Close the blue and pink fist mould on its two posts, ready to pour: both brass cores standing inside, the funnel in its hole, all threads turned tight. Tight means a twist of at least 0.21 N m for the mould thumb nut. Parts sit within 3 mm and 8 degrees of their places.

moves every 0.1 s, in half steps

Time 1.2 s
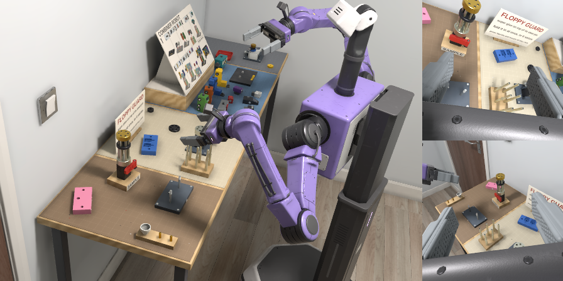C534 R551667647421529446441489580094e660667728 L503707567431547555544467583094e586745506

hold
B497500503
B488500512
B475499525
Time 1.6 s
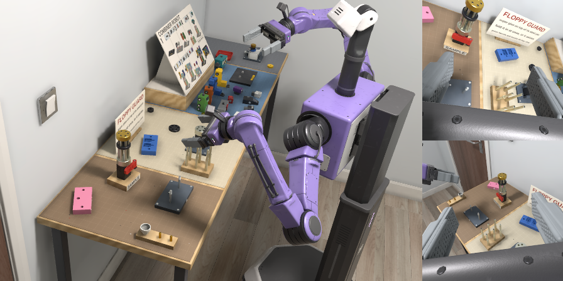C534 R552667645422529444439489579094e660667727 L505707563431548554543467584094e588745504

B462499538
L510496490 B451498548
R507496493 B442497556
L505498497 B436496564
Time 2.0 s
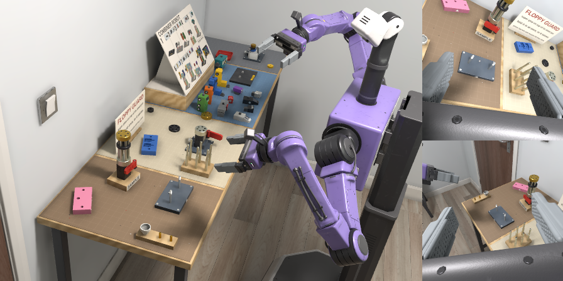C534 R566667619431529434429489569094e660667718 L531707532423547543530467589094e618745488

R502498498 B433496566
B432496567
L502498500 B433496565
B437496562
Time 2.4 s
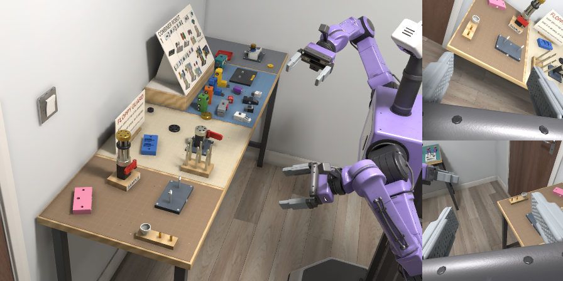C534 R589667590445529422417488554094e662667705 L572707498416547528513467593094e665745472

B444497555
R497502504 L497500504 B454498545
B464498534
L493502505 B476499523
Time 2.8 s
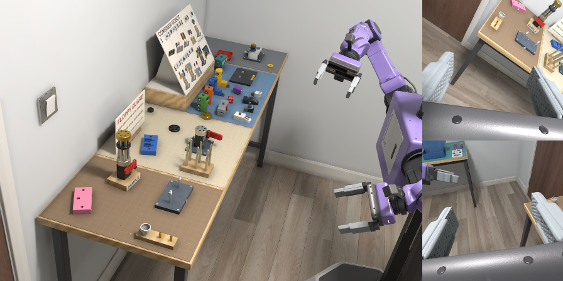C534 R607667574455529415411488544094e665667697 L602707481413547518501467594094e700745466

R493502505 L493502505 B489499510
L493502505 B503499504
B516499509
B528500518
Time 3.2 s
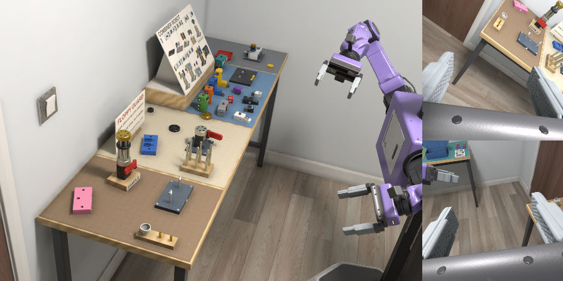C534 R605666574456529415410488543094e664667696 L600707481413547516500467594094e703745466

B539500527
L496502497 B549501533
B557502537
B563502541
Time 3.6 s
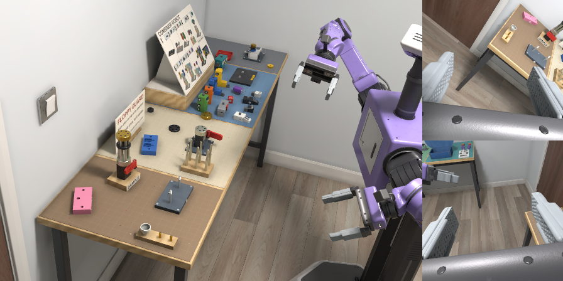C534 R586667567464529411407488534094e636667695 L589707474412547508491467594094e693745468

R496502499 B568503541
B571503542
B571503543
B568503540
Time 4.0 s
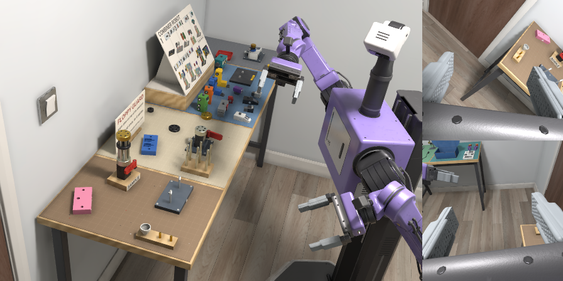C534 R559667556474529408403489523094e595667689 L573707464412547498480467592094e678745470

L502500498 B563503538
B557502534
B549502528
B539501522
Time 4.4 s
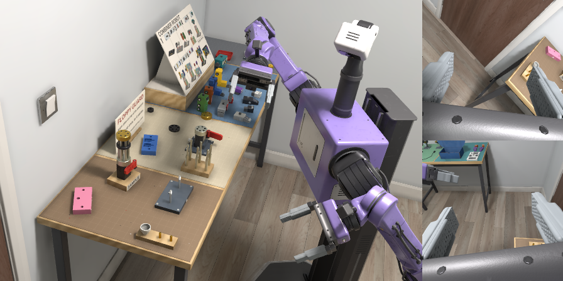C534 R539667545484529406402489514094e561667680 L563707454413548490472467590094e666745470

L502498500 B528501516
R506498503 L504498503 B516501508
hold
hold
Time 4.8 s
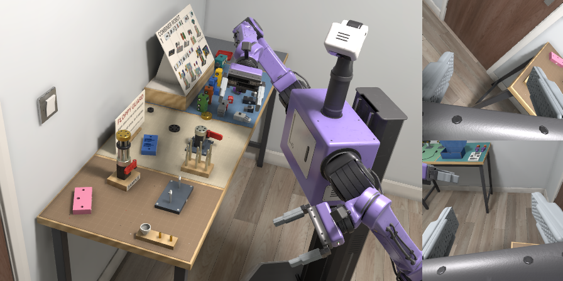C534 R535667542486529405401489511094e550667676 L560707451413547488470467589094e662745470

hold
hold
hold
hold
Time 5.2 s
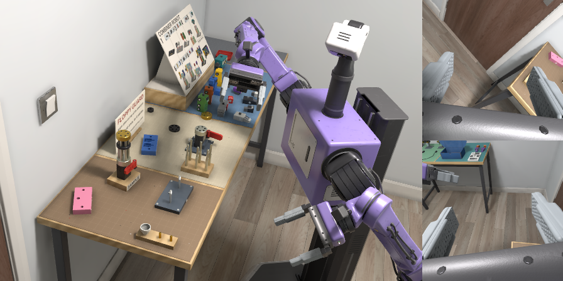C534 R535667542485529405401489512094e551667676 L560707452413547488470467589094e662745470

hold
hold
R493504503500504500500 B500500500
R482512507502510498500
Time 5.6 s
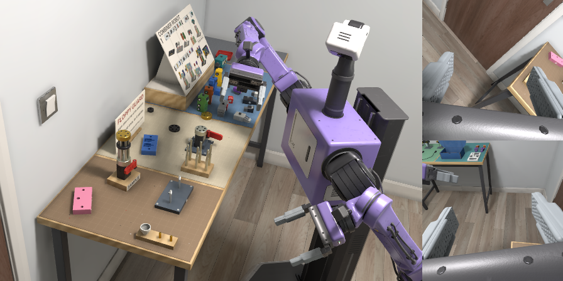C534 R535667542484529405401488513094e551667676 L560707452413547488470467589094e662745470

R467526512504520499500
R455538520507530497482
R444546526507538497500
R438550529507542495500
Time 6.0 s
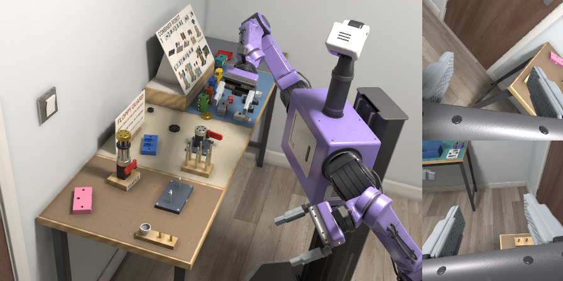C534 R527673545469532410405489529076e556663677 L560707452413547488470467589094e662745470

R433552532507546495500e531470496
R431554534507548495500e518478491
R431554534507548495500
R430554536505548493500
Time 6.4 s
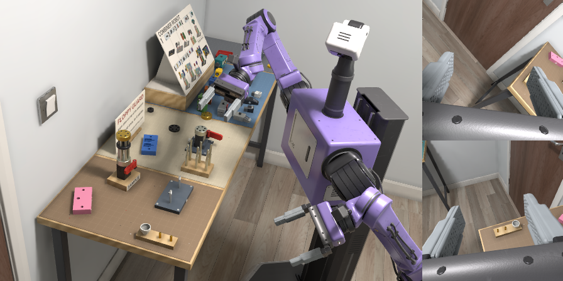C534 R515682551448537423416491553076e560659676 L560707452413547488470467589094e662745470

R434554536505548493500
R438554537505546493500
R442554540505546493500
R445554544505548493500e483494472
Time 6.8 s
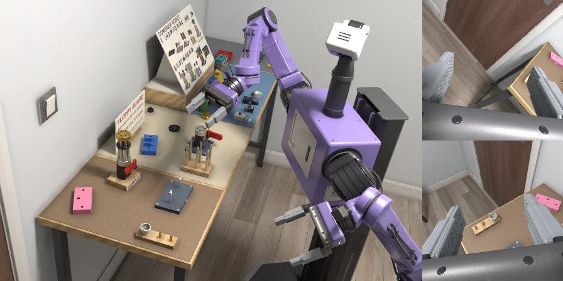C534 R505692557431541440432492573076e560655672 L560707452413547488470467589094e662745470

R448556549505548493500e481498474
R453556554503548493500e485496473
R457556557504548491500
R461554558501548492500
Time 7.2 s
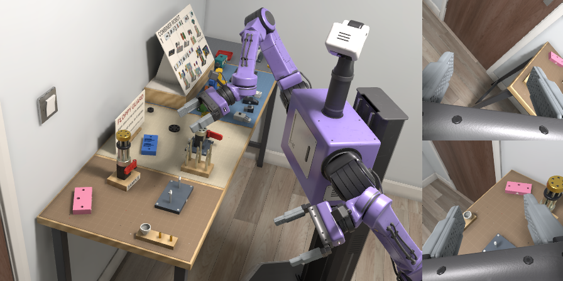C534 R497701567419546462455493589076e558655667 L560707452413547488470467589094e662745470

R463554558501548492500
R464556560501546492500
R466556563502546490500
R470554563502546490500
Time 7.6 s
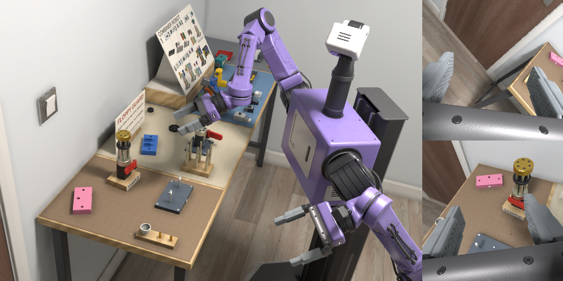C534 R491710577415550485480495598076e557653662 L560707452413547488470467589094e662745470

R472554564500546490500
R472554564500546492500
R472556564498546491500
R472554564498548491500
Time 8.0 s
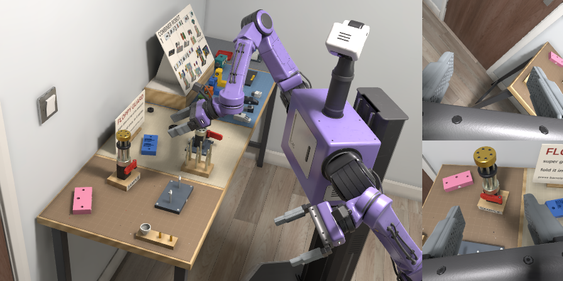C534 R486720588417555508507496600076e554653656 L560707452413547488470467589094e662745470

R474554562498546491500
R474552562498546491500
R476554561498546491500
R476554563497548493500
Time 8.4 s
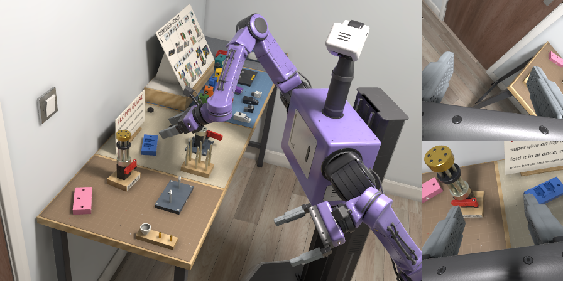C534 R482729598425559529533497594076e549655652 L560707452413547488470467589094e662745470

R476554563495546493500
R476556563495546493500
R476554563493546493500
R476556563495548495500
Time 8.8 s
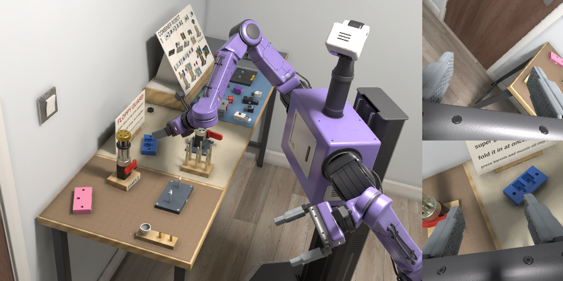C534 R477738609437563546557498582076e544659648 L560707452413547488470467589094e662745470

R478554561493548495500
R479554559493548495500e470534486
R479552557493546495500
R479554557493546497500
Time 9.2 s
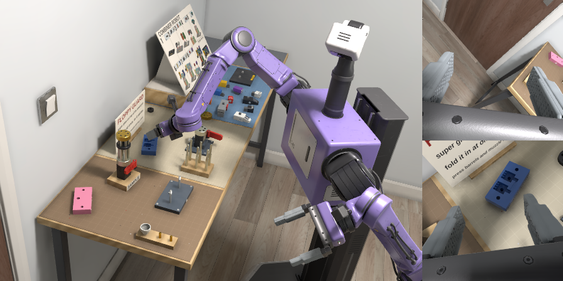C534 R474747619454567559578498563076e539665646 L560707452413547488470467589094e662745470

R479554557493544497500
R479554557493546497500
R479554557493546497500
R477554557492546499500
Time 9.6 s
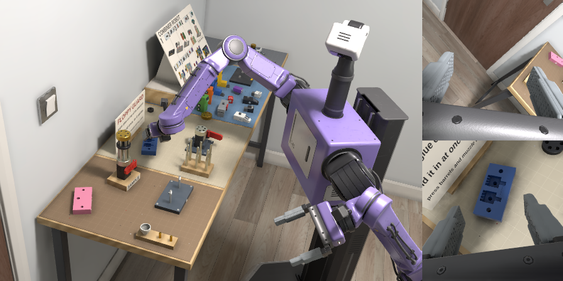C534 R470757629473570566592499539076e534673646 L560707452413547488470467589094e662745470

R479554555492546499500
R480554553490544498500
R480550549492542500500
R481546545492540500500
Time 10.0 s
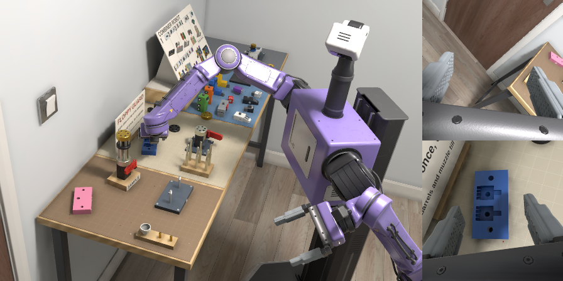C534 R467766637491574567599500514076e529682646 L560707452413547488470467589094e662745470

R485534536494530501500
R492524523496520501500
R496512511498510500500
hold
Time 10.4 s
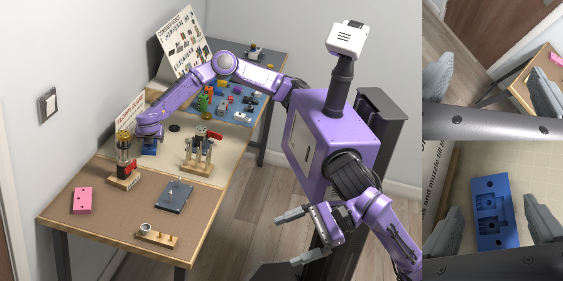C534 R465770641499575566600500502076e527688647 L560707452413547488470467589094e662745470

hold
R500500500
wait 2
R500504502
R499512504
R500524510
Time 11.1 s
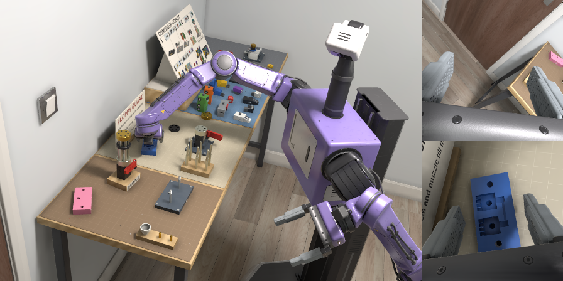C534 R465770642499575566600500502076e527689646 L560707452413547488470467589094e662745470

R500532512
R500530512
R499524508500500502500
hold
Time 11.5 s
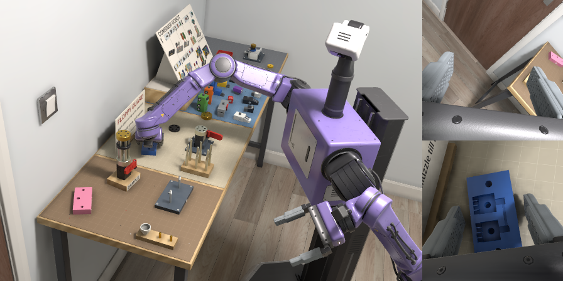C534 R465775644499575566600500502076e526691647 L560707452413547488470467589094e662745470

hold
hold
R500500500500500500464
hold
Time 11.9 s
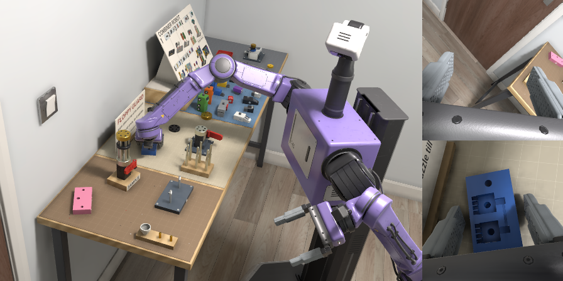C534 R465776644498576566600500502072e526692647 L560707452413547488470467589094e662745470

hold
hold
R500498500
R500492500
R500482500
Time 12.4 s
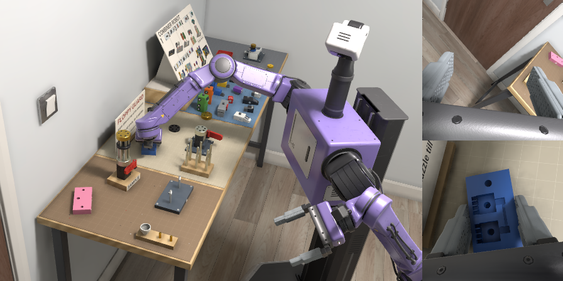C534 R465776644499576566600500502055e526692647 L560707452413547488470467589094e662745470

R502464498500496500500
R503452494500492500500
R507448487500484500500
R508452481500476500500
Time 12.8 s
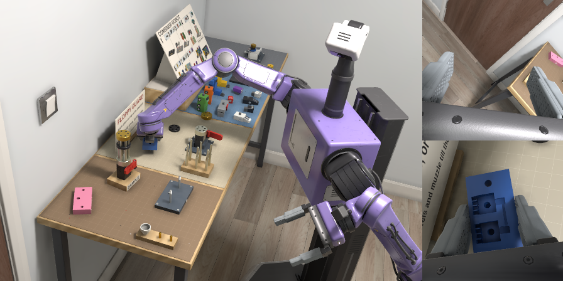C534 R465768642494576565600501508055e528687649 L560707452413547488470467589094e662745470

R511462472500466500500
R515468466500458500500
R515472462500454500500
R518474461500454500500
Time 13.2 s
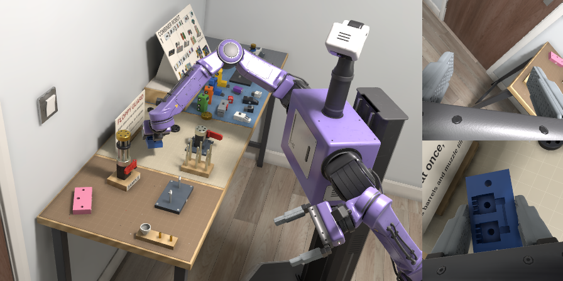C534 R468763637479576562595501531055e531680652 L560707452413547488470467589094e662745470

R516474460500454498500
R516476458500452498500
R516474458500452500500
R518474459500452500500
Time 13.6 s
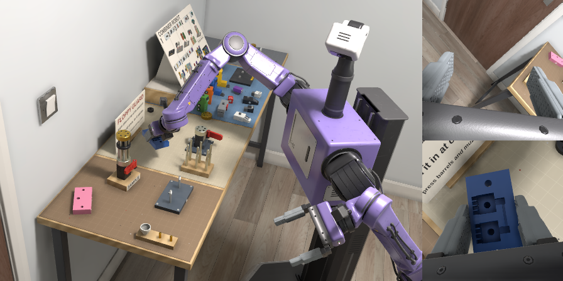C534 R470759630463576554582500557055e535674656 L560707452413547488470467589094e662745470

R518474459500452500500
R518474457500454500500e525472521
R518476457500454500500e525474521
R518476457500454500500
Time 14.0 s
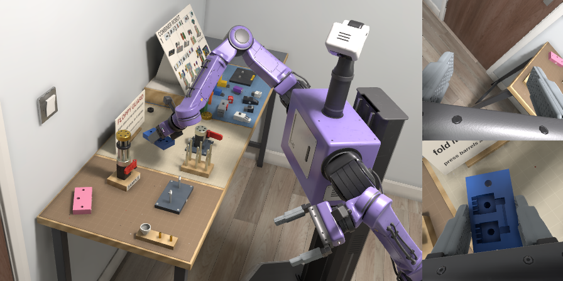C534 R473754623449575542564500577055e539670660 L560707452413547488470467589094e662745470

R518474457500452500500
R518474457500452500500
R520474457500452500500
R521474455500452500500
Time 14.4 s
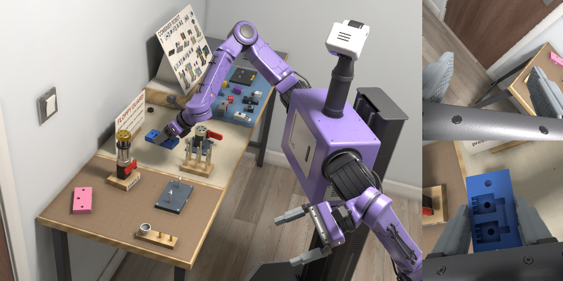C534 R476750615440575526540500592055e543667665 L560707452413547488470467589094e662745470

R521474453500452500500
R523476453500452500500
R523480453500452500500
R523482455500450500500
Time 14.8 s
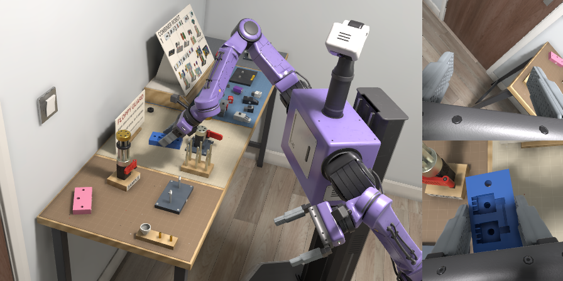C534 R480746607435575508512500599055e547666670 L560707452413547488470467589094e662745470

R523484455500450500500
R523486455498452500500
R525492454498452500500
R525496454498454500500
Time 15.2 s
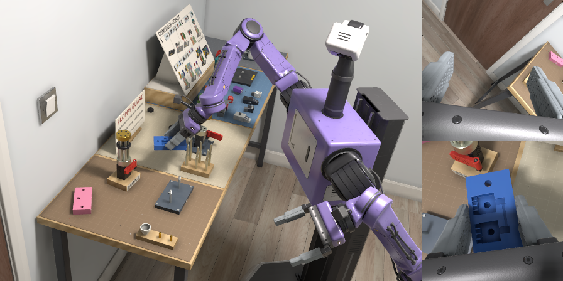C534 R484744599435576489484500599055e549668675 L560707452413547488470467589094e662745470

R525504456500452500500
R525510456500452500500
R527516456500452500500
R529520457500452500500
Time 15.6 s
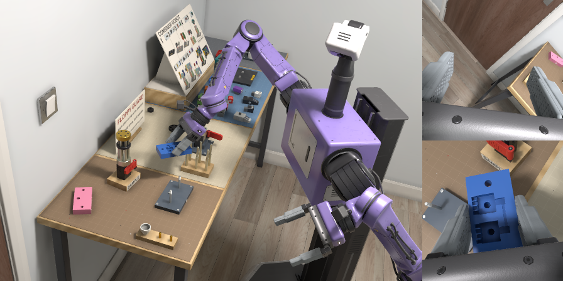C534 R488746592441576472457500590055e550671679 L560707452413547488470467589094e662745470

R531520457500452500500
R533520457500452500500e495510505
R535518458498452500500e496508501
R534518460498452500500
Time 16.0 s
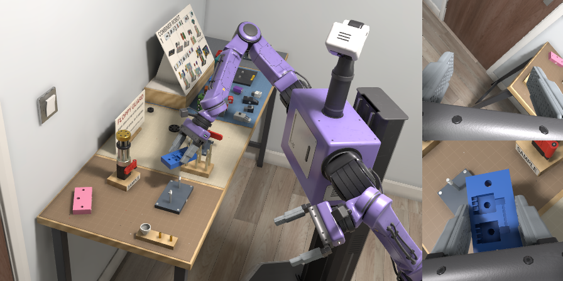C534 R494750584451576457434500575055e549673679 L560707452413547488470467589094e662745470

R534518460498452500500
R534518462500452500500
R536520462500452500500
R535518464500454500500
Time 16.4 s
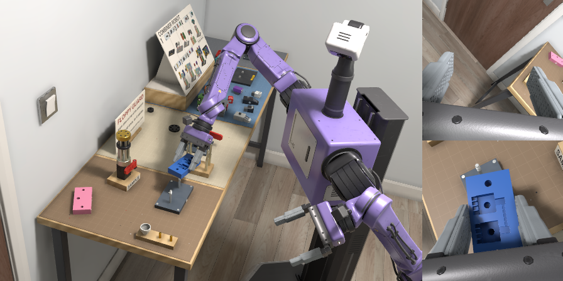C534 R500753578465576445415500553055e547674678 L560707452413547488470467589094e662745470

R533516464500456500500
R530514469500460502500
R525512476500468502500
R517508485498478500500
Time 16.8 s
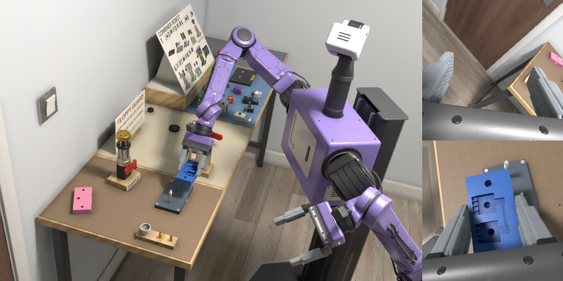C534 R504756573478576438406500533055e544677677 L560707452413547488470467589094e662745470

R510504492
hold
hold
hold
R489500494
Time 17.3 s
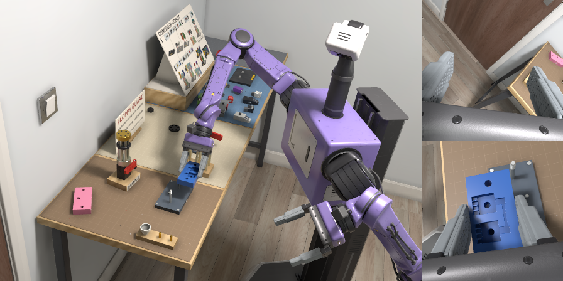C534 R505756572480575437405501530055e543679678 L560707452413547488470467589094e662745470

R474500487
R454500475502500500500
R441500468
R443500469
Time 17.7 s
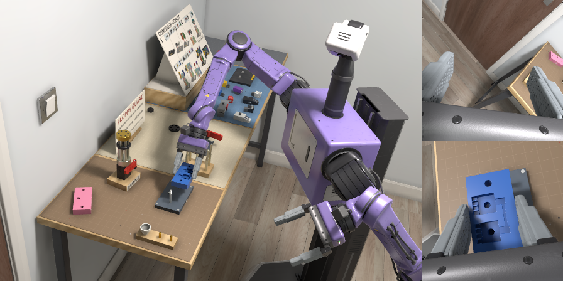C534 R499756569481576438405500530055e540681673 L560707452413547488470467589094e662745470

R456500475
R474508487
R489518496
R496526499
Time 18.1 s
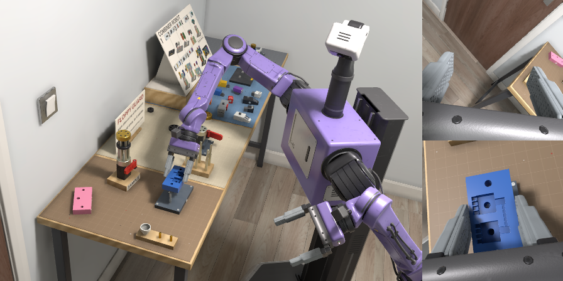C534 R493758565481576438405500530055e536683670 L560707452413547488470467589094e662745470

R500528500
R500528500
R502526500
hold
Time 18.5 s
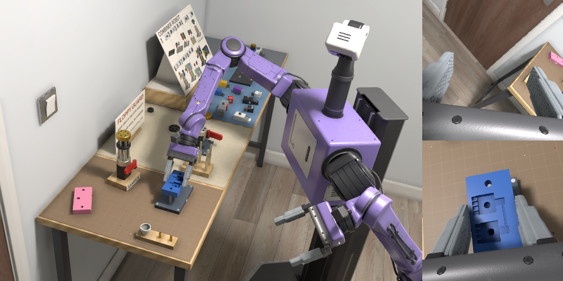C534 R493763565480576438405500530055e535685669 L560707452413547488470467589094e662745470

R500508502
hold
R500500500
hold
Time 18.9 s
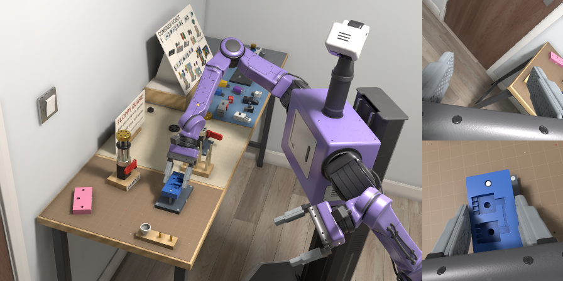C534 R493764565480576438405500530055e535685668 L560707452413547488470467589094e662745470

hold
R500514500
R500530500e492504488
R500542500
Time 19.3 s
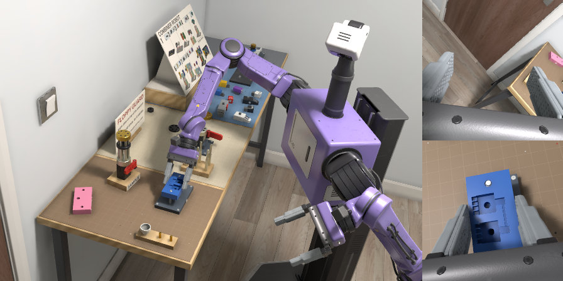C534 R493766565480576438405500530055e534686668 L560707452413547488470467589094e662745470

R500544502
R500536502
R500524500
R500512500
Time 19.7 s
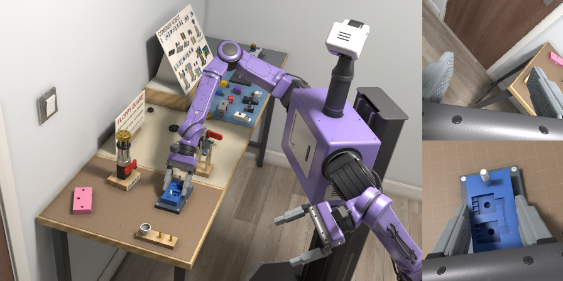C534 R493772565480576438405500530055e533687666 L560707452413547488470467589094e662745470

hold
hold
R500502502502500500512
hold
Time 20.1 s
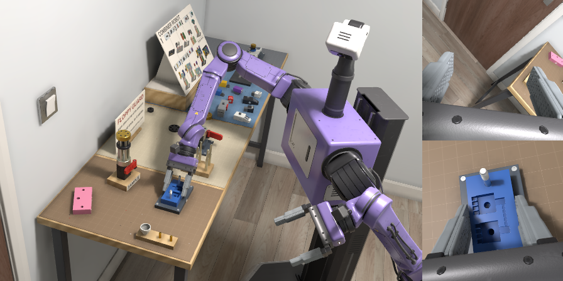C534 R493773565480575437405500530059e533688666 L560707452413547488470467589094e662745470

hold
R500500500
R500498500 L498500500
R502490502 L488504498
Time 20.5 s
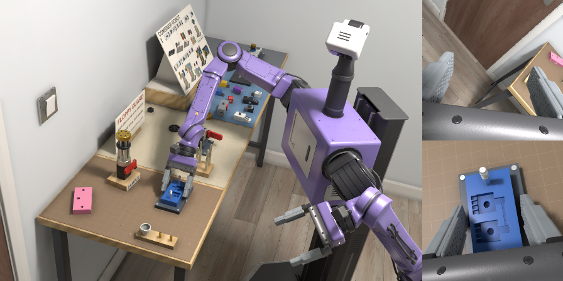C534 R493773565480576438405500530067e533687665 L560707452413547488470467589094e662745470

R503478507 L472508495498502500460
R504456513 L444520493496506497460
R506436520 L418530495494508497460
R503422525498502500500 L396544503494512497471
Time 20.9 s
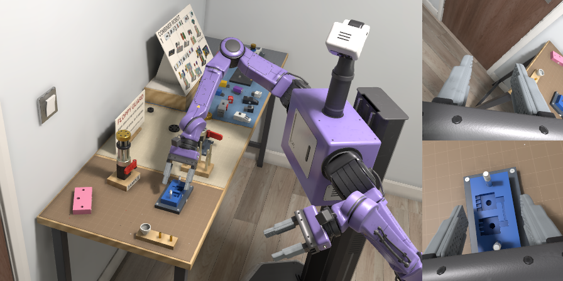C534 R493765568480576438405500531067e535685669 L550711451413548490472469591036e659742466

R498420532498508500500 L384552511493514497500
R486430542496518501500 L382560522491516496500
R476444552493526503500 L382564533489516496500
R466460561491534504500e544468537 L386568543489518496500
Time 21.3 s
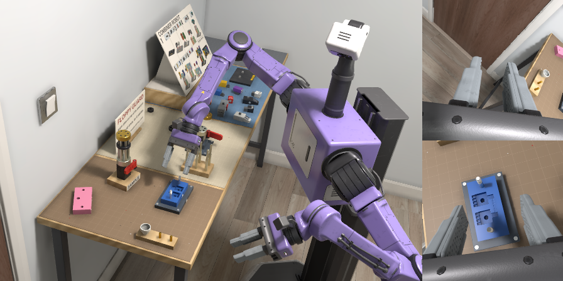C534 R491753575472574438409500540067e542681677 L530721454414550495480475595030e652736458

R459468566491540504500e543468531 L390570552488518498500
R457474567491542506500e541470528 L397572560488520498500
R454474569491544506500e537482529 L406572568488520498500
R454476569490544508500 L414572575489520496500
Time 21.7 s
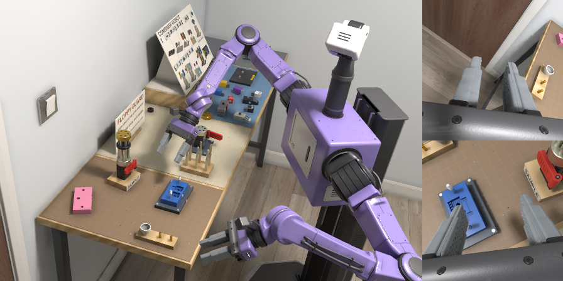C534 R484749587455569443421499561067e549677682 L513733464414552502491482598030e641727450

R454476571490544508500 L425572583487520495500
R454478573490544508500 L435574594487520495500
R454478573492546509500 L446574602488520498500
R456478573492546509500 L457574610488520498500
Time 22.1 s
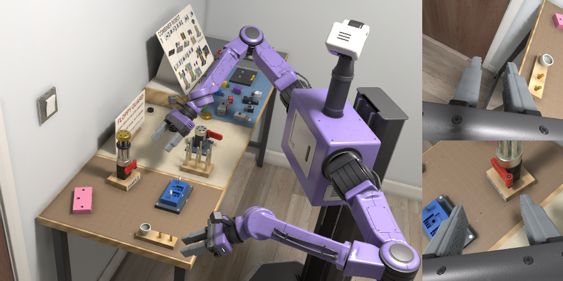C534 R476745599439564454440500580067e554680689 L502745480416554507502489599030e628712444

R456478571494544511500 L466572616488522498500
R458480569494542511500 L473572621488522498500e378424511
R462482562496538509500 L475572621488522498500e376450519
R473486548497528507500 L478568618490520498500
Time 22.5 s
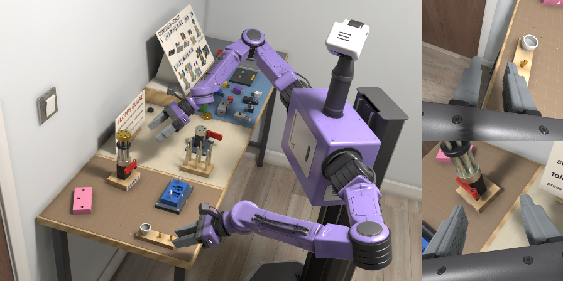C534 R469742610426558468460500592067e556684693 L497757499418556513513497599030e608698445

R482490531499520504500 L480560606492518499500
R491496517500510502500 L487544581494514499500
L492530555496510499500
L496516530
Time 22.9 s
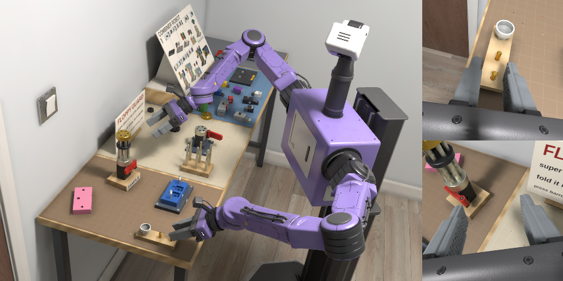C534 R468741613423557472466500594067e557685694 L495765513420557517521500598030e593696449

hold
hold
hold
L498504500
L494510501
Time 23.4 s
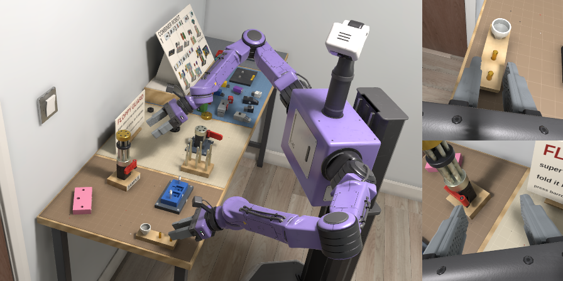C534 R468741613423557472466500594067e557685694 L494766514420557518522500598030e591697450

L487520504
L485526505
L485524503
L489518502
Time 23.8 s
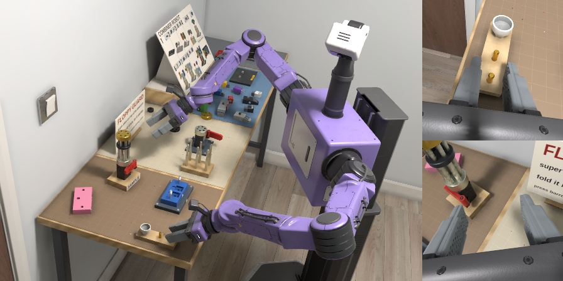C534 R468741613423557472466500594067e557685694 L492769514420557518522500598030e588698451

L494510501
hold
hold
hold
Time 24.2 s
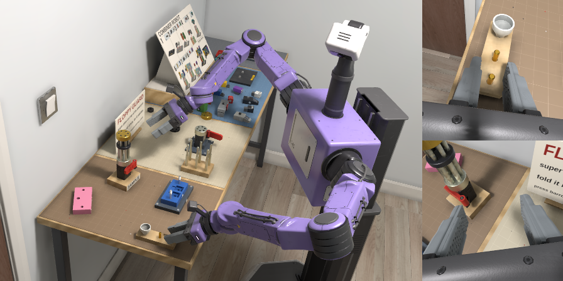C534 R468741613423557472466500594067e557685694 L491770514420557518522500598030e587699452

L500500500500500500470
hold
hold
hold
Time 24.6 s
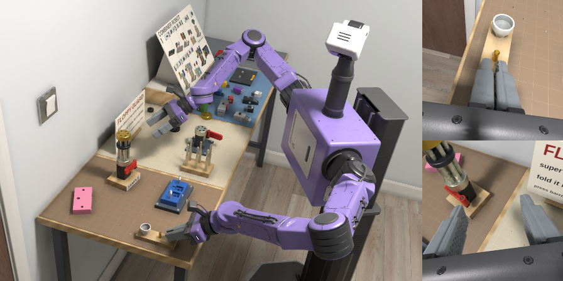C534 R468741613423557472466500594067e557685694 L491770514420557518522500598006e587699452

L500498500
L500492500
L500484500
L501468504
L502454511
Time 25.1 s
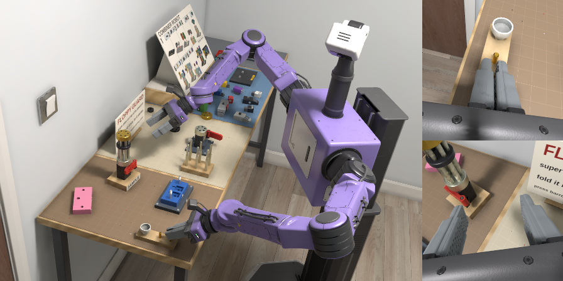C534 R468741613423557472466500594067e557685694 L491768514420557518522500598006e587698452

L501444529500502500500
L503446549
L501454580500504500500
L505464603500504500500
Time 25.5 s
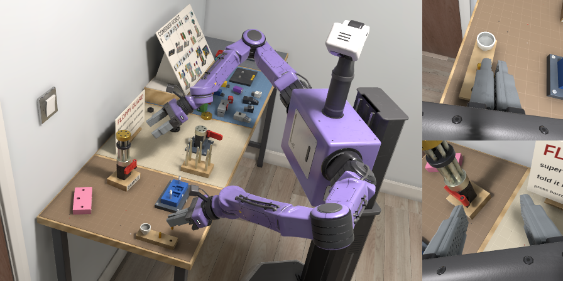C534 R468741613423557472466500594067e557685694 L492759521420557519523500597006e585692454

L504472619500506500500
L505478623500506500500
L505482625500506500500
L505488625500506500500
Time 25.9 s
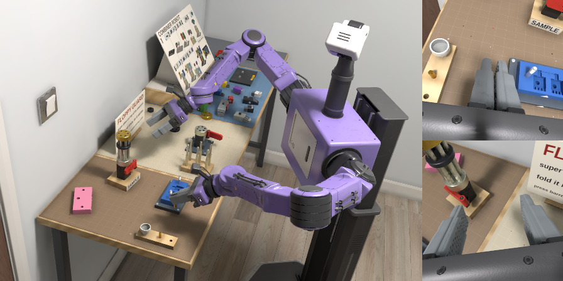C534 R468741613423557472466500594067e557685694 L493755542421557521526500597006e573687464

L505498623500506500500
L506510619500506500500
L506522609
L504532594502504500500
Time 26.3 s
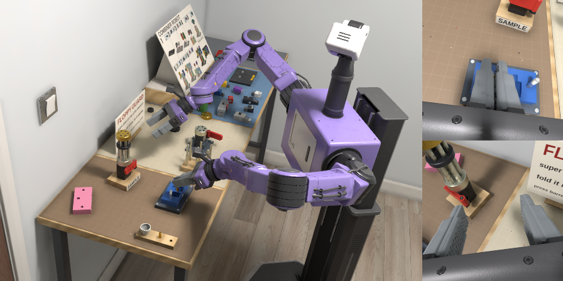C534 R468741613423557472466500594067e557685694 L494756562422558523528500596006e561687478

L503528570
L502522545
L502510523500502500500
L500504508
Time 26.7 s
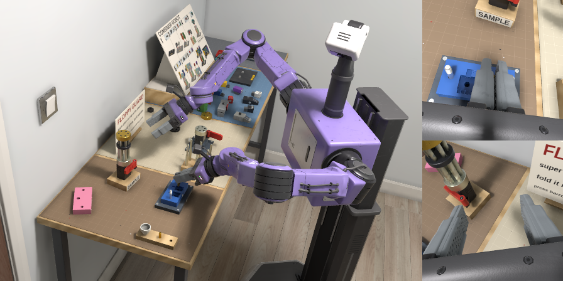C534 R468741613423557472466500594067e557685694 L494760572422557524529500596006e555690486

hold
hold
L500506498
L502514498
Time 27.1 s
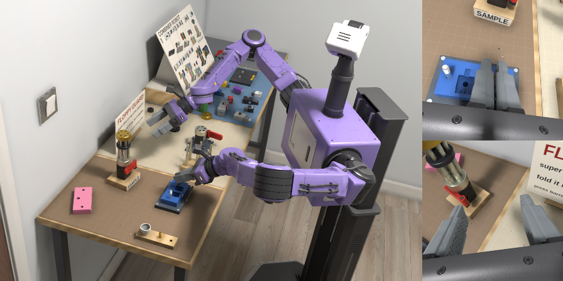C534 R468741613423557472466500594067e557685694 L494761572422558525530500595006e555690486

L502522500
L502528500
L500530500500500502500
L500530498
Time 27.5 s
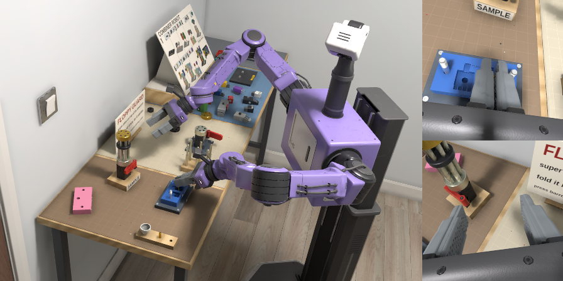C534 R468741613423557472466500594067e557685694 L494765572422557525530500595006e554692487

L500522500
L500510500
hold
hold
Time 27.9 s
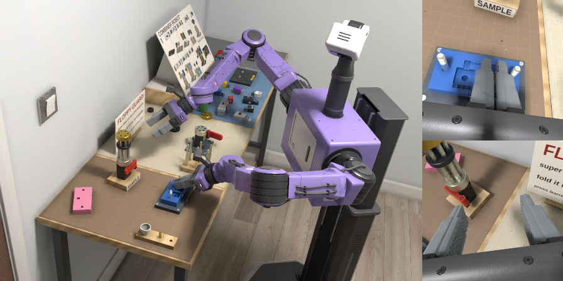C534 R468741613423557472466500594067e557685694 L494767572421557525530500595006e554694487

L500502500500500498510
L500502500500500498509
L500500500
hold
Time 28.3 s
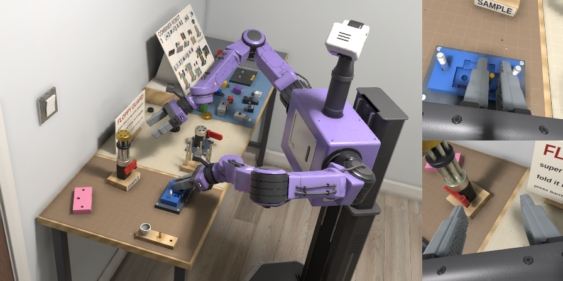C534 R468741613423557472466500594067e557685694 L494768572422557525530500595015e554694487

L502494500
L506486499
L511472496
L518452491
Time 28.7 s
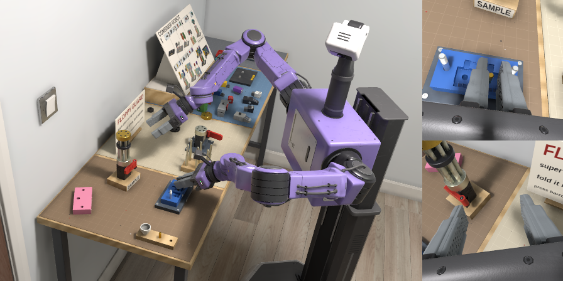C534 R468741613423557472466500594067e557685694 L495765572422557525530500595015e554693487

L518442479
L517444465e533456466
L505460442500498500500e540468451
L493480417500496500500
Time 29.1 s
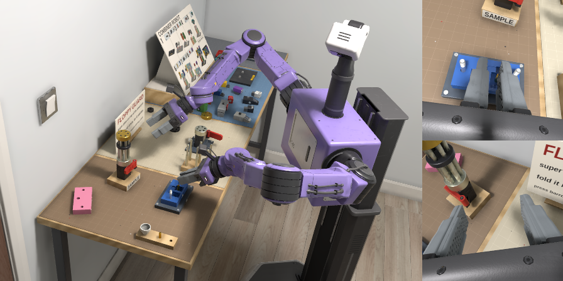C534 R468741613423557472466500594067e557685694 L497756565422557524530500596015e559686481

L481498399500494500514
L475508387500494500500
L473516385500494500500
L473522383
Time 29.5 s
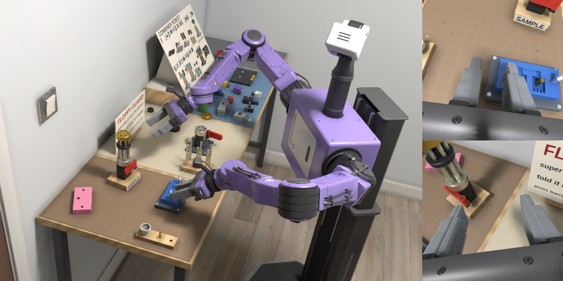C534 R468741613423557472466500594067e557685694 L493757546421557522526500596029e568688468

L474526381500494500500
L474530381
L473530387500494500500
L475528396
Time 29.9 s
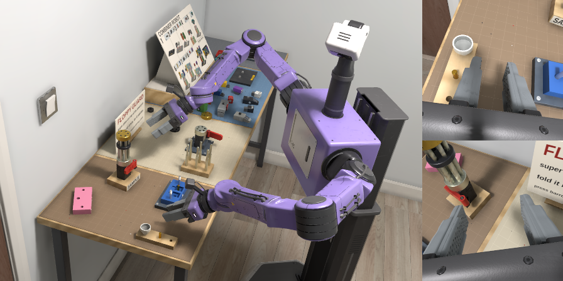C534 R468741613423557472466500594067e557685694 L488762527420557520524500597029e578692458

L480522415500496500500
L487516441500496500500
L492510466
L497504485
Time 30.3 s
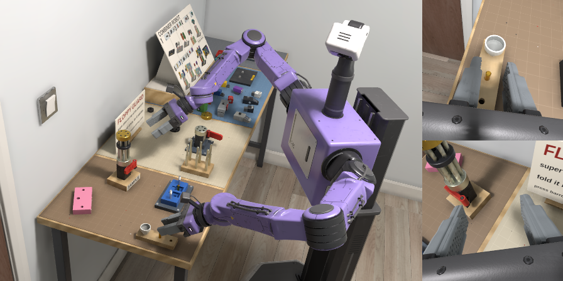C534 R468741613423557472466500594067e557685694 L486765517420557518522500598029e583695455

hold
hold
hold
L494510501
L487520504
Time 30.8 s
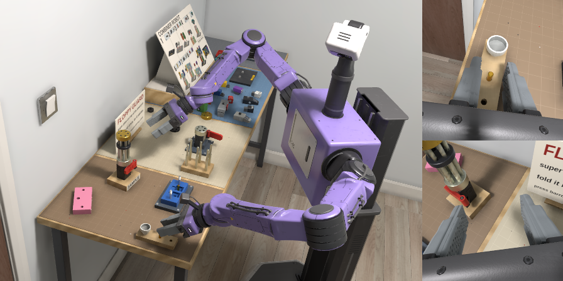C534 R468741613423557472466500594067e557685694 L485766516420557518522500598029e583695454

L483530503
L485528505
L489520502498500500500
hold
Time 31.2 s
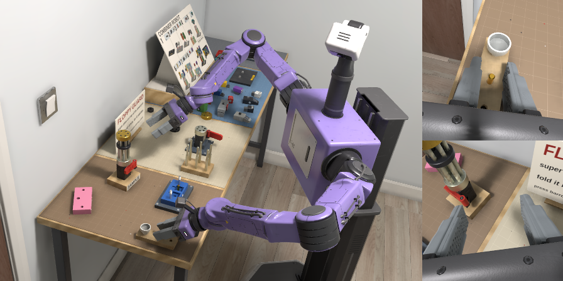C534 R468741613423557472466500594067e557685694 L483770517420557518522500598029e580698456

hold
hold
L500500500500500500470
hold
hold
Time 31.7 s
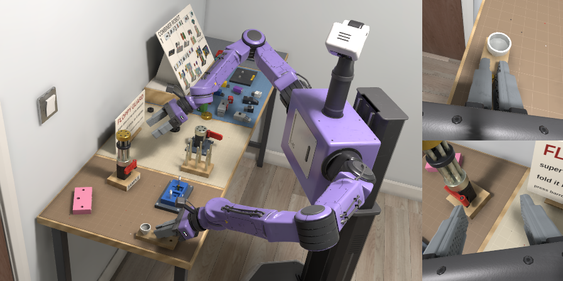C534 R468741613423557472466500594067e557685694 L483770517420558518522500598007e579698456

hold
hold
L500492500
L500482500
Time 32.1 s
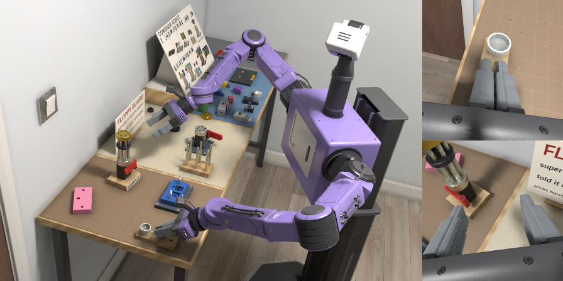C534 R468741613423557472466500594067e557685694 L483770517420557518522500598006e579698456

L502464502
L504450511
L506444532500502500500
L510446557
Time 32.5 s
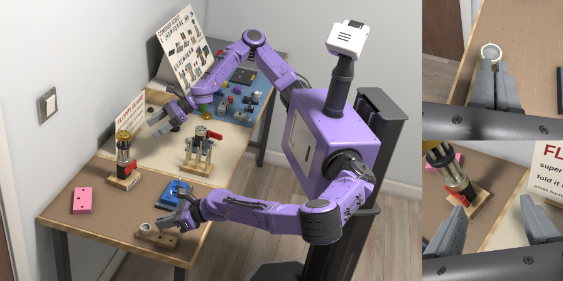C534 R468741613423557472466500594067e557685694 L484762520420557518522500597006e580693457

L514454586500504500500
L518462609500506500500
L522470622500508500500
L523474626500508500500
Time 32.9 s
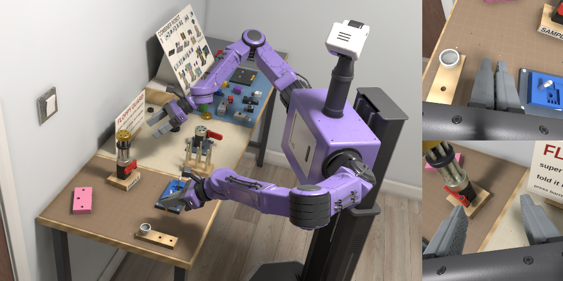C534 R468741613423557472466500594067e557685694 L487756538421558521526500597006e574688463

L521482624500508500500
L522494618502506500500
L519514605502506500500e444498569
L516530588e447512565
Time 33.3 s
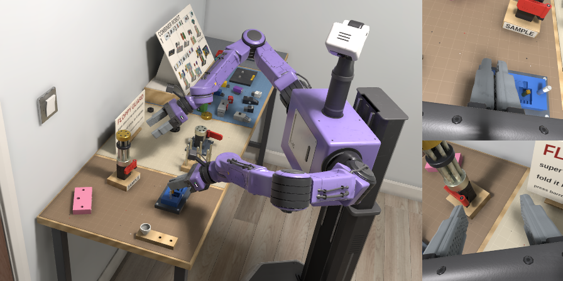C534 R468741613423557472466500594067e557685694 L490755557422557524529500596006e564685474

L510536563500504500500
L507532538
L505520517
hold
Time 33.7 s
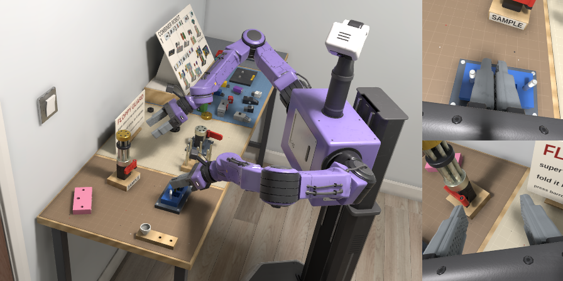C534 R468741613423557472466500594067e557685694 L491760564422558525530500595006e559688481

hold
L500500500
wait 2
L500506500
L498514500
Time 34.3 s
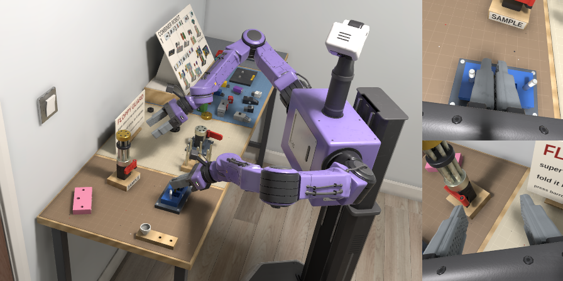C534 R468741613423557472466500594067e557685694 L491761564422558525530500595006e558688481

L498522500
L500528500
L500530500
L502528500
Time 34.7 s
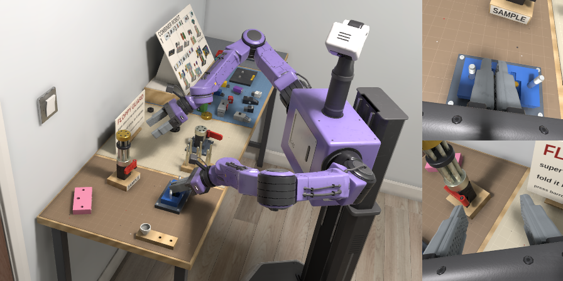C534 R468741613423557472466500594067e557685694 L491766564422558525530500595006e557691482

L500520500
L500510500
hold
hold
R500490500 L500502498500500500510
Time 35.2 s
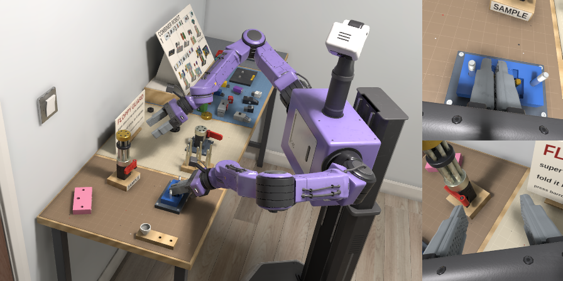C534 R468741613423557472466500594067e557685694 L491767564422557525530500595006e557693482

R500476500 L502500498500500500509
R500452500 L504492499
R500430500 L509480498
R502410500 L513462496
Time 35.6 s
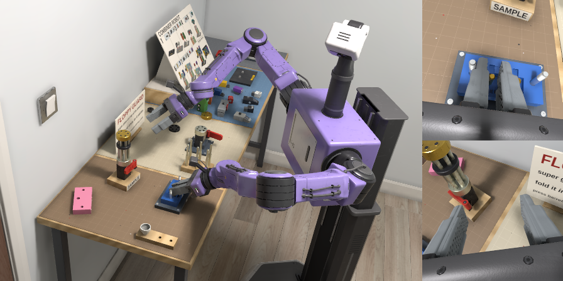C534 R468735613423557472466500594067e559683694 L492766564422557525530500595015e557692481

R502398500 L520444494
R500398498 L522424494
R500408498 L522410494
R500430498 L517398495
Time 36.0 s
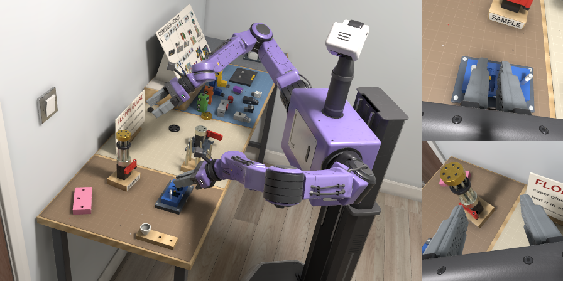C534 R468718613423557472466500594067e562678694 L495755563422557525530500595015e561685478

R500454500 L509390496
R500476500 L504386499
L502384500
L502386502
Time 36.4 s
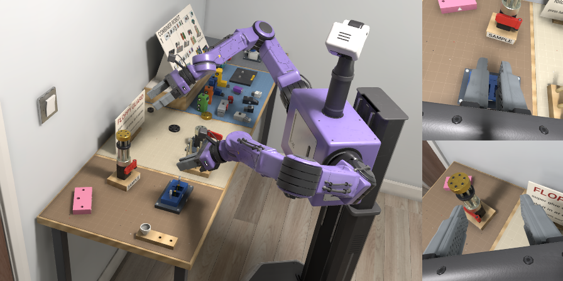C534 R468712613423557472466500594067e563676693 L496736562422557525530500595015e569675476

L500386502
L500396500
L500406500
L500430500
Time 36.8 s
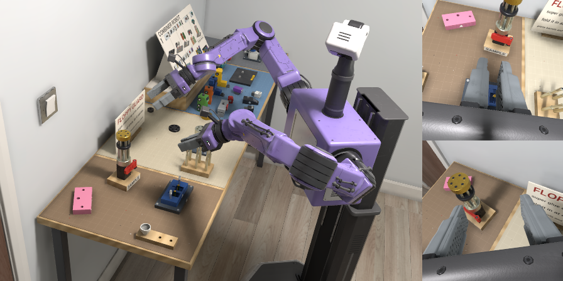C534 R468712613423557472466500594067e563676693 L496718562422557525530500595015e575668475

L500452500
L500476500
hold
hold
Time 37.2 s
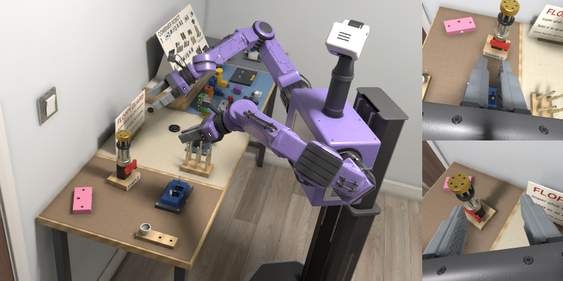C534 R468712613423557472466500594067e563676693 L497712562422557525530500595015e577666475

hold
L500500500 B500500499
B504500492
B510500478
R498500502 L498502502 B517499461
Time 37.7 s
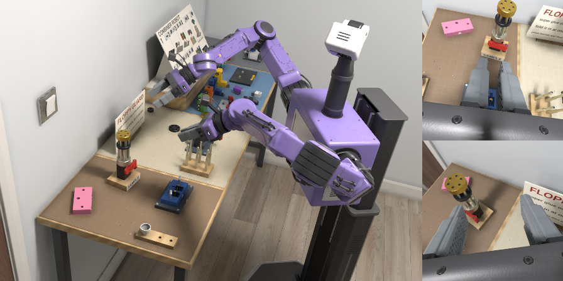C534 R468712616422557474468500595067e564676695 L495712565422557527532500595015e573666476

R495504505 B523499447
L495502505 B529498437
B533498429
R500500502 L499500504 B534498424
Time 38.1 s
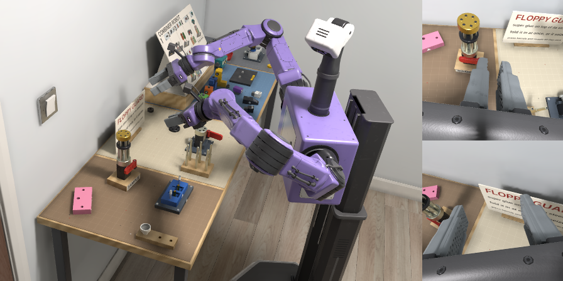C534 R465712642419557488485500599067e574676702 L483712587428557539548500588015e545666486

B534498425
B532498429
L502498500 B529498436
B524499447
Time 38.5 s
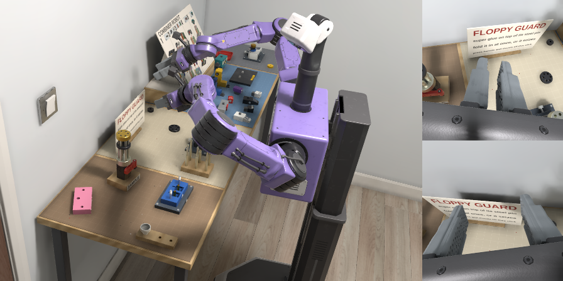C534 R467712673418557504505500600067e587676709 L474712615438557553565500576015e514666503

L503498496 B518499461
R503496496 B510499477
R501496494 L501498494
hold
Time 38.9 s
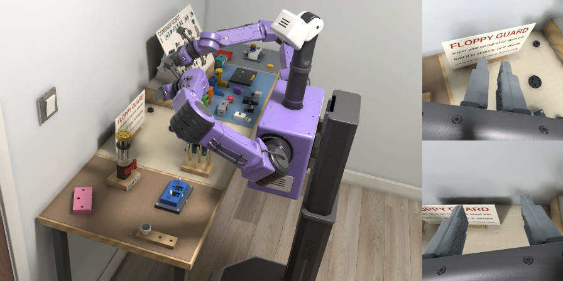C534 R470712684419557511513500599067e592676711 L472712626442558558571500571015e503666511

R501498494
L500500498
hold
hold
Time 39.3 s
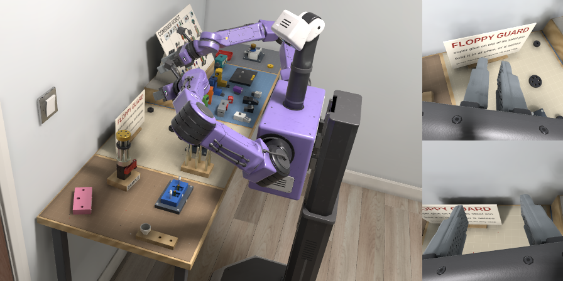C534 R470712683419557511513500599067e592676711 L472712625442557558570500571015e504666510

hold
hold
L492502488500502500500 B500500500
L482506478500506500540
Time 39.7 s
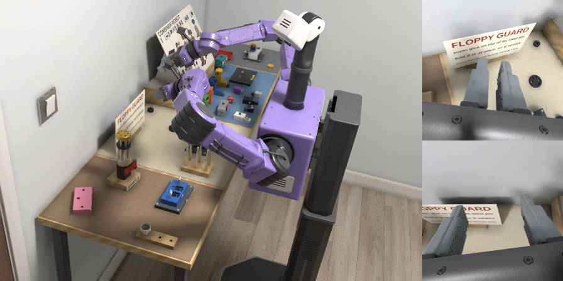C534 R470712683419557511513500599067e592676711 L472712625442557558571500571015e504666510

L464512454500512500540
L450514431500516500540
L436518410500522500520
L429520401500524500500
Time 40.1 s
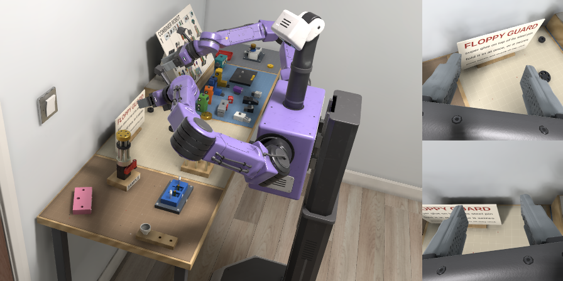C534 R470712683419557511513500599067e592676711 L465714615447557562576500564076e504673498

L424524398500526498500
L422522398500526498500
L422522398500526500500
L422522396498526500500
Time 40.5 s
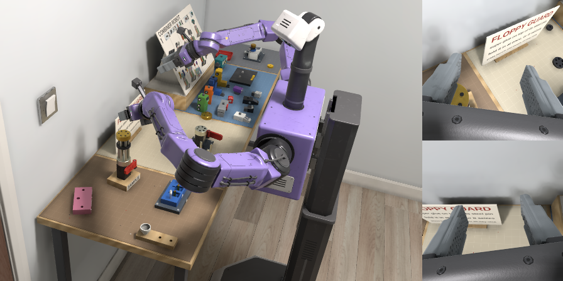C534 R470712683419557511513500599067e592676711 L452718598458558570585499552076e508684482

L424526396498526502500
L426530398498526500500
L429542403500526502500
L432556408500524500500
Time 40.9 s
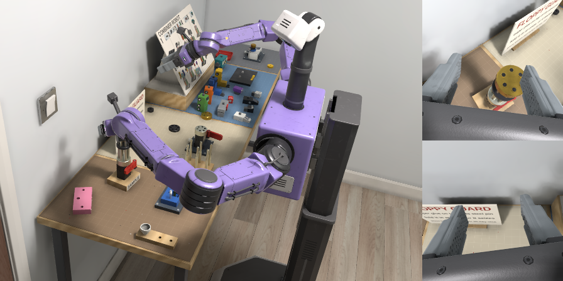C534 R470712683419557511513500599067e592676711 L439723580469558575592500539076e511694476

L438576417500522502500
L447592427500518500500
L455608436498516502500
L460616444498514502500
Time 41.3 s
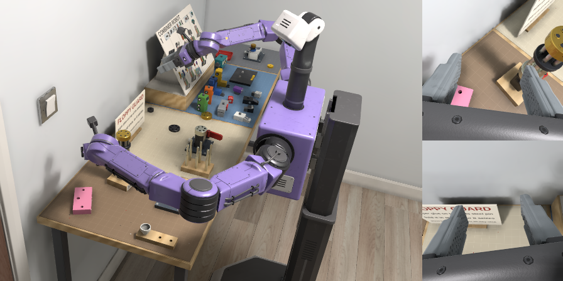C534 R470712683419557511513500599067e592676711 L429738567478558578596499528076e510700476

L461620448498514502500
L463622448500512500500
L464614452500512500500
L470604456500510500500
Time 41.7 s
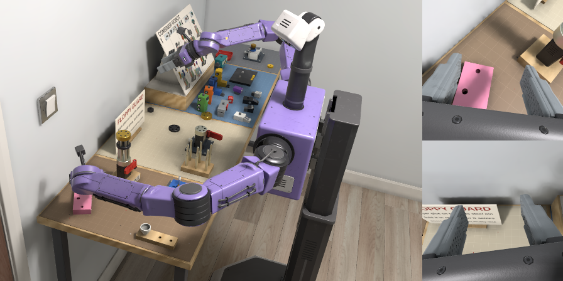C534 R470712683419557511513500599067e592676711 L422758558484559579598499521076e505707480

L476578467500508502500
L486554477
L492526488500502502500
hold
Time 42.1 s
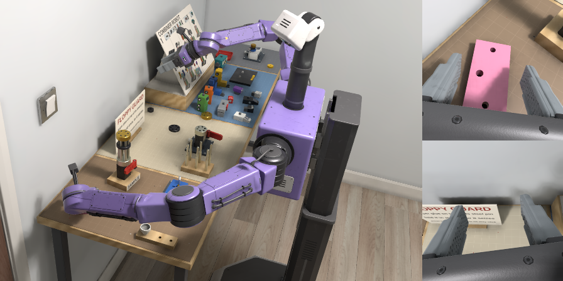C534 R470712683419557511513500599067e592676711 L419769554486558580599500517076e502712483

hold
hold
L499506504
L499512508
L498524512498502500500
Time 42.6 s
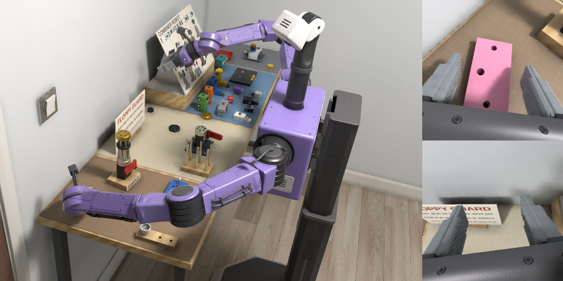C534 R470712683419557511513500599067e592676711 L419770554486558580599500517076e502712484

L497530516
L497530514
L498524512
L499512506
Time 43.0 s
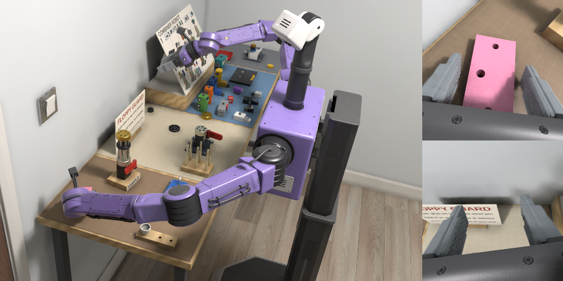C534 R470712683419557511513500599067e592676711 L418775557487559580599500516076e500714486

hold
hold
hold
L500500500500500500464
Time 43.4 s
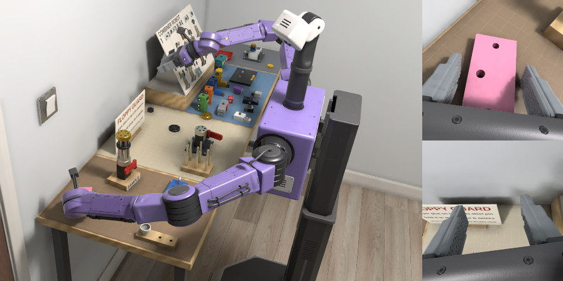C534 R470712683419557511513500599067e592676711 L418775557487559580599500516072e500715487

hold
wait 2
L500496500
L500488500
L502472500
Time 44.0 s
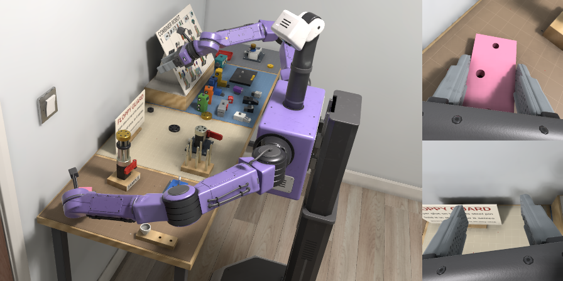C534 R470712683419557511513500599067e592676711 L418775557487559580599500516056e500715487

L506454501
L514432503500502500500
L525414507500506500500
L537398511500510500500
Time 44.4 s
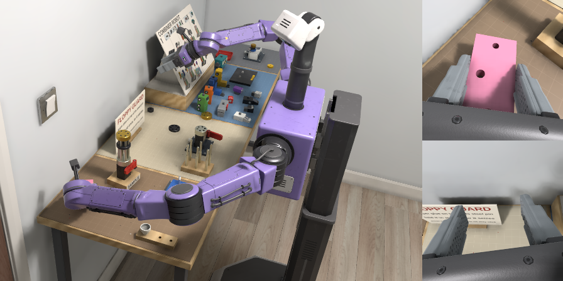C534 R470712683419557511513500599067e592676711 L420765557488559580599500515056e502710483

L548390515502512498500
L556386517502512498500
L560384517500514498500
L562382518500514500500
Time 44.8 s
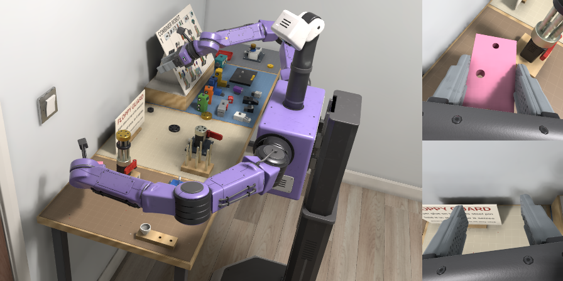C534 R470712683419557511513500599067e592676711 L429747560493559581600500509056e507704478

L561382520500514500500
L567388521500514500500
L573400522500516500500
L585422524500520500500
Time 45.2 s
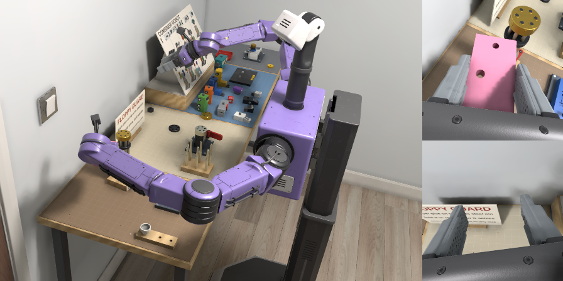C534 R470712683419557511513500599067e592676711 L440728563499559581600500501056e511699474

L596450528502522500500
L604486530502524498500
L604524530500522498500
L597558527500522498500
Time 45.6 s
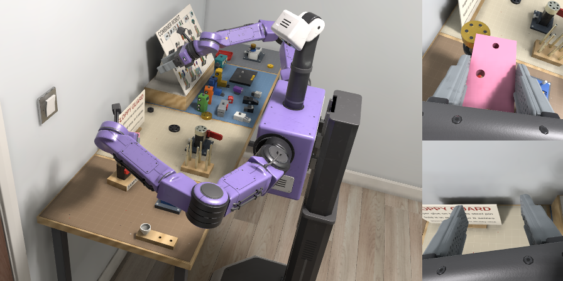C534 R470712683419557511513500599067e592676711 L456723568509559580599500488056e516699471

L587586525500520500500
L577602521500518500500
L574608520500516500500
L570604517500514498500
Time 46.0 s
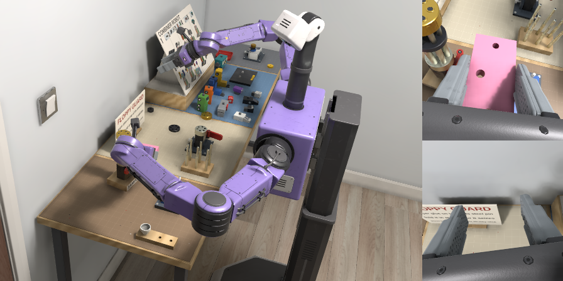C534 R470712683419557511513500599067e592676711 L470739571518559579597500478056e519704468

L564596516500514498500
L552578514500512500500
L537556509500508500500
L523534506
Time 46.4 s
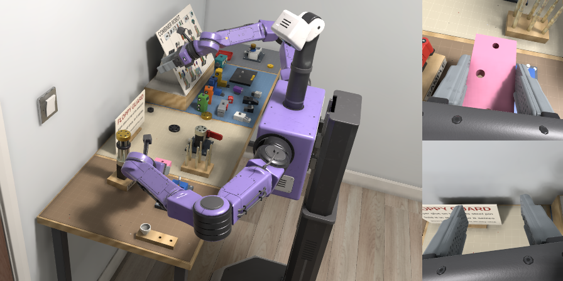C534 R470712683419557511513500599067e592676711 L479753574524559577596500471056e519706468

L512514502500502500500
hold
hold
hold
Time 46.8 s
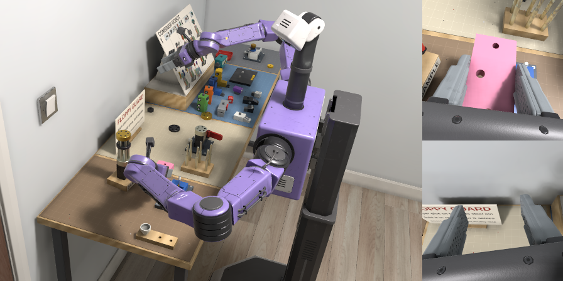C534 R470712683419557511513500599067e592676711 L481755574525559577595500470056e519707468

L513500496
L528500491
L552500483
L567498480498500500500
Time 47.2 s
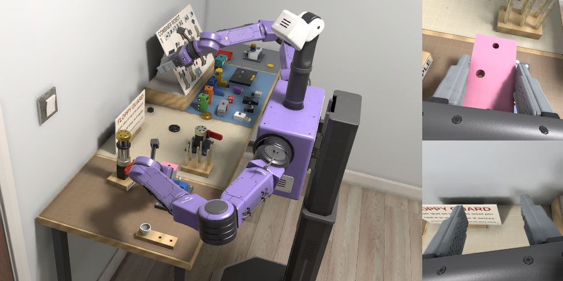C534 R470712683419557511513500599067e592676711 L486756573524559577595500470056e522707466

L565498480
L550500485
L528510491
L513522496500502500500
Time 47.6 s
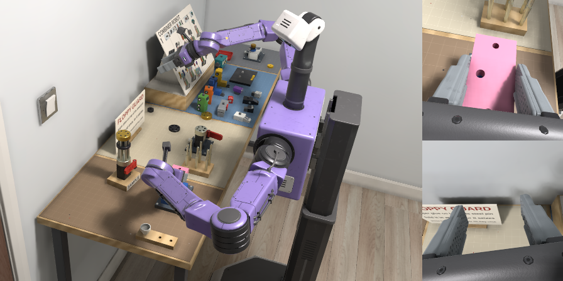C534 R470712683419557511513500599067e592676711 L494756570524559577595500470056e530709461

L504528499
L500528500
L500526500
L500526500
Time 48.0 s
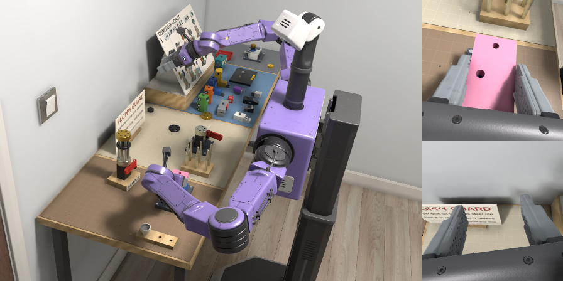C534 R470712683419557511513500599067e592676711 L494761570525559576595500469056e529710462

L500518500
hold
hold
hold
L500510500
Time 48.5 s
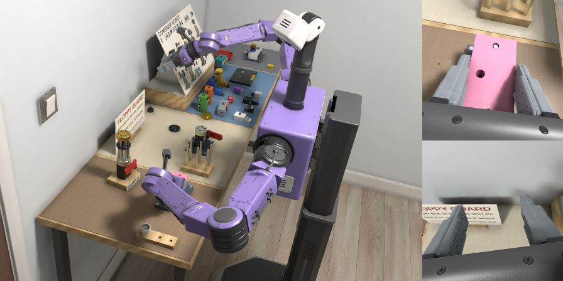C534 R470712683419557511513500599067e592676711 L494763570525560576595500469056e529710462

L500520500
L500524500
L500520500
L500512500
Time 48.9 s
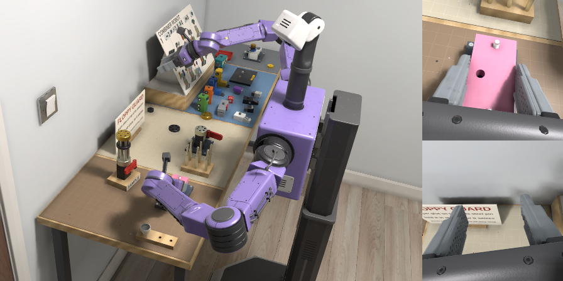C534 R470712683419557511513500599067e592676711 L494766570525559577595500469056e528710463

hold
hold
hold
L500502500498500500512
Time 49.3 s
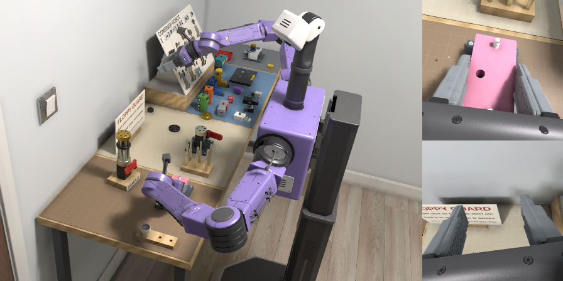C534 R470712683419557511513500599067e592676711 L494767570525559577595500469056e528710463

hold
hold
hold
L500496498
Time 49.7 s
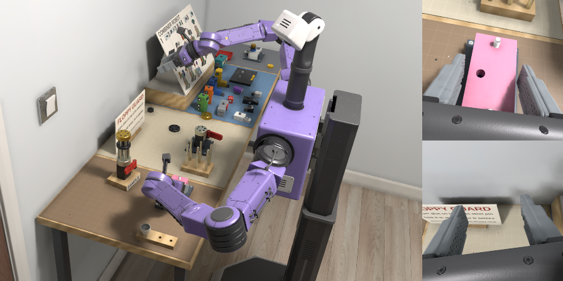C534 R470712683419557511513500599067e592676711 L494767570525560576595500469068e527710463

L499488494
L498472489
L495452483
L494434480
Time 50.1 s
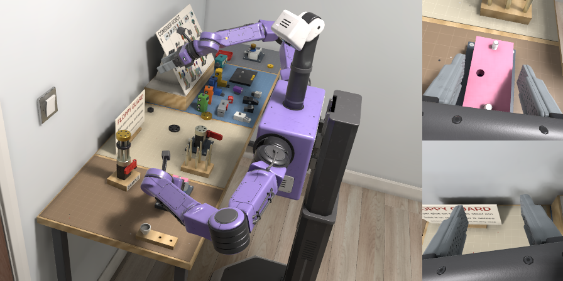C534 R470712683419557511513500599067e592676711 L494762568524560576595500470068e530710462

L494418480
L495406485
L496396489
L499390494
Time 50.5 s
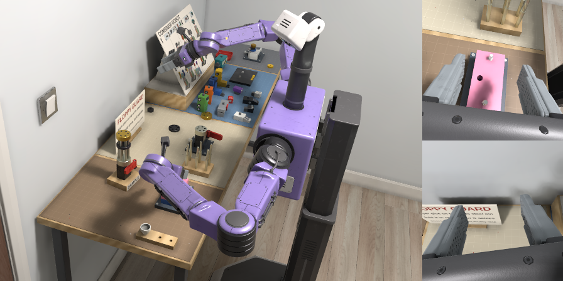C534 R470712683419557511513500599067e592676711 L493746565524560576595500470068e534710460

L500386498
L502384500
L500386500
L500392500
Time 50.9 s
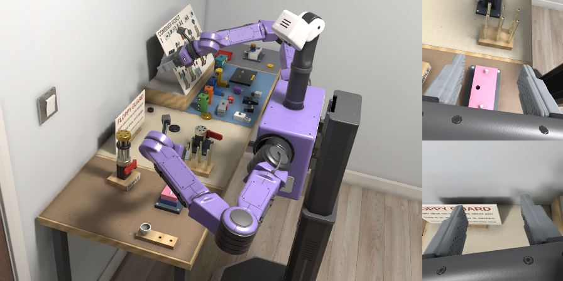C534 R470712683419557511513500599067e592676711 L493727565524560576595500470068e533708460

L500402500
L502420502
L500442502
L500464500
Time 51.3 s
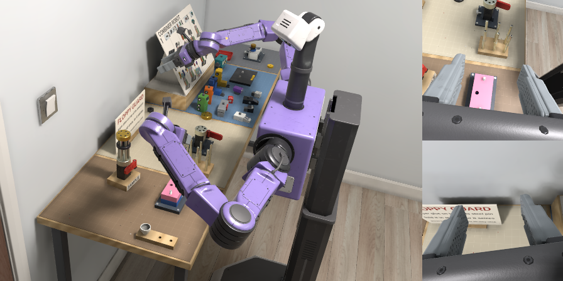C534 R470712683419557511513500599067e592676711 L493714565525560576595500469068e531705461

L500482500
hold
hold
hold
B499500501
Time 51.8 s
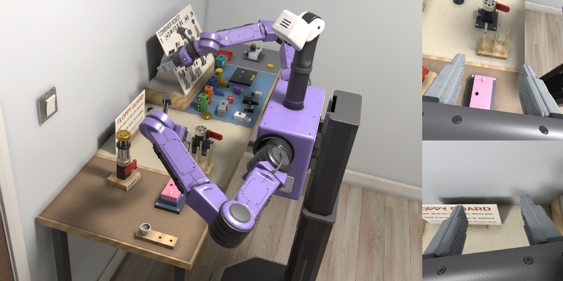C534 R470712683419557511513500599067e592676711 L493712565525560576595500469068e530704461

B491500505
B477500514
B461499525
R511492494 L511496494502498502500 B449498533
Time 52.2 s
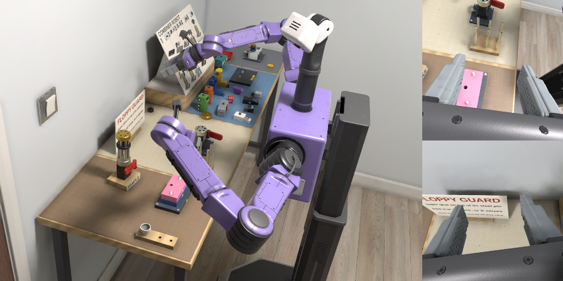C534 R475713674419558507508500600067e595676708 L503713558521560577597499474068e542704457

R509492494 B443498536
B443498534
B449499531
B460499524
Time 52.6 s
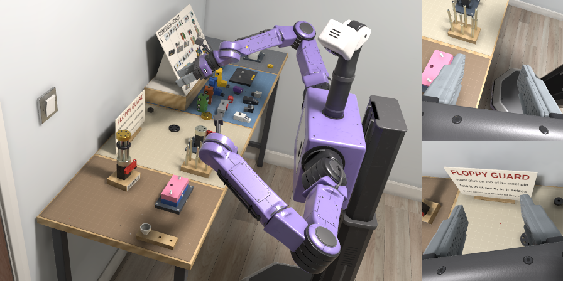C534 R489712656418557499499500600067e604676702 L529712543512560579599501484068e578705447

B476500515
R495504503
hold
hold
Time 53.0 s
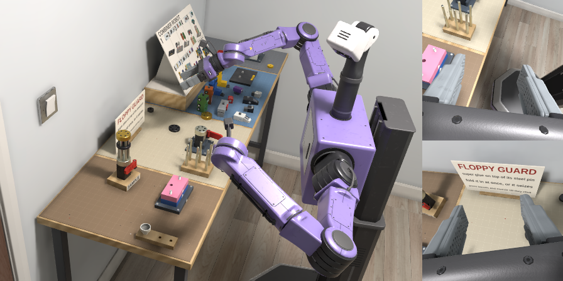C534 R491712654418557498497500600067e607676701 L532712541511560580599500486068e587705445

hold
hold
hold
hold
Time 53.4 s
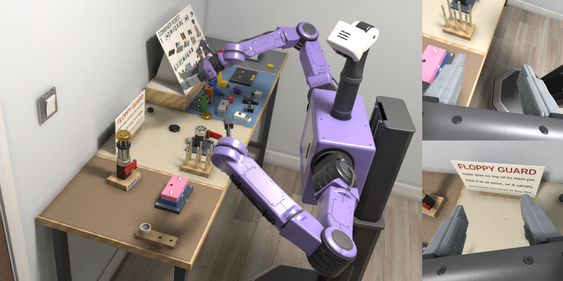C534 R492712654418557498497500600067e607676701 L533712541511560580599500486068e587705445

hold
hold
hold
R507510503500498500500
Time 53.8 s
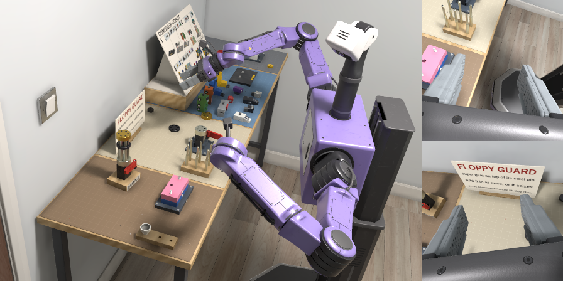C534 R491712654418557498497500600067e607676701 L533712541511560580599500486068e587705445

R511526508500496500480
R521552518500492498500
R532572524500488498500
R541592530500484498500e544594539
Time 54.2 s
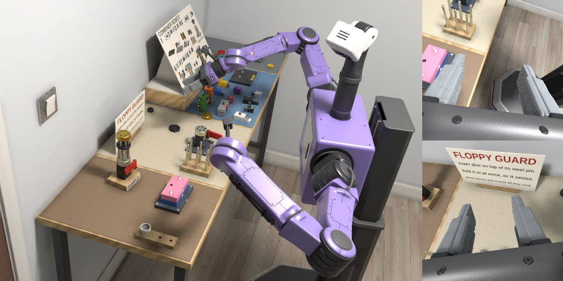C534 R495721657419558494492500600047e610682704 L533712541511560580599500486068e587705445

R549604534500480498500e556620539
R550614536501480496500
R552618538501478496500
R554618537499480496500
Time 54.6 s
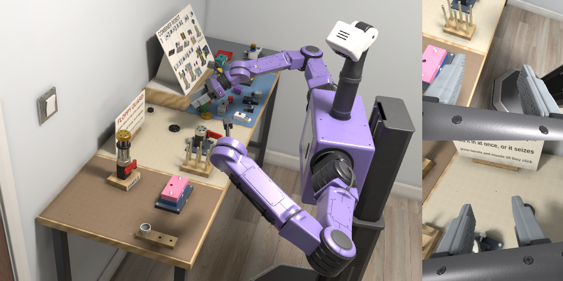C534 R504740663421559484480499598047e620702710 L533712541511560580599500486068e587705445

R559618534499480496500
R563616530501480496500e586624478
R566610527500480498500
R567598521502482498500
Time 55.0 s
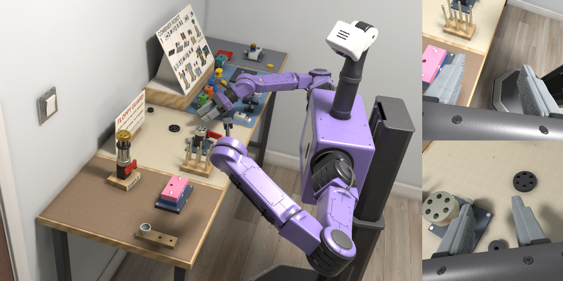C534 R514759668425561475468500595047e634725707 L533712541511560579599500486068e587705445

R566586515502486498500
R556562507502488498500
R540542502
R522522500500496498500
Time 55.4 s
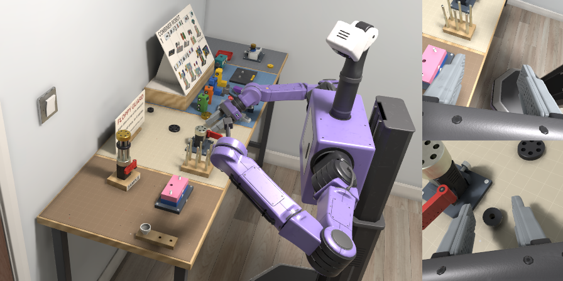C534 R523770669427561470462500593047e645732701 L533712541511560580599500486068e587705445

hold
R502502500
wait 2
R498504498
R495510493
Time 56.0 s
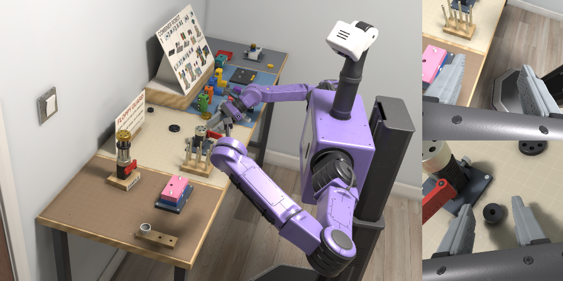C534 R524770669427562470462500593047e646733701 L533712541511560579599500486068e587705445

R488518490
R484526489
R483524493
R487520495
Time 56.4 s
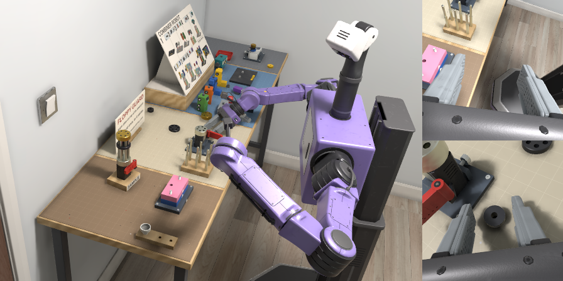C534 R522774667427562470462500593047e643732702 L533712541511560579599500486068e587705445

hold
hold
hold
hold
R500500500500500500468
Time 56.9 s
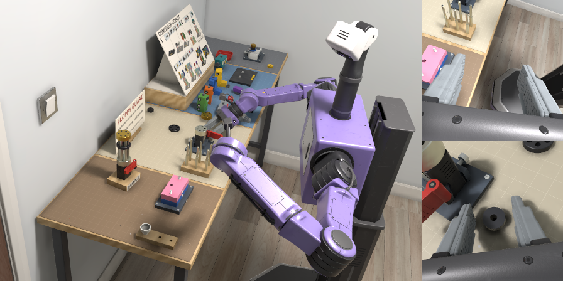C534 R521775667427562470462500593047e642731703 L533712541511560580599500486068e587705445

hold
hold
hold
R500496500
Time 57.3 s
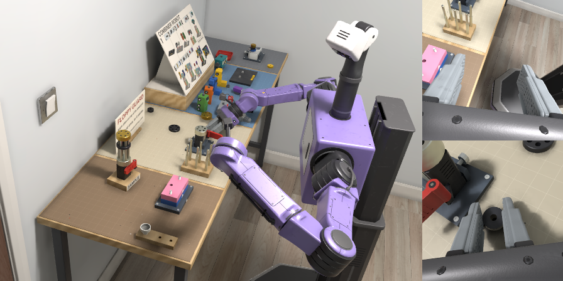C534 R521775667427562470462500593026e642731703 L533712541511560579599500486068e587705445

R500488500
R498472498
R495454495
R482434486500498500500
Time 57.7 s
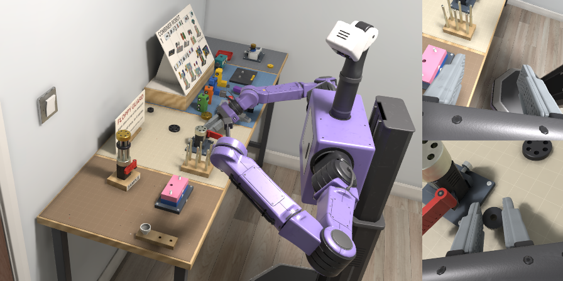C534 R520770667427562470462500593026e642731703 L533712541511560579599500486068e587705445

R468418476500496500500
R455408461500494500500
R446404443500492500500
R447412425500490500500
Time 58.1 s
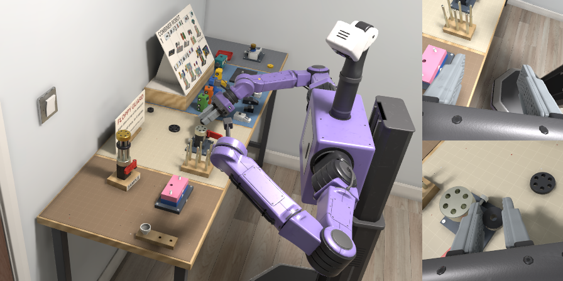C534 R512755660428562468459500591026e632722708 L533712541511560579599500486068e587705445

R452428409500490500500
R459446394500488502500
R464460379498488502500
R468468368498486500500
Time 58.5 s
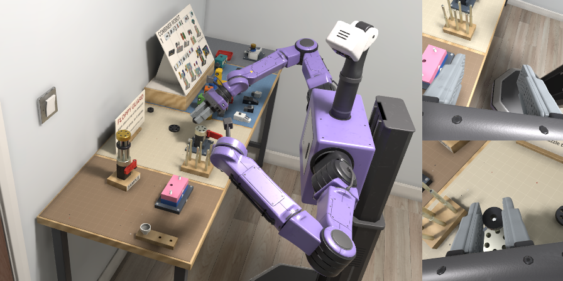C534 R505746642430562464453499589026e614695708 L533712541511560579599500486068e587705445

R469472362498486500500
R472476360498484500500
R474482361498484502500
R475492363498486502500
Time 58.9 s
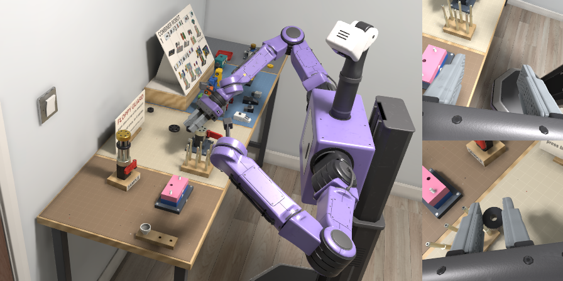C534 R500742619434562458446500584026e595680699 L533712541511560579599500486068e587705445

R474504367498486502500
R474518369498486500500
R474530371498486500500
R474540371500486502500
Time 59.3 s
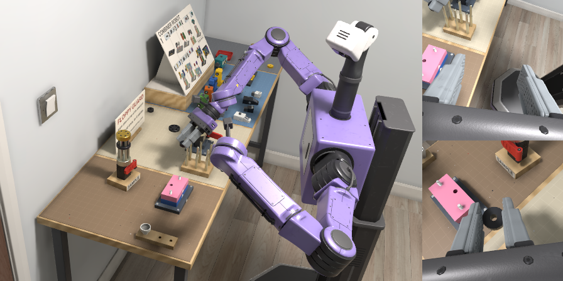C534 R495745597438562453440500580026e578678687 L533712541511560579599500486068e587705445

R474546371500488502500
R475546375498488502500
R477544386498488500500
R481536409498490500500
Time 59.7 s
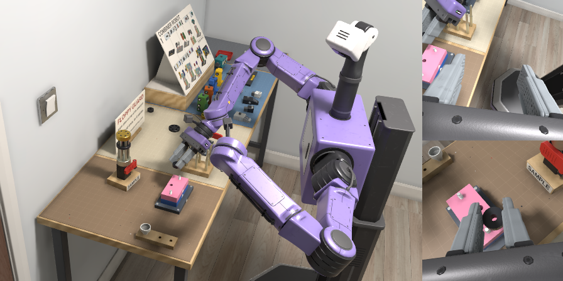C534 R491753577441562448434500575026e563684673 L533712541511560579599500486068e587705445

R488526435
R493514462500496502500
R497508483
hold
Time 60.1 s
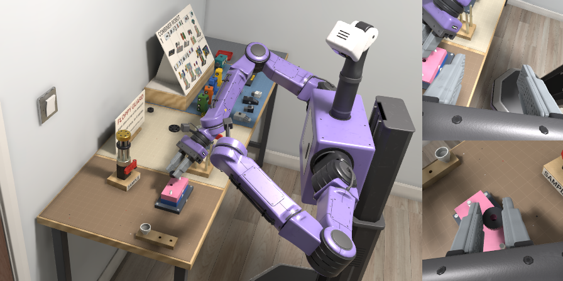C534 R490755570442562447433500574026e558687667 L533712541511560579599500486068e587705445

hold
hold
R498500487
R497500471
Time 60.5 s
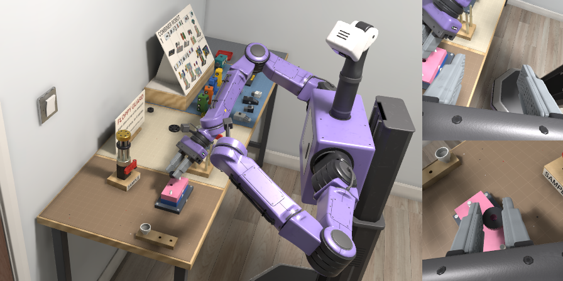C534 R489755569442561447432500574026e558687667 L533712541511560579599500486068e587705445

R498500447
R497500432498500500500
R498500435
R498500449498500502500
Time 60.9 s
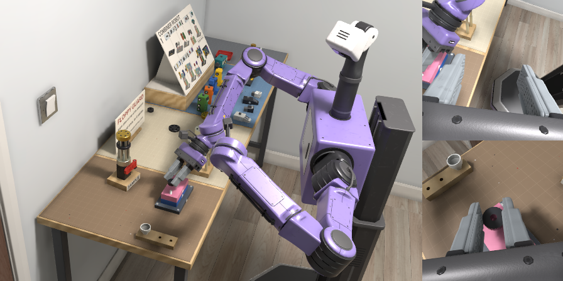C534 R489756559442561446432501574026e554689659 L533712541511560580599500486068e587705445

R499508471
R500520488
R498528498
R500530500
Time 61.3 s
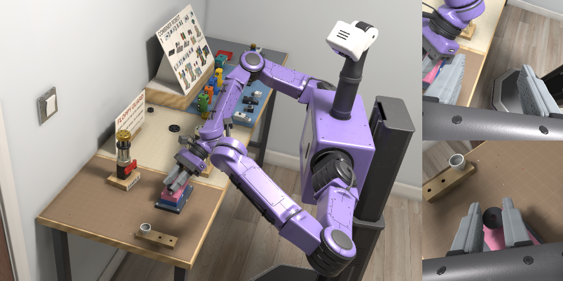C534 R489759556442561446432501574026e553692656 L533712541511560579599500486068e587705445

R500522500
hold
hold
hold
hold
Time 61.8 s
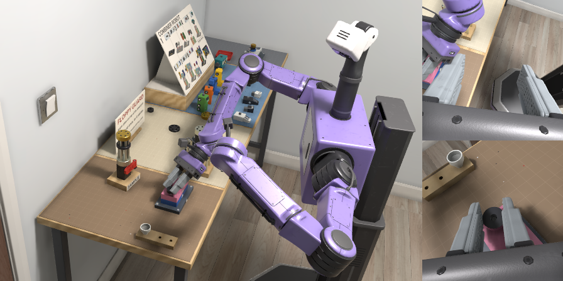C534 R489761556442561446432501574026e552694656 L533712541511560580599500486068e587705445

R500500500500500500513
hold
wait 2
R502498500
R504490503
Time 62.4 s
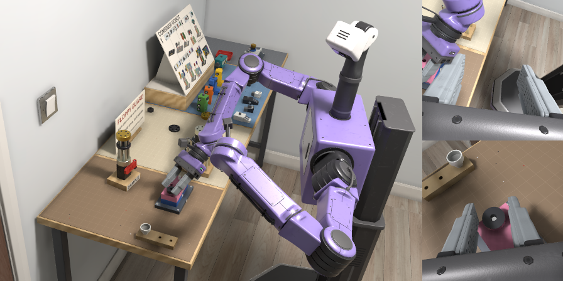C534 R489761556442561446432501574039e552694656 L533712541511560580599500486068e587705445

R506480509
R506464522500504500500
R505454540500508500500
R496454566500516500500
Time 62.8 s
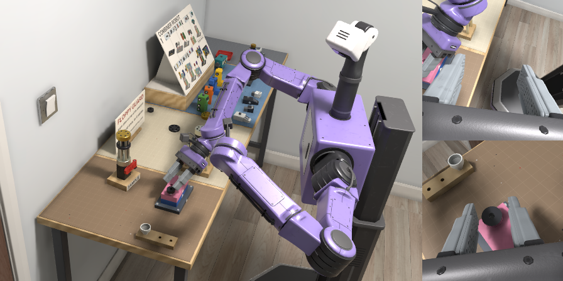C534 R489756559441560447434500575039e554690659 L533712541511560580599500486068e587705445

R486462593500522500508
R476474616500530502500
R470480627500534502500
R466484634500536502500
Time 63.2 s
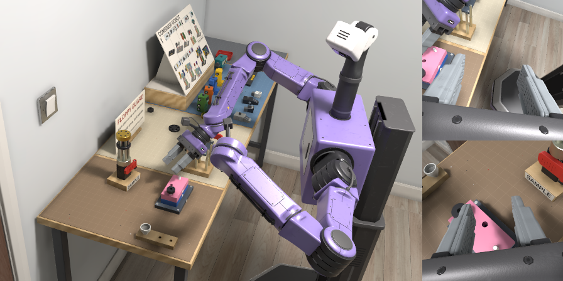C534 R487750576433560457446500584047e560687670 L533712541511560580599500486068e587705445

R466484638500538502500
R467486642500538502500
R466486644500540502500
R467486642500538502500
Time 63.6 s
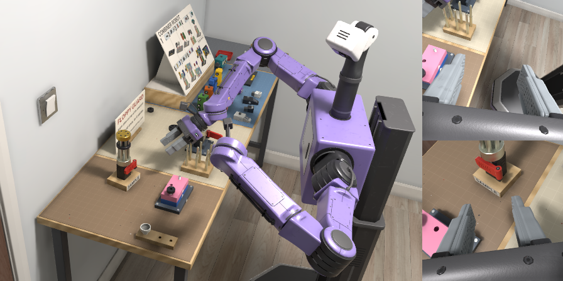C534 R481748600424559472466500594047e567686681 L533712541511560580599500486068e587705445

R468486638500538502500
R468486638500538502500
R467486640499538504500
R467486640499538504500
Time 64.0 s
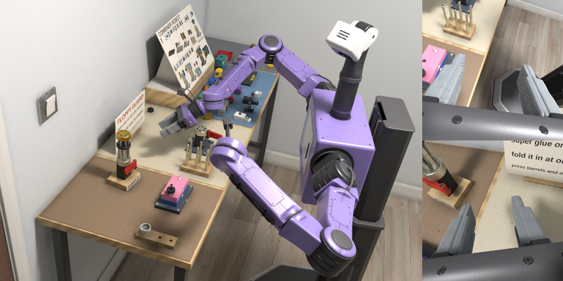C534 R476745624419558489487501599047e574687688 L533712541511560580599500486068e587705445

R469486641502538502500
R472484639502538502500
R471486641502538502500
R472484639502538502500
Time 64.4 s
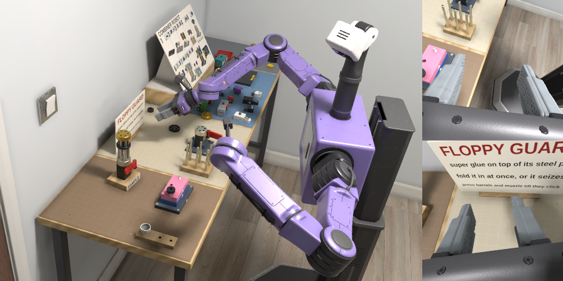C534 R471743648418556507509500600047e579687693 L533712541511560580599500486068e587705445

R472484639500538502500
R472484639502538502500
R472488639502538502500
R474498636502538502500
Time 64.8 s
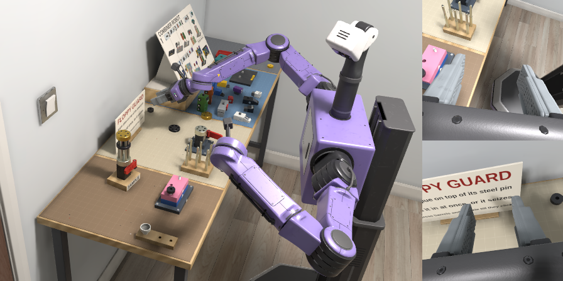C534 R466740671421555525530500595047e581688695 L533712541511560580599500486068e587705445

R476516628502536502500
R479542612502532502500
R482568596502526502500
R484594583502522502500
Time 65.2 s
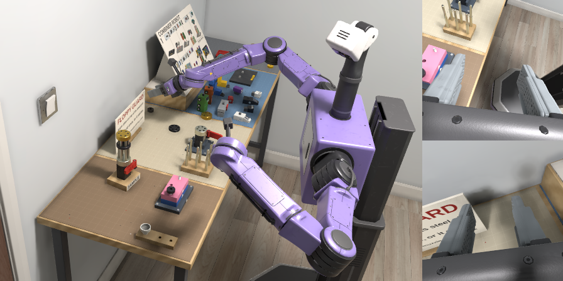C534 R462746692426554540548500588047e579691694 L533712541511560579599500486068e587705445

R488610575502520502500
R489610567502518502500
R491600557500516500500
R492576541500512500500
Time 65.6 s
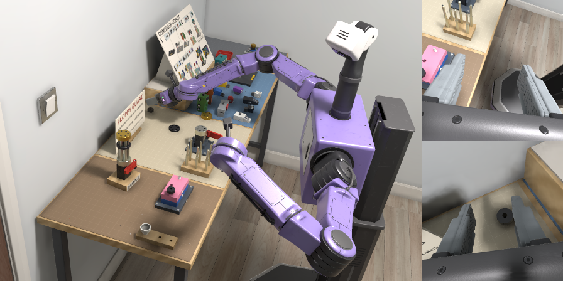C534 R460764704431553549558500582047e573700691 L533712541511560579599500486068e587705445

R495552528500508500500
R497528514
hold
hold
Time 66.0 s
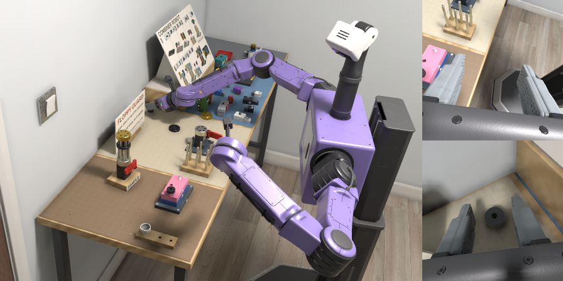C534 R459770708433553551561500579047e571704690 L533712541511560579599500486068e587705445

hold
R496510501
R491520504
R488528508
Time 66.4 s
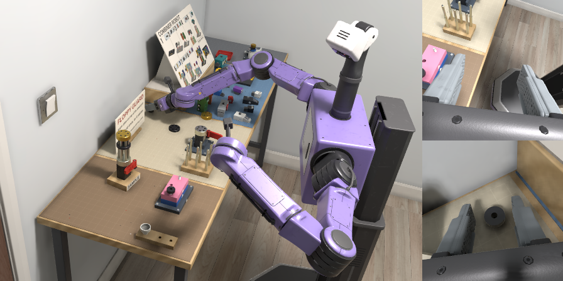C534 R459772708433553551561500580047e570705689 L533712541511560579599500486068e587705445

R488526508
R493518505
R496508501
hold
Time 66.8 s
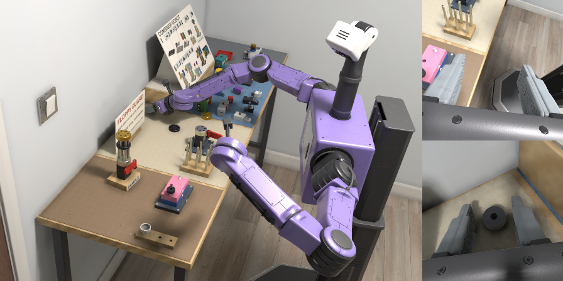C534 R457775709433553551561500580047e569707687 L533712541511560579599500486068e587705445

hold
hold
R500500500502502500468
hold
hold
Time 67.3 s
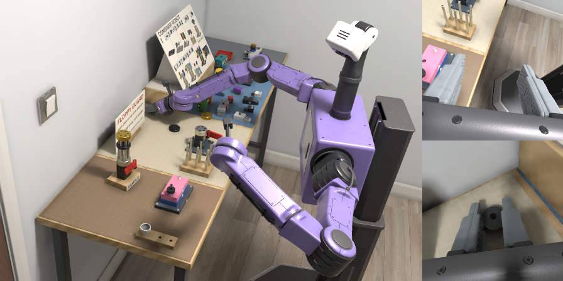C534 R457775709433553552561500579025e568707687 L533712541511560579599500486068e587705445

R502500500500500500500
R502496500
R500488502
R500470500
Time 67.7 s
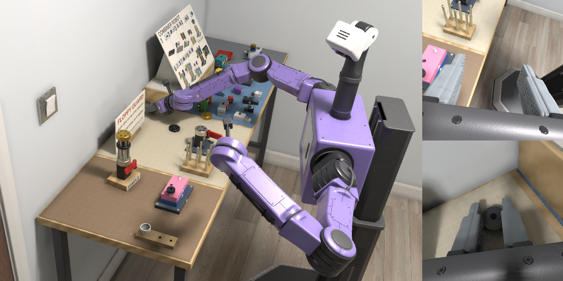C534 R457774709433553552561500579025e568707687 L533712541511560579599500486068e587705445

R501452494
R505430483500498500500
R508412469500494500500
R513398456500492500500
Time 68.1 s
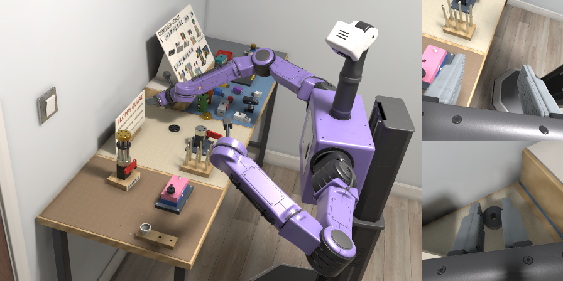C534 R458763706432553551560500580025e571701689 L533712541511560580599500486068e587705445

R517390444500492500500
R519392432500490500500
R520398424500488500500
R525420413500486500500
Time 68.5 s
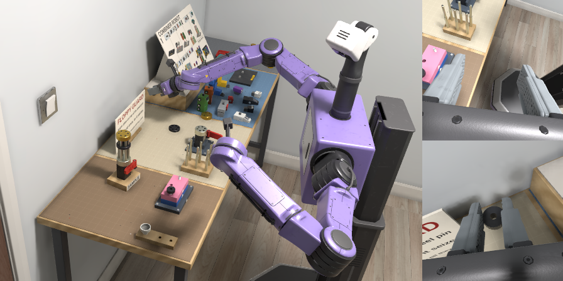C534 R461745694429553546555500584025e576691692 L533712541511560580599500486068e587705445

R529446400500484500500
R532474386500484500500
R534496376500482500500
R535510368500480500500
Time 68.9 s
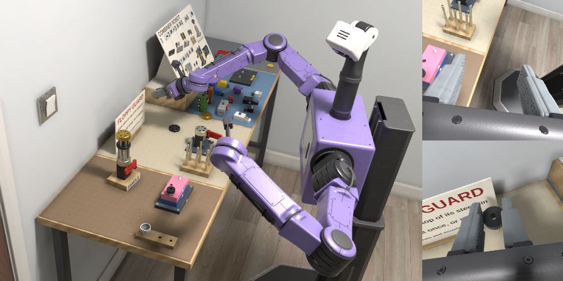C534 R467740675425552540546500589025e579686692 L533712541511560579599500486068e587705445

R538516365500478500500
R538516363498478500500
R539516361498478500500
R540516363500480498500
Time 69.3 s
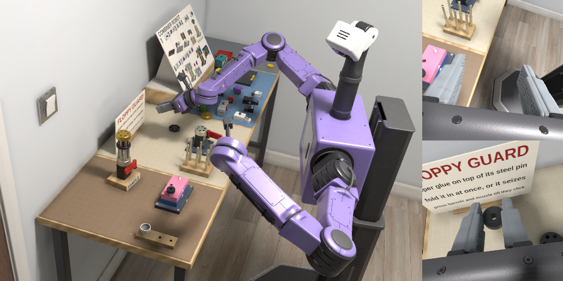C534 R473743652420553529535500594025e576684689 L533712541511560579599500486068e587705445

R538516365500480500500
R540516365500480500500
R540516365500478500500
R540514363500478500500
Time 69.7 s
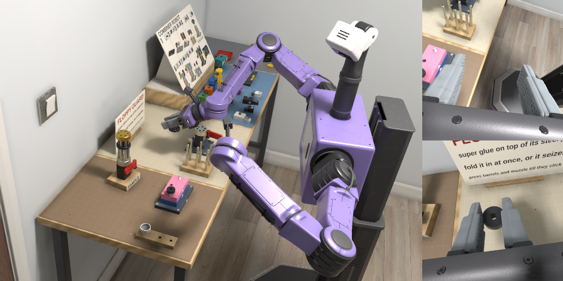C534 R479745629417553520523500597025e570682682 L533712541511560579599500486068e587705445

R540514363500478500500
R540516363500478500500
R540516365500480500500
R540520367500480500500
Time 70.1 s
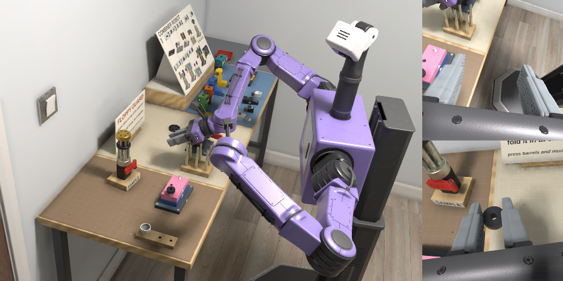C534 R486748606415552510511499599025e563681671 L533712541511560579599500486068e587705445

R540524367500480500500
R536530375498480500500e464508420
R534534384498482500500e469512425
R528530406500484500500
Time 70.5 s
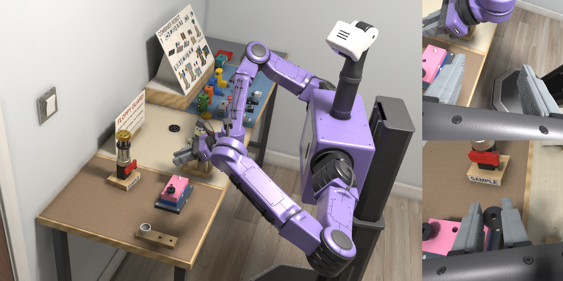C534 R492753585415553500500500600025e556683657 L533712541511560579599500486068e587705445

R521524431500488500500
R512514459
R508506481
R503502494
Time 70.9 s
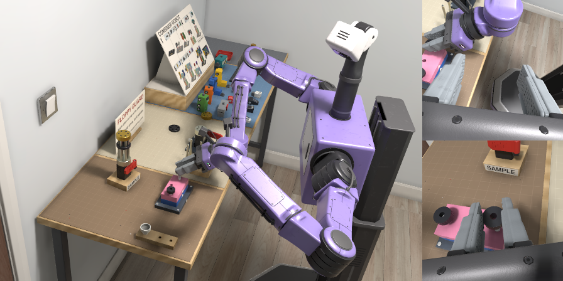C534 R494756578415552497496500600025e554685651 L533712541511560579599500486068e587705445

hold
hold
R502506500500500498500
R504512501
R504518501
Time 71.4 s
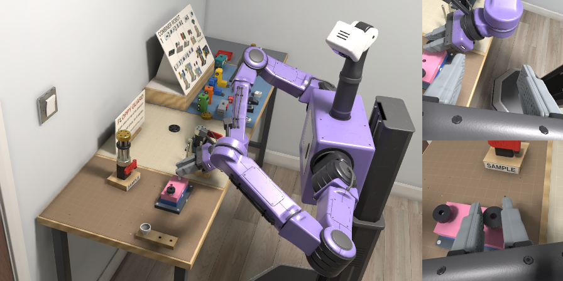C534 R494757577415553497496500600025e554685651 L533712541511560580599500486068e587705445

R502520500
R500522502
R500522502
hold
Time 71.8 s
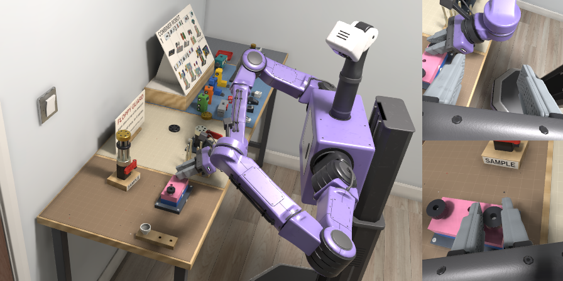C534 R495760578415553497496500600025e553687650 L533712541511560580599500486068e587705445

R500508500
hold
hold
hold
R500502500500500500515
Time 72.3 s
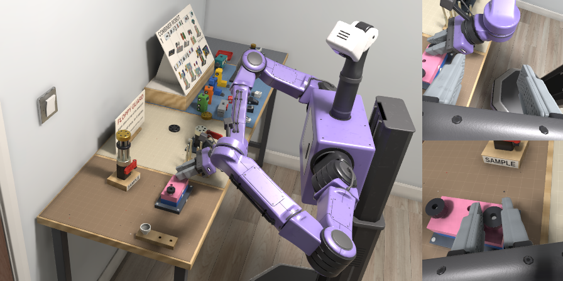C534 R495761578415553497496500600025e553687650 L533712541511560580599500486068e587705445

hold
hold
hold
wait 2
R502496500 L498502502498496498500
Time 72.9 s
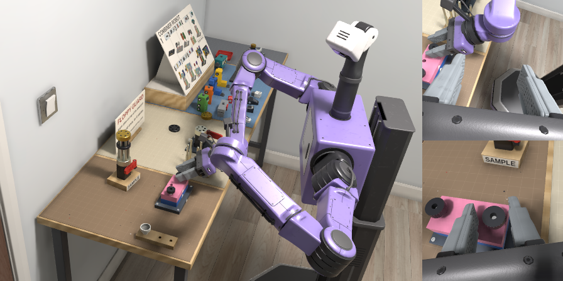C534 R495761578415553497496500600040e553687650 L533712541511560580599500486068e587705445

R506490501 L495506505496490491500
R509474506 L490514512490478480476
R513458515500498500500 L482524521482462464500
R512448533500496498500 L472534527477444451500
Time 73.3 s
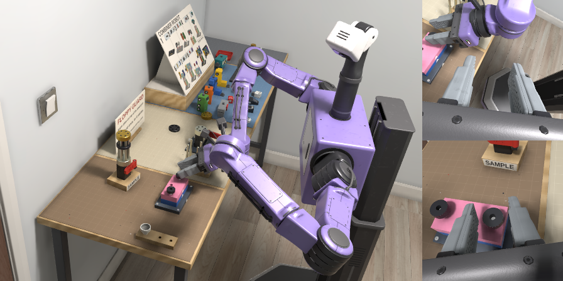C534 R496756579415553497496500600040e554685651 L530715543508564577599486501044e585704445

R508446556500492498500 L467542532474432442500
R497452581498490498500 L465544536473424440500
R490458598500488498500 L465546536473420440500
R484466607501488496500 L462544538475416440500
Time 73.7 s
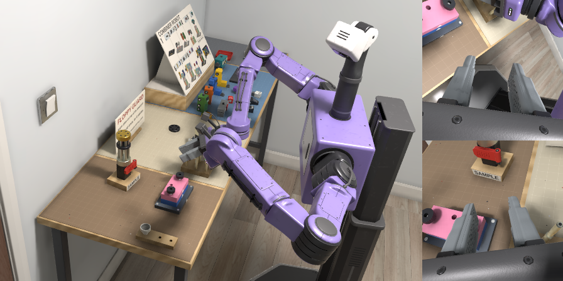C534 R496748592416554492490500599040e561681667 L525723549501574567579458545044e578699448

R481470610501488496500 L463546536476414443500
R481474612501486496500 L463546536478410443500
R480474614501486496500 L463546536478406445500
R483478611501486496500 L465546536478404445500
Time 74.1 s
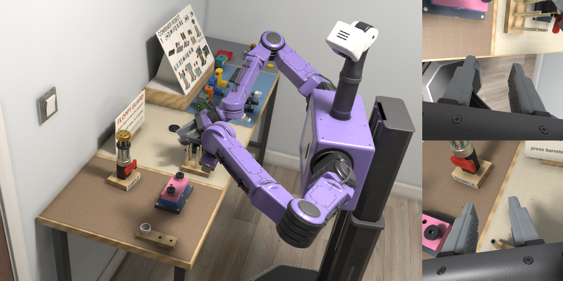C534 R493744611419556485482499598040e574682686 L518731555495583555528448581044e568693454

R485478603500488498500 L465546536479402449500
R488484583500490498500 L465546534481402452500
R491488557 L463544534482400456500
R494494533500496500500 L465544532482398458500
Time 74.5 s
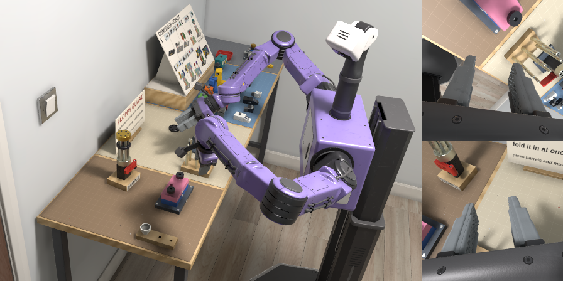C534 R491741625420557481476500597040e586685696 L512738562492591541465459584044e558686464

L465544534483396460500e443474575
L465546534482394464500e445480577
L465546534482394466500
L467544534483394470500
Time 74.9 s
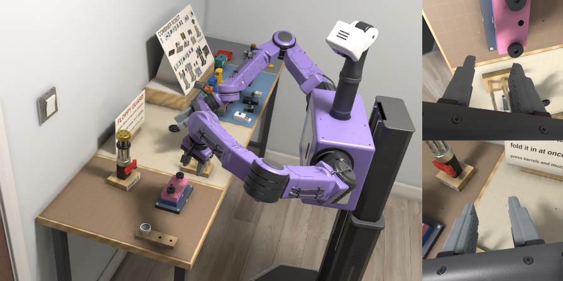C534 R491741626420557480476500597040e587685697 L506746567492596525416480550044e549682477

L469542535483394472500
L469542535482394476500
L469542533482396478500
L470540531481398482500
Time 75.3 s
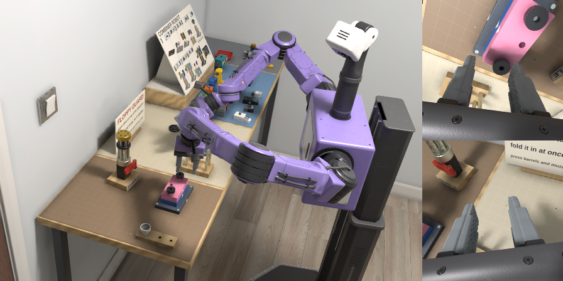C534 R491741626420557480476500597040e587685697 L501753573495599511400496493044e542680492

L472536531483404484500
L477530526486420489500
L484522519489442494500
L492512511494466497500
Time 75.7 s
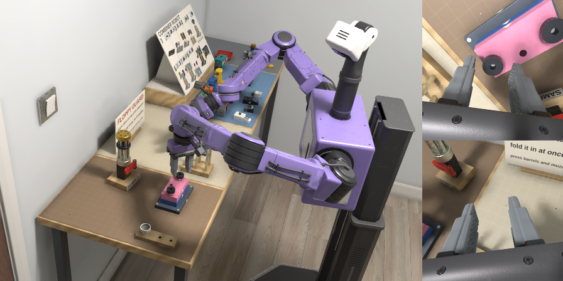C534 R491741626420557480476500597040e587685697 L497758577500600501413500450044e538682505

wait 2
L500500500
L500500500500500500500
hold
L500500500500500500494
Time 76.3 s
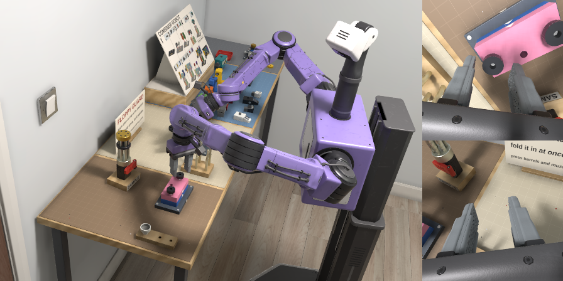C534 R491741626420557480476500597040e587685697 L497759578500600500415500447044e537683507

L500504500
L500510500
L500520500
L500526500
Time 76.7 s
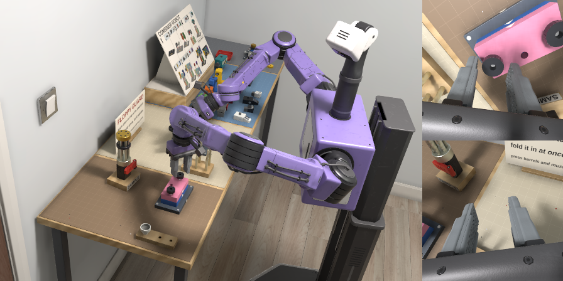C534 R491741626420557480476500597040e587685697 L497760578500600500415500447038e537683507

L500524498
L498518498500502500500
L498510500
hold
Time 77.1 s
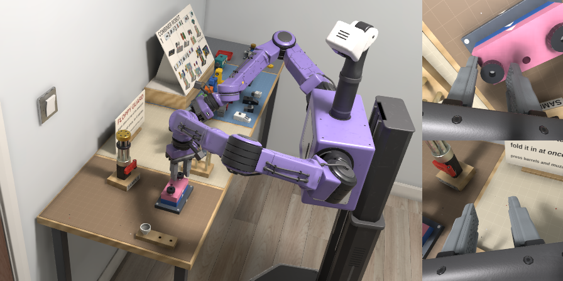C534 R491741626420557480476500597040e587685697 L497764578500600500415500447038e536685507

hold
hold
L502500500500532500477
L502500498500566500500
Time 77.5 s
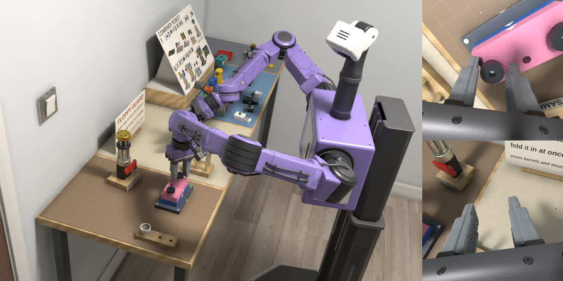C534 R491741626420557480476500597040e587685697 L497764578500600500413500450027e536685507

L500500498500604500500
L500500498498626500500
L500500498500638500500
L500500498500642500500
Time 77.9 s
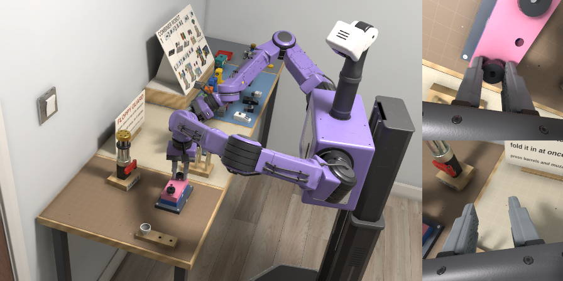C534 R491741626420557480476500597040e587685697 L497764578500600500401500514027e536685507

L500500498500642500500
L500500498500642500500
L500500498500644500500
L500500498500644500500
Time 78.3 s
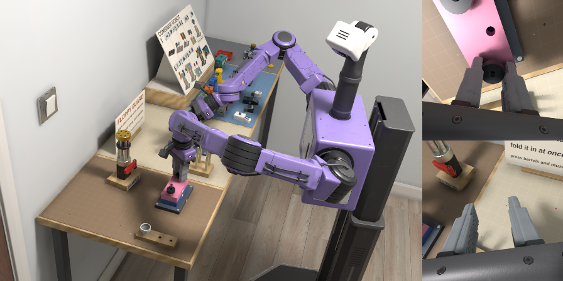C534 R491741626420557480476500597040e587685697 L497764578500600500444500583027e536685507

L500500500500644500500
L500500500500642500500
L500502500500642500500
L500502500500644500500
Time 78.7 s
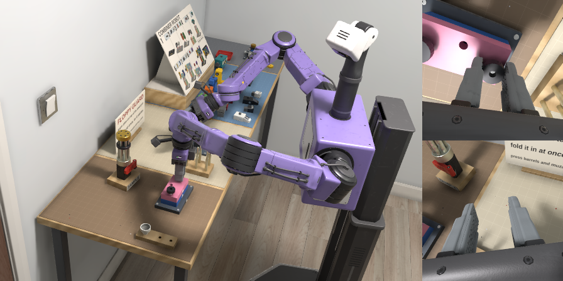C534 R491741626420557480476500597040e587685697 L497764578500600500524500597027e536685507

L500502498500644500500
L500502498500644500500
L500502498500644500500
L500502500500644500500
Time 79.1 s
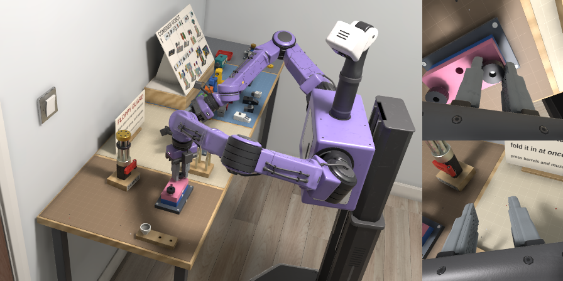C534 R491741626420557480476500597040e587685697 L497764578500600500588500547027e536685507

L500502500500642500500
L500502500500642500500
L500502500500642500500
L500502500500644500500
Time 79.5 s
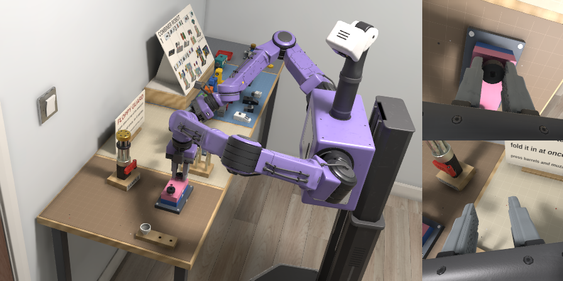C534 R491741626420557480476500597040e587685697 L497764578500600500594500466027e536685507

L500502500500644500500
L500502500500644500500
L500502500500644500500
L500502500500640500500
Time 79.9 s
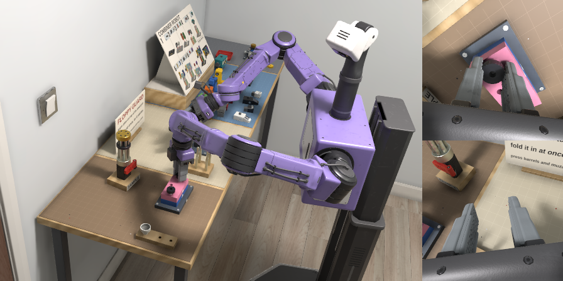C534 R491741626420557480476500597040e587685697 L497764578500600500538500407027e536685507

L500502498500628500500
L500502498500610500500
L500502498500574500500
hold
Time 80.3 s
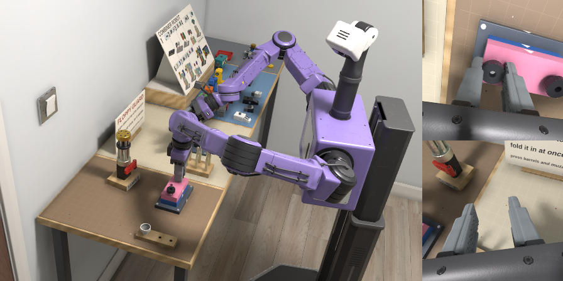C534 R491741626420557480476500597040e587685697 L497764578500600500472500404027e536685507

hold
hold
hold
L500502500500468500510
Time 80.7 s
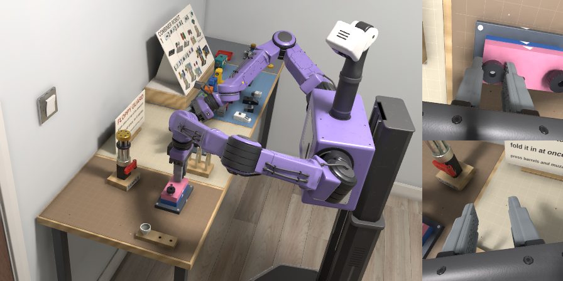C534 R491741626420557480476500597040e587685697 L497764578500600500467500405027e536685507

L500502500500432500508e501494504
L500502500500394500500
L500498500500374500500
L502498500500362500500
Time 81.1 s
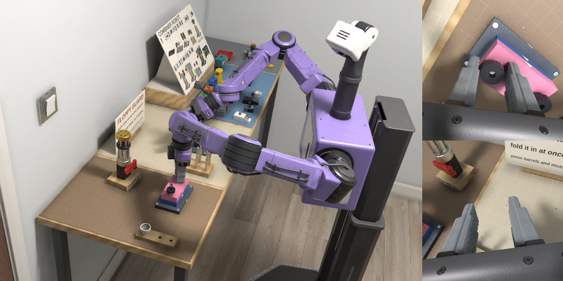C534 R491741626420557480476500597040e587685697 L497764578500600500526500403035e536685508

L500498500500358500500
L500500500500356500500
L500500500500356500500
L502500500500358500500
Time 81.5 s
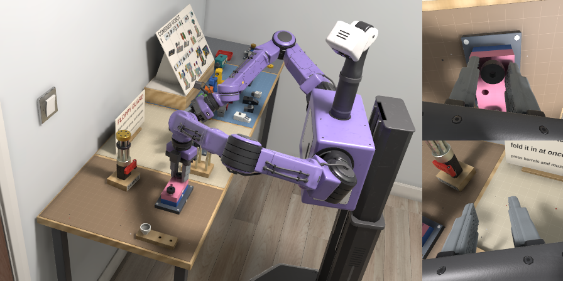C534 R491741626420557480476500597040e587685697 L497764578500600500589500455035e536685508

L500500500500358500500
L500500498500358500500
L500500498500356500500
L500500500500356502500
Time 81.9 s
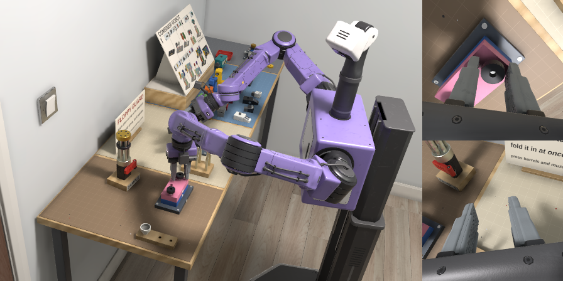C534 R491741626420557480476500597040e587685697 L497764578500600500593500536035e536685507

L500500500500356502500
L500498500500358502500e502494502
L500498500500358500500
L500498500500358500500
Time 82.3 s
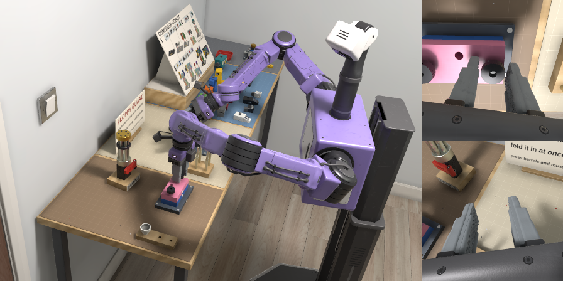C534 R491741626420557480476500597040e587685697 L497764578500600500536500593035e536685508

L500500500500356500500
L500500500500356500500
L500500500500356500500
L500500500500358500500
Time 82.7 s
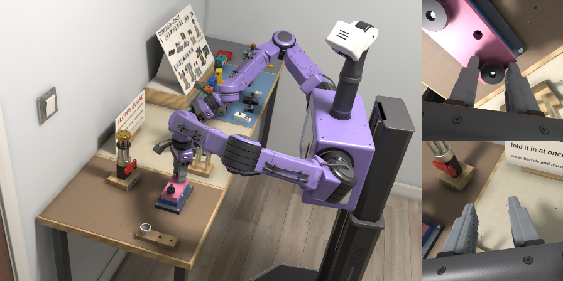C534 R491741626420557480476500597040e587685697 L497764578500600500455500589035e536685508

L500500500500358500500
L500500500500358500500
L500500500500356500500
L502500500500356500500e502494502
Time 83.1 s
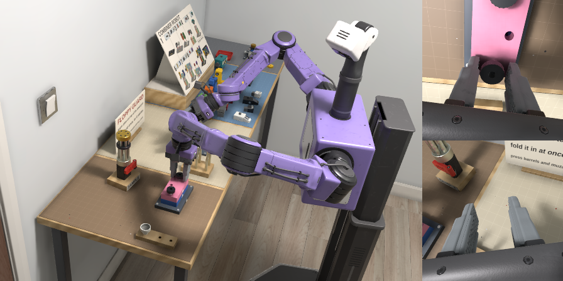C534 R491741626420557480476500597040e587685697 L497764578500600500404500527035e536686507

L502500500500358500500
L502498500500372500500
L500500500500396500500
L500500500500460500500
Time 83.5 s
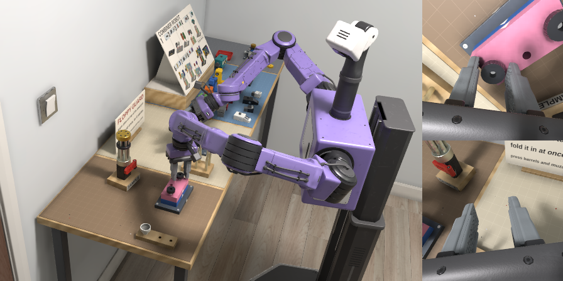C534 R491741626420557480476500597040e587685697 L497764578500600500410500457035e536685508

L500500500500528500480
L500500500500590500500
L500500500500622500500
L500500500500638500500
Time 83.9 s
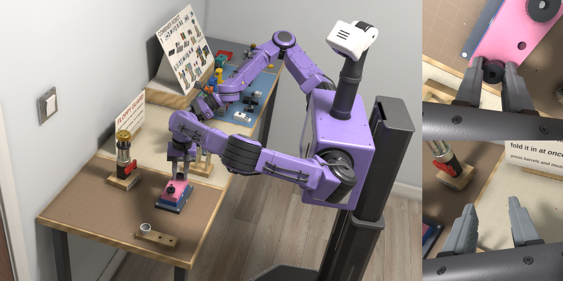C534 R491741626420557480476500597040e587685697 L497764578500600500400500504027e536685508

L500500500500642500500
L500500500500644500500
L500500500500644500500
L500500498500644500500
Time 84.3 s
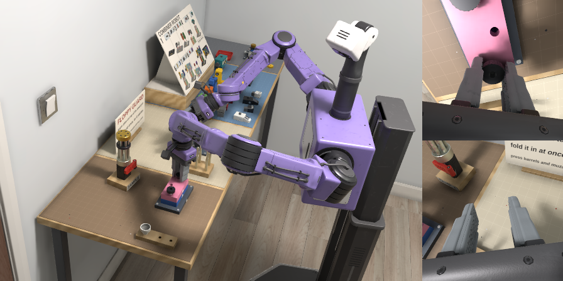C534 R491741626420557480476500597040e587685697 L497764578500600500436500577027e536685508

L500500498500642500500
L500500498500642500500
L500500500500642500500
L500500500500644500500
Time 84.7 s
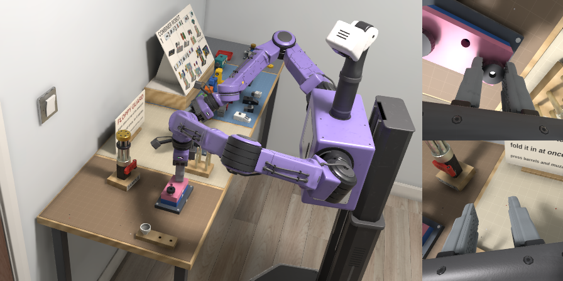C534 R491741626420557480476500597040e587685697 L497764578500600500514500599027e536685507

L500500500500644500500
L500500500500644500500
L500500500500644500500
L500500498500644500500
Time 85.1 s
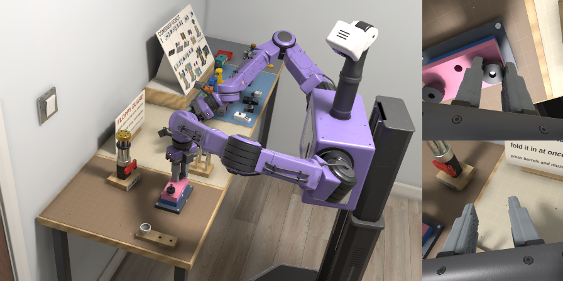C534 R491741626420557480476500597040e587685697 L497764578500600500583500556027e536685507

L500500498500642500500
L500500498500642500500
L500500498500642500500
L500500498500644500500
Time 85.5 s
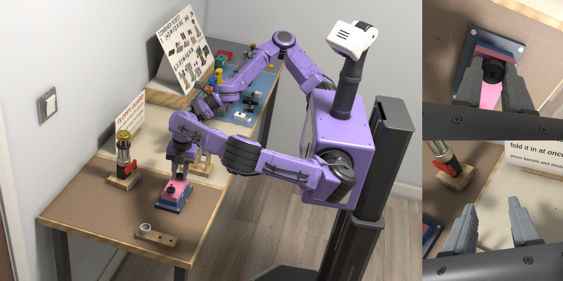C534 R491741626420557480476500597040e587685697 L497764578500600500597500476027e536685507

L500500498500644500500
L500500498500644500500
L500500500500642500500
L500500500500642500500
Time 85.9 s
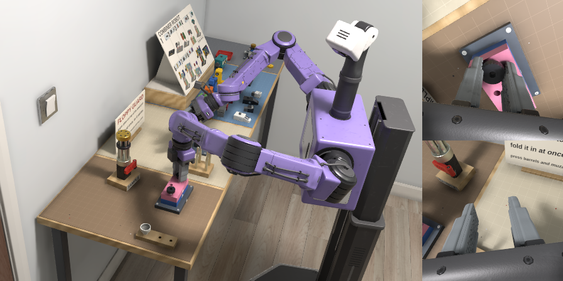C534 R491741626420557480476500597040e587685697 L497764578500600500548500412027e536685507

L500500500500640500500
L500500500500630500500
L500500498500612500500
L500500498500574500500
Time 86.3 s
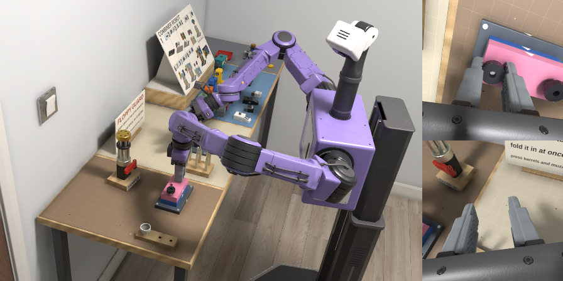C534 R491741626420557480476500597040e587685697 L497764578500600500477500403027e536686507

hold
hold
hold
hold
L500500500500468500510
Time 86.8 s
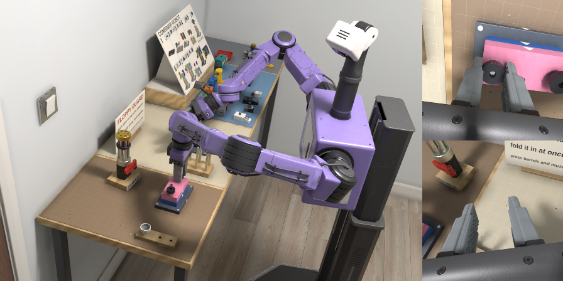C534 R491741626420557480476500597040e587685697 L497764578500600500467500405027e536685507

L500500500500432500508
L500500500500394500500
L500498500500374500500e501494504
L500498500500364500500
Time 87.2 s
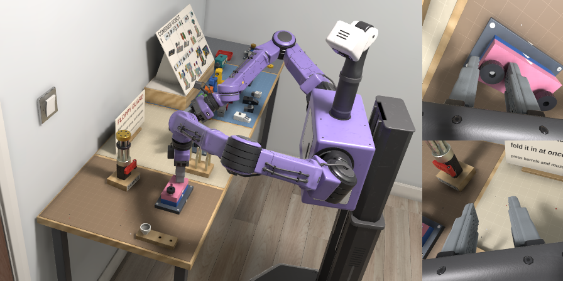C534 R491741626420557480476500597040e587685697 L497764578500600500517500401035e536686507

L500498500500360500500
L502500500500358500500
L500500500500356500500
L500500500500356500500
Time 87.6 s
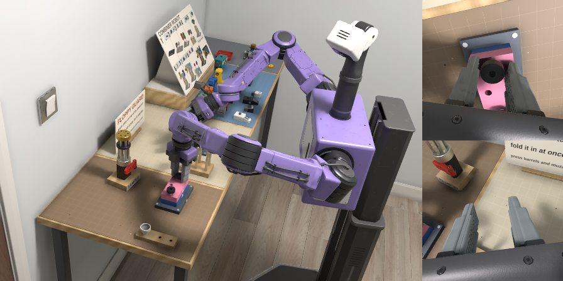C534 R491741626420557480476500597040e587685697 L497764578500600500584500445035e536685508

L500500500500356500500
L500500500500358500500
L500500500500358500500
L500500498500358500500
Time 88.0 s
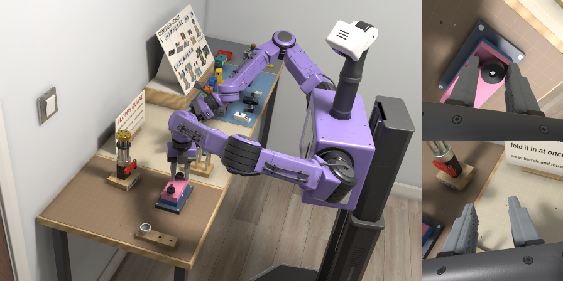C534 R491741626420557480476500597040e587685697 L497764578500600500597500526035e536685508

L500500498500356502500
L502500500500356502500
L500500500500356500500e501494504
L500500500500358500500
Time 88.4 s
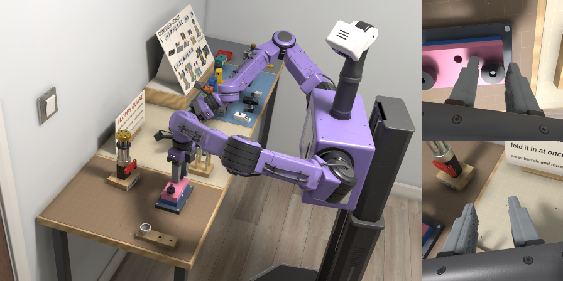C534 R491741626420557480476500597040e587685697 L497764578500600500546500589035e536685507

L500500500500358500500
L500500500500358500500
L500498500500356500500
L500498500500356500500
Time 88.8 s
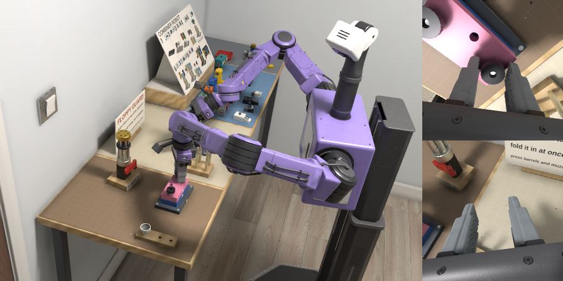C534 R491741626420557480476500597040e587685697 L497764578500600500465500594035e536685508

L500500500500356500500
L502500500500358500500
L502500500500358500500
L500500500500358500500
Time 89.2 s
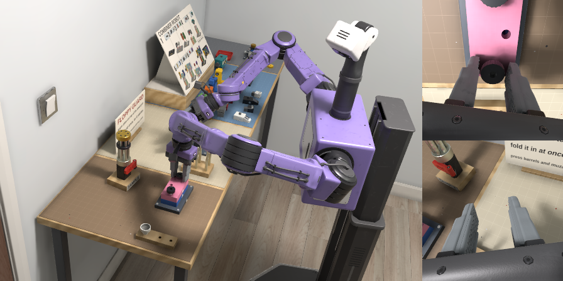C534 R491741626420557480476500597040e587685697 L497764578500600500407500537035e536685507

L500500500500358500500
L500500500500370500500
L500500500500394500500
L500500500500460500500
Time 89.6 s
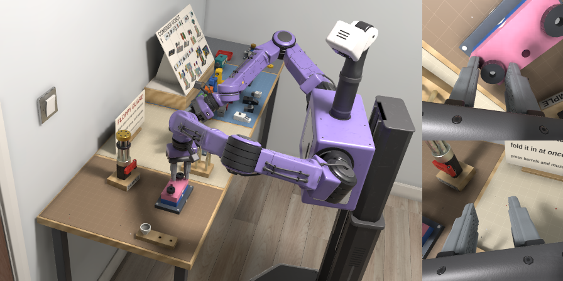C534 R491741626420557480476500597040e587685697 L497764578500600500407500462035e536685507

L500500498500530500480
L500500500500590500500
L500500500500622500500
L500500500500638500500
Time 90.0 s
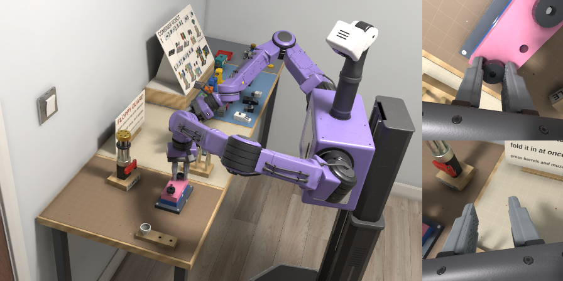C534 R491741626420557480476500597040e587685697 L497764578500600500400500494027e536685507

L500500500500642500500
L500500500500644500500
L500500500500642500500
L500500500500644500500
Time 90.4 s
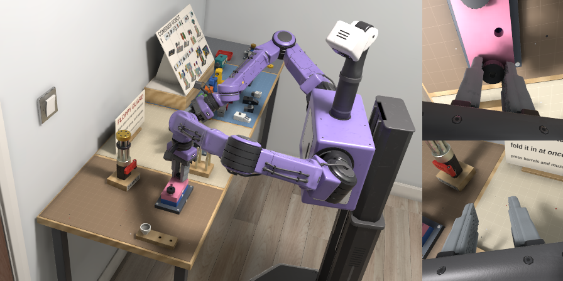C534 R491741626420557480476500597040e587685697 L497764578500600500428500570027e536686507

L500500498500642500500
L500500498500644500500
L500500498500642500500
L500500498498644500500
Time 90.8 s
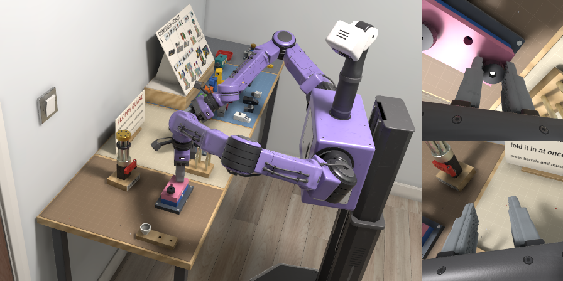C534 R491741626420557480476500597040e587685697 L497764578500600500503500600027e536686507

L500500500500644500500
L500500500500644500500
L500500500500642500500
L500500498500642500500
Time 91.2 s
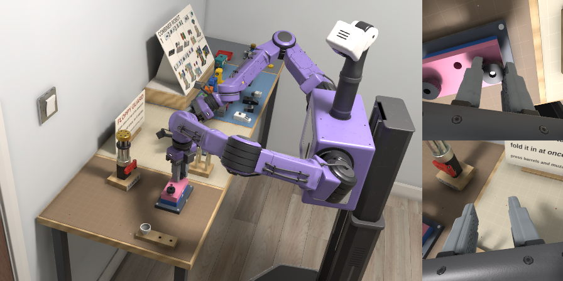C534 R491741626420557480476500597040e587685697 L497764578500600500577500564027e536686507

L500500498500644500500
L500500498500644500500
L500500498500644500500
L500500498500642500500
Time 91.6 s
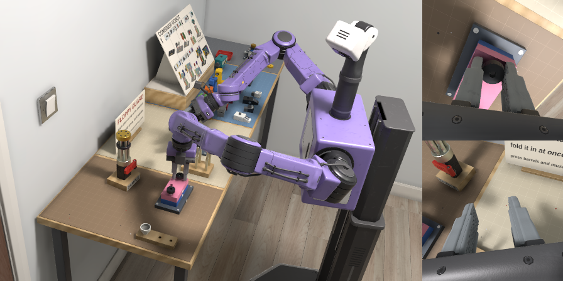C534 R491741626420557480476500597040e587685697 L497765578500600500599500486027e536686507

L500500498500642500500
L500500498500644500500
L500500500500644500500
L500500500500644500500
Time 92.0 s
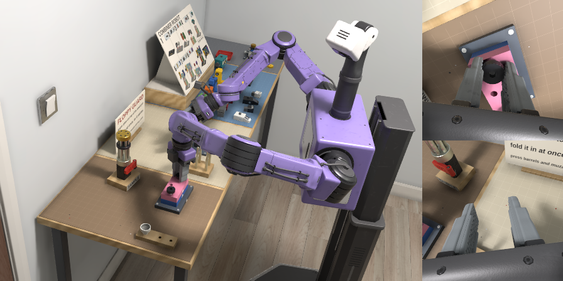C534 R491741626420557480476500597040e587685697 L497765578500600500556500417027e536686507

L500500500500640500500
L500500498500628500500
L500500498500610500500
L500500498500574500500
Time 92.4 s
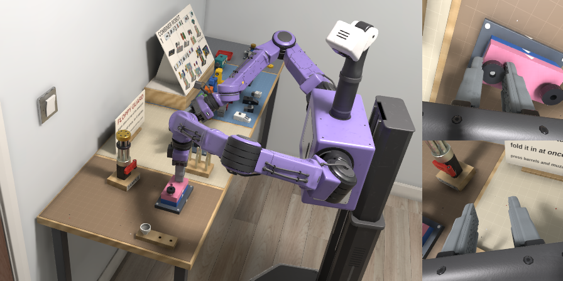C534 R491741626420557480476500597040e587685697 L497765578500600500484500401027e536686507

hold
hold
hold
hold
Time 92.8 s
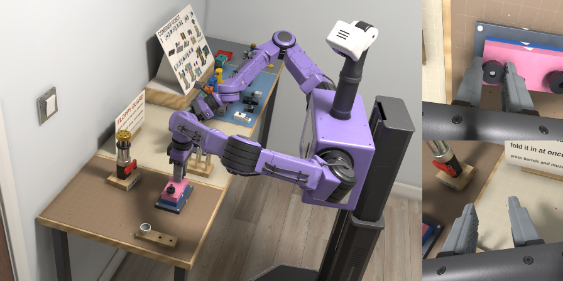C534 R491741626420557480476500597040e587685697 L497765578500600500467500406027e536686507

L500500500500468500510
L500500500500432500508
L500500500500394500500e501496504
L500500500500374500500
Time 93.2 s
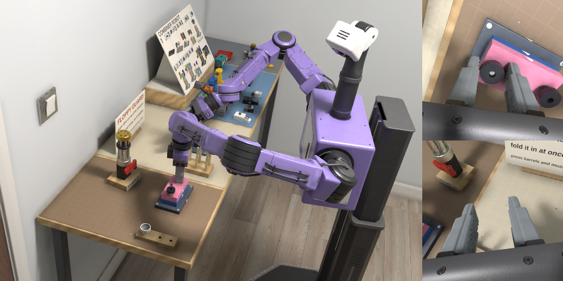C534 R491741626420557480476500597040e587685697 L497765578500600500507500400035e536686508

L500498500500362500500
R500498500 L500498500500358500500
L500500500500358500500
L500500500500358502500
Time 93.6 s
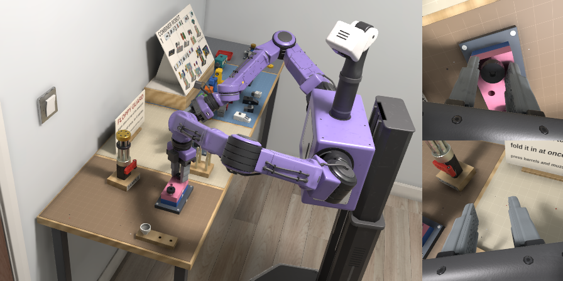C534 R491741626420557480476500597040e587685697 L497765578500600500578499437035e536685508

L502500500500358502500
L502500500500356502500
L500500500500356500500
L500500500500356500500
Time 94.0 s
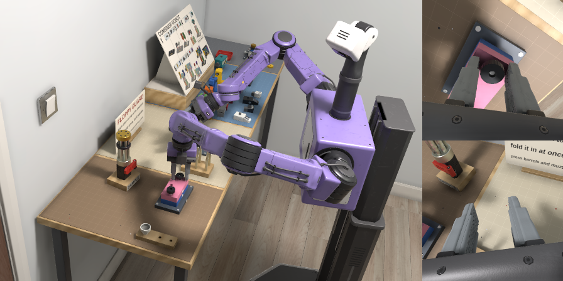C534 R491741626420557480476500597040e587685697 L497765578500600500599500516035e536686508

L500500500500358500500
L500500500500358500500e502494500
L500500500500358502500
L500500500500356502500
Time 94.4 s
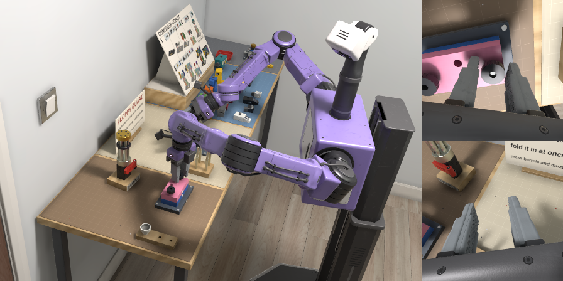C534 R491741626420557480476500597040e587685697 L497765578500600500555500584035e536685508

L502500500500356502500
L500500500500356500500
L500500498500358500500
L500500498500358500500
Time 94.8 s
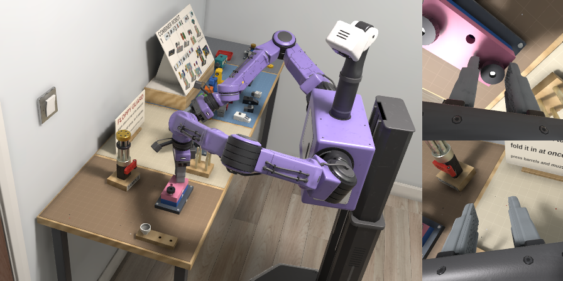C534 R491741626420557480476500597040e587685697 L497765578500600500475500597035e536685508

L500500500500358500500
L500498500500356500500
L500498500500356500500
L500500500500356500500
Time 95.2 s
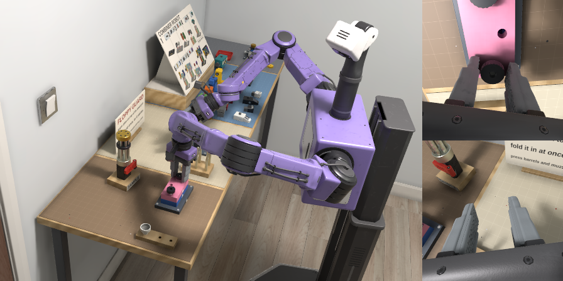C534 R491741626420557480476500597040e587685697 L497764578500600500411500546035e536686507

L500500500500358500500
L500500500500360500500
L500500500500372500500e502496502
L500500500500394500500
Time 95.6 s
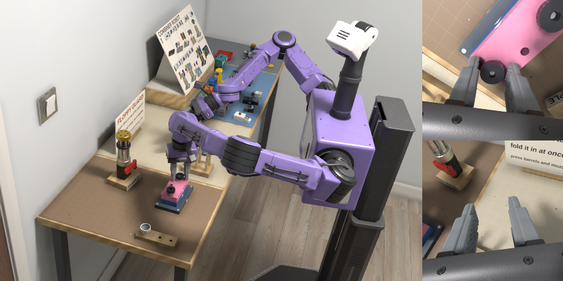C534 R491741626420557480476500597040e587685697 L497765578500600500405500469035e536686507

L500500500500460500500
L500500500500528500480
L502500500500590500500
L502500500500622500500
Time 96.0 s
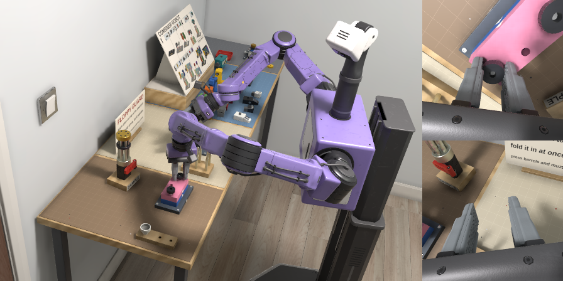C534 R491741626420557480476500597040e587685697 L497765578500600500401500484026e536685508

L500500498500638500500
L500500498500642500500
L500500498500644500500
L500500500500644500500
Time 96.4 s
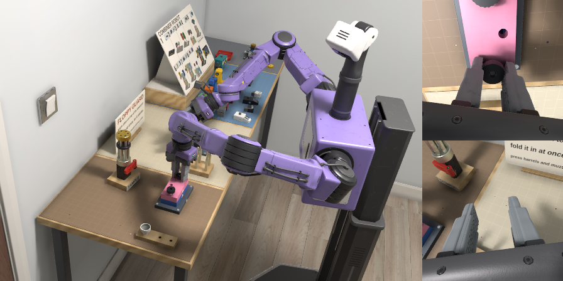C534 R491741626420557480476500597040e587685697 L497765578500600500421500562026e536685508

L500500500500644500500
L500500500500642500500
L500500500500642500500
L500500500500644500500
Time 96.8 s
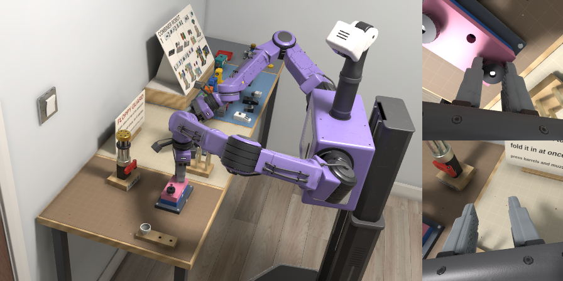C534 R491741626420557480476500597040e587685697 L497765578500600500493500600026e536686508

L500500498500644500500
L500500498500644500500
L500500498500642500500
L500500498500642500500
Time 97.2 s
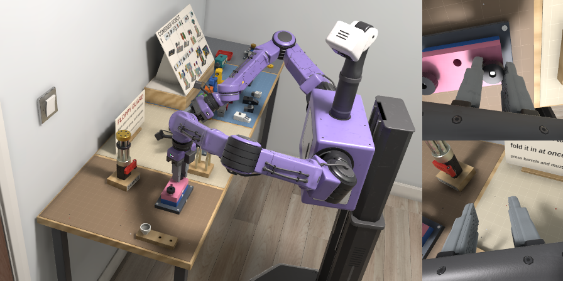C534 R491741626420557480476500597040e587685697 L497765578500600500569500572026e536686507

L500500500500644500500
L500500500500644500500
L500500500500644500500
L500500500500642500500
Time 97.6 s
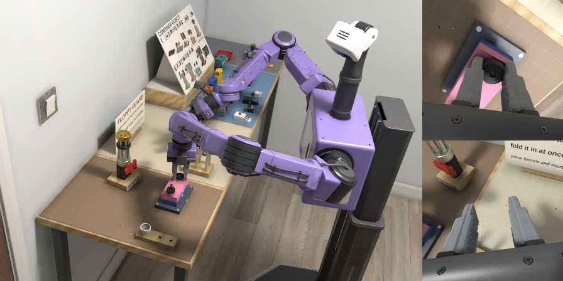C534 R491741626420557480476500597040e587685697 L497765578500600500600500497026e536686507

L500500500500642500500
L500500498500644500500
L500500498500644500500
L500500498500644500500
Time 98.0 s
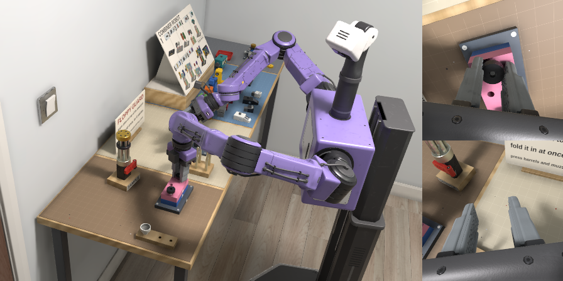C534 R491741626420557480476500597040e587685697 L497765578500600500564500424026e536686507

L500500498500642500500
L500500500500640500500
L500500500500628500500
L500500500500610500500
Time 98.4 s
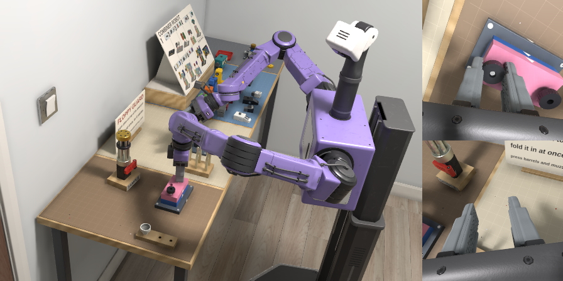C534 R491741626420557480476500597040e587685697 L497765578500600500491500400026e536686507

L500500500500574500500
hold
hold
hold
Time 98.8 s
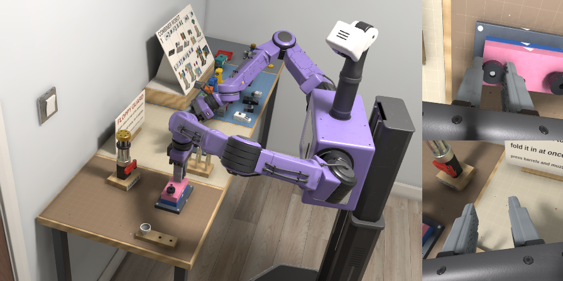C534 R491741626420557480476500597040e587685697 L497765578500600500468500405026e536686507

hold
L500500498500468500510
L500500498500434500509
L500500500500396500500e502494502
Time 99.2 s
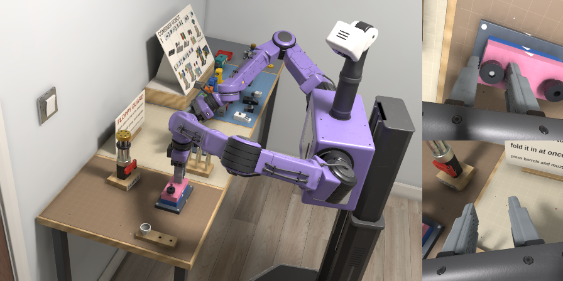C534 R491741626420557480476500597040e587685697 L497765578500600500489500401035e536686507

L500500500500374500500
L500498500500362500500
L500500500500358500500
L500500500500358500500
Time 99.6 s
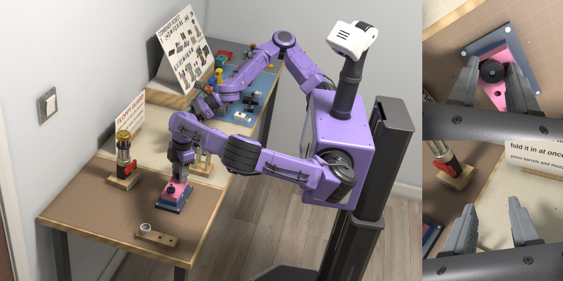C534 R491741626420557480476500597040e587685697 L497765578500600500563500422035e536685508

L500500500500358500500
L502500500500356500500
L502500500500356500500
L502500500500356500500
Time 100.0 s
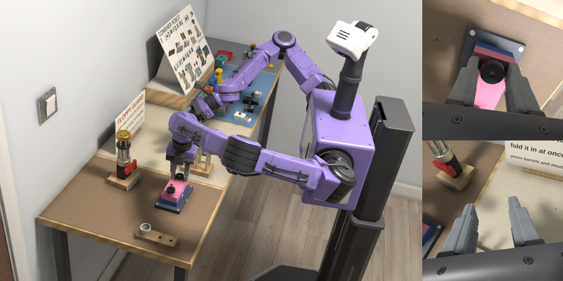C534 R491741626420557480476500597040e587685697 L497765578500600500600500495035e536686508

L500500500500358500500
L500500500500358500500
L500500500500358502500
L500498500500356502500e502494502
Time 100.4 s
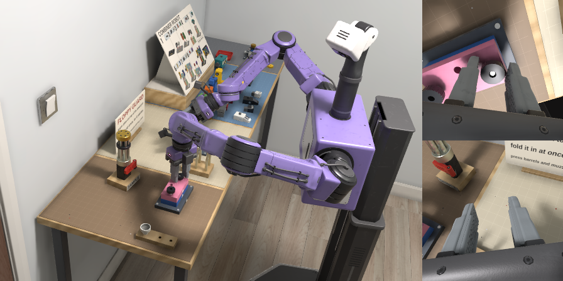C534 R491741626420557480476500597040e587685697 L497765578500600500571500570035e536686507

L500498500500356500500
L500498500500356500500
L500500500500358500500
L500500500500358500500
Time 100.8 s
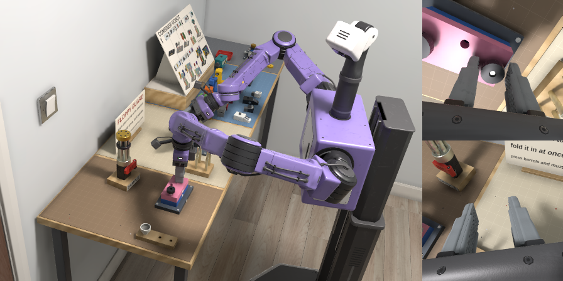C534 R491741626420557480476500597040e587685697 L497765578500600500495500600035e536685508

L500500500500358500500
L500500498500356500500
L500500498500356500500
L500500500500356500500
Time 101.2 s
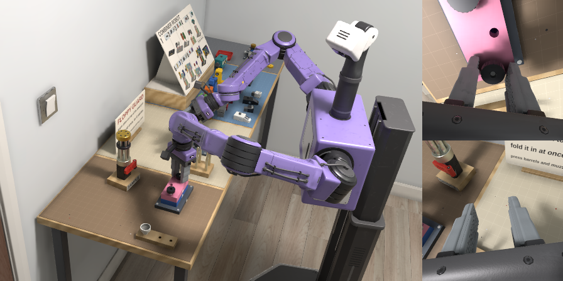C534 R491741626420557480476500597040e587685697 L497765578500600500423500563035e536686507

L500500500500358500500
L500500500500358500500e501496504
L500500500500360500500
L500500500500370500500
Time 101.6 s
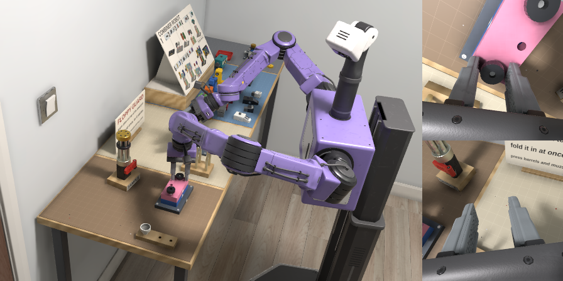C534 R491741626420557480476500597040e587685697 L497765578500600500401500486035e536685508

L500500500500392500500
L500500500500450500500
L500500500500512500480
L502500500500572500500
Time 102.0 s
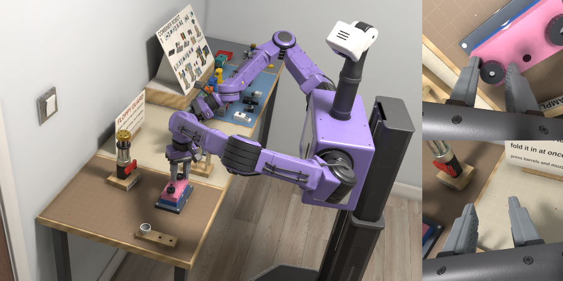C534 R491741626420557480476500597040e587685697 L497765578500600500408500462026e536685508

L502500500500610500500
L500500500500630500500
L500500500500638500500
L500500500500640500500
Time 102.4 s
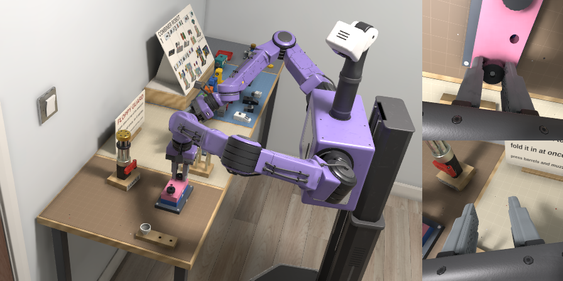C534 R491741626420557480476500597040e587685697 L497765578500600500406500534026e536686508

L500500500500640500500
L500500500500640500500
L500500500500640500500
L500500500500640500500
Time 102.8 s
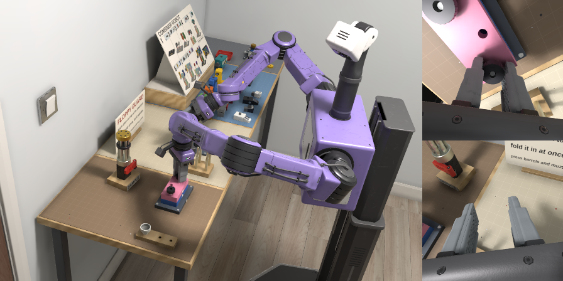C534 R491741626420557480476500597040e587685697 L497765578500600500461500592026e536686507

L500500498500640500500
L500500498500640500500
L500500498500640500500
L500500498500640500500
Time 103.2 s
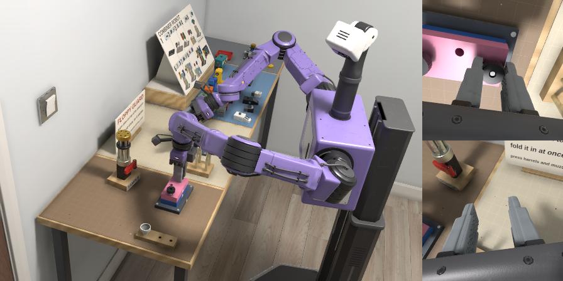C534 R491741626420557480476500597040e587685697 L497765578500600500540500592026e536686507

L500500498500638500500
L500500498498638500500
L500500498500640500500
L500500498500640500500
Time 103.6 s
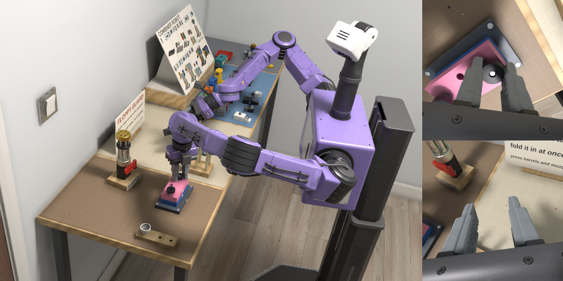C534 R491741626420557480476500597040e587685697 L497765578500600500594500534026e536686507

L500500500500640500500
L500500500500640500500
L500500500500640500500
L500500500500642500500
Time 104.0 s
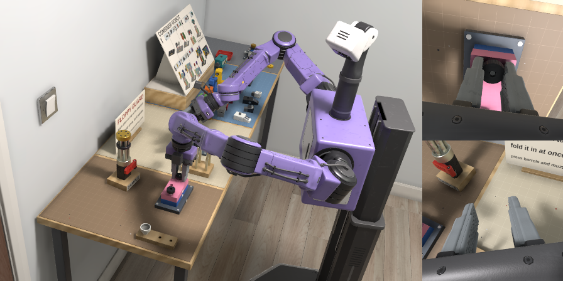C534 R491741626420557480476500597040e587685697 L497765577500600500590500456026e536686507

L500500500500644500500
L502500500500644500500
L502500500500640500500
L502500500500618500500
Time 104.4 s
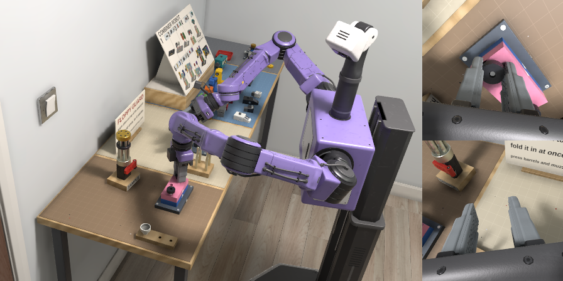C534 R491741626420557480476500597040e587685697 L497765578500600500530500405027e536686507

L500500498500592500500
L500500498500558500500
hold
hold
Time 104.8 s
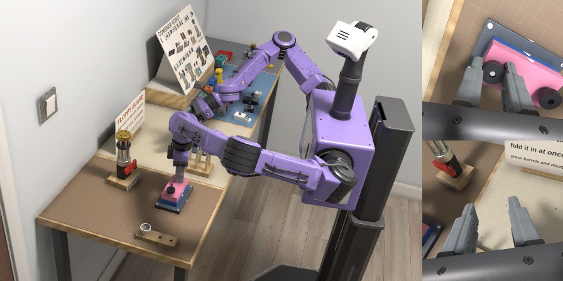C534 R491741626420557480476500597040e587685697 L497765578500600500498500400027e536686507

hold
hold
L500500500500536500500
L500500500500562500500
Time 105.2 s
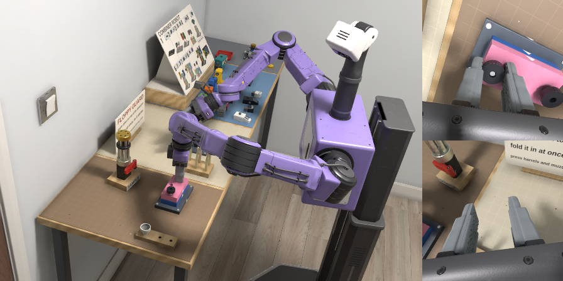C534 R491741626420557480476500597040e587685697 L497765578500600500489500401027e536686507

L500500500500562500500
hold
hold
hold
hold
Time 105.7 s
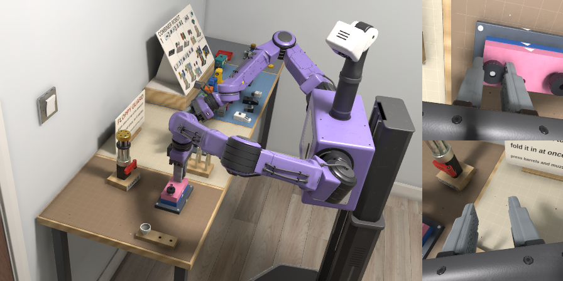C534 R491741626420557480476500597040e587685697 L497765578500600500468500405025e536686507

L500500498498502500513
hold
hold
hold
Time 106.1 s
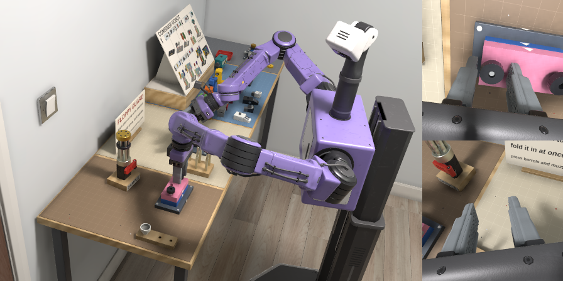C534 R491741626420557480476500597040e587685697 L497765578500600499468499405038e536686508

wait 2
L502498500
L502490500
L500478500500498500500
L500464500500490500500
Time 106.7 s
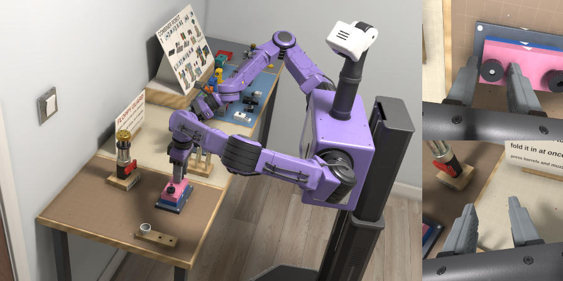C534 R491741626420557480476500597040e587685697 L497763578500600499468499405038e536685508

L498456498500476500500
L499458494500450500500e509476496
L498468489500424500506e509478494
L496482487500402500500
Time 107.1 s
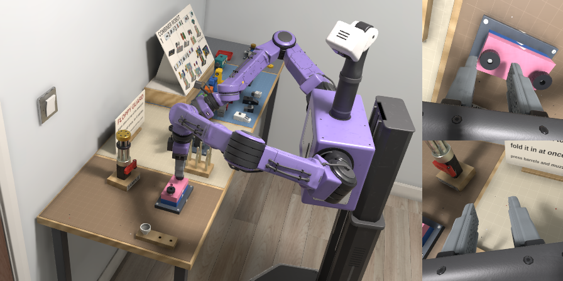C534 R491741626420557480476500597040e587685697 L497757577500600500498500400044e538682507

L494492487500388500500
L495498485500382500500
L495500485500380500500
L497500485500380502500
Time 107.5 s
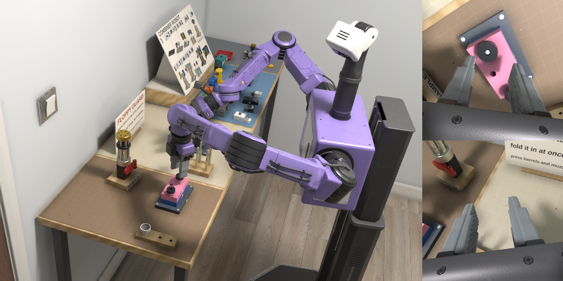C534 R491741626420557480476500597040e587685697 L496756574500600500562499421044e538681505

L497500485500380502500
L497500485500380502500
L495500485500380500500
L495500485500378500500
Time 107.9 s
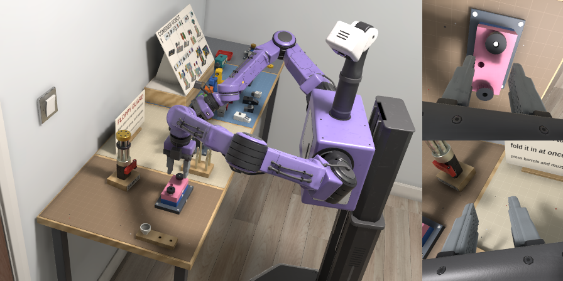C534 R491741626420557480476500597040e587685697 L495756572500600499598500480044e539681503

L497500485500374500500
L497500485500374500500
L497500485500376502500
L497502485500378502500
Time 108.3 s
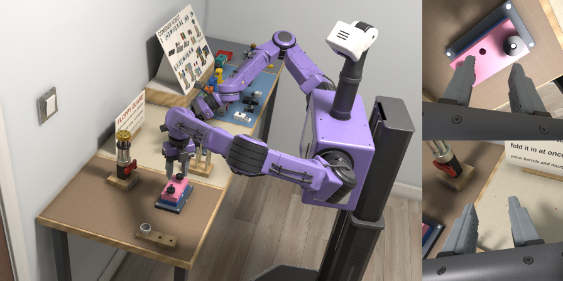C534 R491741626420557480476500597040e587685697 L494756569500600500586500550044e539681501

L497502485500380500500
L495502485500380500500e503496493
L495502485500378500500e503494494
L495502485500376502500
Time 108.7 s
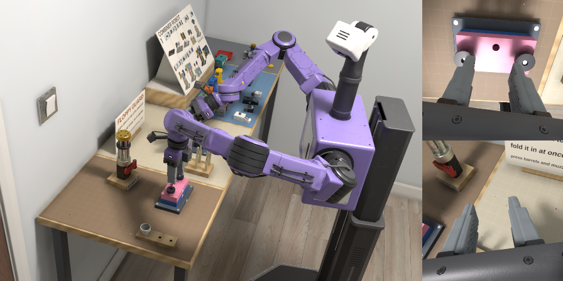C534 R491741626420557480476500597040e587685697 L493757567500600500533500595044e539681500

L497502485500376502500
L497502485500376500500
L495502485500376500500
L495502485500378500500
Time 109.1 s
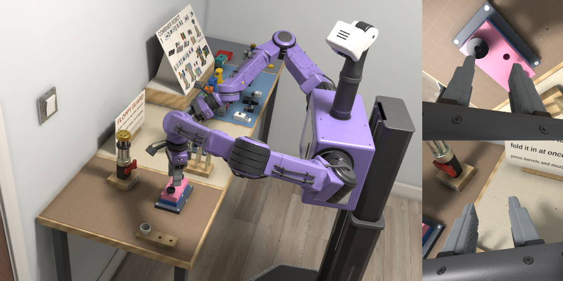C534 R491741626420557480476500597040e587685697 L493757564500600500462500592044e540680498

L497502485500378500500
L497502485500380500500
L497502485500380500500
L497504485500380500500
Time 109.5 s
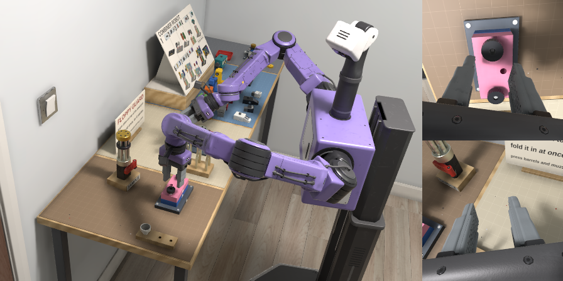C534 R491741626420557480476500597040e587685697 L492757562500600500411500545044e540681497

L497506485500380500500
L496506487500378500500
L496506487500378500500
L496504487500386500500
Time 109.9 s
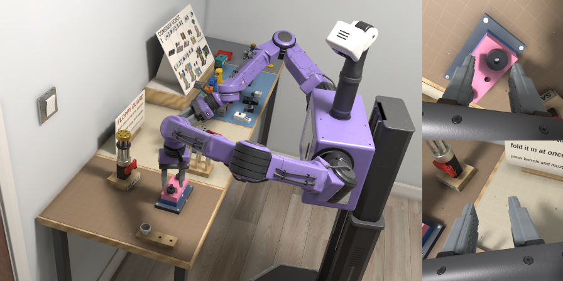C534 R491741626420557480476500597040e587685697 L491758559500600500403500476044e540681495

L496504487500400500500
L498502489500424500500
L497502493500448500500
hold
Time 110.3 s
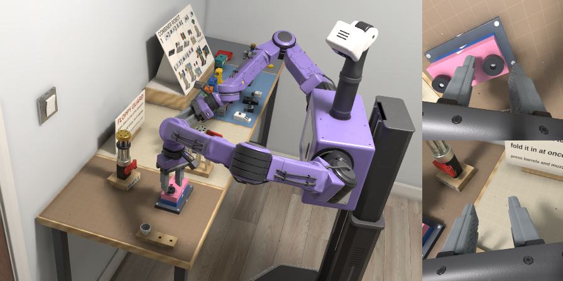C534 R491741626420557480476500597040e587685697 L491759558500600500422500438044e541681494

hold
L500500500500498500500
hold
hold
L502510500500500500494
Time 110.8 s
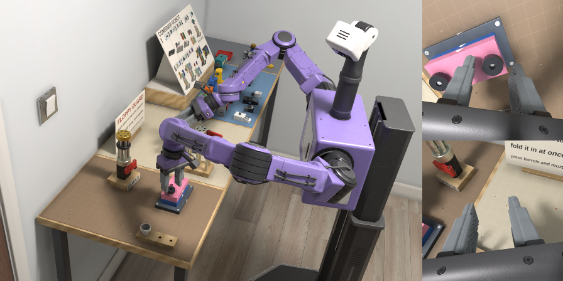C534 R491741626420557480476500597040e587685697 L491759558500600500423500436044e541682494

L502518500
L500526500
L500526500
L500518500
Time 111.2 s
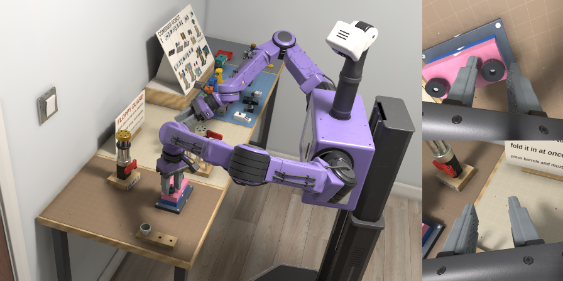C534 R491741626420557480476500597040e587685697 L491763558500600500424500436038e540683494

hold
L500502500
hold
hold
L500500500500532500477
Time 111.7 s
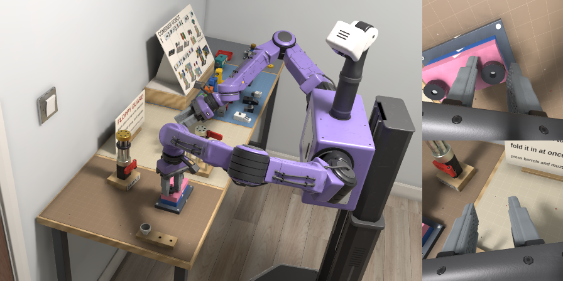C534 R491741626420557480476500597040e587685697 L491764558500600500423500436034e540684494

L500500500500568500500
L500500500500606500500
L500500500500626500500
L502500500500638500500
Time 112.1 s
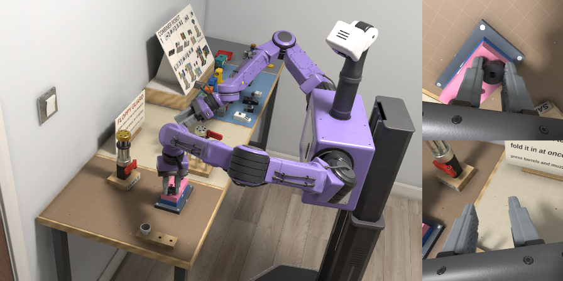C534 R491741626420557480476500597040e587685697 L490764558500600500401500490026e540684494

L502500500500642500500
L502500500500642500500
L502500500500642500500
L502500500500644500500
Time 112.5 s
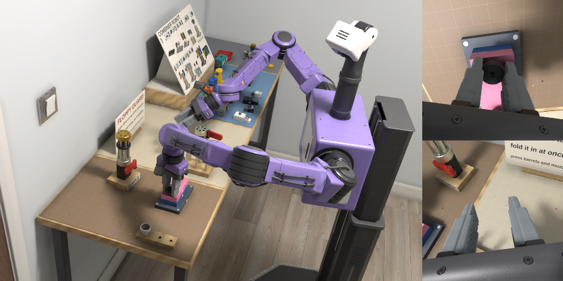C534 R490741626420557480476500597040e587685697 L490764558500600500425500567026e540684494

L502500500500644500500
L502502500500644500500
L504502501500642500500
L504502501500642500500
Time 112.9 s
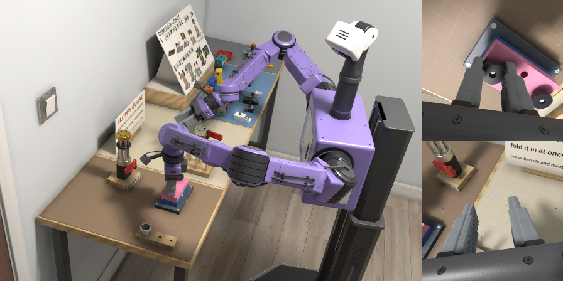C534 R490741626420557480476500597040e587685697 L490764558500600500500500600026e540684494

L504502499500644500500
L504502499500644498500
L502502498498644498500
L502502498498642500500
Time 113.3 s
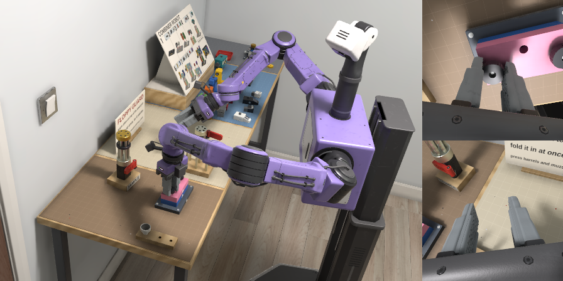C534 R491741626420557480476500597040e587685697 L490764558500600500574500567026e539684494

L502502498500644500500
L502502498500644500500
L502502498500644500500
L502502498500642500500
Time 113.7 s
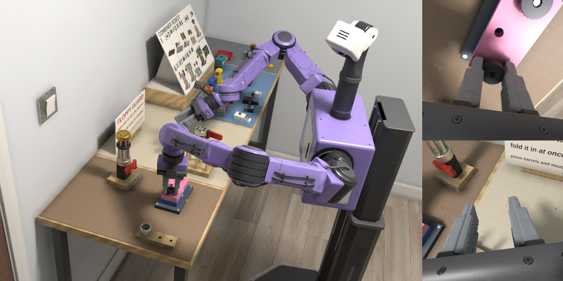C534 R491741626420557480476500597040e587685697 L490764558500600500599500490026e540684494

L502502498498642500500
L500502498498642500500
L500502498498644500500
L500502498500644498500
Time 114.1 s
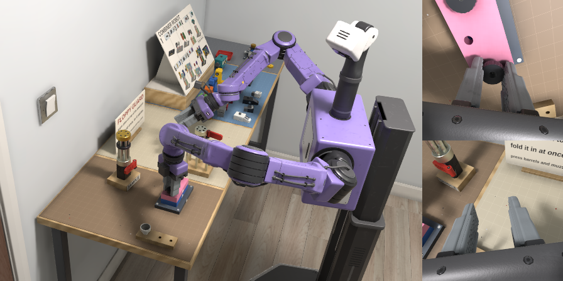C534 R491741626420557480476500597040e587685697 L491764558500600500559500420026e540684494

L500502498500642498500
L500502498500628498500
L500502498500610500500
L500502498500572500500
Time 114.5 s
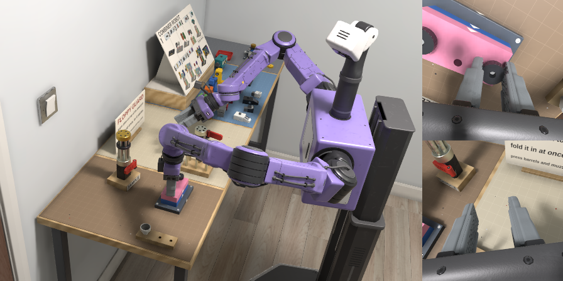C534 R491741626420557480476500597040e587685697 L491764558500600500491500400026e540684494

L500502498498538500500
hold
hold
hold
L500502500500466500510
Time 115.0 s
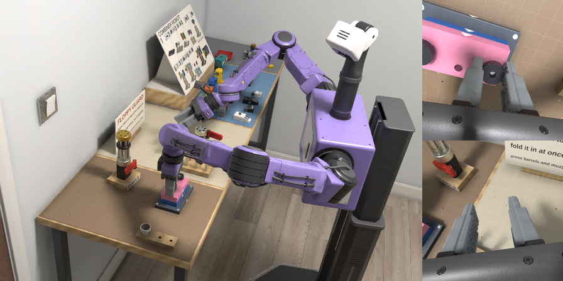C534 R491741626420557480476500597040e587685697 L491764558500600500481500402026e539684494

L500502500500432500509
L500500500500394500500e501494504
L500498500500374500500
L500498500498362500500
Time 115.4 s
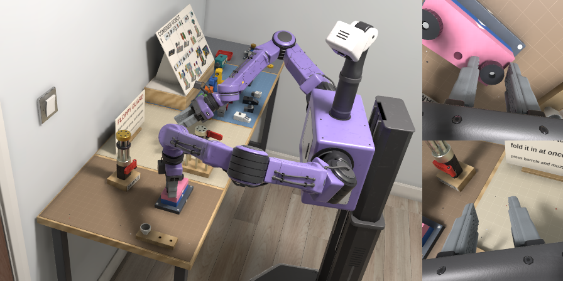C534 R490741626420557480476500597040e587685697 L491764558500600500530500405035e540684494

L500500500500358500500
L500500500500358500500
L500500500500358502500
L500500500500358500500
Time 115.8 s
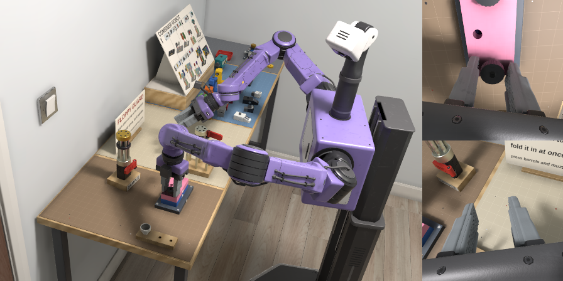C534 R491741626420557480476500597040e587685697 L491764558500600500591500458035e540684494

L502500500500356500500
L500500500500356500500
L500500498500356500500
L500500498500358500500
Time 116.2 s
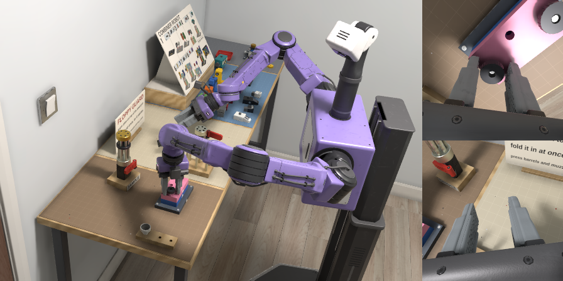C534 R491741626420557480476500597040e587685697 L491764558500600500592500539035e540684494

L500500500500358500500
L500500500500358500500
L500498500500356500500
L500498500498356500500
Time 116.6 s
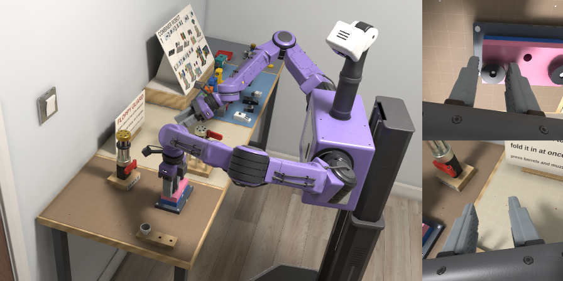C534 R491741626420557480476500597040e587685697 L491764558500600500533500594035e540684494

L500498500498356500500
L500500500498358500500
L502500500500358502500e502494502
L502500500500358502500
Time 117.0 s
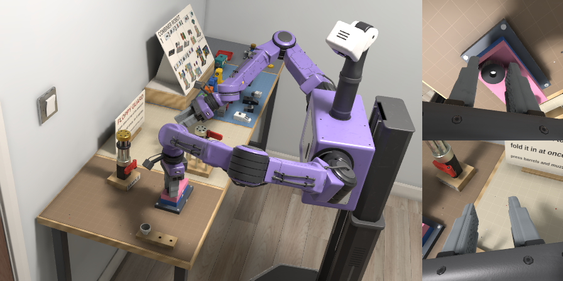C534 R491741626420557480476500597040e587685697 L491764558500600500452500588035e540684494

L500500500500356502500
L500500500500356500500
L500500500500356500500
L500500500500358500500
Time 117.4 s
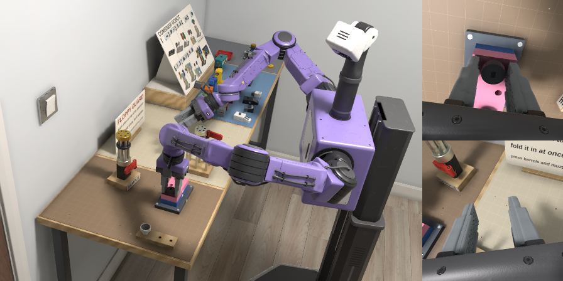C534 R491741626420557480476500597040e587685697 L491764558500600500403500523035e540683495

L500500500500360500500
L500498500500370500500
L500498500500394500500
L500500500500460500500
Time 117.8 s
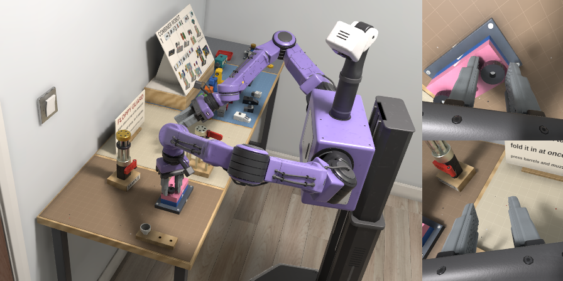C534 R491741626420557480476500597040e587685697 L491764558500600500414500449035e540683495

L500500500500530500480
L500500500500590500500
L500500500500622500500
L502500500500638500500
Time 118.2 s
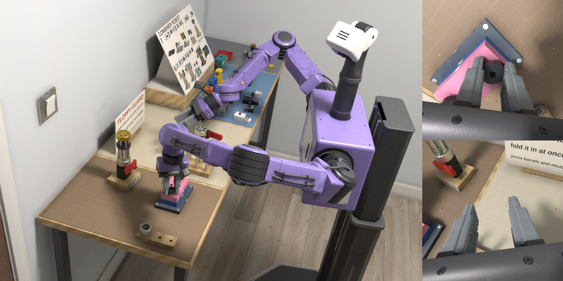C534 R491741626420557480476500597040e587685697 L490764558500600500402500480025e540684495

L502500500500642500500
L502500500500644498500
L502500500500644498500
L502500500500644498500
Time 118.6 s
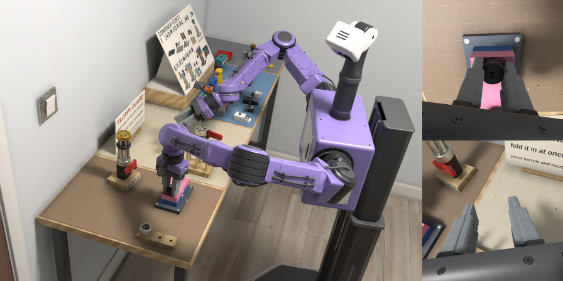C534 R490741626420557480476500597040e587685697 L490764558500600500419500559025e540684494

L502500500500642498500
L502500500500642498500
L502500498500642500500
L502500498500644500500
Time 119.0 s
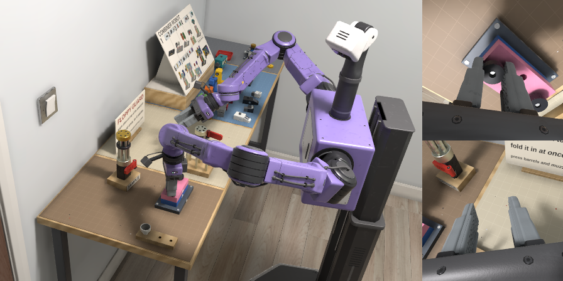C534 R490741626420557480476500597040e587685697 L490764558500600500489500599025e540684494

L502500498498644500500
L502500498498644500500
L502500498498642500500
L502500498498642500500
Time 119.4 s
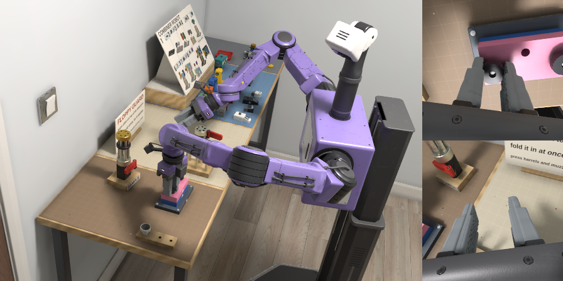C534 R490741626420557480476500597040e587685697 L490764558500600500567500574025e540684494

L502500498498642500500
L502500498498644500500
L502500498498644500500
L502500498498644500500
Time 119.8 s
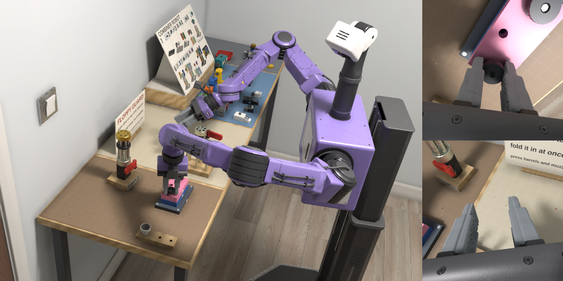C534 R490741626420557480476500597040e587685697 L490764558500600500600500501025e540684494

L502500498500644500500
L502500498500644500500
L500500498500642500500
L500500498500642500500
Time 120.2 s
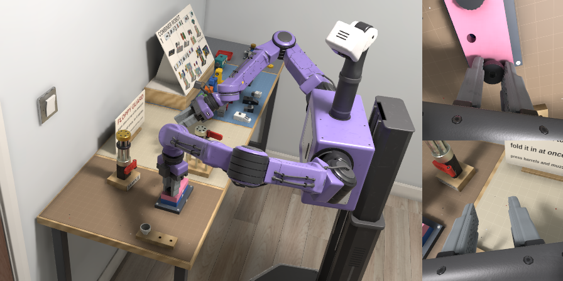C534 R490741626420557480476500597040e587685697 L491764558500600500567500426025e540684494

L500500498500640500500
L500500498500630500500
L500500498500610500500
L500500498500574500500
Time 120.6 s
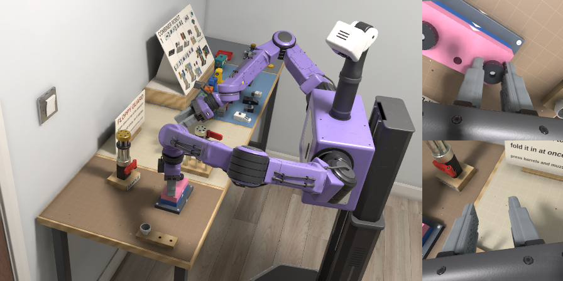C534 R491741626420557480476500597040e587685697 L491764558500600500497500400025e539684494

hold
hold
hold
hold
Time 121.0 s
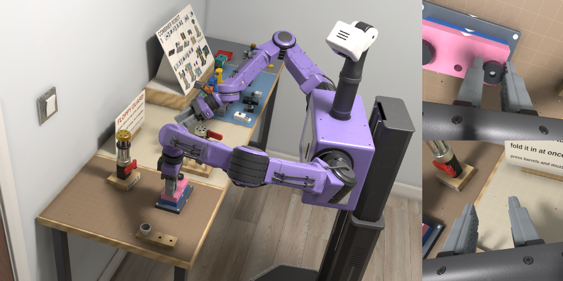C534 R491741626420557480476500597040e587685697 L491764558500600500481500402025e539684494

L500500498500468500510
L500500498500432500500e501492504
L500500500500394500500
L500498502500374500500
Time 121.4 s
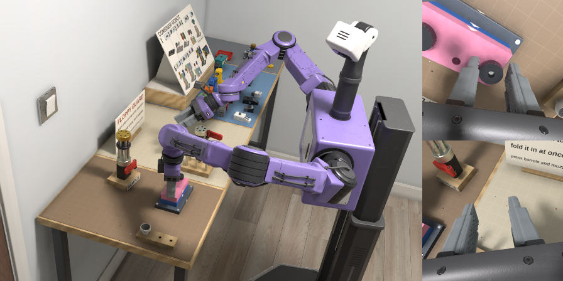C534 R491741626420557480476500597040e587685697 L491764557500600500512500401035e540684494

L502500502500364500500
L502500500500358500500
L500500500500358500500
L500500500500356500500
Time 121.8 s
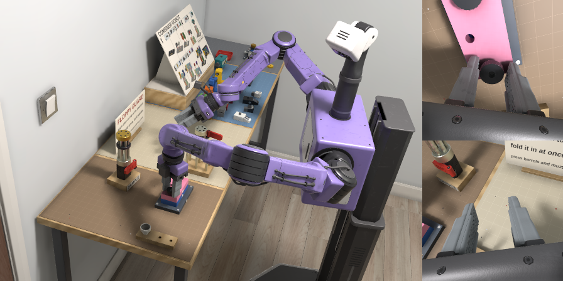C534 R491741626420557480476500597040e587685697 L491764558500600500580500440035e540683495

L500500500500358500500
L500500500500356500500
L500500500500356500500
L500500500500356500500
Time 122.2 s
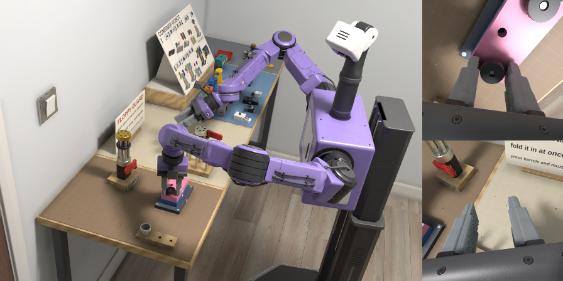C534 R491741626420557480476500597040e587685697 L491764558500600500598500519035e540684494

L500500500498358500500
L500500500498358500500
L500500500498358500500
L500500500500356502500
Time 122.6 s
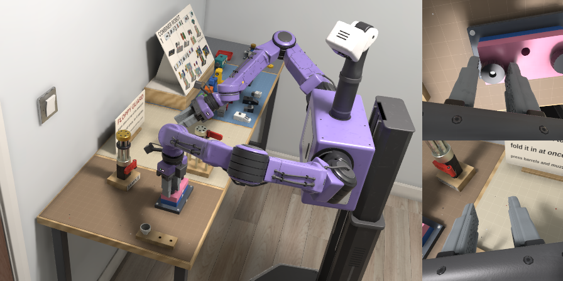C534 R491741626420557480476500597040e587685697 L491764558501600500552500586035e539684495

L500498498500356502500
L502498498500356502500
L502498500500358500500
L500500500500358500500
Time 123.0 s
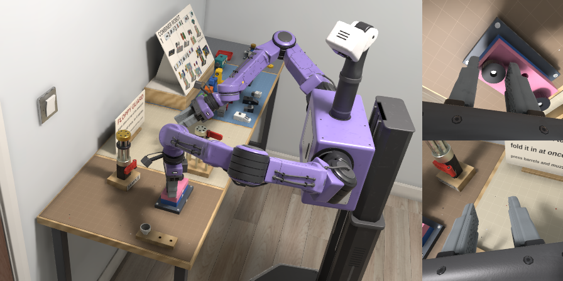C534 R491741626420557480476500597040e587685697 L491764558500600500471500596035e540684494

L500500500500358500500
L500500500500356500500
L500500500500356500500e501494504
L500500500500356500500
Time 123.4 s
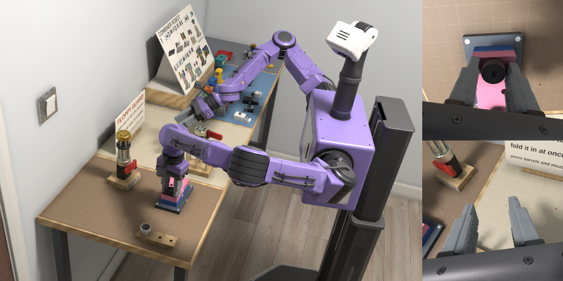C534 R491741626420557480476500597040e587685697 L491764558500600500409500543035e540684494

L500500500500358500500
L500500500500360500500
L500500500500372500500
L500500500500394500500
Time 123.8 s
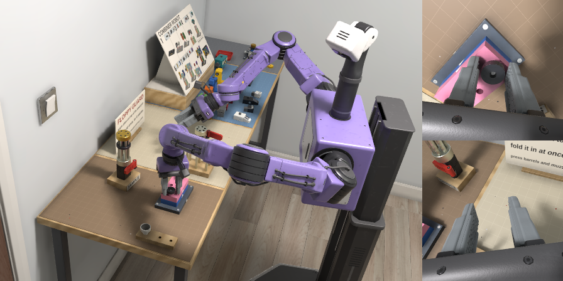C534 R491741626420557480476500597040e587685697 L491764558500600500407500463035e540683495

L500500500500460500500
L500500500500528500480
L500500500500590500500
L502500500500622500500
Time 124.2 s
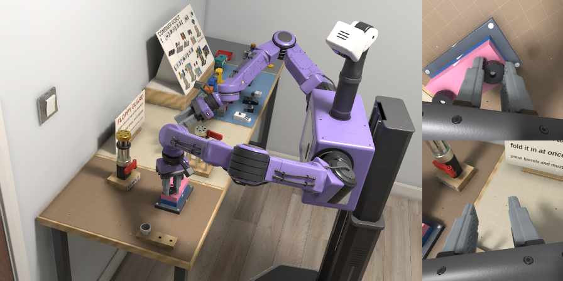C534 R491741626420557480476500597040e587685697 L490764558500600500408500462025e540683495

L502500500500638500500
L502500500500642500500
L502500500500644500500
L502500500500644500500
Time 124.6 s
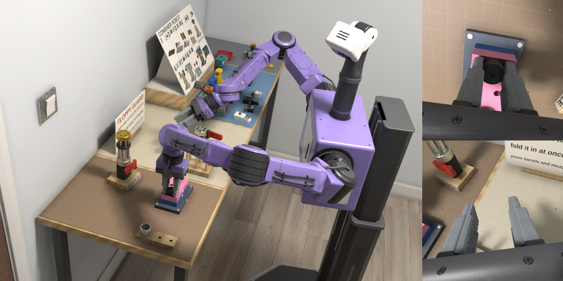C534 R490741626420557480476500597040e587685697 L490764558500600500409500541025e540684494

L502500500500644500500
L502500500500642500500
L502500500500642500500
L502500498500642500500
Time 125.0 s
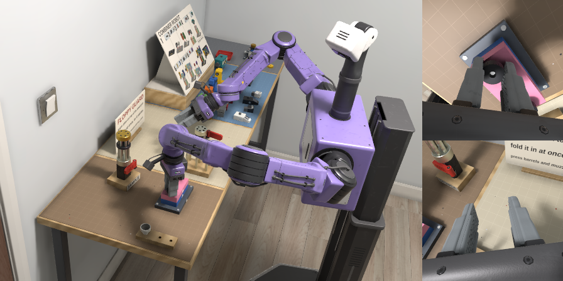C534 R490741626420557480476500597040e587685697 L490764558500600500469500595025e540684494

L502500498500644500500
L502500498498644500500
L502500498498644500500
L502500498498644500500
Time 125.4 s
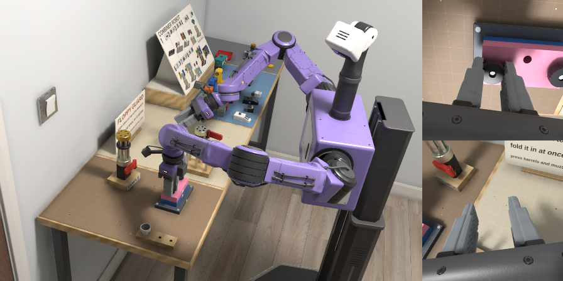C534 R490741626420557480476500597040e587685697 L490764558500600500550500587025e540684494

L502500498500644500500
L502500498500642500500
L502500498500642500500
L502500498500642500500
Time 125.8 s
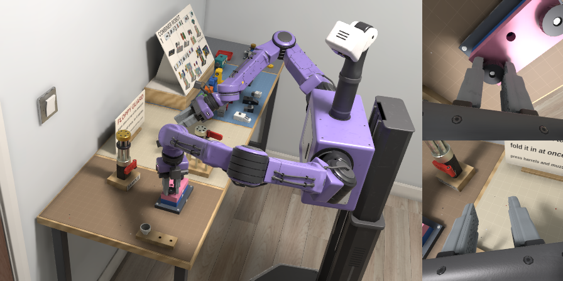C534 R490741626420557480476500597040e587685697 L490765558500600500598500522025e539684494

L502500498500644500500
L502500498500644500500
L502500498500644500500
L500500498500644500500
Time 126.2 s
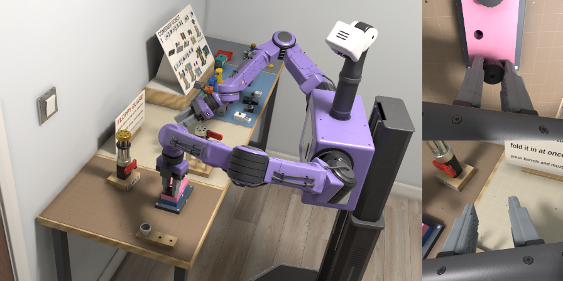C534 R490741626420557480476500597040e587685697 L491765558500600500581500442025e539684494

L500500498500644500500
L500500498500640500500
L500500498500628500500
L500500498500610500500
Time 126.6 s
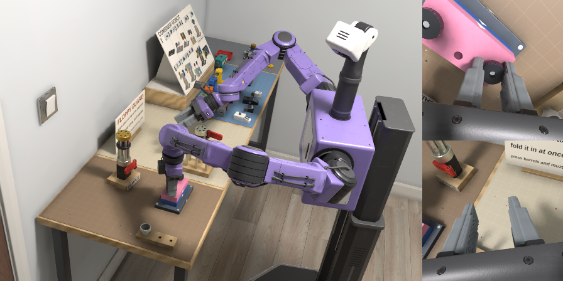C534 R491741626420557480476500597040e587685697 L491765558500600500514500401025e539684494

L500500498500574500500
hold
hold
hold
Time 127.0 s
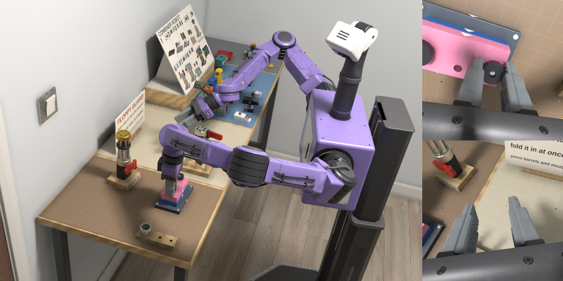C534 R491741626420557480476500597040e587685697 L491765558500600500481500402025e540684494

hold
L500500498500468500510
L500500498500432500500
L500500500500394500500e501492504
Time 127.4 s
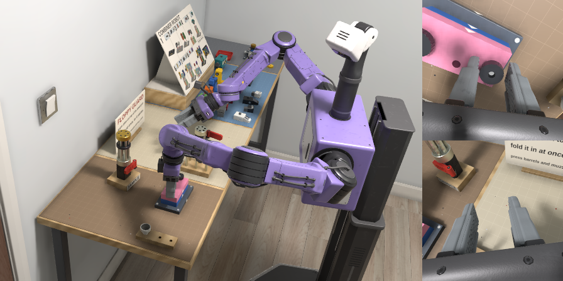C534 R491741626420557480476500597040e587685697 L491765557500600500503500400035e540684494

L502498500500374500500
L500498502500364500500
L502500500500358500500
L500500500500358500500
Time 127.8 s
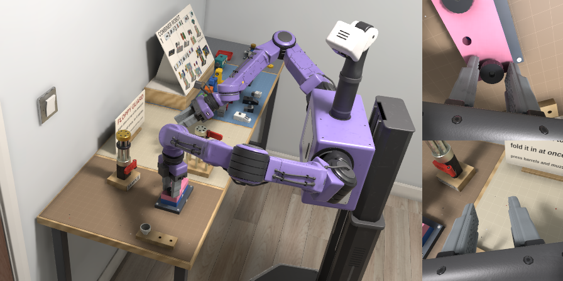C534 R491741626420557480476500597040e587685697 L491765558500600500573500432035e540683495

L500500500500356500500
L500500500500356500500
L500500500500356500500
L500500500500358502500
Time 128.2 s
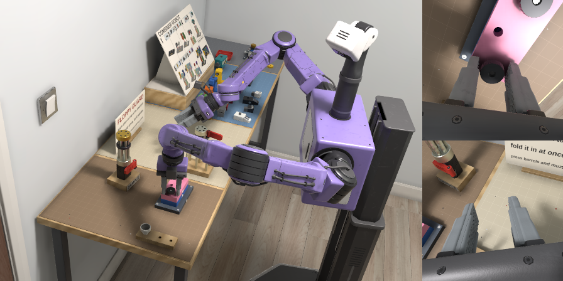C534 R491741626420557480476500597040e587685697 L491765558501600500600499509035e539684495

L500500500500358502500
L502500500500358502500
L502498500500356500500
L500500500500356500500
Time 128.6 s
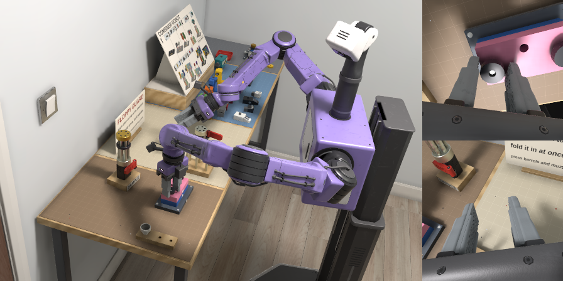C534 R491741626420557480476500597040e587685697 L491765558500600500560500580035e540684494

L500500500500356500500
L500500500500358500500
L500500500500358500500
L500500500500358500500
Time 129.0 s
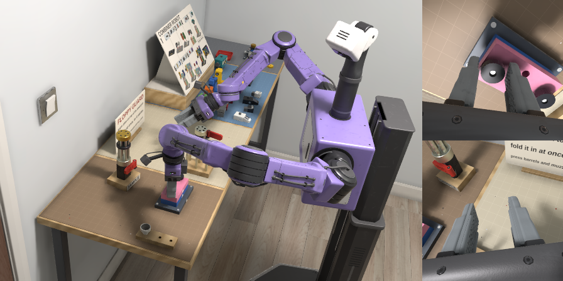C534 R491741626420557480476500597040e587685697 L491765558500600500481500598035e539684494

L500500500500356500500
L500500500500356502500
L500500500500356500500e501494504
L500498500500358500500
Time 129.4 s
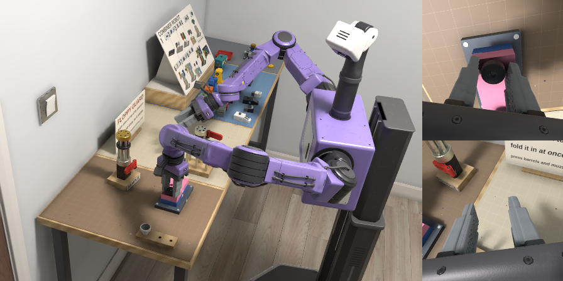C534 R491741626420557480476500597040e587685697 L491765558500600500414500552035e540684494

L500498500500358500500
L500498500500358500500
L500500498498360500500
L500500498500370500500
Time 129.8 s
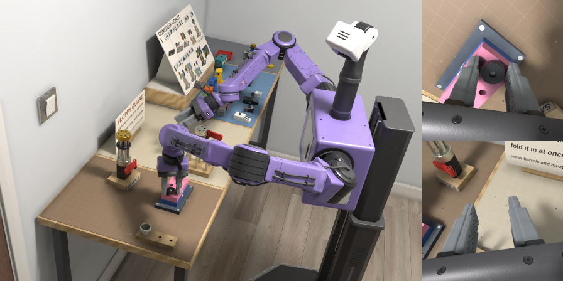C534 R491741626420557480476500597040e587685697 L491764558500600500404500472035e540683495

L500500500500394500500
L502500500500460500500
L502500500500530500480
L500500500500590500500
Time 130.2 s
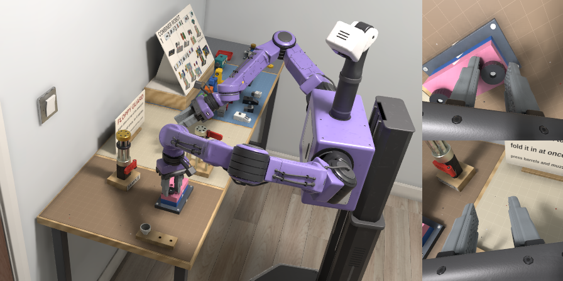C534 R491741626420557480476500597040e587685697 L491765558500600500411500455026e540683495

L500500500500622500500
L502500500500638498500
L502500500500642498500
L502500500500642498500
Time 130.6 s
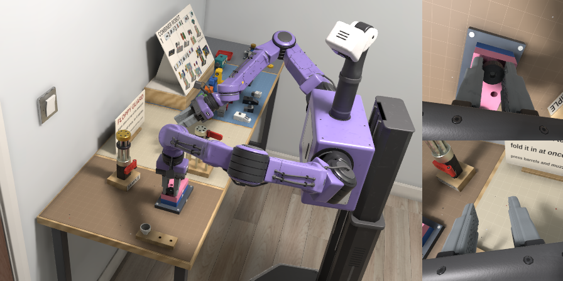C534 R490741626420557480476500597040e587685697 L490765558500600500405500531026e540684494

L502500500500642500500
L502500500500644500500
L502500500500644500500
L502500500500644500500
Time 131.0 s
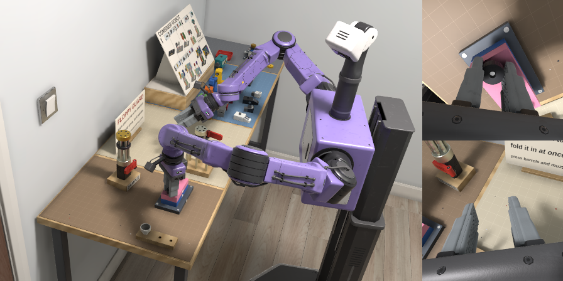C534 R490741626420557480476500597040e587685697 L490765558500600500459500591026e540684494

L504500501500642500500
L504500499500644500500
L504500499500644500500
L504500499498644500500
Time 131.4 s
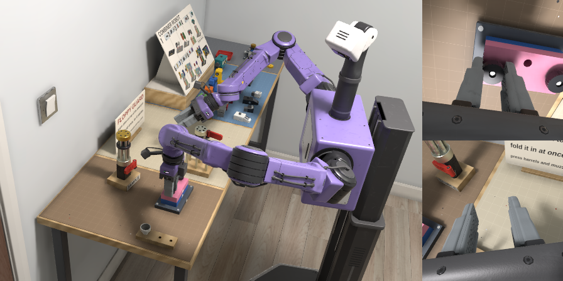C534 R490741626420557480476500597040e587685697 L490765558500600500541500591026e540684494

L502500498498642500500
L502500498498642500500
L502500500500644498500
L502500500500644498500
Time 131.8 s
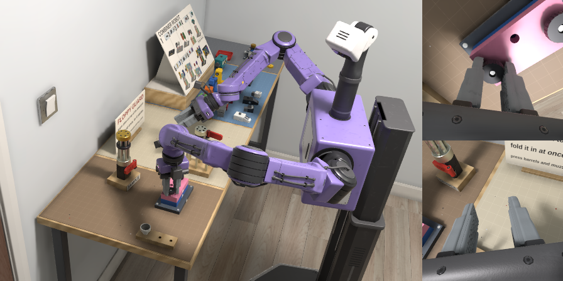C534 R490741626420557480476500597040e587685697 L490765558500600500595500531025e540684494

L502500500500644498500
L502500498500642498500
L502500498500642500500
L502500498498644500500
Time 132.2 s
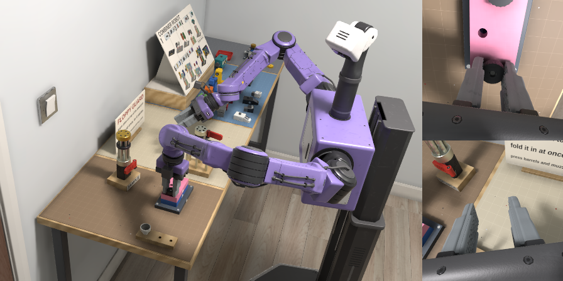C534 R490741626420557480476500597040e587685697 L490765558500600500587500451025e540684494

L502500498498644500500
L502500498498644500500
L502500498498640500500
L502500498498628500500
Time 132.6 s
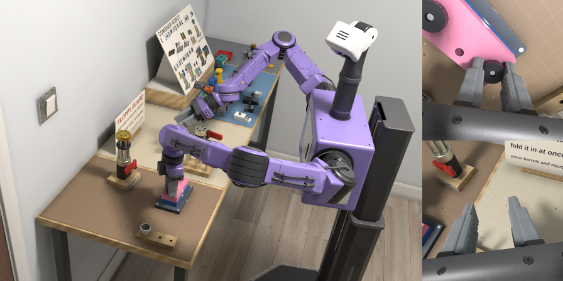C534 R490741626420557480476500597040e587685697 L490765558500600500522500403025e540684494

L502500498498610500500
L502500498498574500500
hold
hold
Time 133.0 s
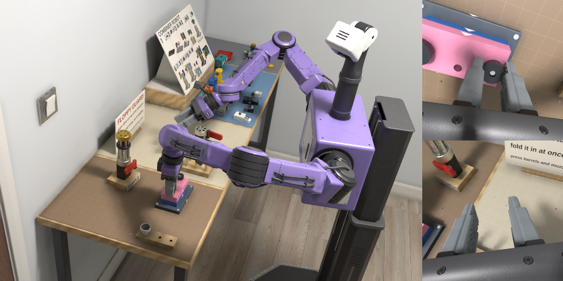C534 R490741626420557480476500597040e587685697 L490765558500600500481500402025e539685494

hold
hold
L502500498498468500510
L502500498498432500500
L500500500500394500500
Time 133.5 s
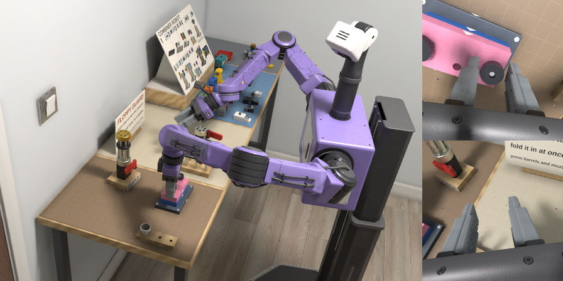C534 R491741626420557480476500597040e587685697 L491765558500600500495500400035e539685494

L500500500500374500500e499496504
L500500500500362500500
L500500500500358500500
L500500500500356500500
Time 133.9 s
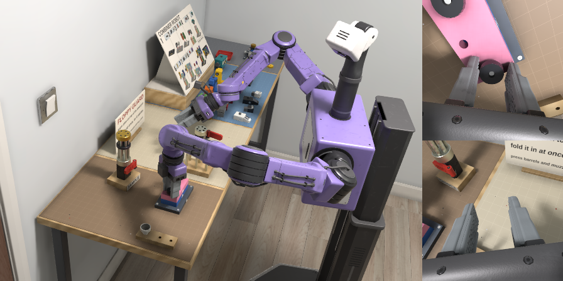C534 R491741626420557480476500597040e587685697 L491765558500600500566500425035e540684494

L500500500500356500500
L500498500500358500500
L500498500500358500500
L500500500500358500500
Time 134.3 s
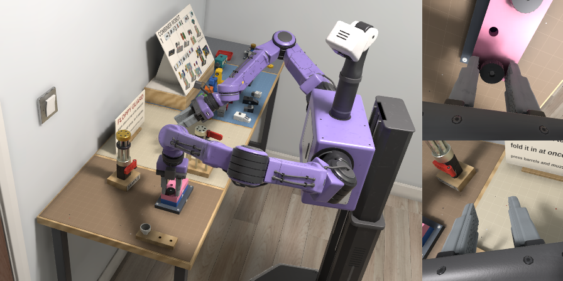C534 R491741626420557480476500597040e587685697 L491765558500600500600500498035e539684494

L500500500500356500500
L500500500498356500500
L500500500498356500500
L500500500498358502500
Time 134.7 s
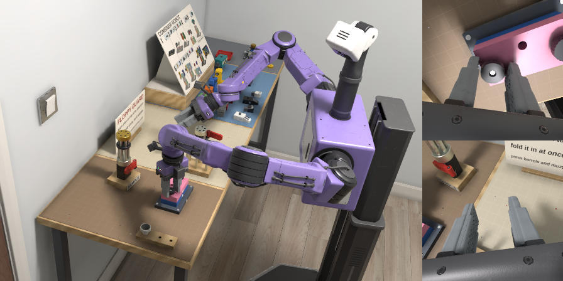C534 R491741626420557480476500597040e587685697 L491765558501600500568500573035e539684494

L500500500500358502500e502494502
L500500500500358502500
L500500500500356500500
L502500500500356500500
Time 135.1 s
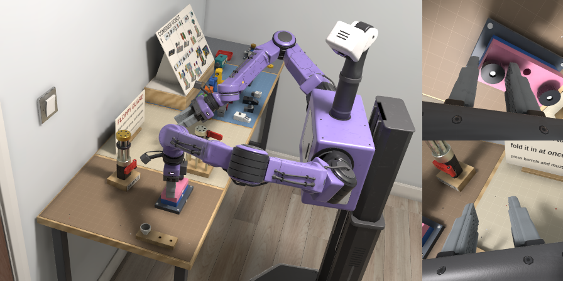C534 R491741626420557480476500597040e587685697 L491765558500600500492500600035e539684495

L500500500500356500500
L500500500500358500500
L500498500500358500500
L502498498500358500500
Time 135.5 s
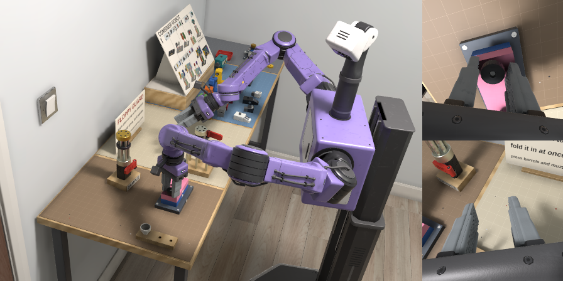C534 R491741626420557480476500597040e587685697 L491765558500600500421500561035e539684495

L502500500500356500500
L500500500500356500500
L500500500500358500500
L500500500500372500500
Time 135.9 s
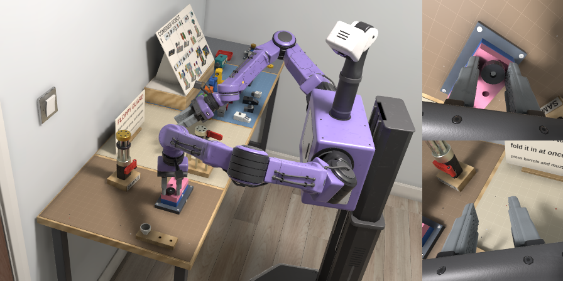C534 R491741626420557480476500597040e587685697 L491765558500600500402500482035e539684494

L500500500500394500500
L500500500500450500500
L500500500500510500480
L500500500500572500500
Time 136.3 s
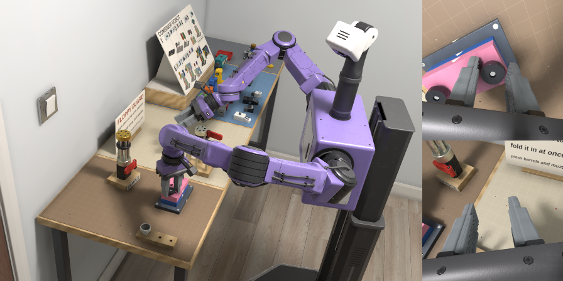C534 R491741626420557480476500597040e587685697 L491765558500600500416500445034e539684494

L500500500500610500500
L502500500500632500500
L502500500500638500500
L502500500500640500500
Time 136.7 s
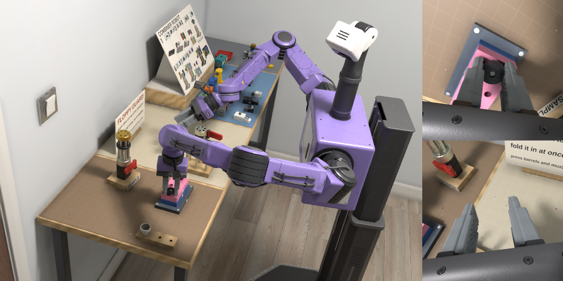C534 R490741626420557480476500597040e587685697 L490765558500600500401500511025e539684494

L502500500500640500500
L502500500500640500500
L502500500500640500500
L502500500500640500500
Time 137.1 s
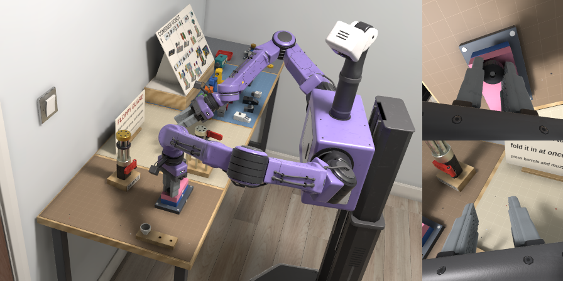C534 R490741626420557480476500597040e587685697 L490765558500600500440500580025e539684494

L502500500500640500500
L502500498500640500500
L502500498500640500500
L502500498500640500500
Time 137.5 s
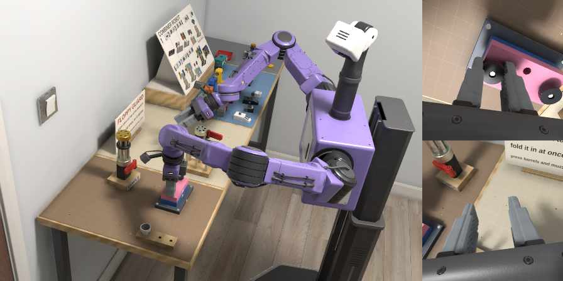C534 R490741626420557480476500597040e587685697 L490765558500600500517500599025e539685494

L502500498500640500500
L502500498500640500500
L502500498500638500500
L502500498498638500500
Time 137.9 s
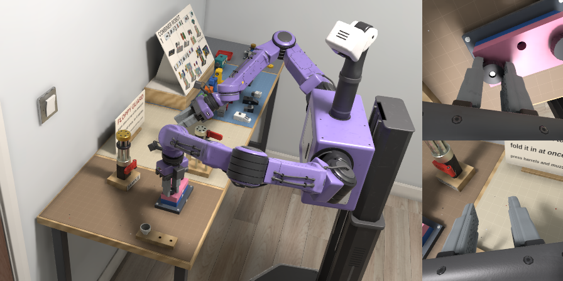C534 R490741626420557480476500597040e587685697 L490765558500600500583500555025e539685494

L502500498500640500500
L502500498500640500500
L502500498500642500500
L502500498500644500500
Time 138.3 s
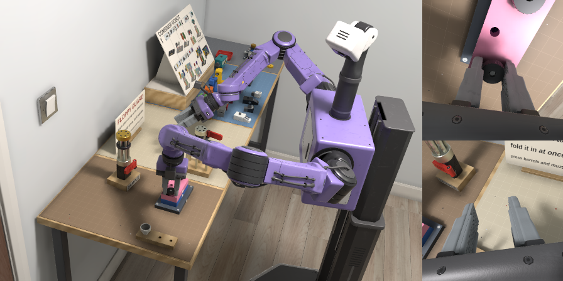C534 R491741626420557480476500597040e587685697 L490765558500600500598500479027e539685494

L502500500500644500500
L504500501500642500500
L504500501500638500500
L502500498500618500500
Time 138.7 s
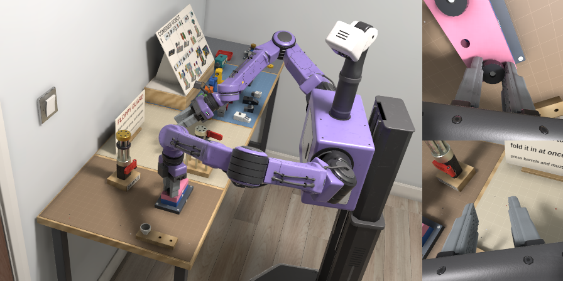C534 R490741626420557480476500597040e587685697 L491765558500600500552500415028e539685494

L502500498498594500500
L500500498498558500500
hold
L500500498500510500500
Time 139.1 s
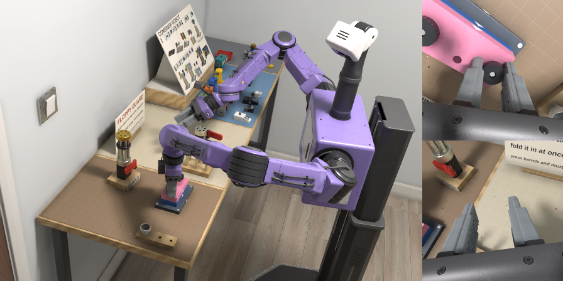C534 R491741626420557480476500597040e587685697 L491765558500600500512500401026e539685494

hold
hold
L500500498500532500500
L500500498500560500500
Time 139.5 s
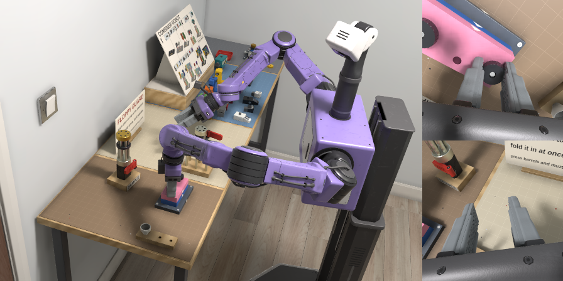C534 R491741626420557480476500597040e587685697 L491765558500600500507500400025e539685494

L500500498500560500500
hold
hold
hold
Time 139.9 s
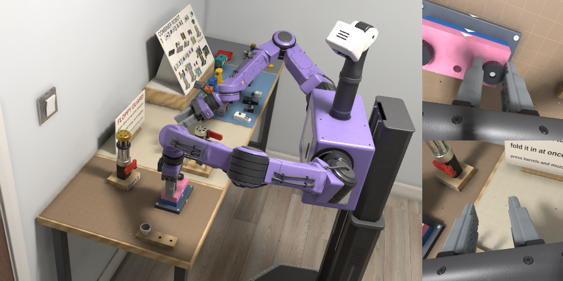C534 R491741626420557480476500597040e587685697 L491765558500600500482500402026e539685494

hold
L500500500500502500512
hold
hold
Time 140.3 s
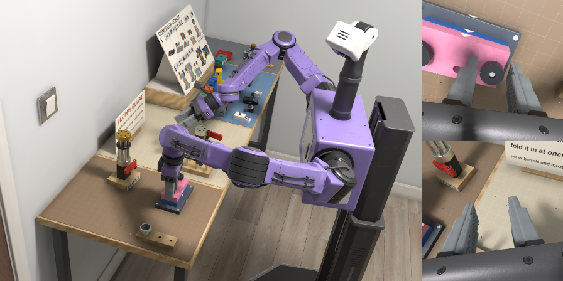C534 R491741626420557480476500597040e587685697 L491765558500600500482500402038e539685494

hold
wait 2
L500494498
L500484498
L500472498502496500500
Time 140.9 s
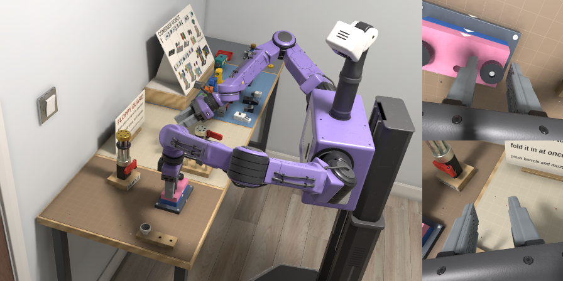C534 R491741626420557480476500597040e587685697 L491764557500600500481500402038e540684494

L497460493504486501500
L494458487509468504500
L490468476517446505500e523490452
L486484467527424507514
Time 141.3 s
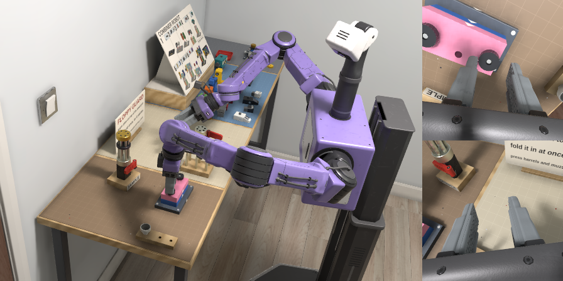C534 R491741626420557480476500597040e587685697 L490758556498600505497504400038e542682490

L484500458533410506500
L482506454537402507500
L482508454538400505500
L480508454540402502500
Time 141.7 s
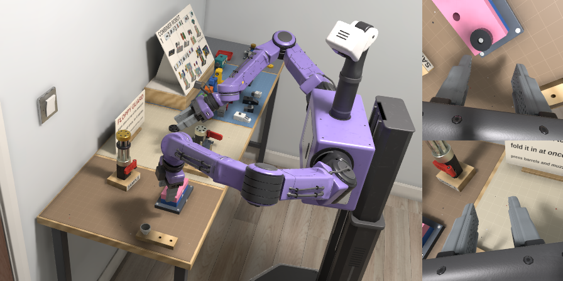C534 R490741626420557480476500597040e587685697 L487758548487597521548525416052e548686476

L480508454543404500500
L478510453547404499500
L479510451549404497500
L479510451552404494500
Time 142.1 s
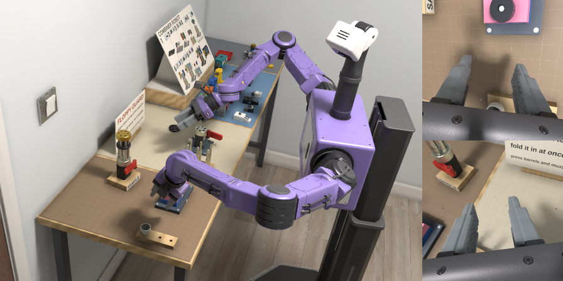C534 R491741626420557480476500597040e587685697 L483760541471590534583541463052e556692463

L481510452554408492500
L481512452558410493500
L479512449560414493500
L478510447563416492500
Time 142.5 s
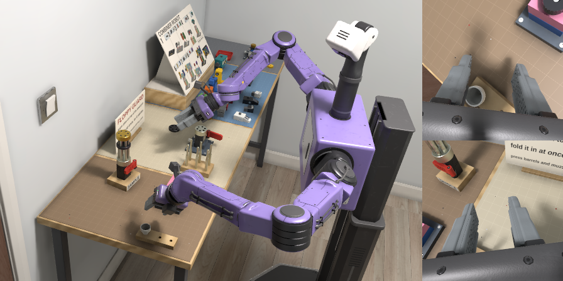C534 R491741626420557480476500597040e587685697 L479762532455579542589539524052e565700455

L479508447565420492500
L481508450565424492500
L482508454564432494500
L485508461554444494500
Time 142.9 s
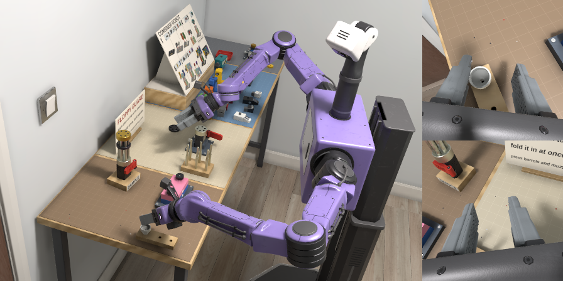C534 R491741626420557480476500597040e587685697 L476763524438565545568516571052e574705449

L489506471540460495500
L493502482525476497500
hold
hold
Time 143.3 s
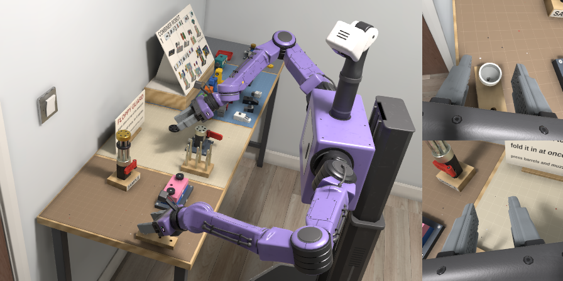C534 R491741626420557480476500597040e587685697 L474764520431558544554500584052e577708448

hold
hold
L495510503
L488520508
L486526512
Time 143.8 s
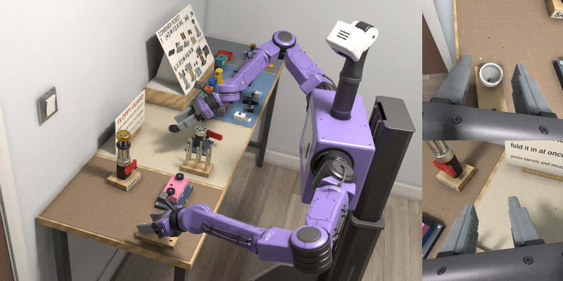C534 R491741626420557480476500597040e587685697 L474765520431557544554500584052e576708448

L486526512
hold
hold
L500502500
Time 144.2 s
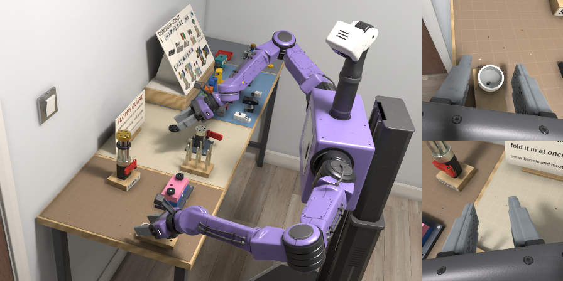C534 R490741626420557480476500597040e587685697 L472768522431557544554500584052e573708450

hold
hold
hold
L500500500500500500471
hold
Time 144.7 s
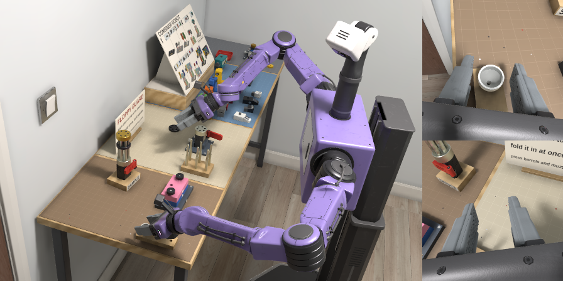C534 R491741626420557480476500597040e587685697 L472769522431557544554500584032e573708450

hold
hold
L500496500
L500488500
L500476500
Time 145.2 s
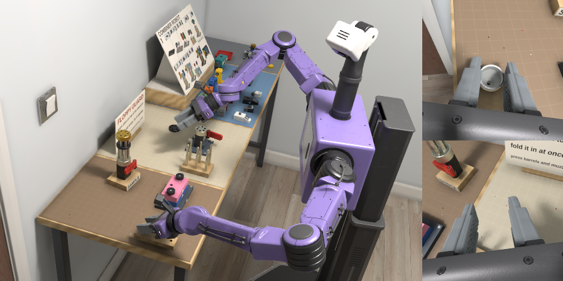C534 R491741626420557480476500597040e587685697 L472768522431557544554500584030e573708450

L501460504
L503448517500498500500
L507444538
L512448563500496500500
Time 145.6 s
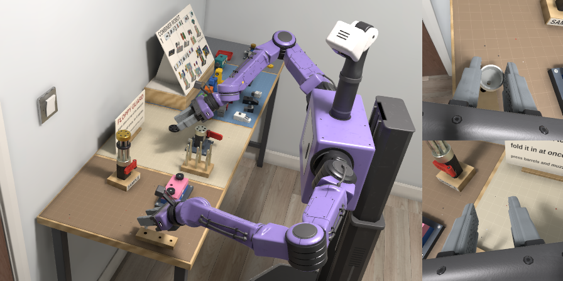C534 R491741626420557480476500597040e587685697 L472760524431557544553500585030e574706449

L518458587500496500500
L519466601500494500500
L521474612500494502500
L523482616500494502500e430492548
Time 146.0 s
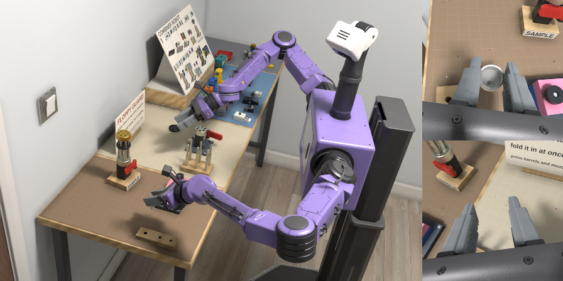C534 R491741626420557480476500597040e587685697 L475754539430558542551500586030e566704454

L524488621500494500500e424494557
L525492617500494500500
L522496608500494500500
L520498589
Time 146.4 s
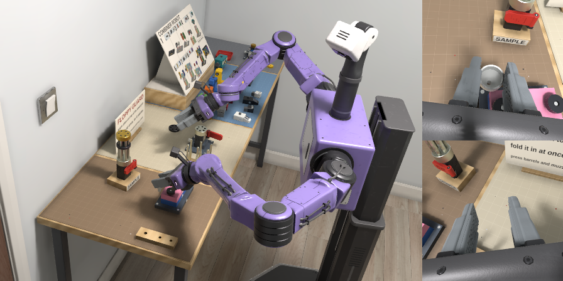C534 R491741626420557480476500597040e587685697 L479753559428558539548500588030e554702464

L513500561500496500500
L507500536
L503500515
hold
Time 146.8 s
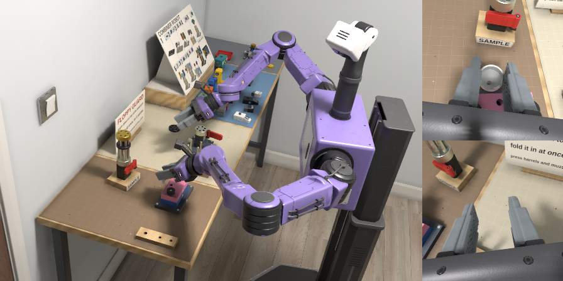C534 R491741626420557480476500597040e587685697 L481753568427558538546500589030e548702470

hold
hold
L515502505
L528504511500500498500
L538504515
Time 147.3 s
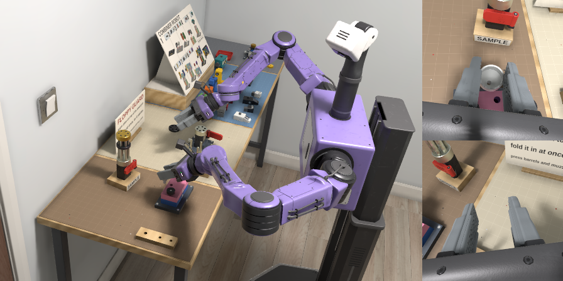C534 R490741626420557480476500597040e587685697 L483753568428558538546500589030e548702470

L534506513498500498500
L525514509498500498500
L513522505
L504532503
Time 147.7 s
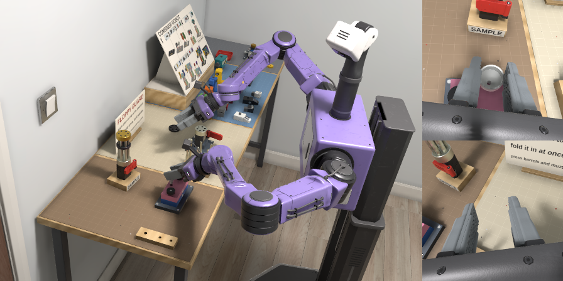C534 R491741626420557480476500597040e587685697 L488755570428559537546500589030e548702471

L500536500
L500528500
hold
hold
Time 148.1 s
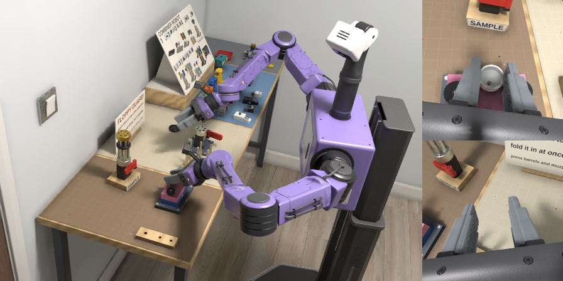C534 R491741626420557480476500597040e587685697 L488759570428558537546500589030e547704471

hold
L500506500
hold
L500506500500500498510
hold
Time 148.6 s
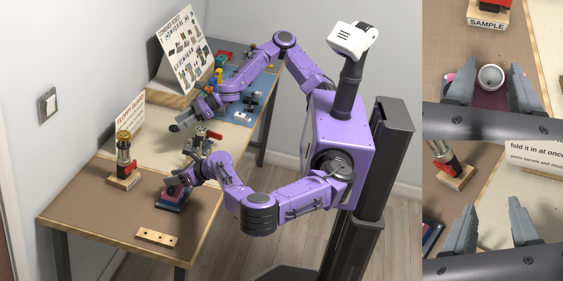C534 R491741626420557480476500597040e587685697 L488760570428559537546500589040e547704471

hold
hold
L502494498
L505486497
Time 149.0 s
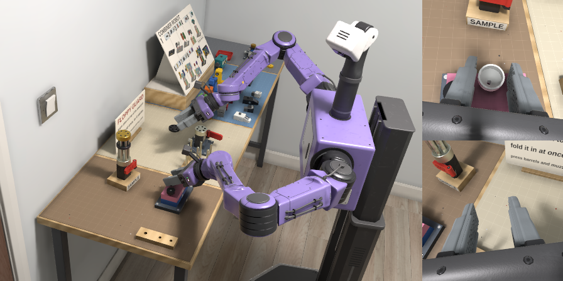C534 R491741626420557480476500597040e587685697 L488760570428559538546500589040e547704471

L511468494
L518446491
L529426485
L539416477
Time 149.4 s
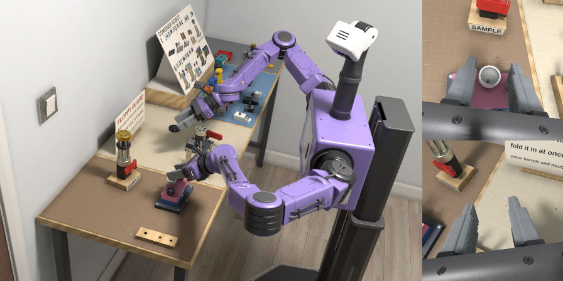C534 R490741626420557480476500597040e587685697 L491751568428559538546500589040e549701469

L552418473500500500536
L561430469
L561450471
L549468477
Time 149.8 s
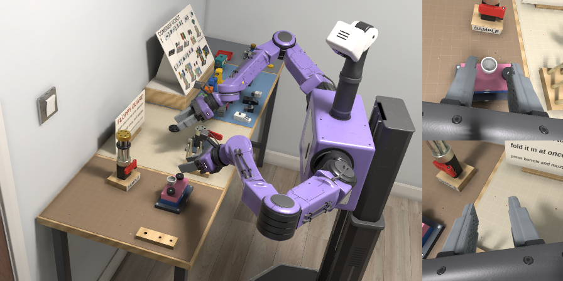C534 R491741626420557480476500597040e587685697 L501739563428559538546500589042e557696462

L531484486
hold
hold
hold
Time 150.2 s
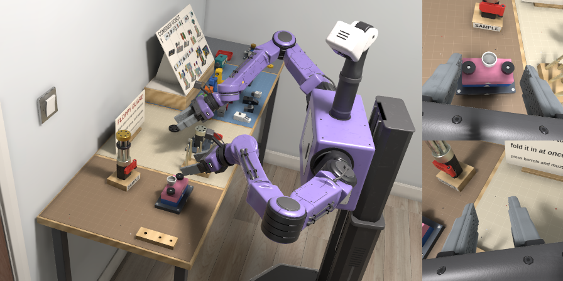C534 R491741626420557480476500597040e587685697 L504738562428559538546500589076e560696459

hold
hold
hold
hold
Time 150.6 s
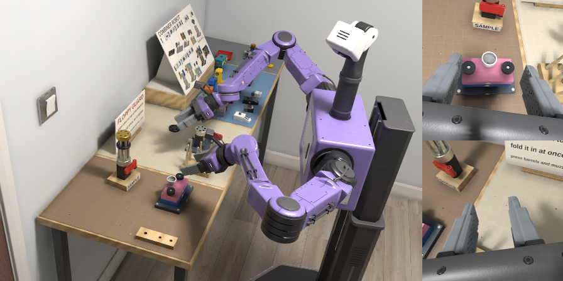C534 R491741626420557480476500597040e587685697 L504738562428559537546500589076e560696459

hold
hold
hold
hold
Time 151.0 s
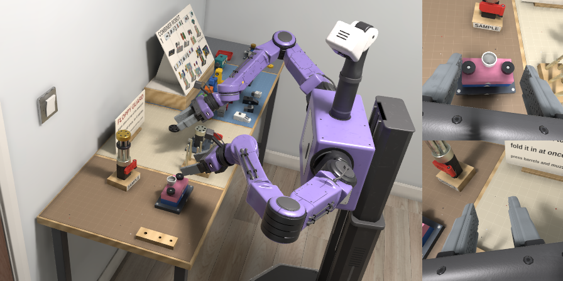C534 R491741626420557480476500597040e587685697 L504738562428559537546500589076e560696459

done
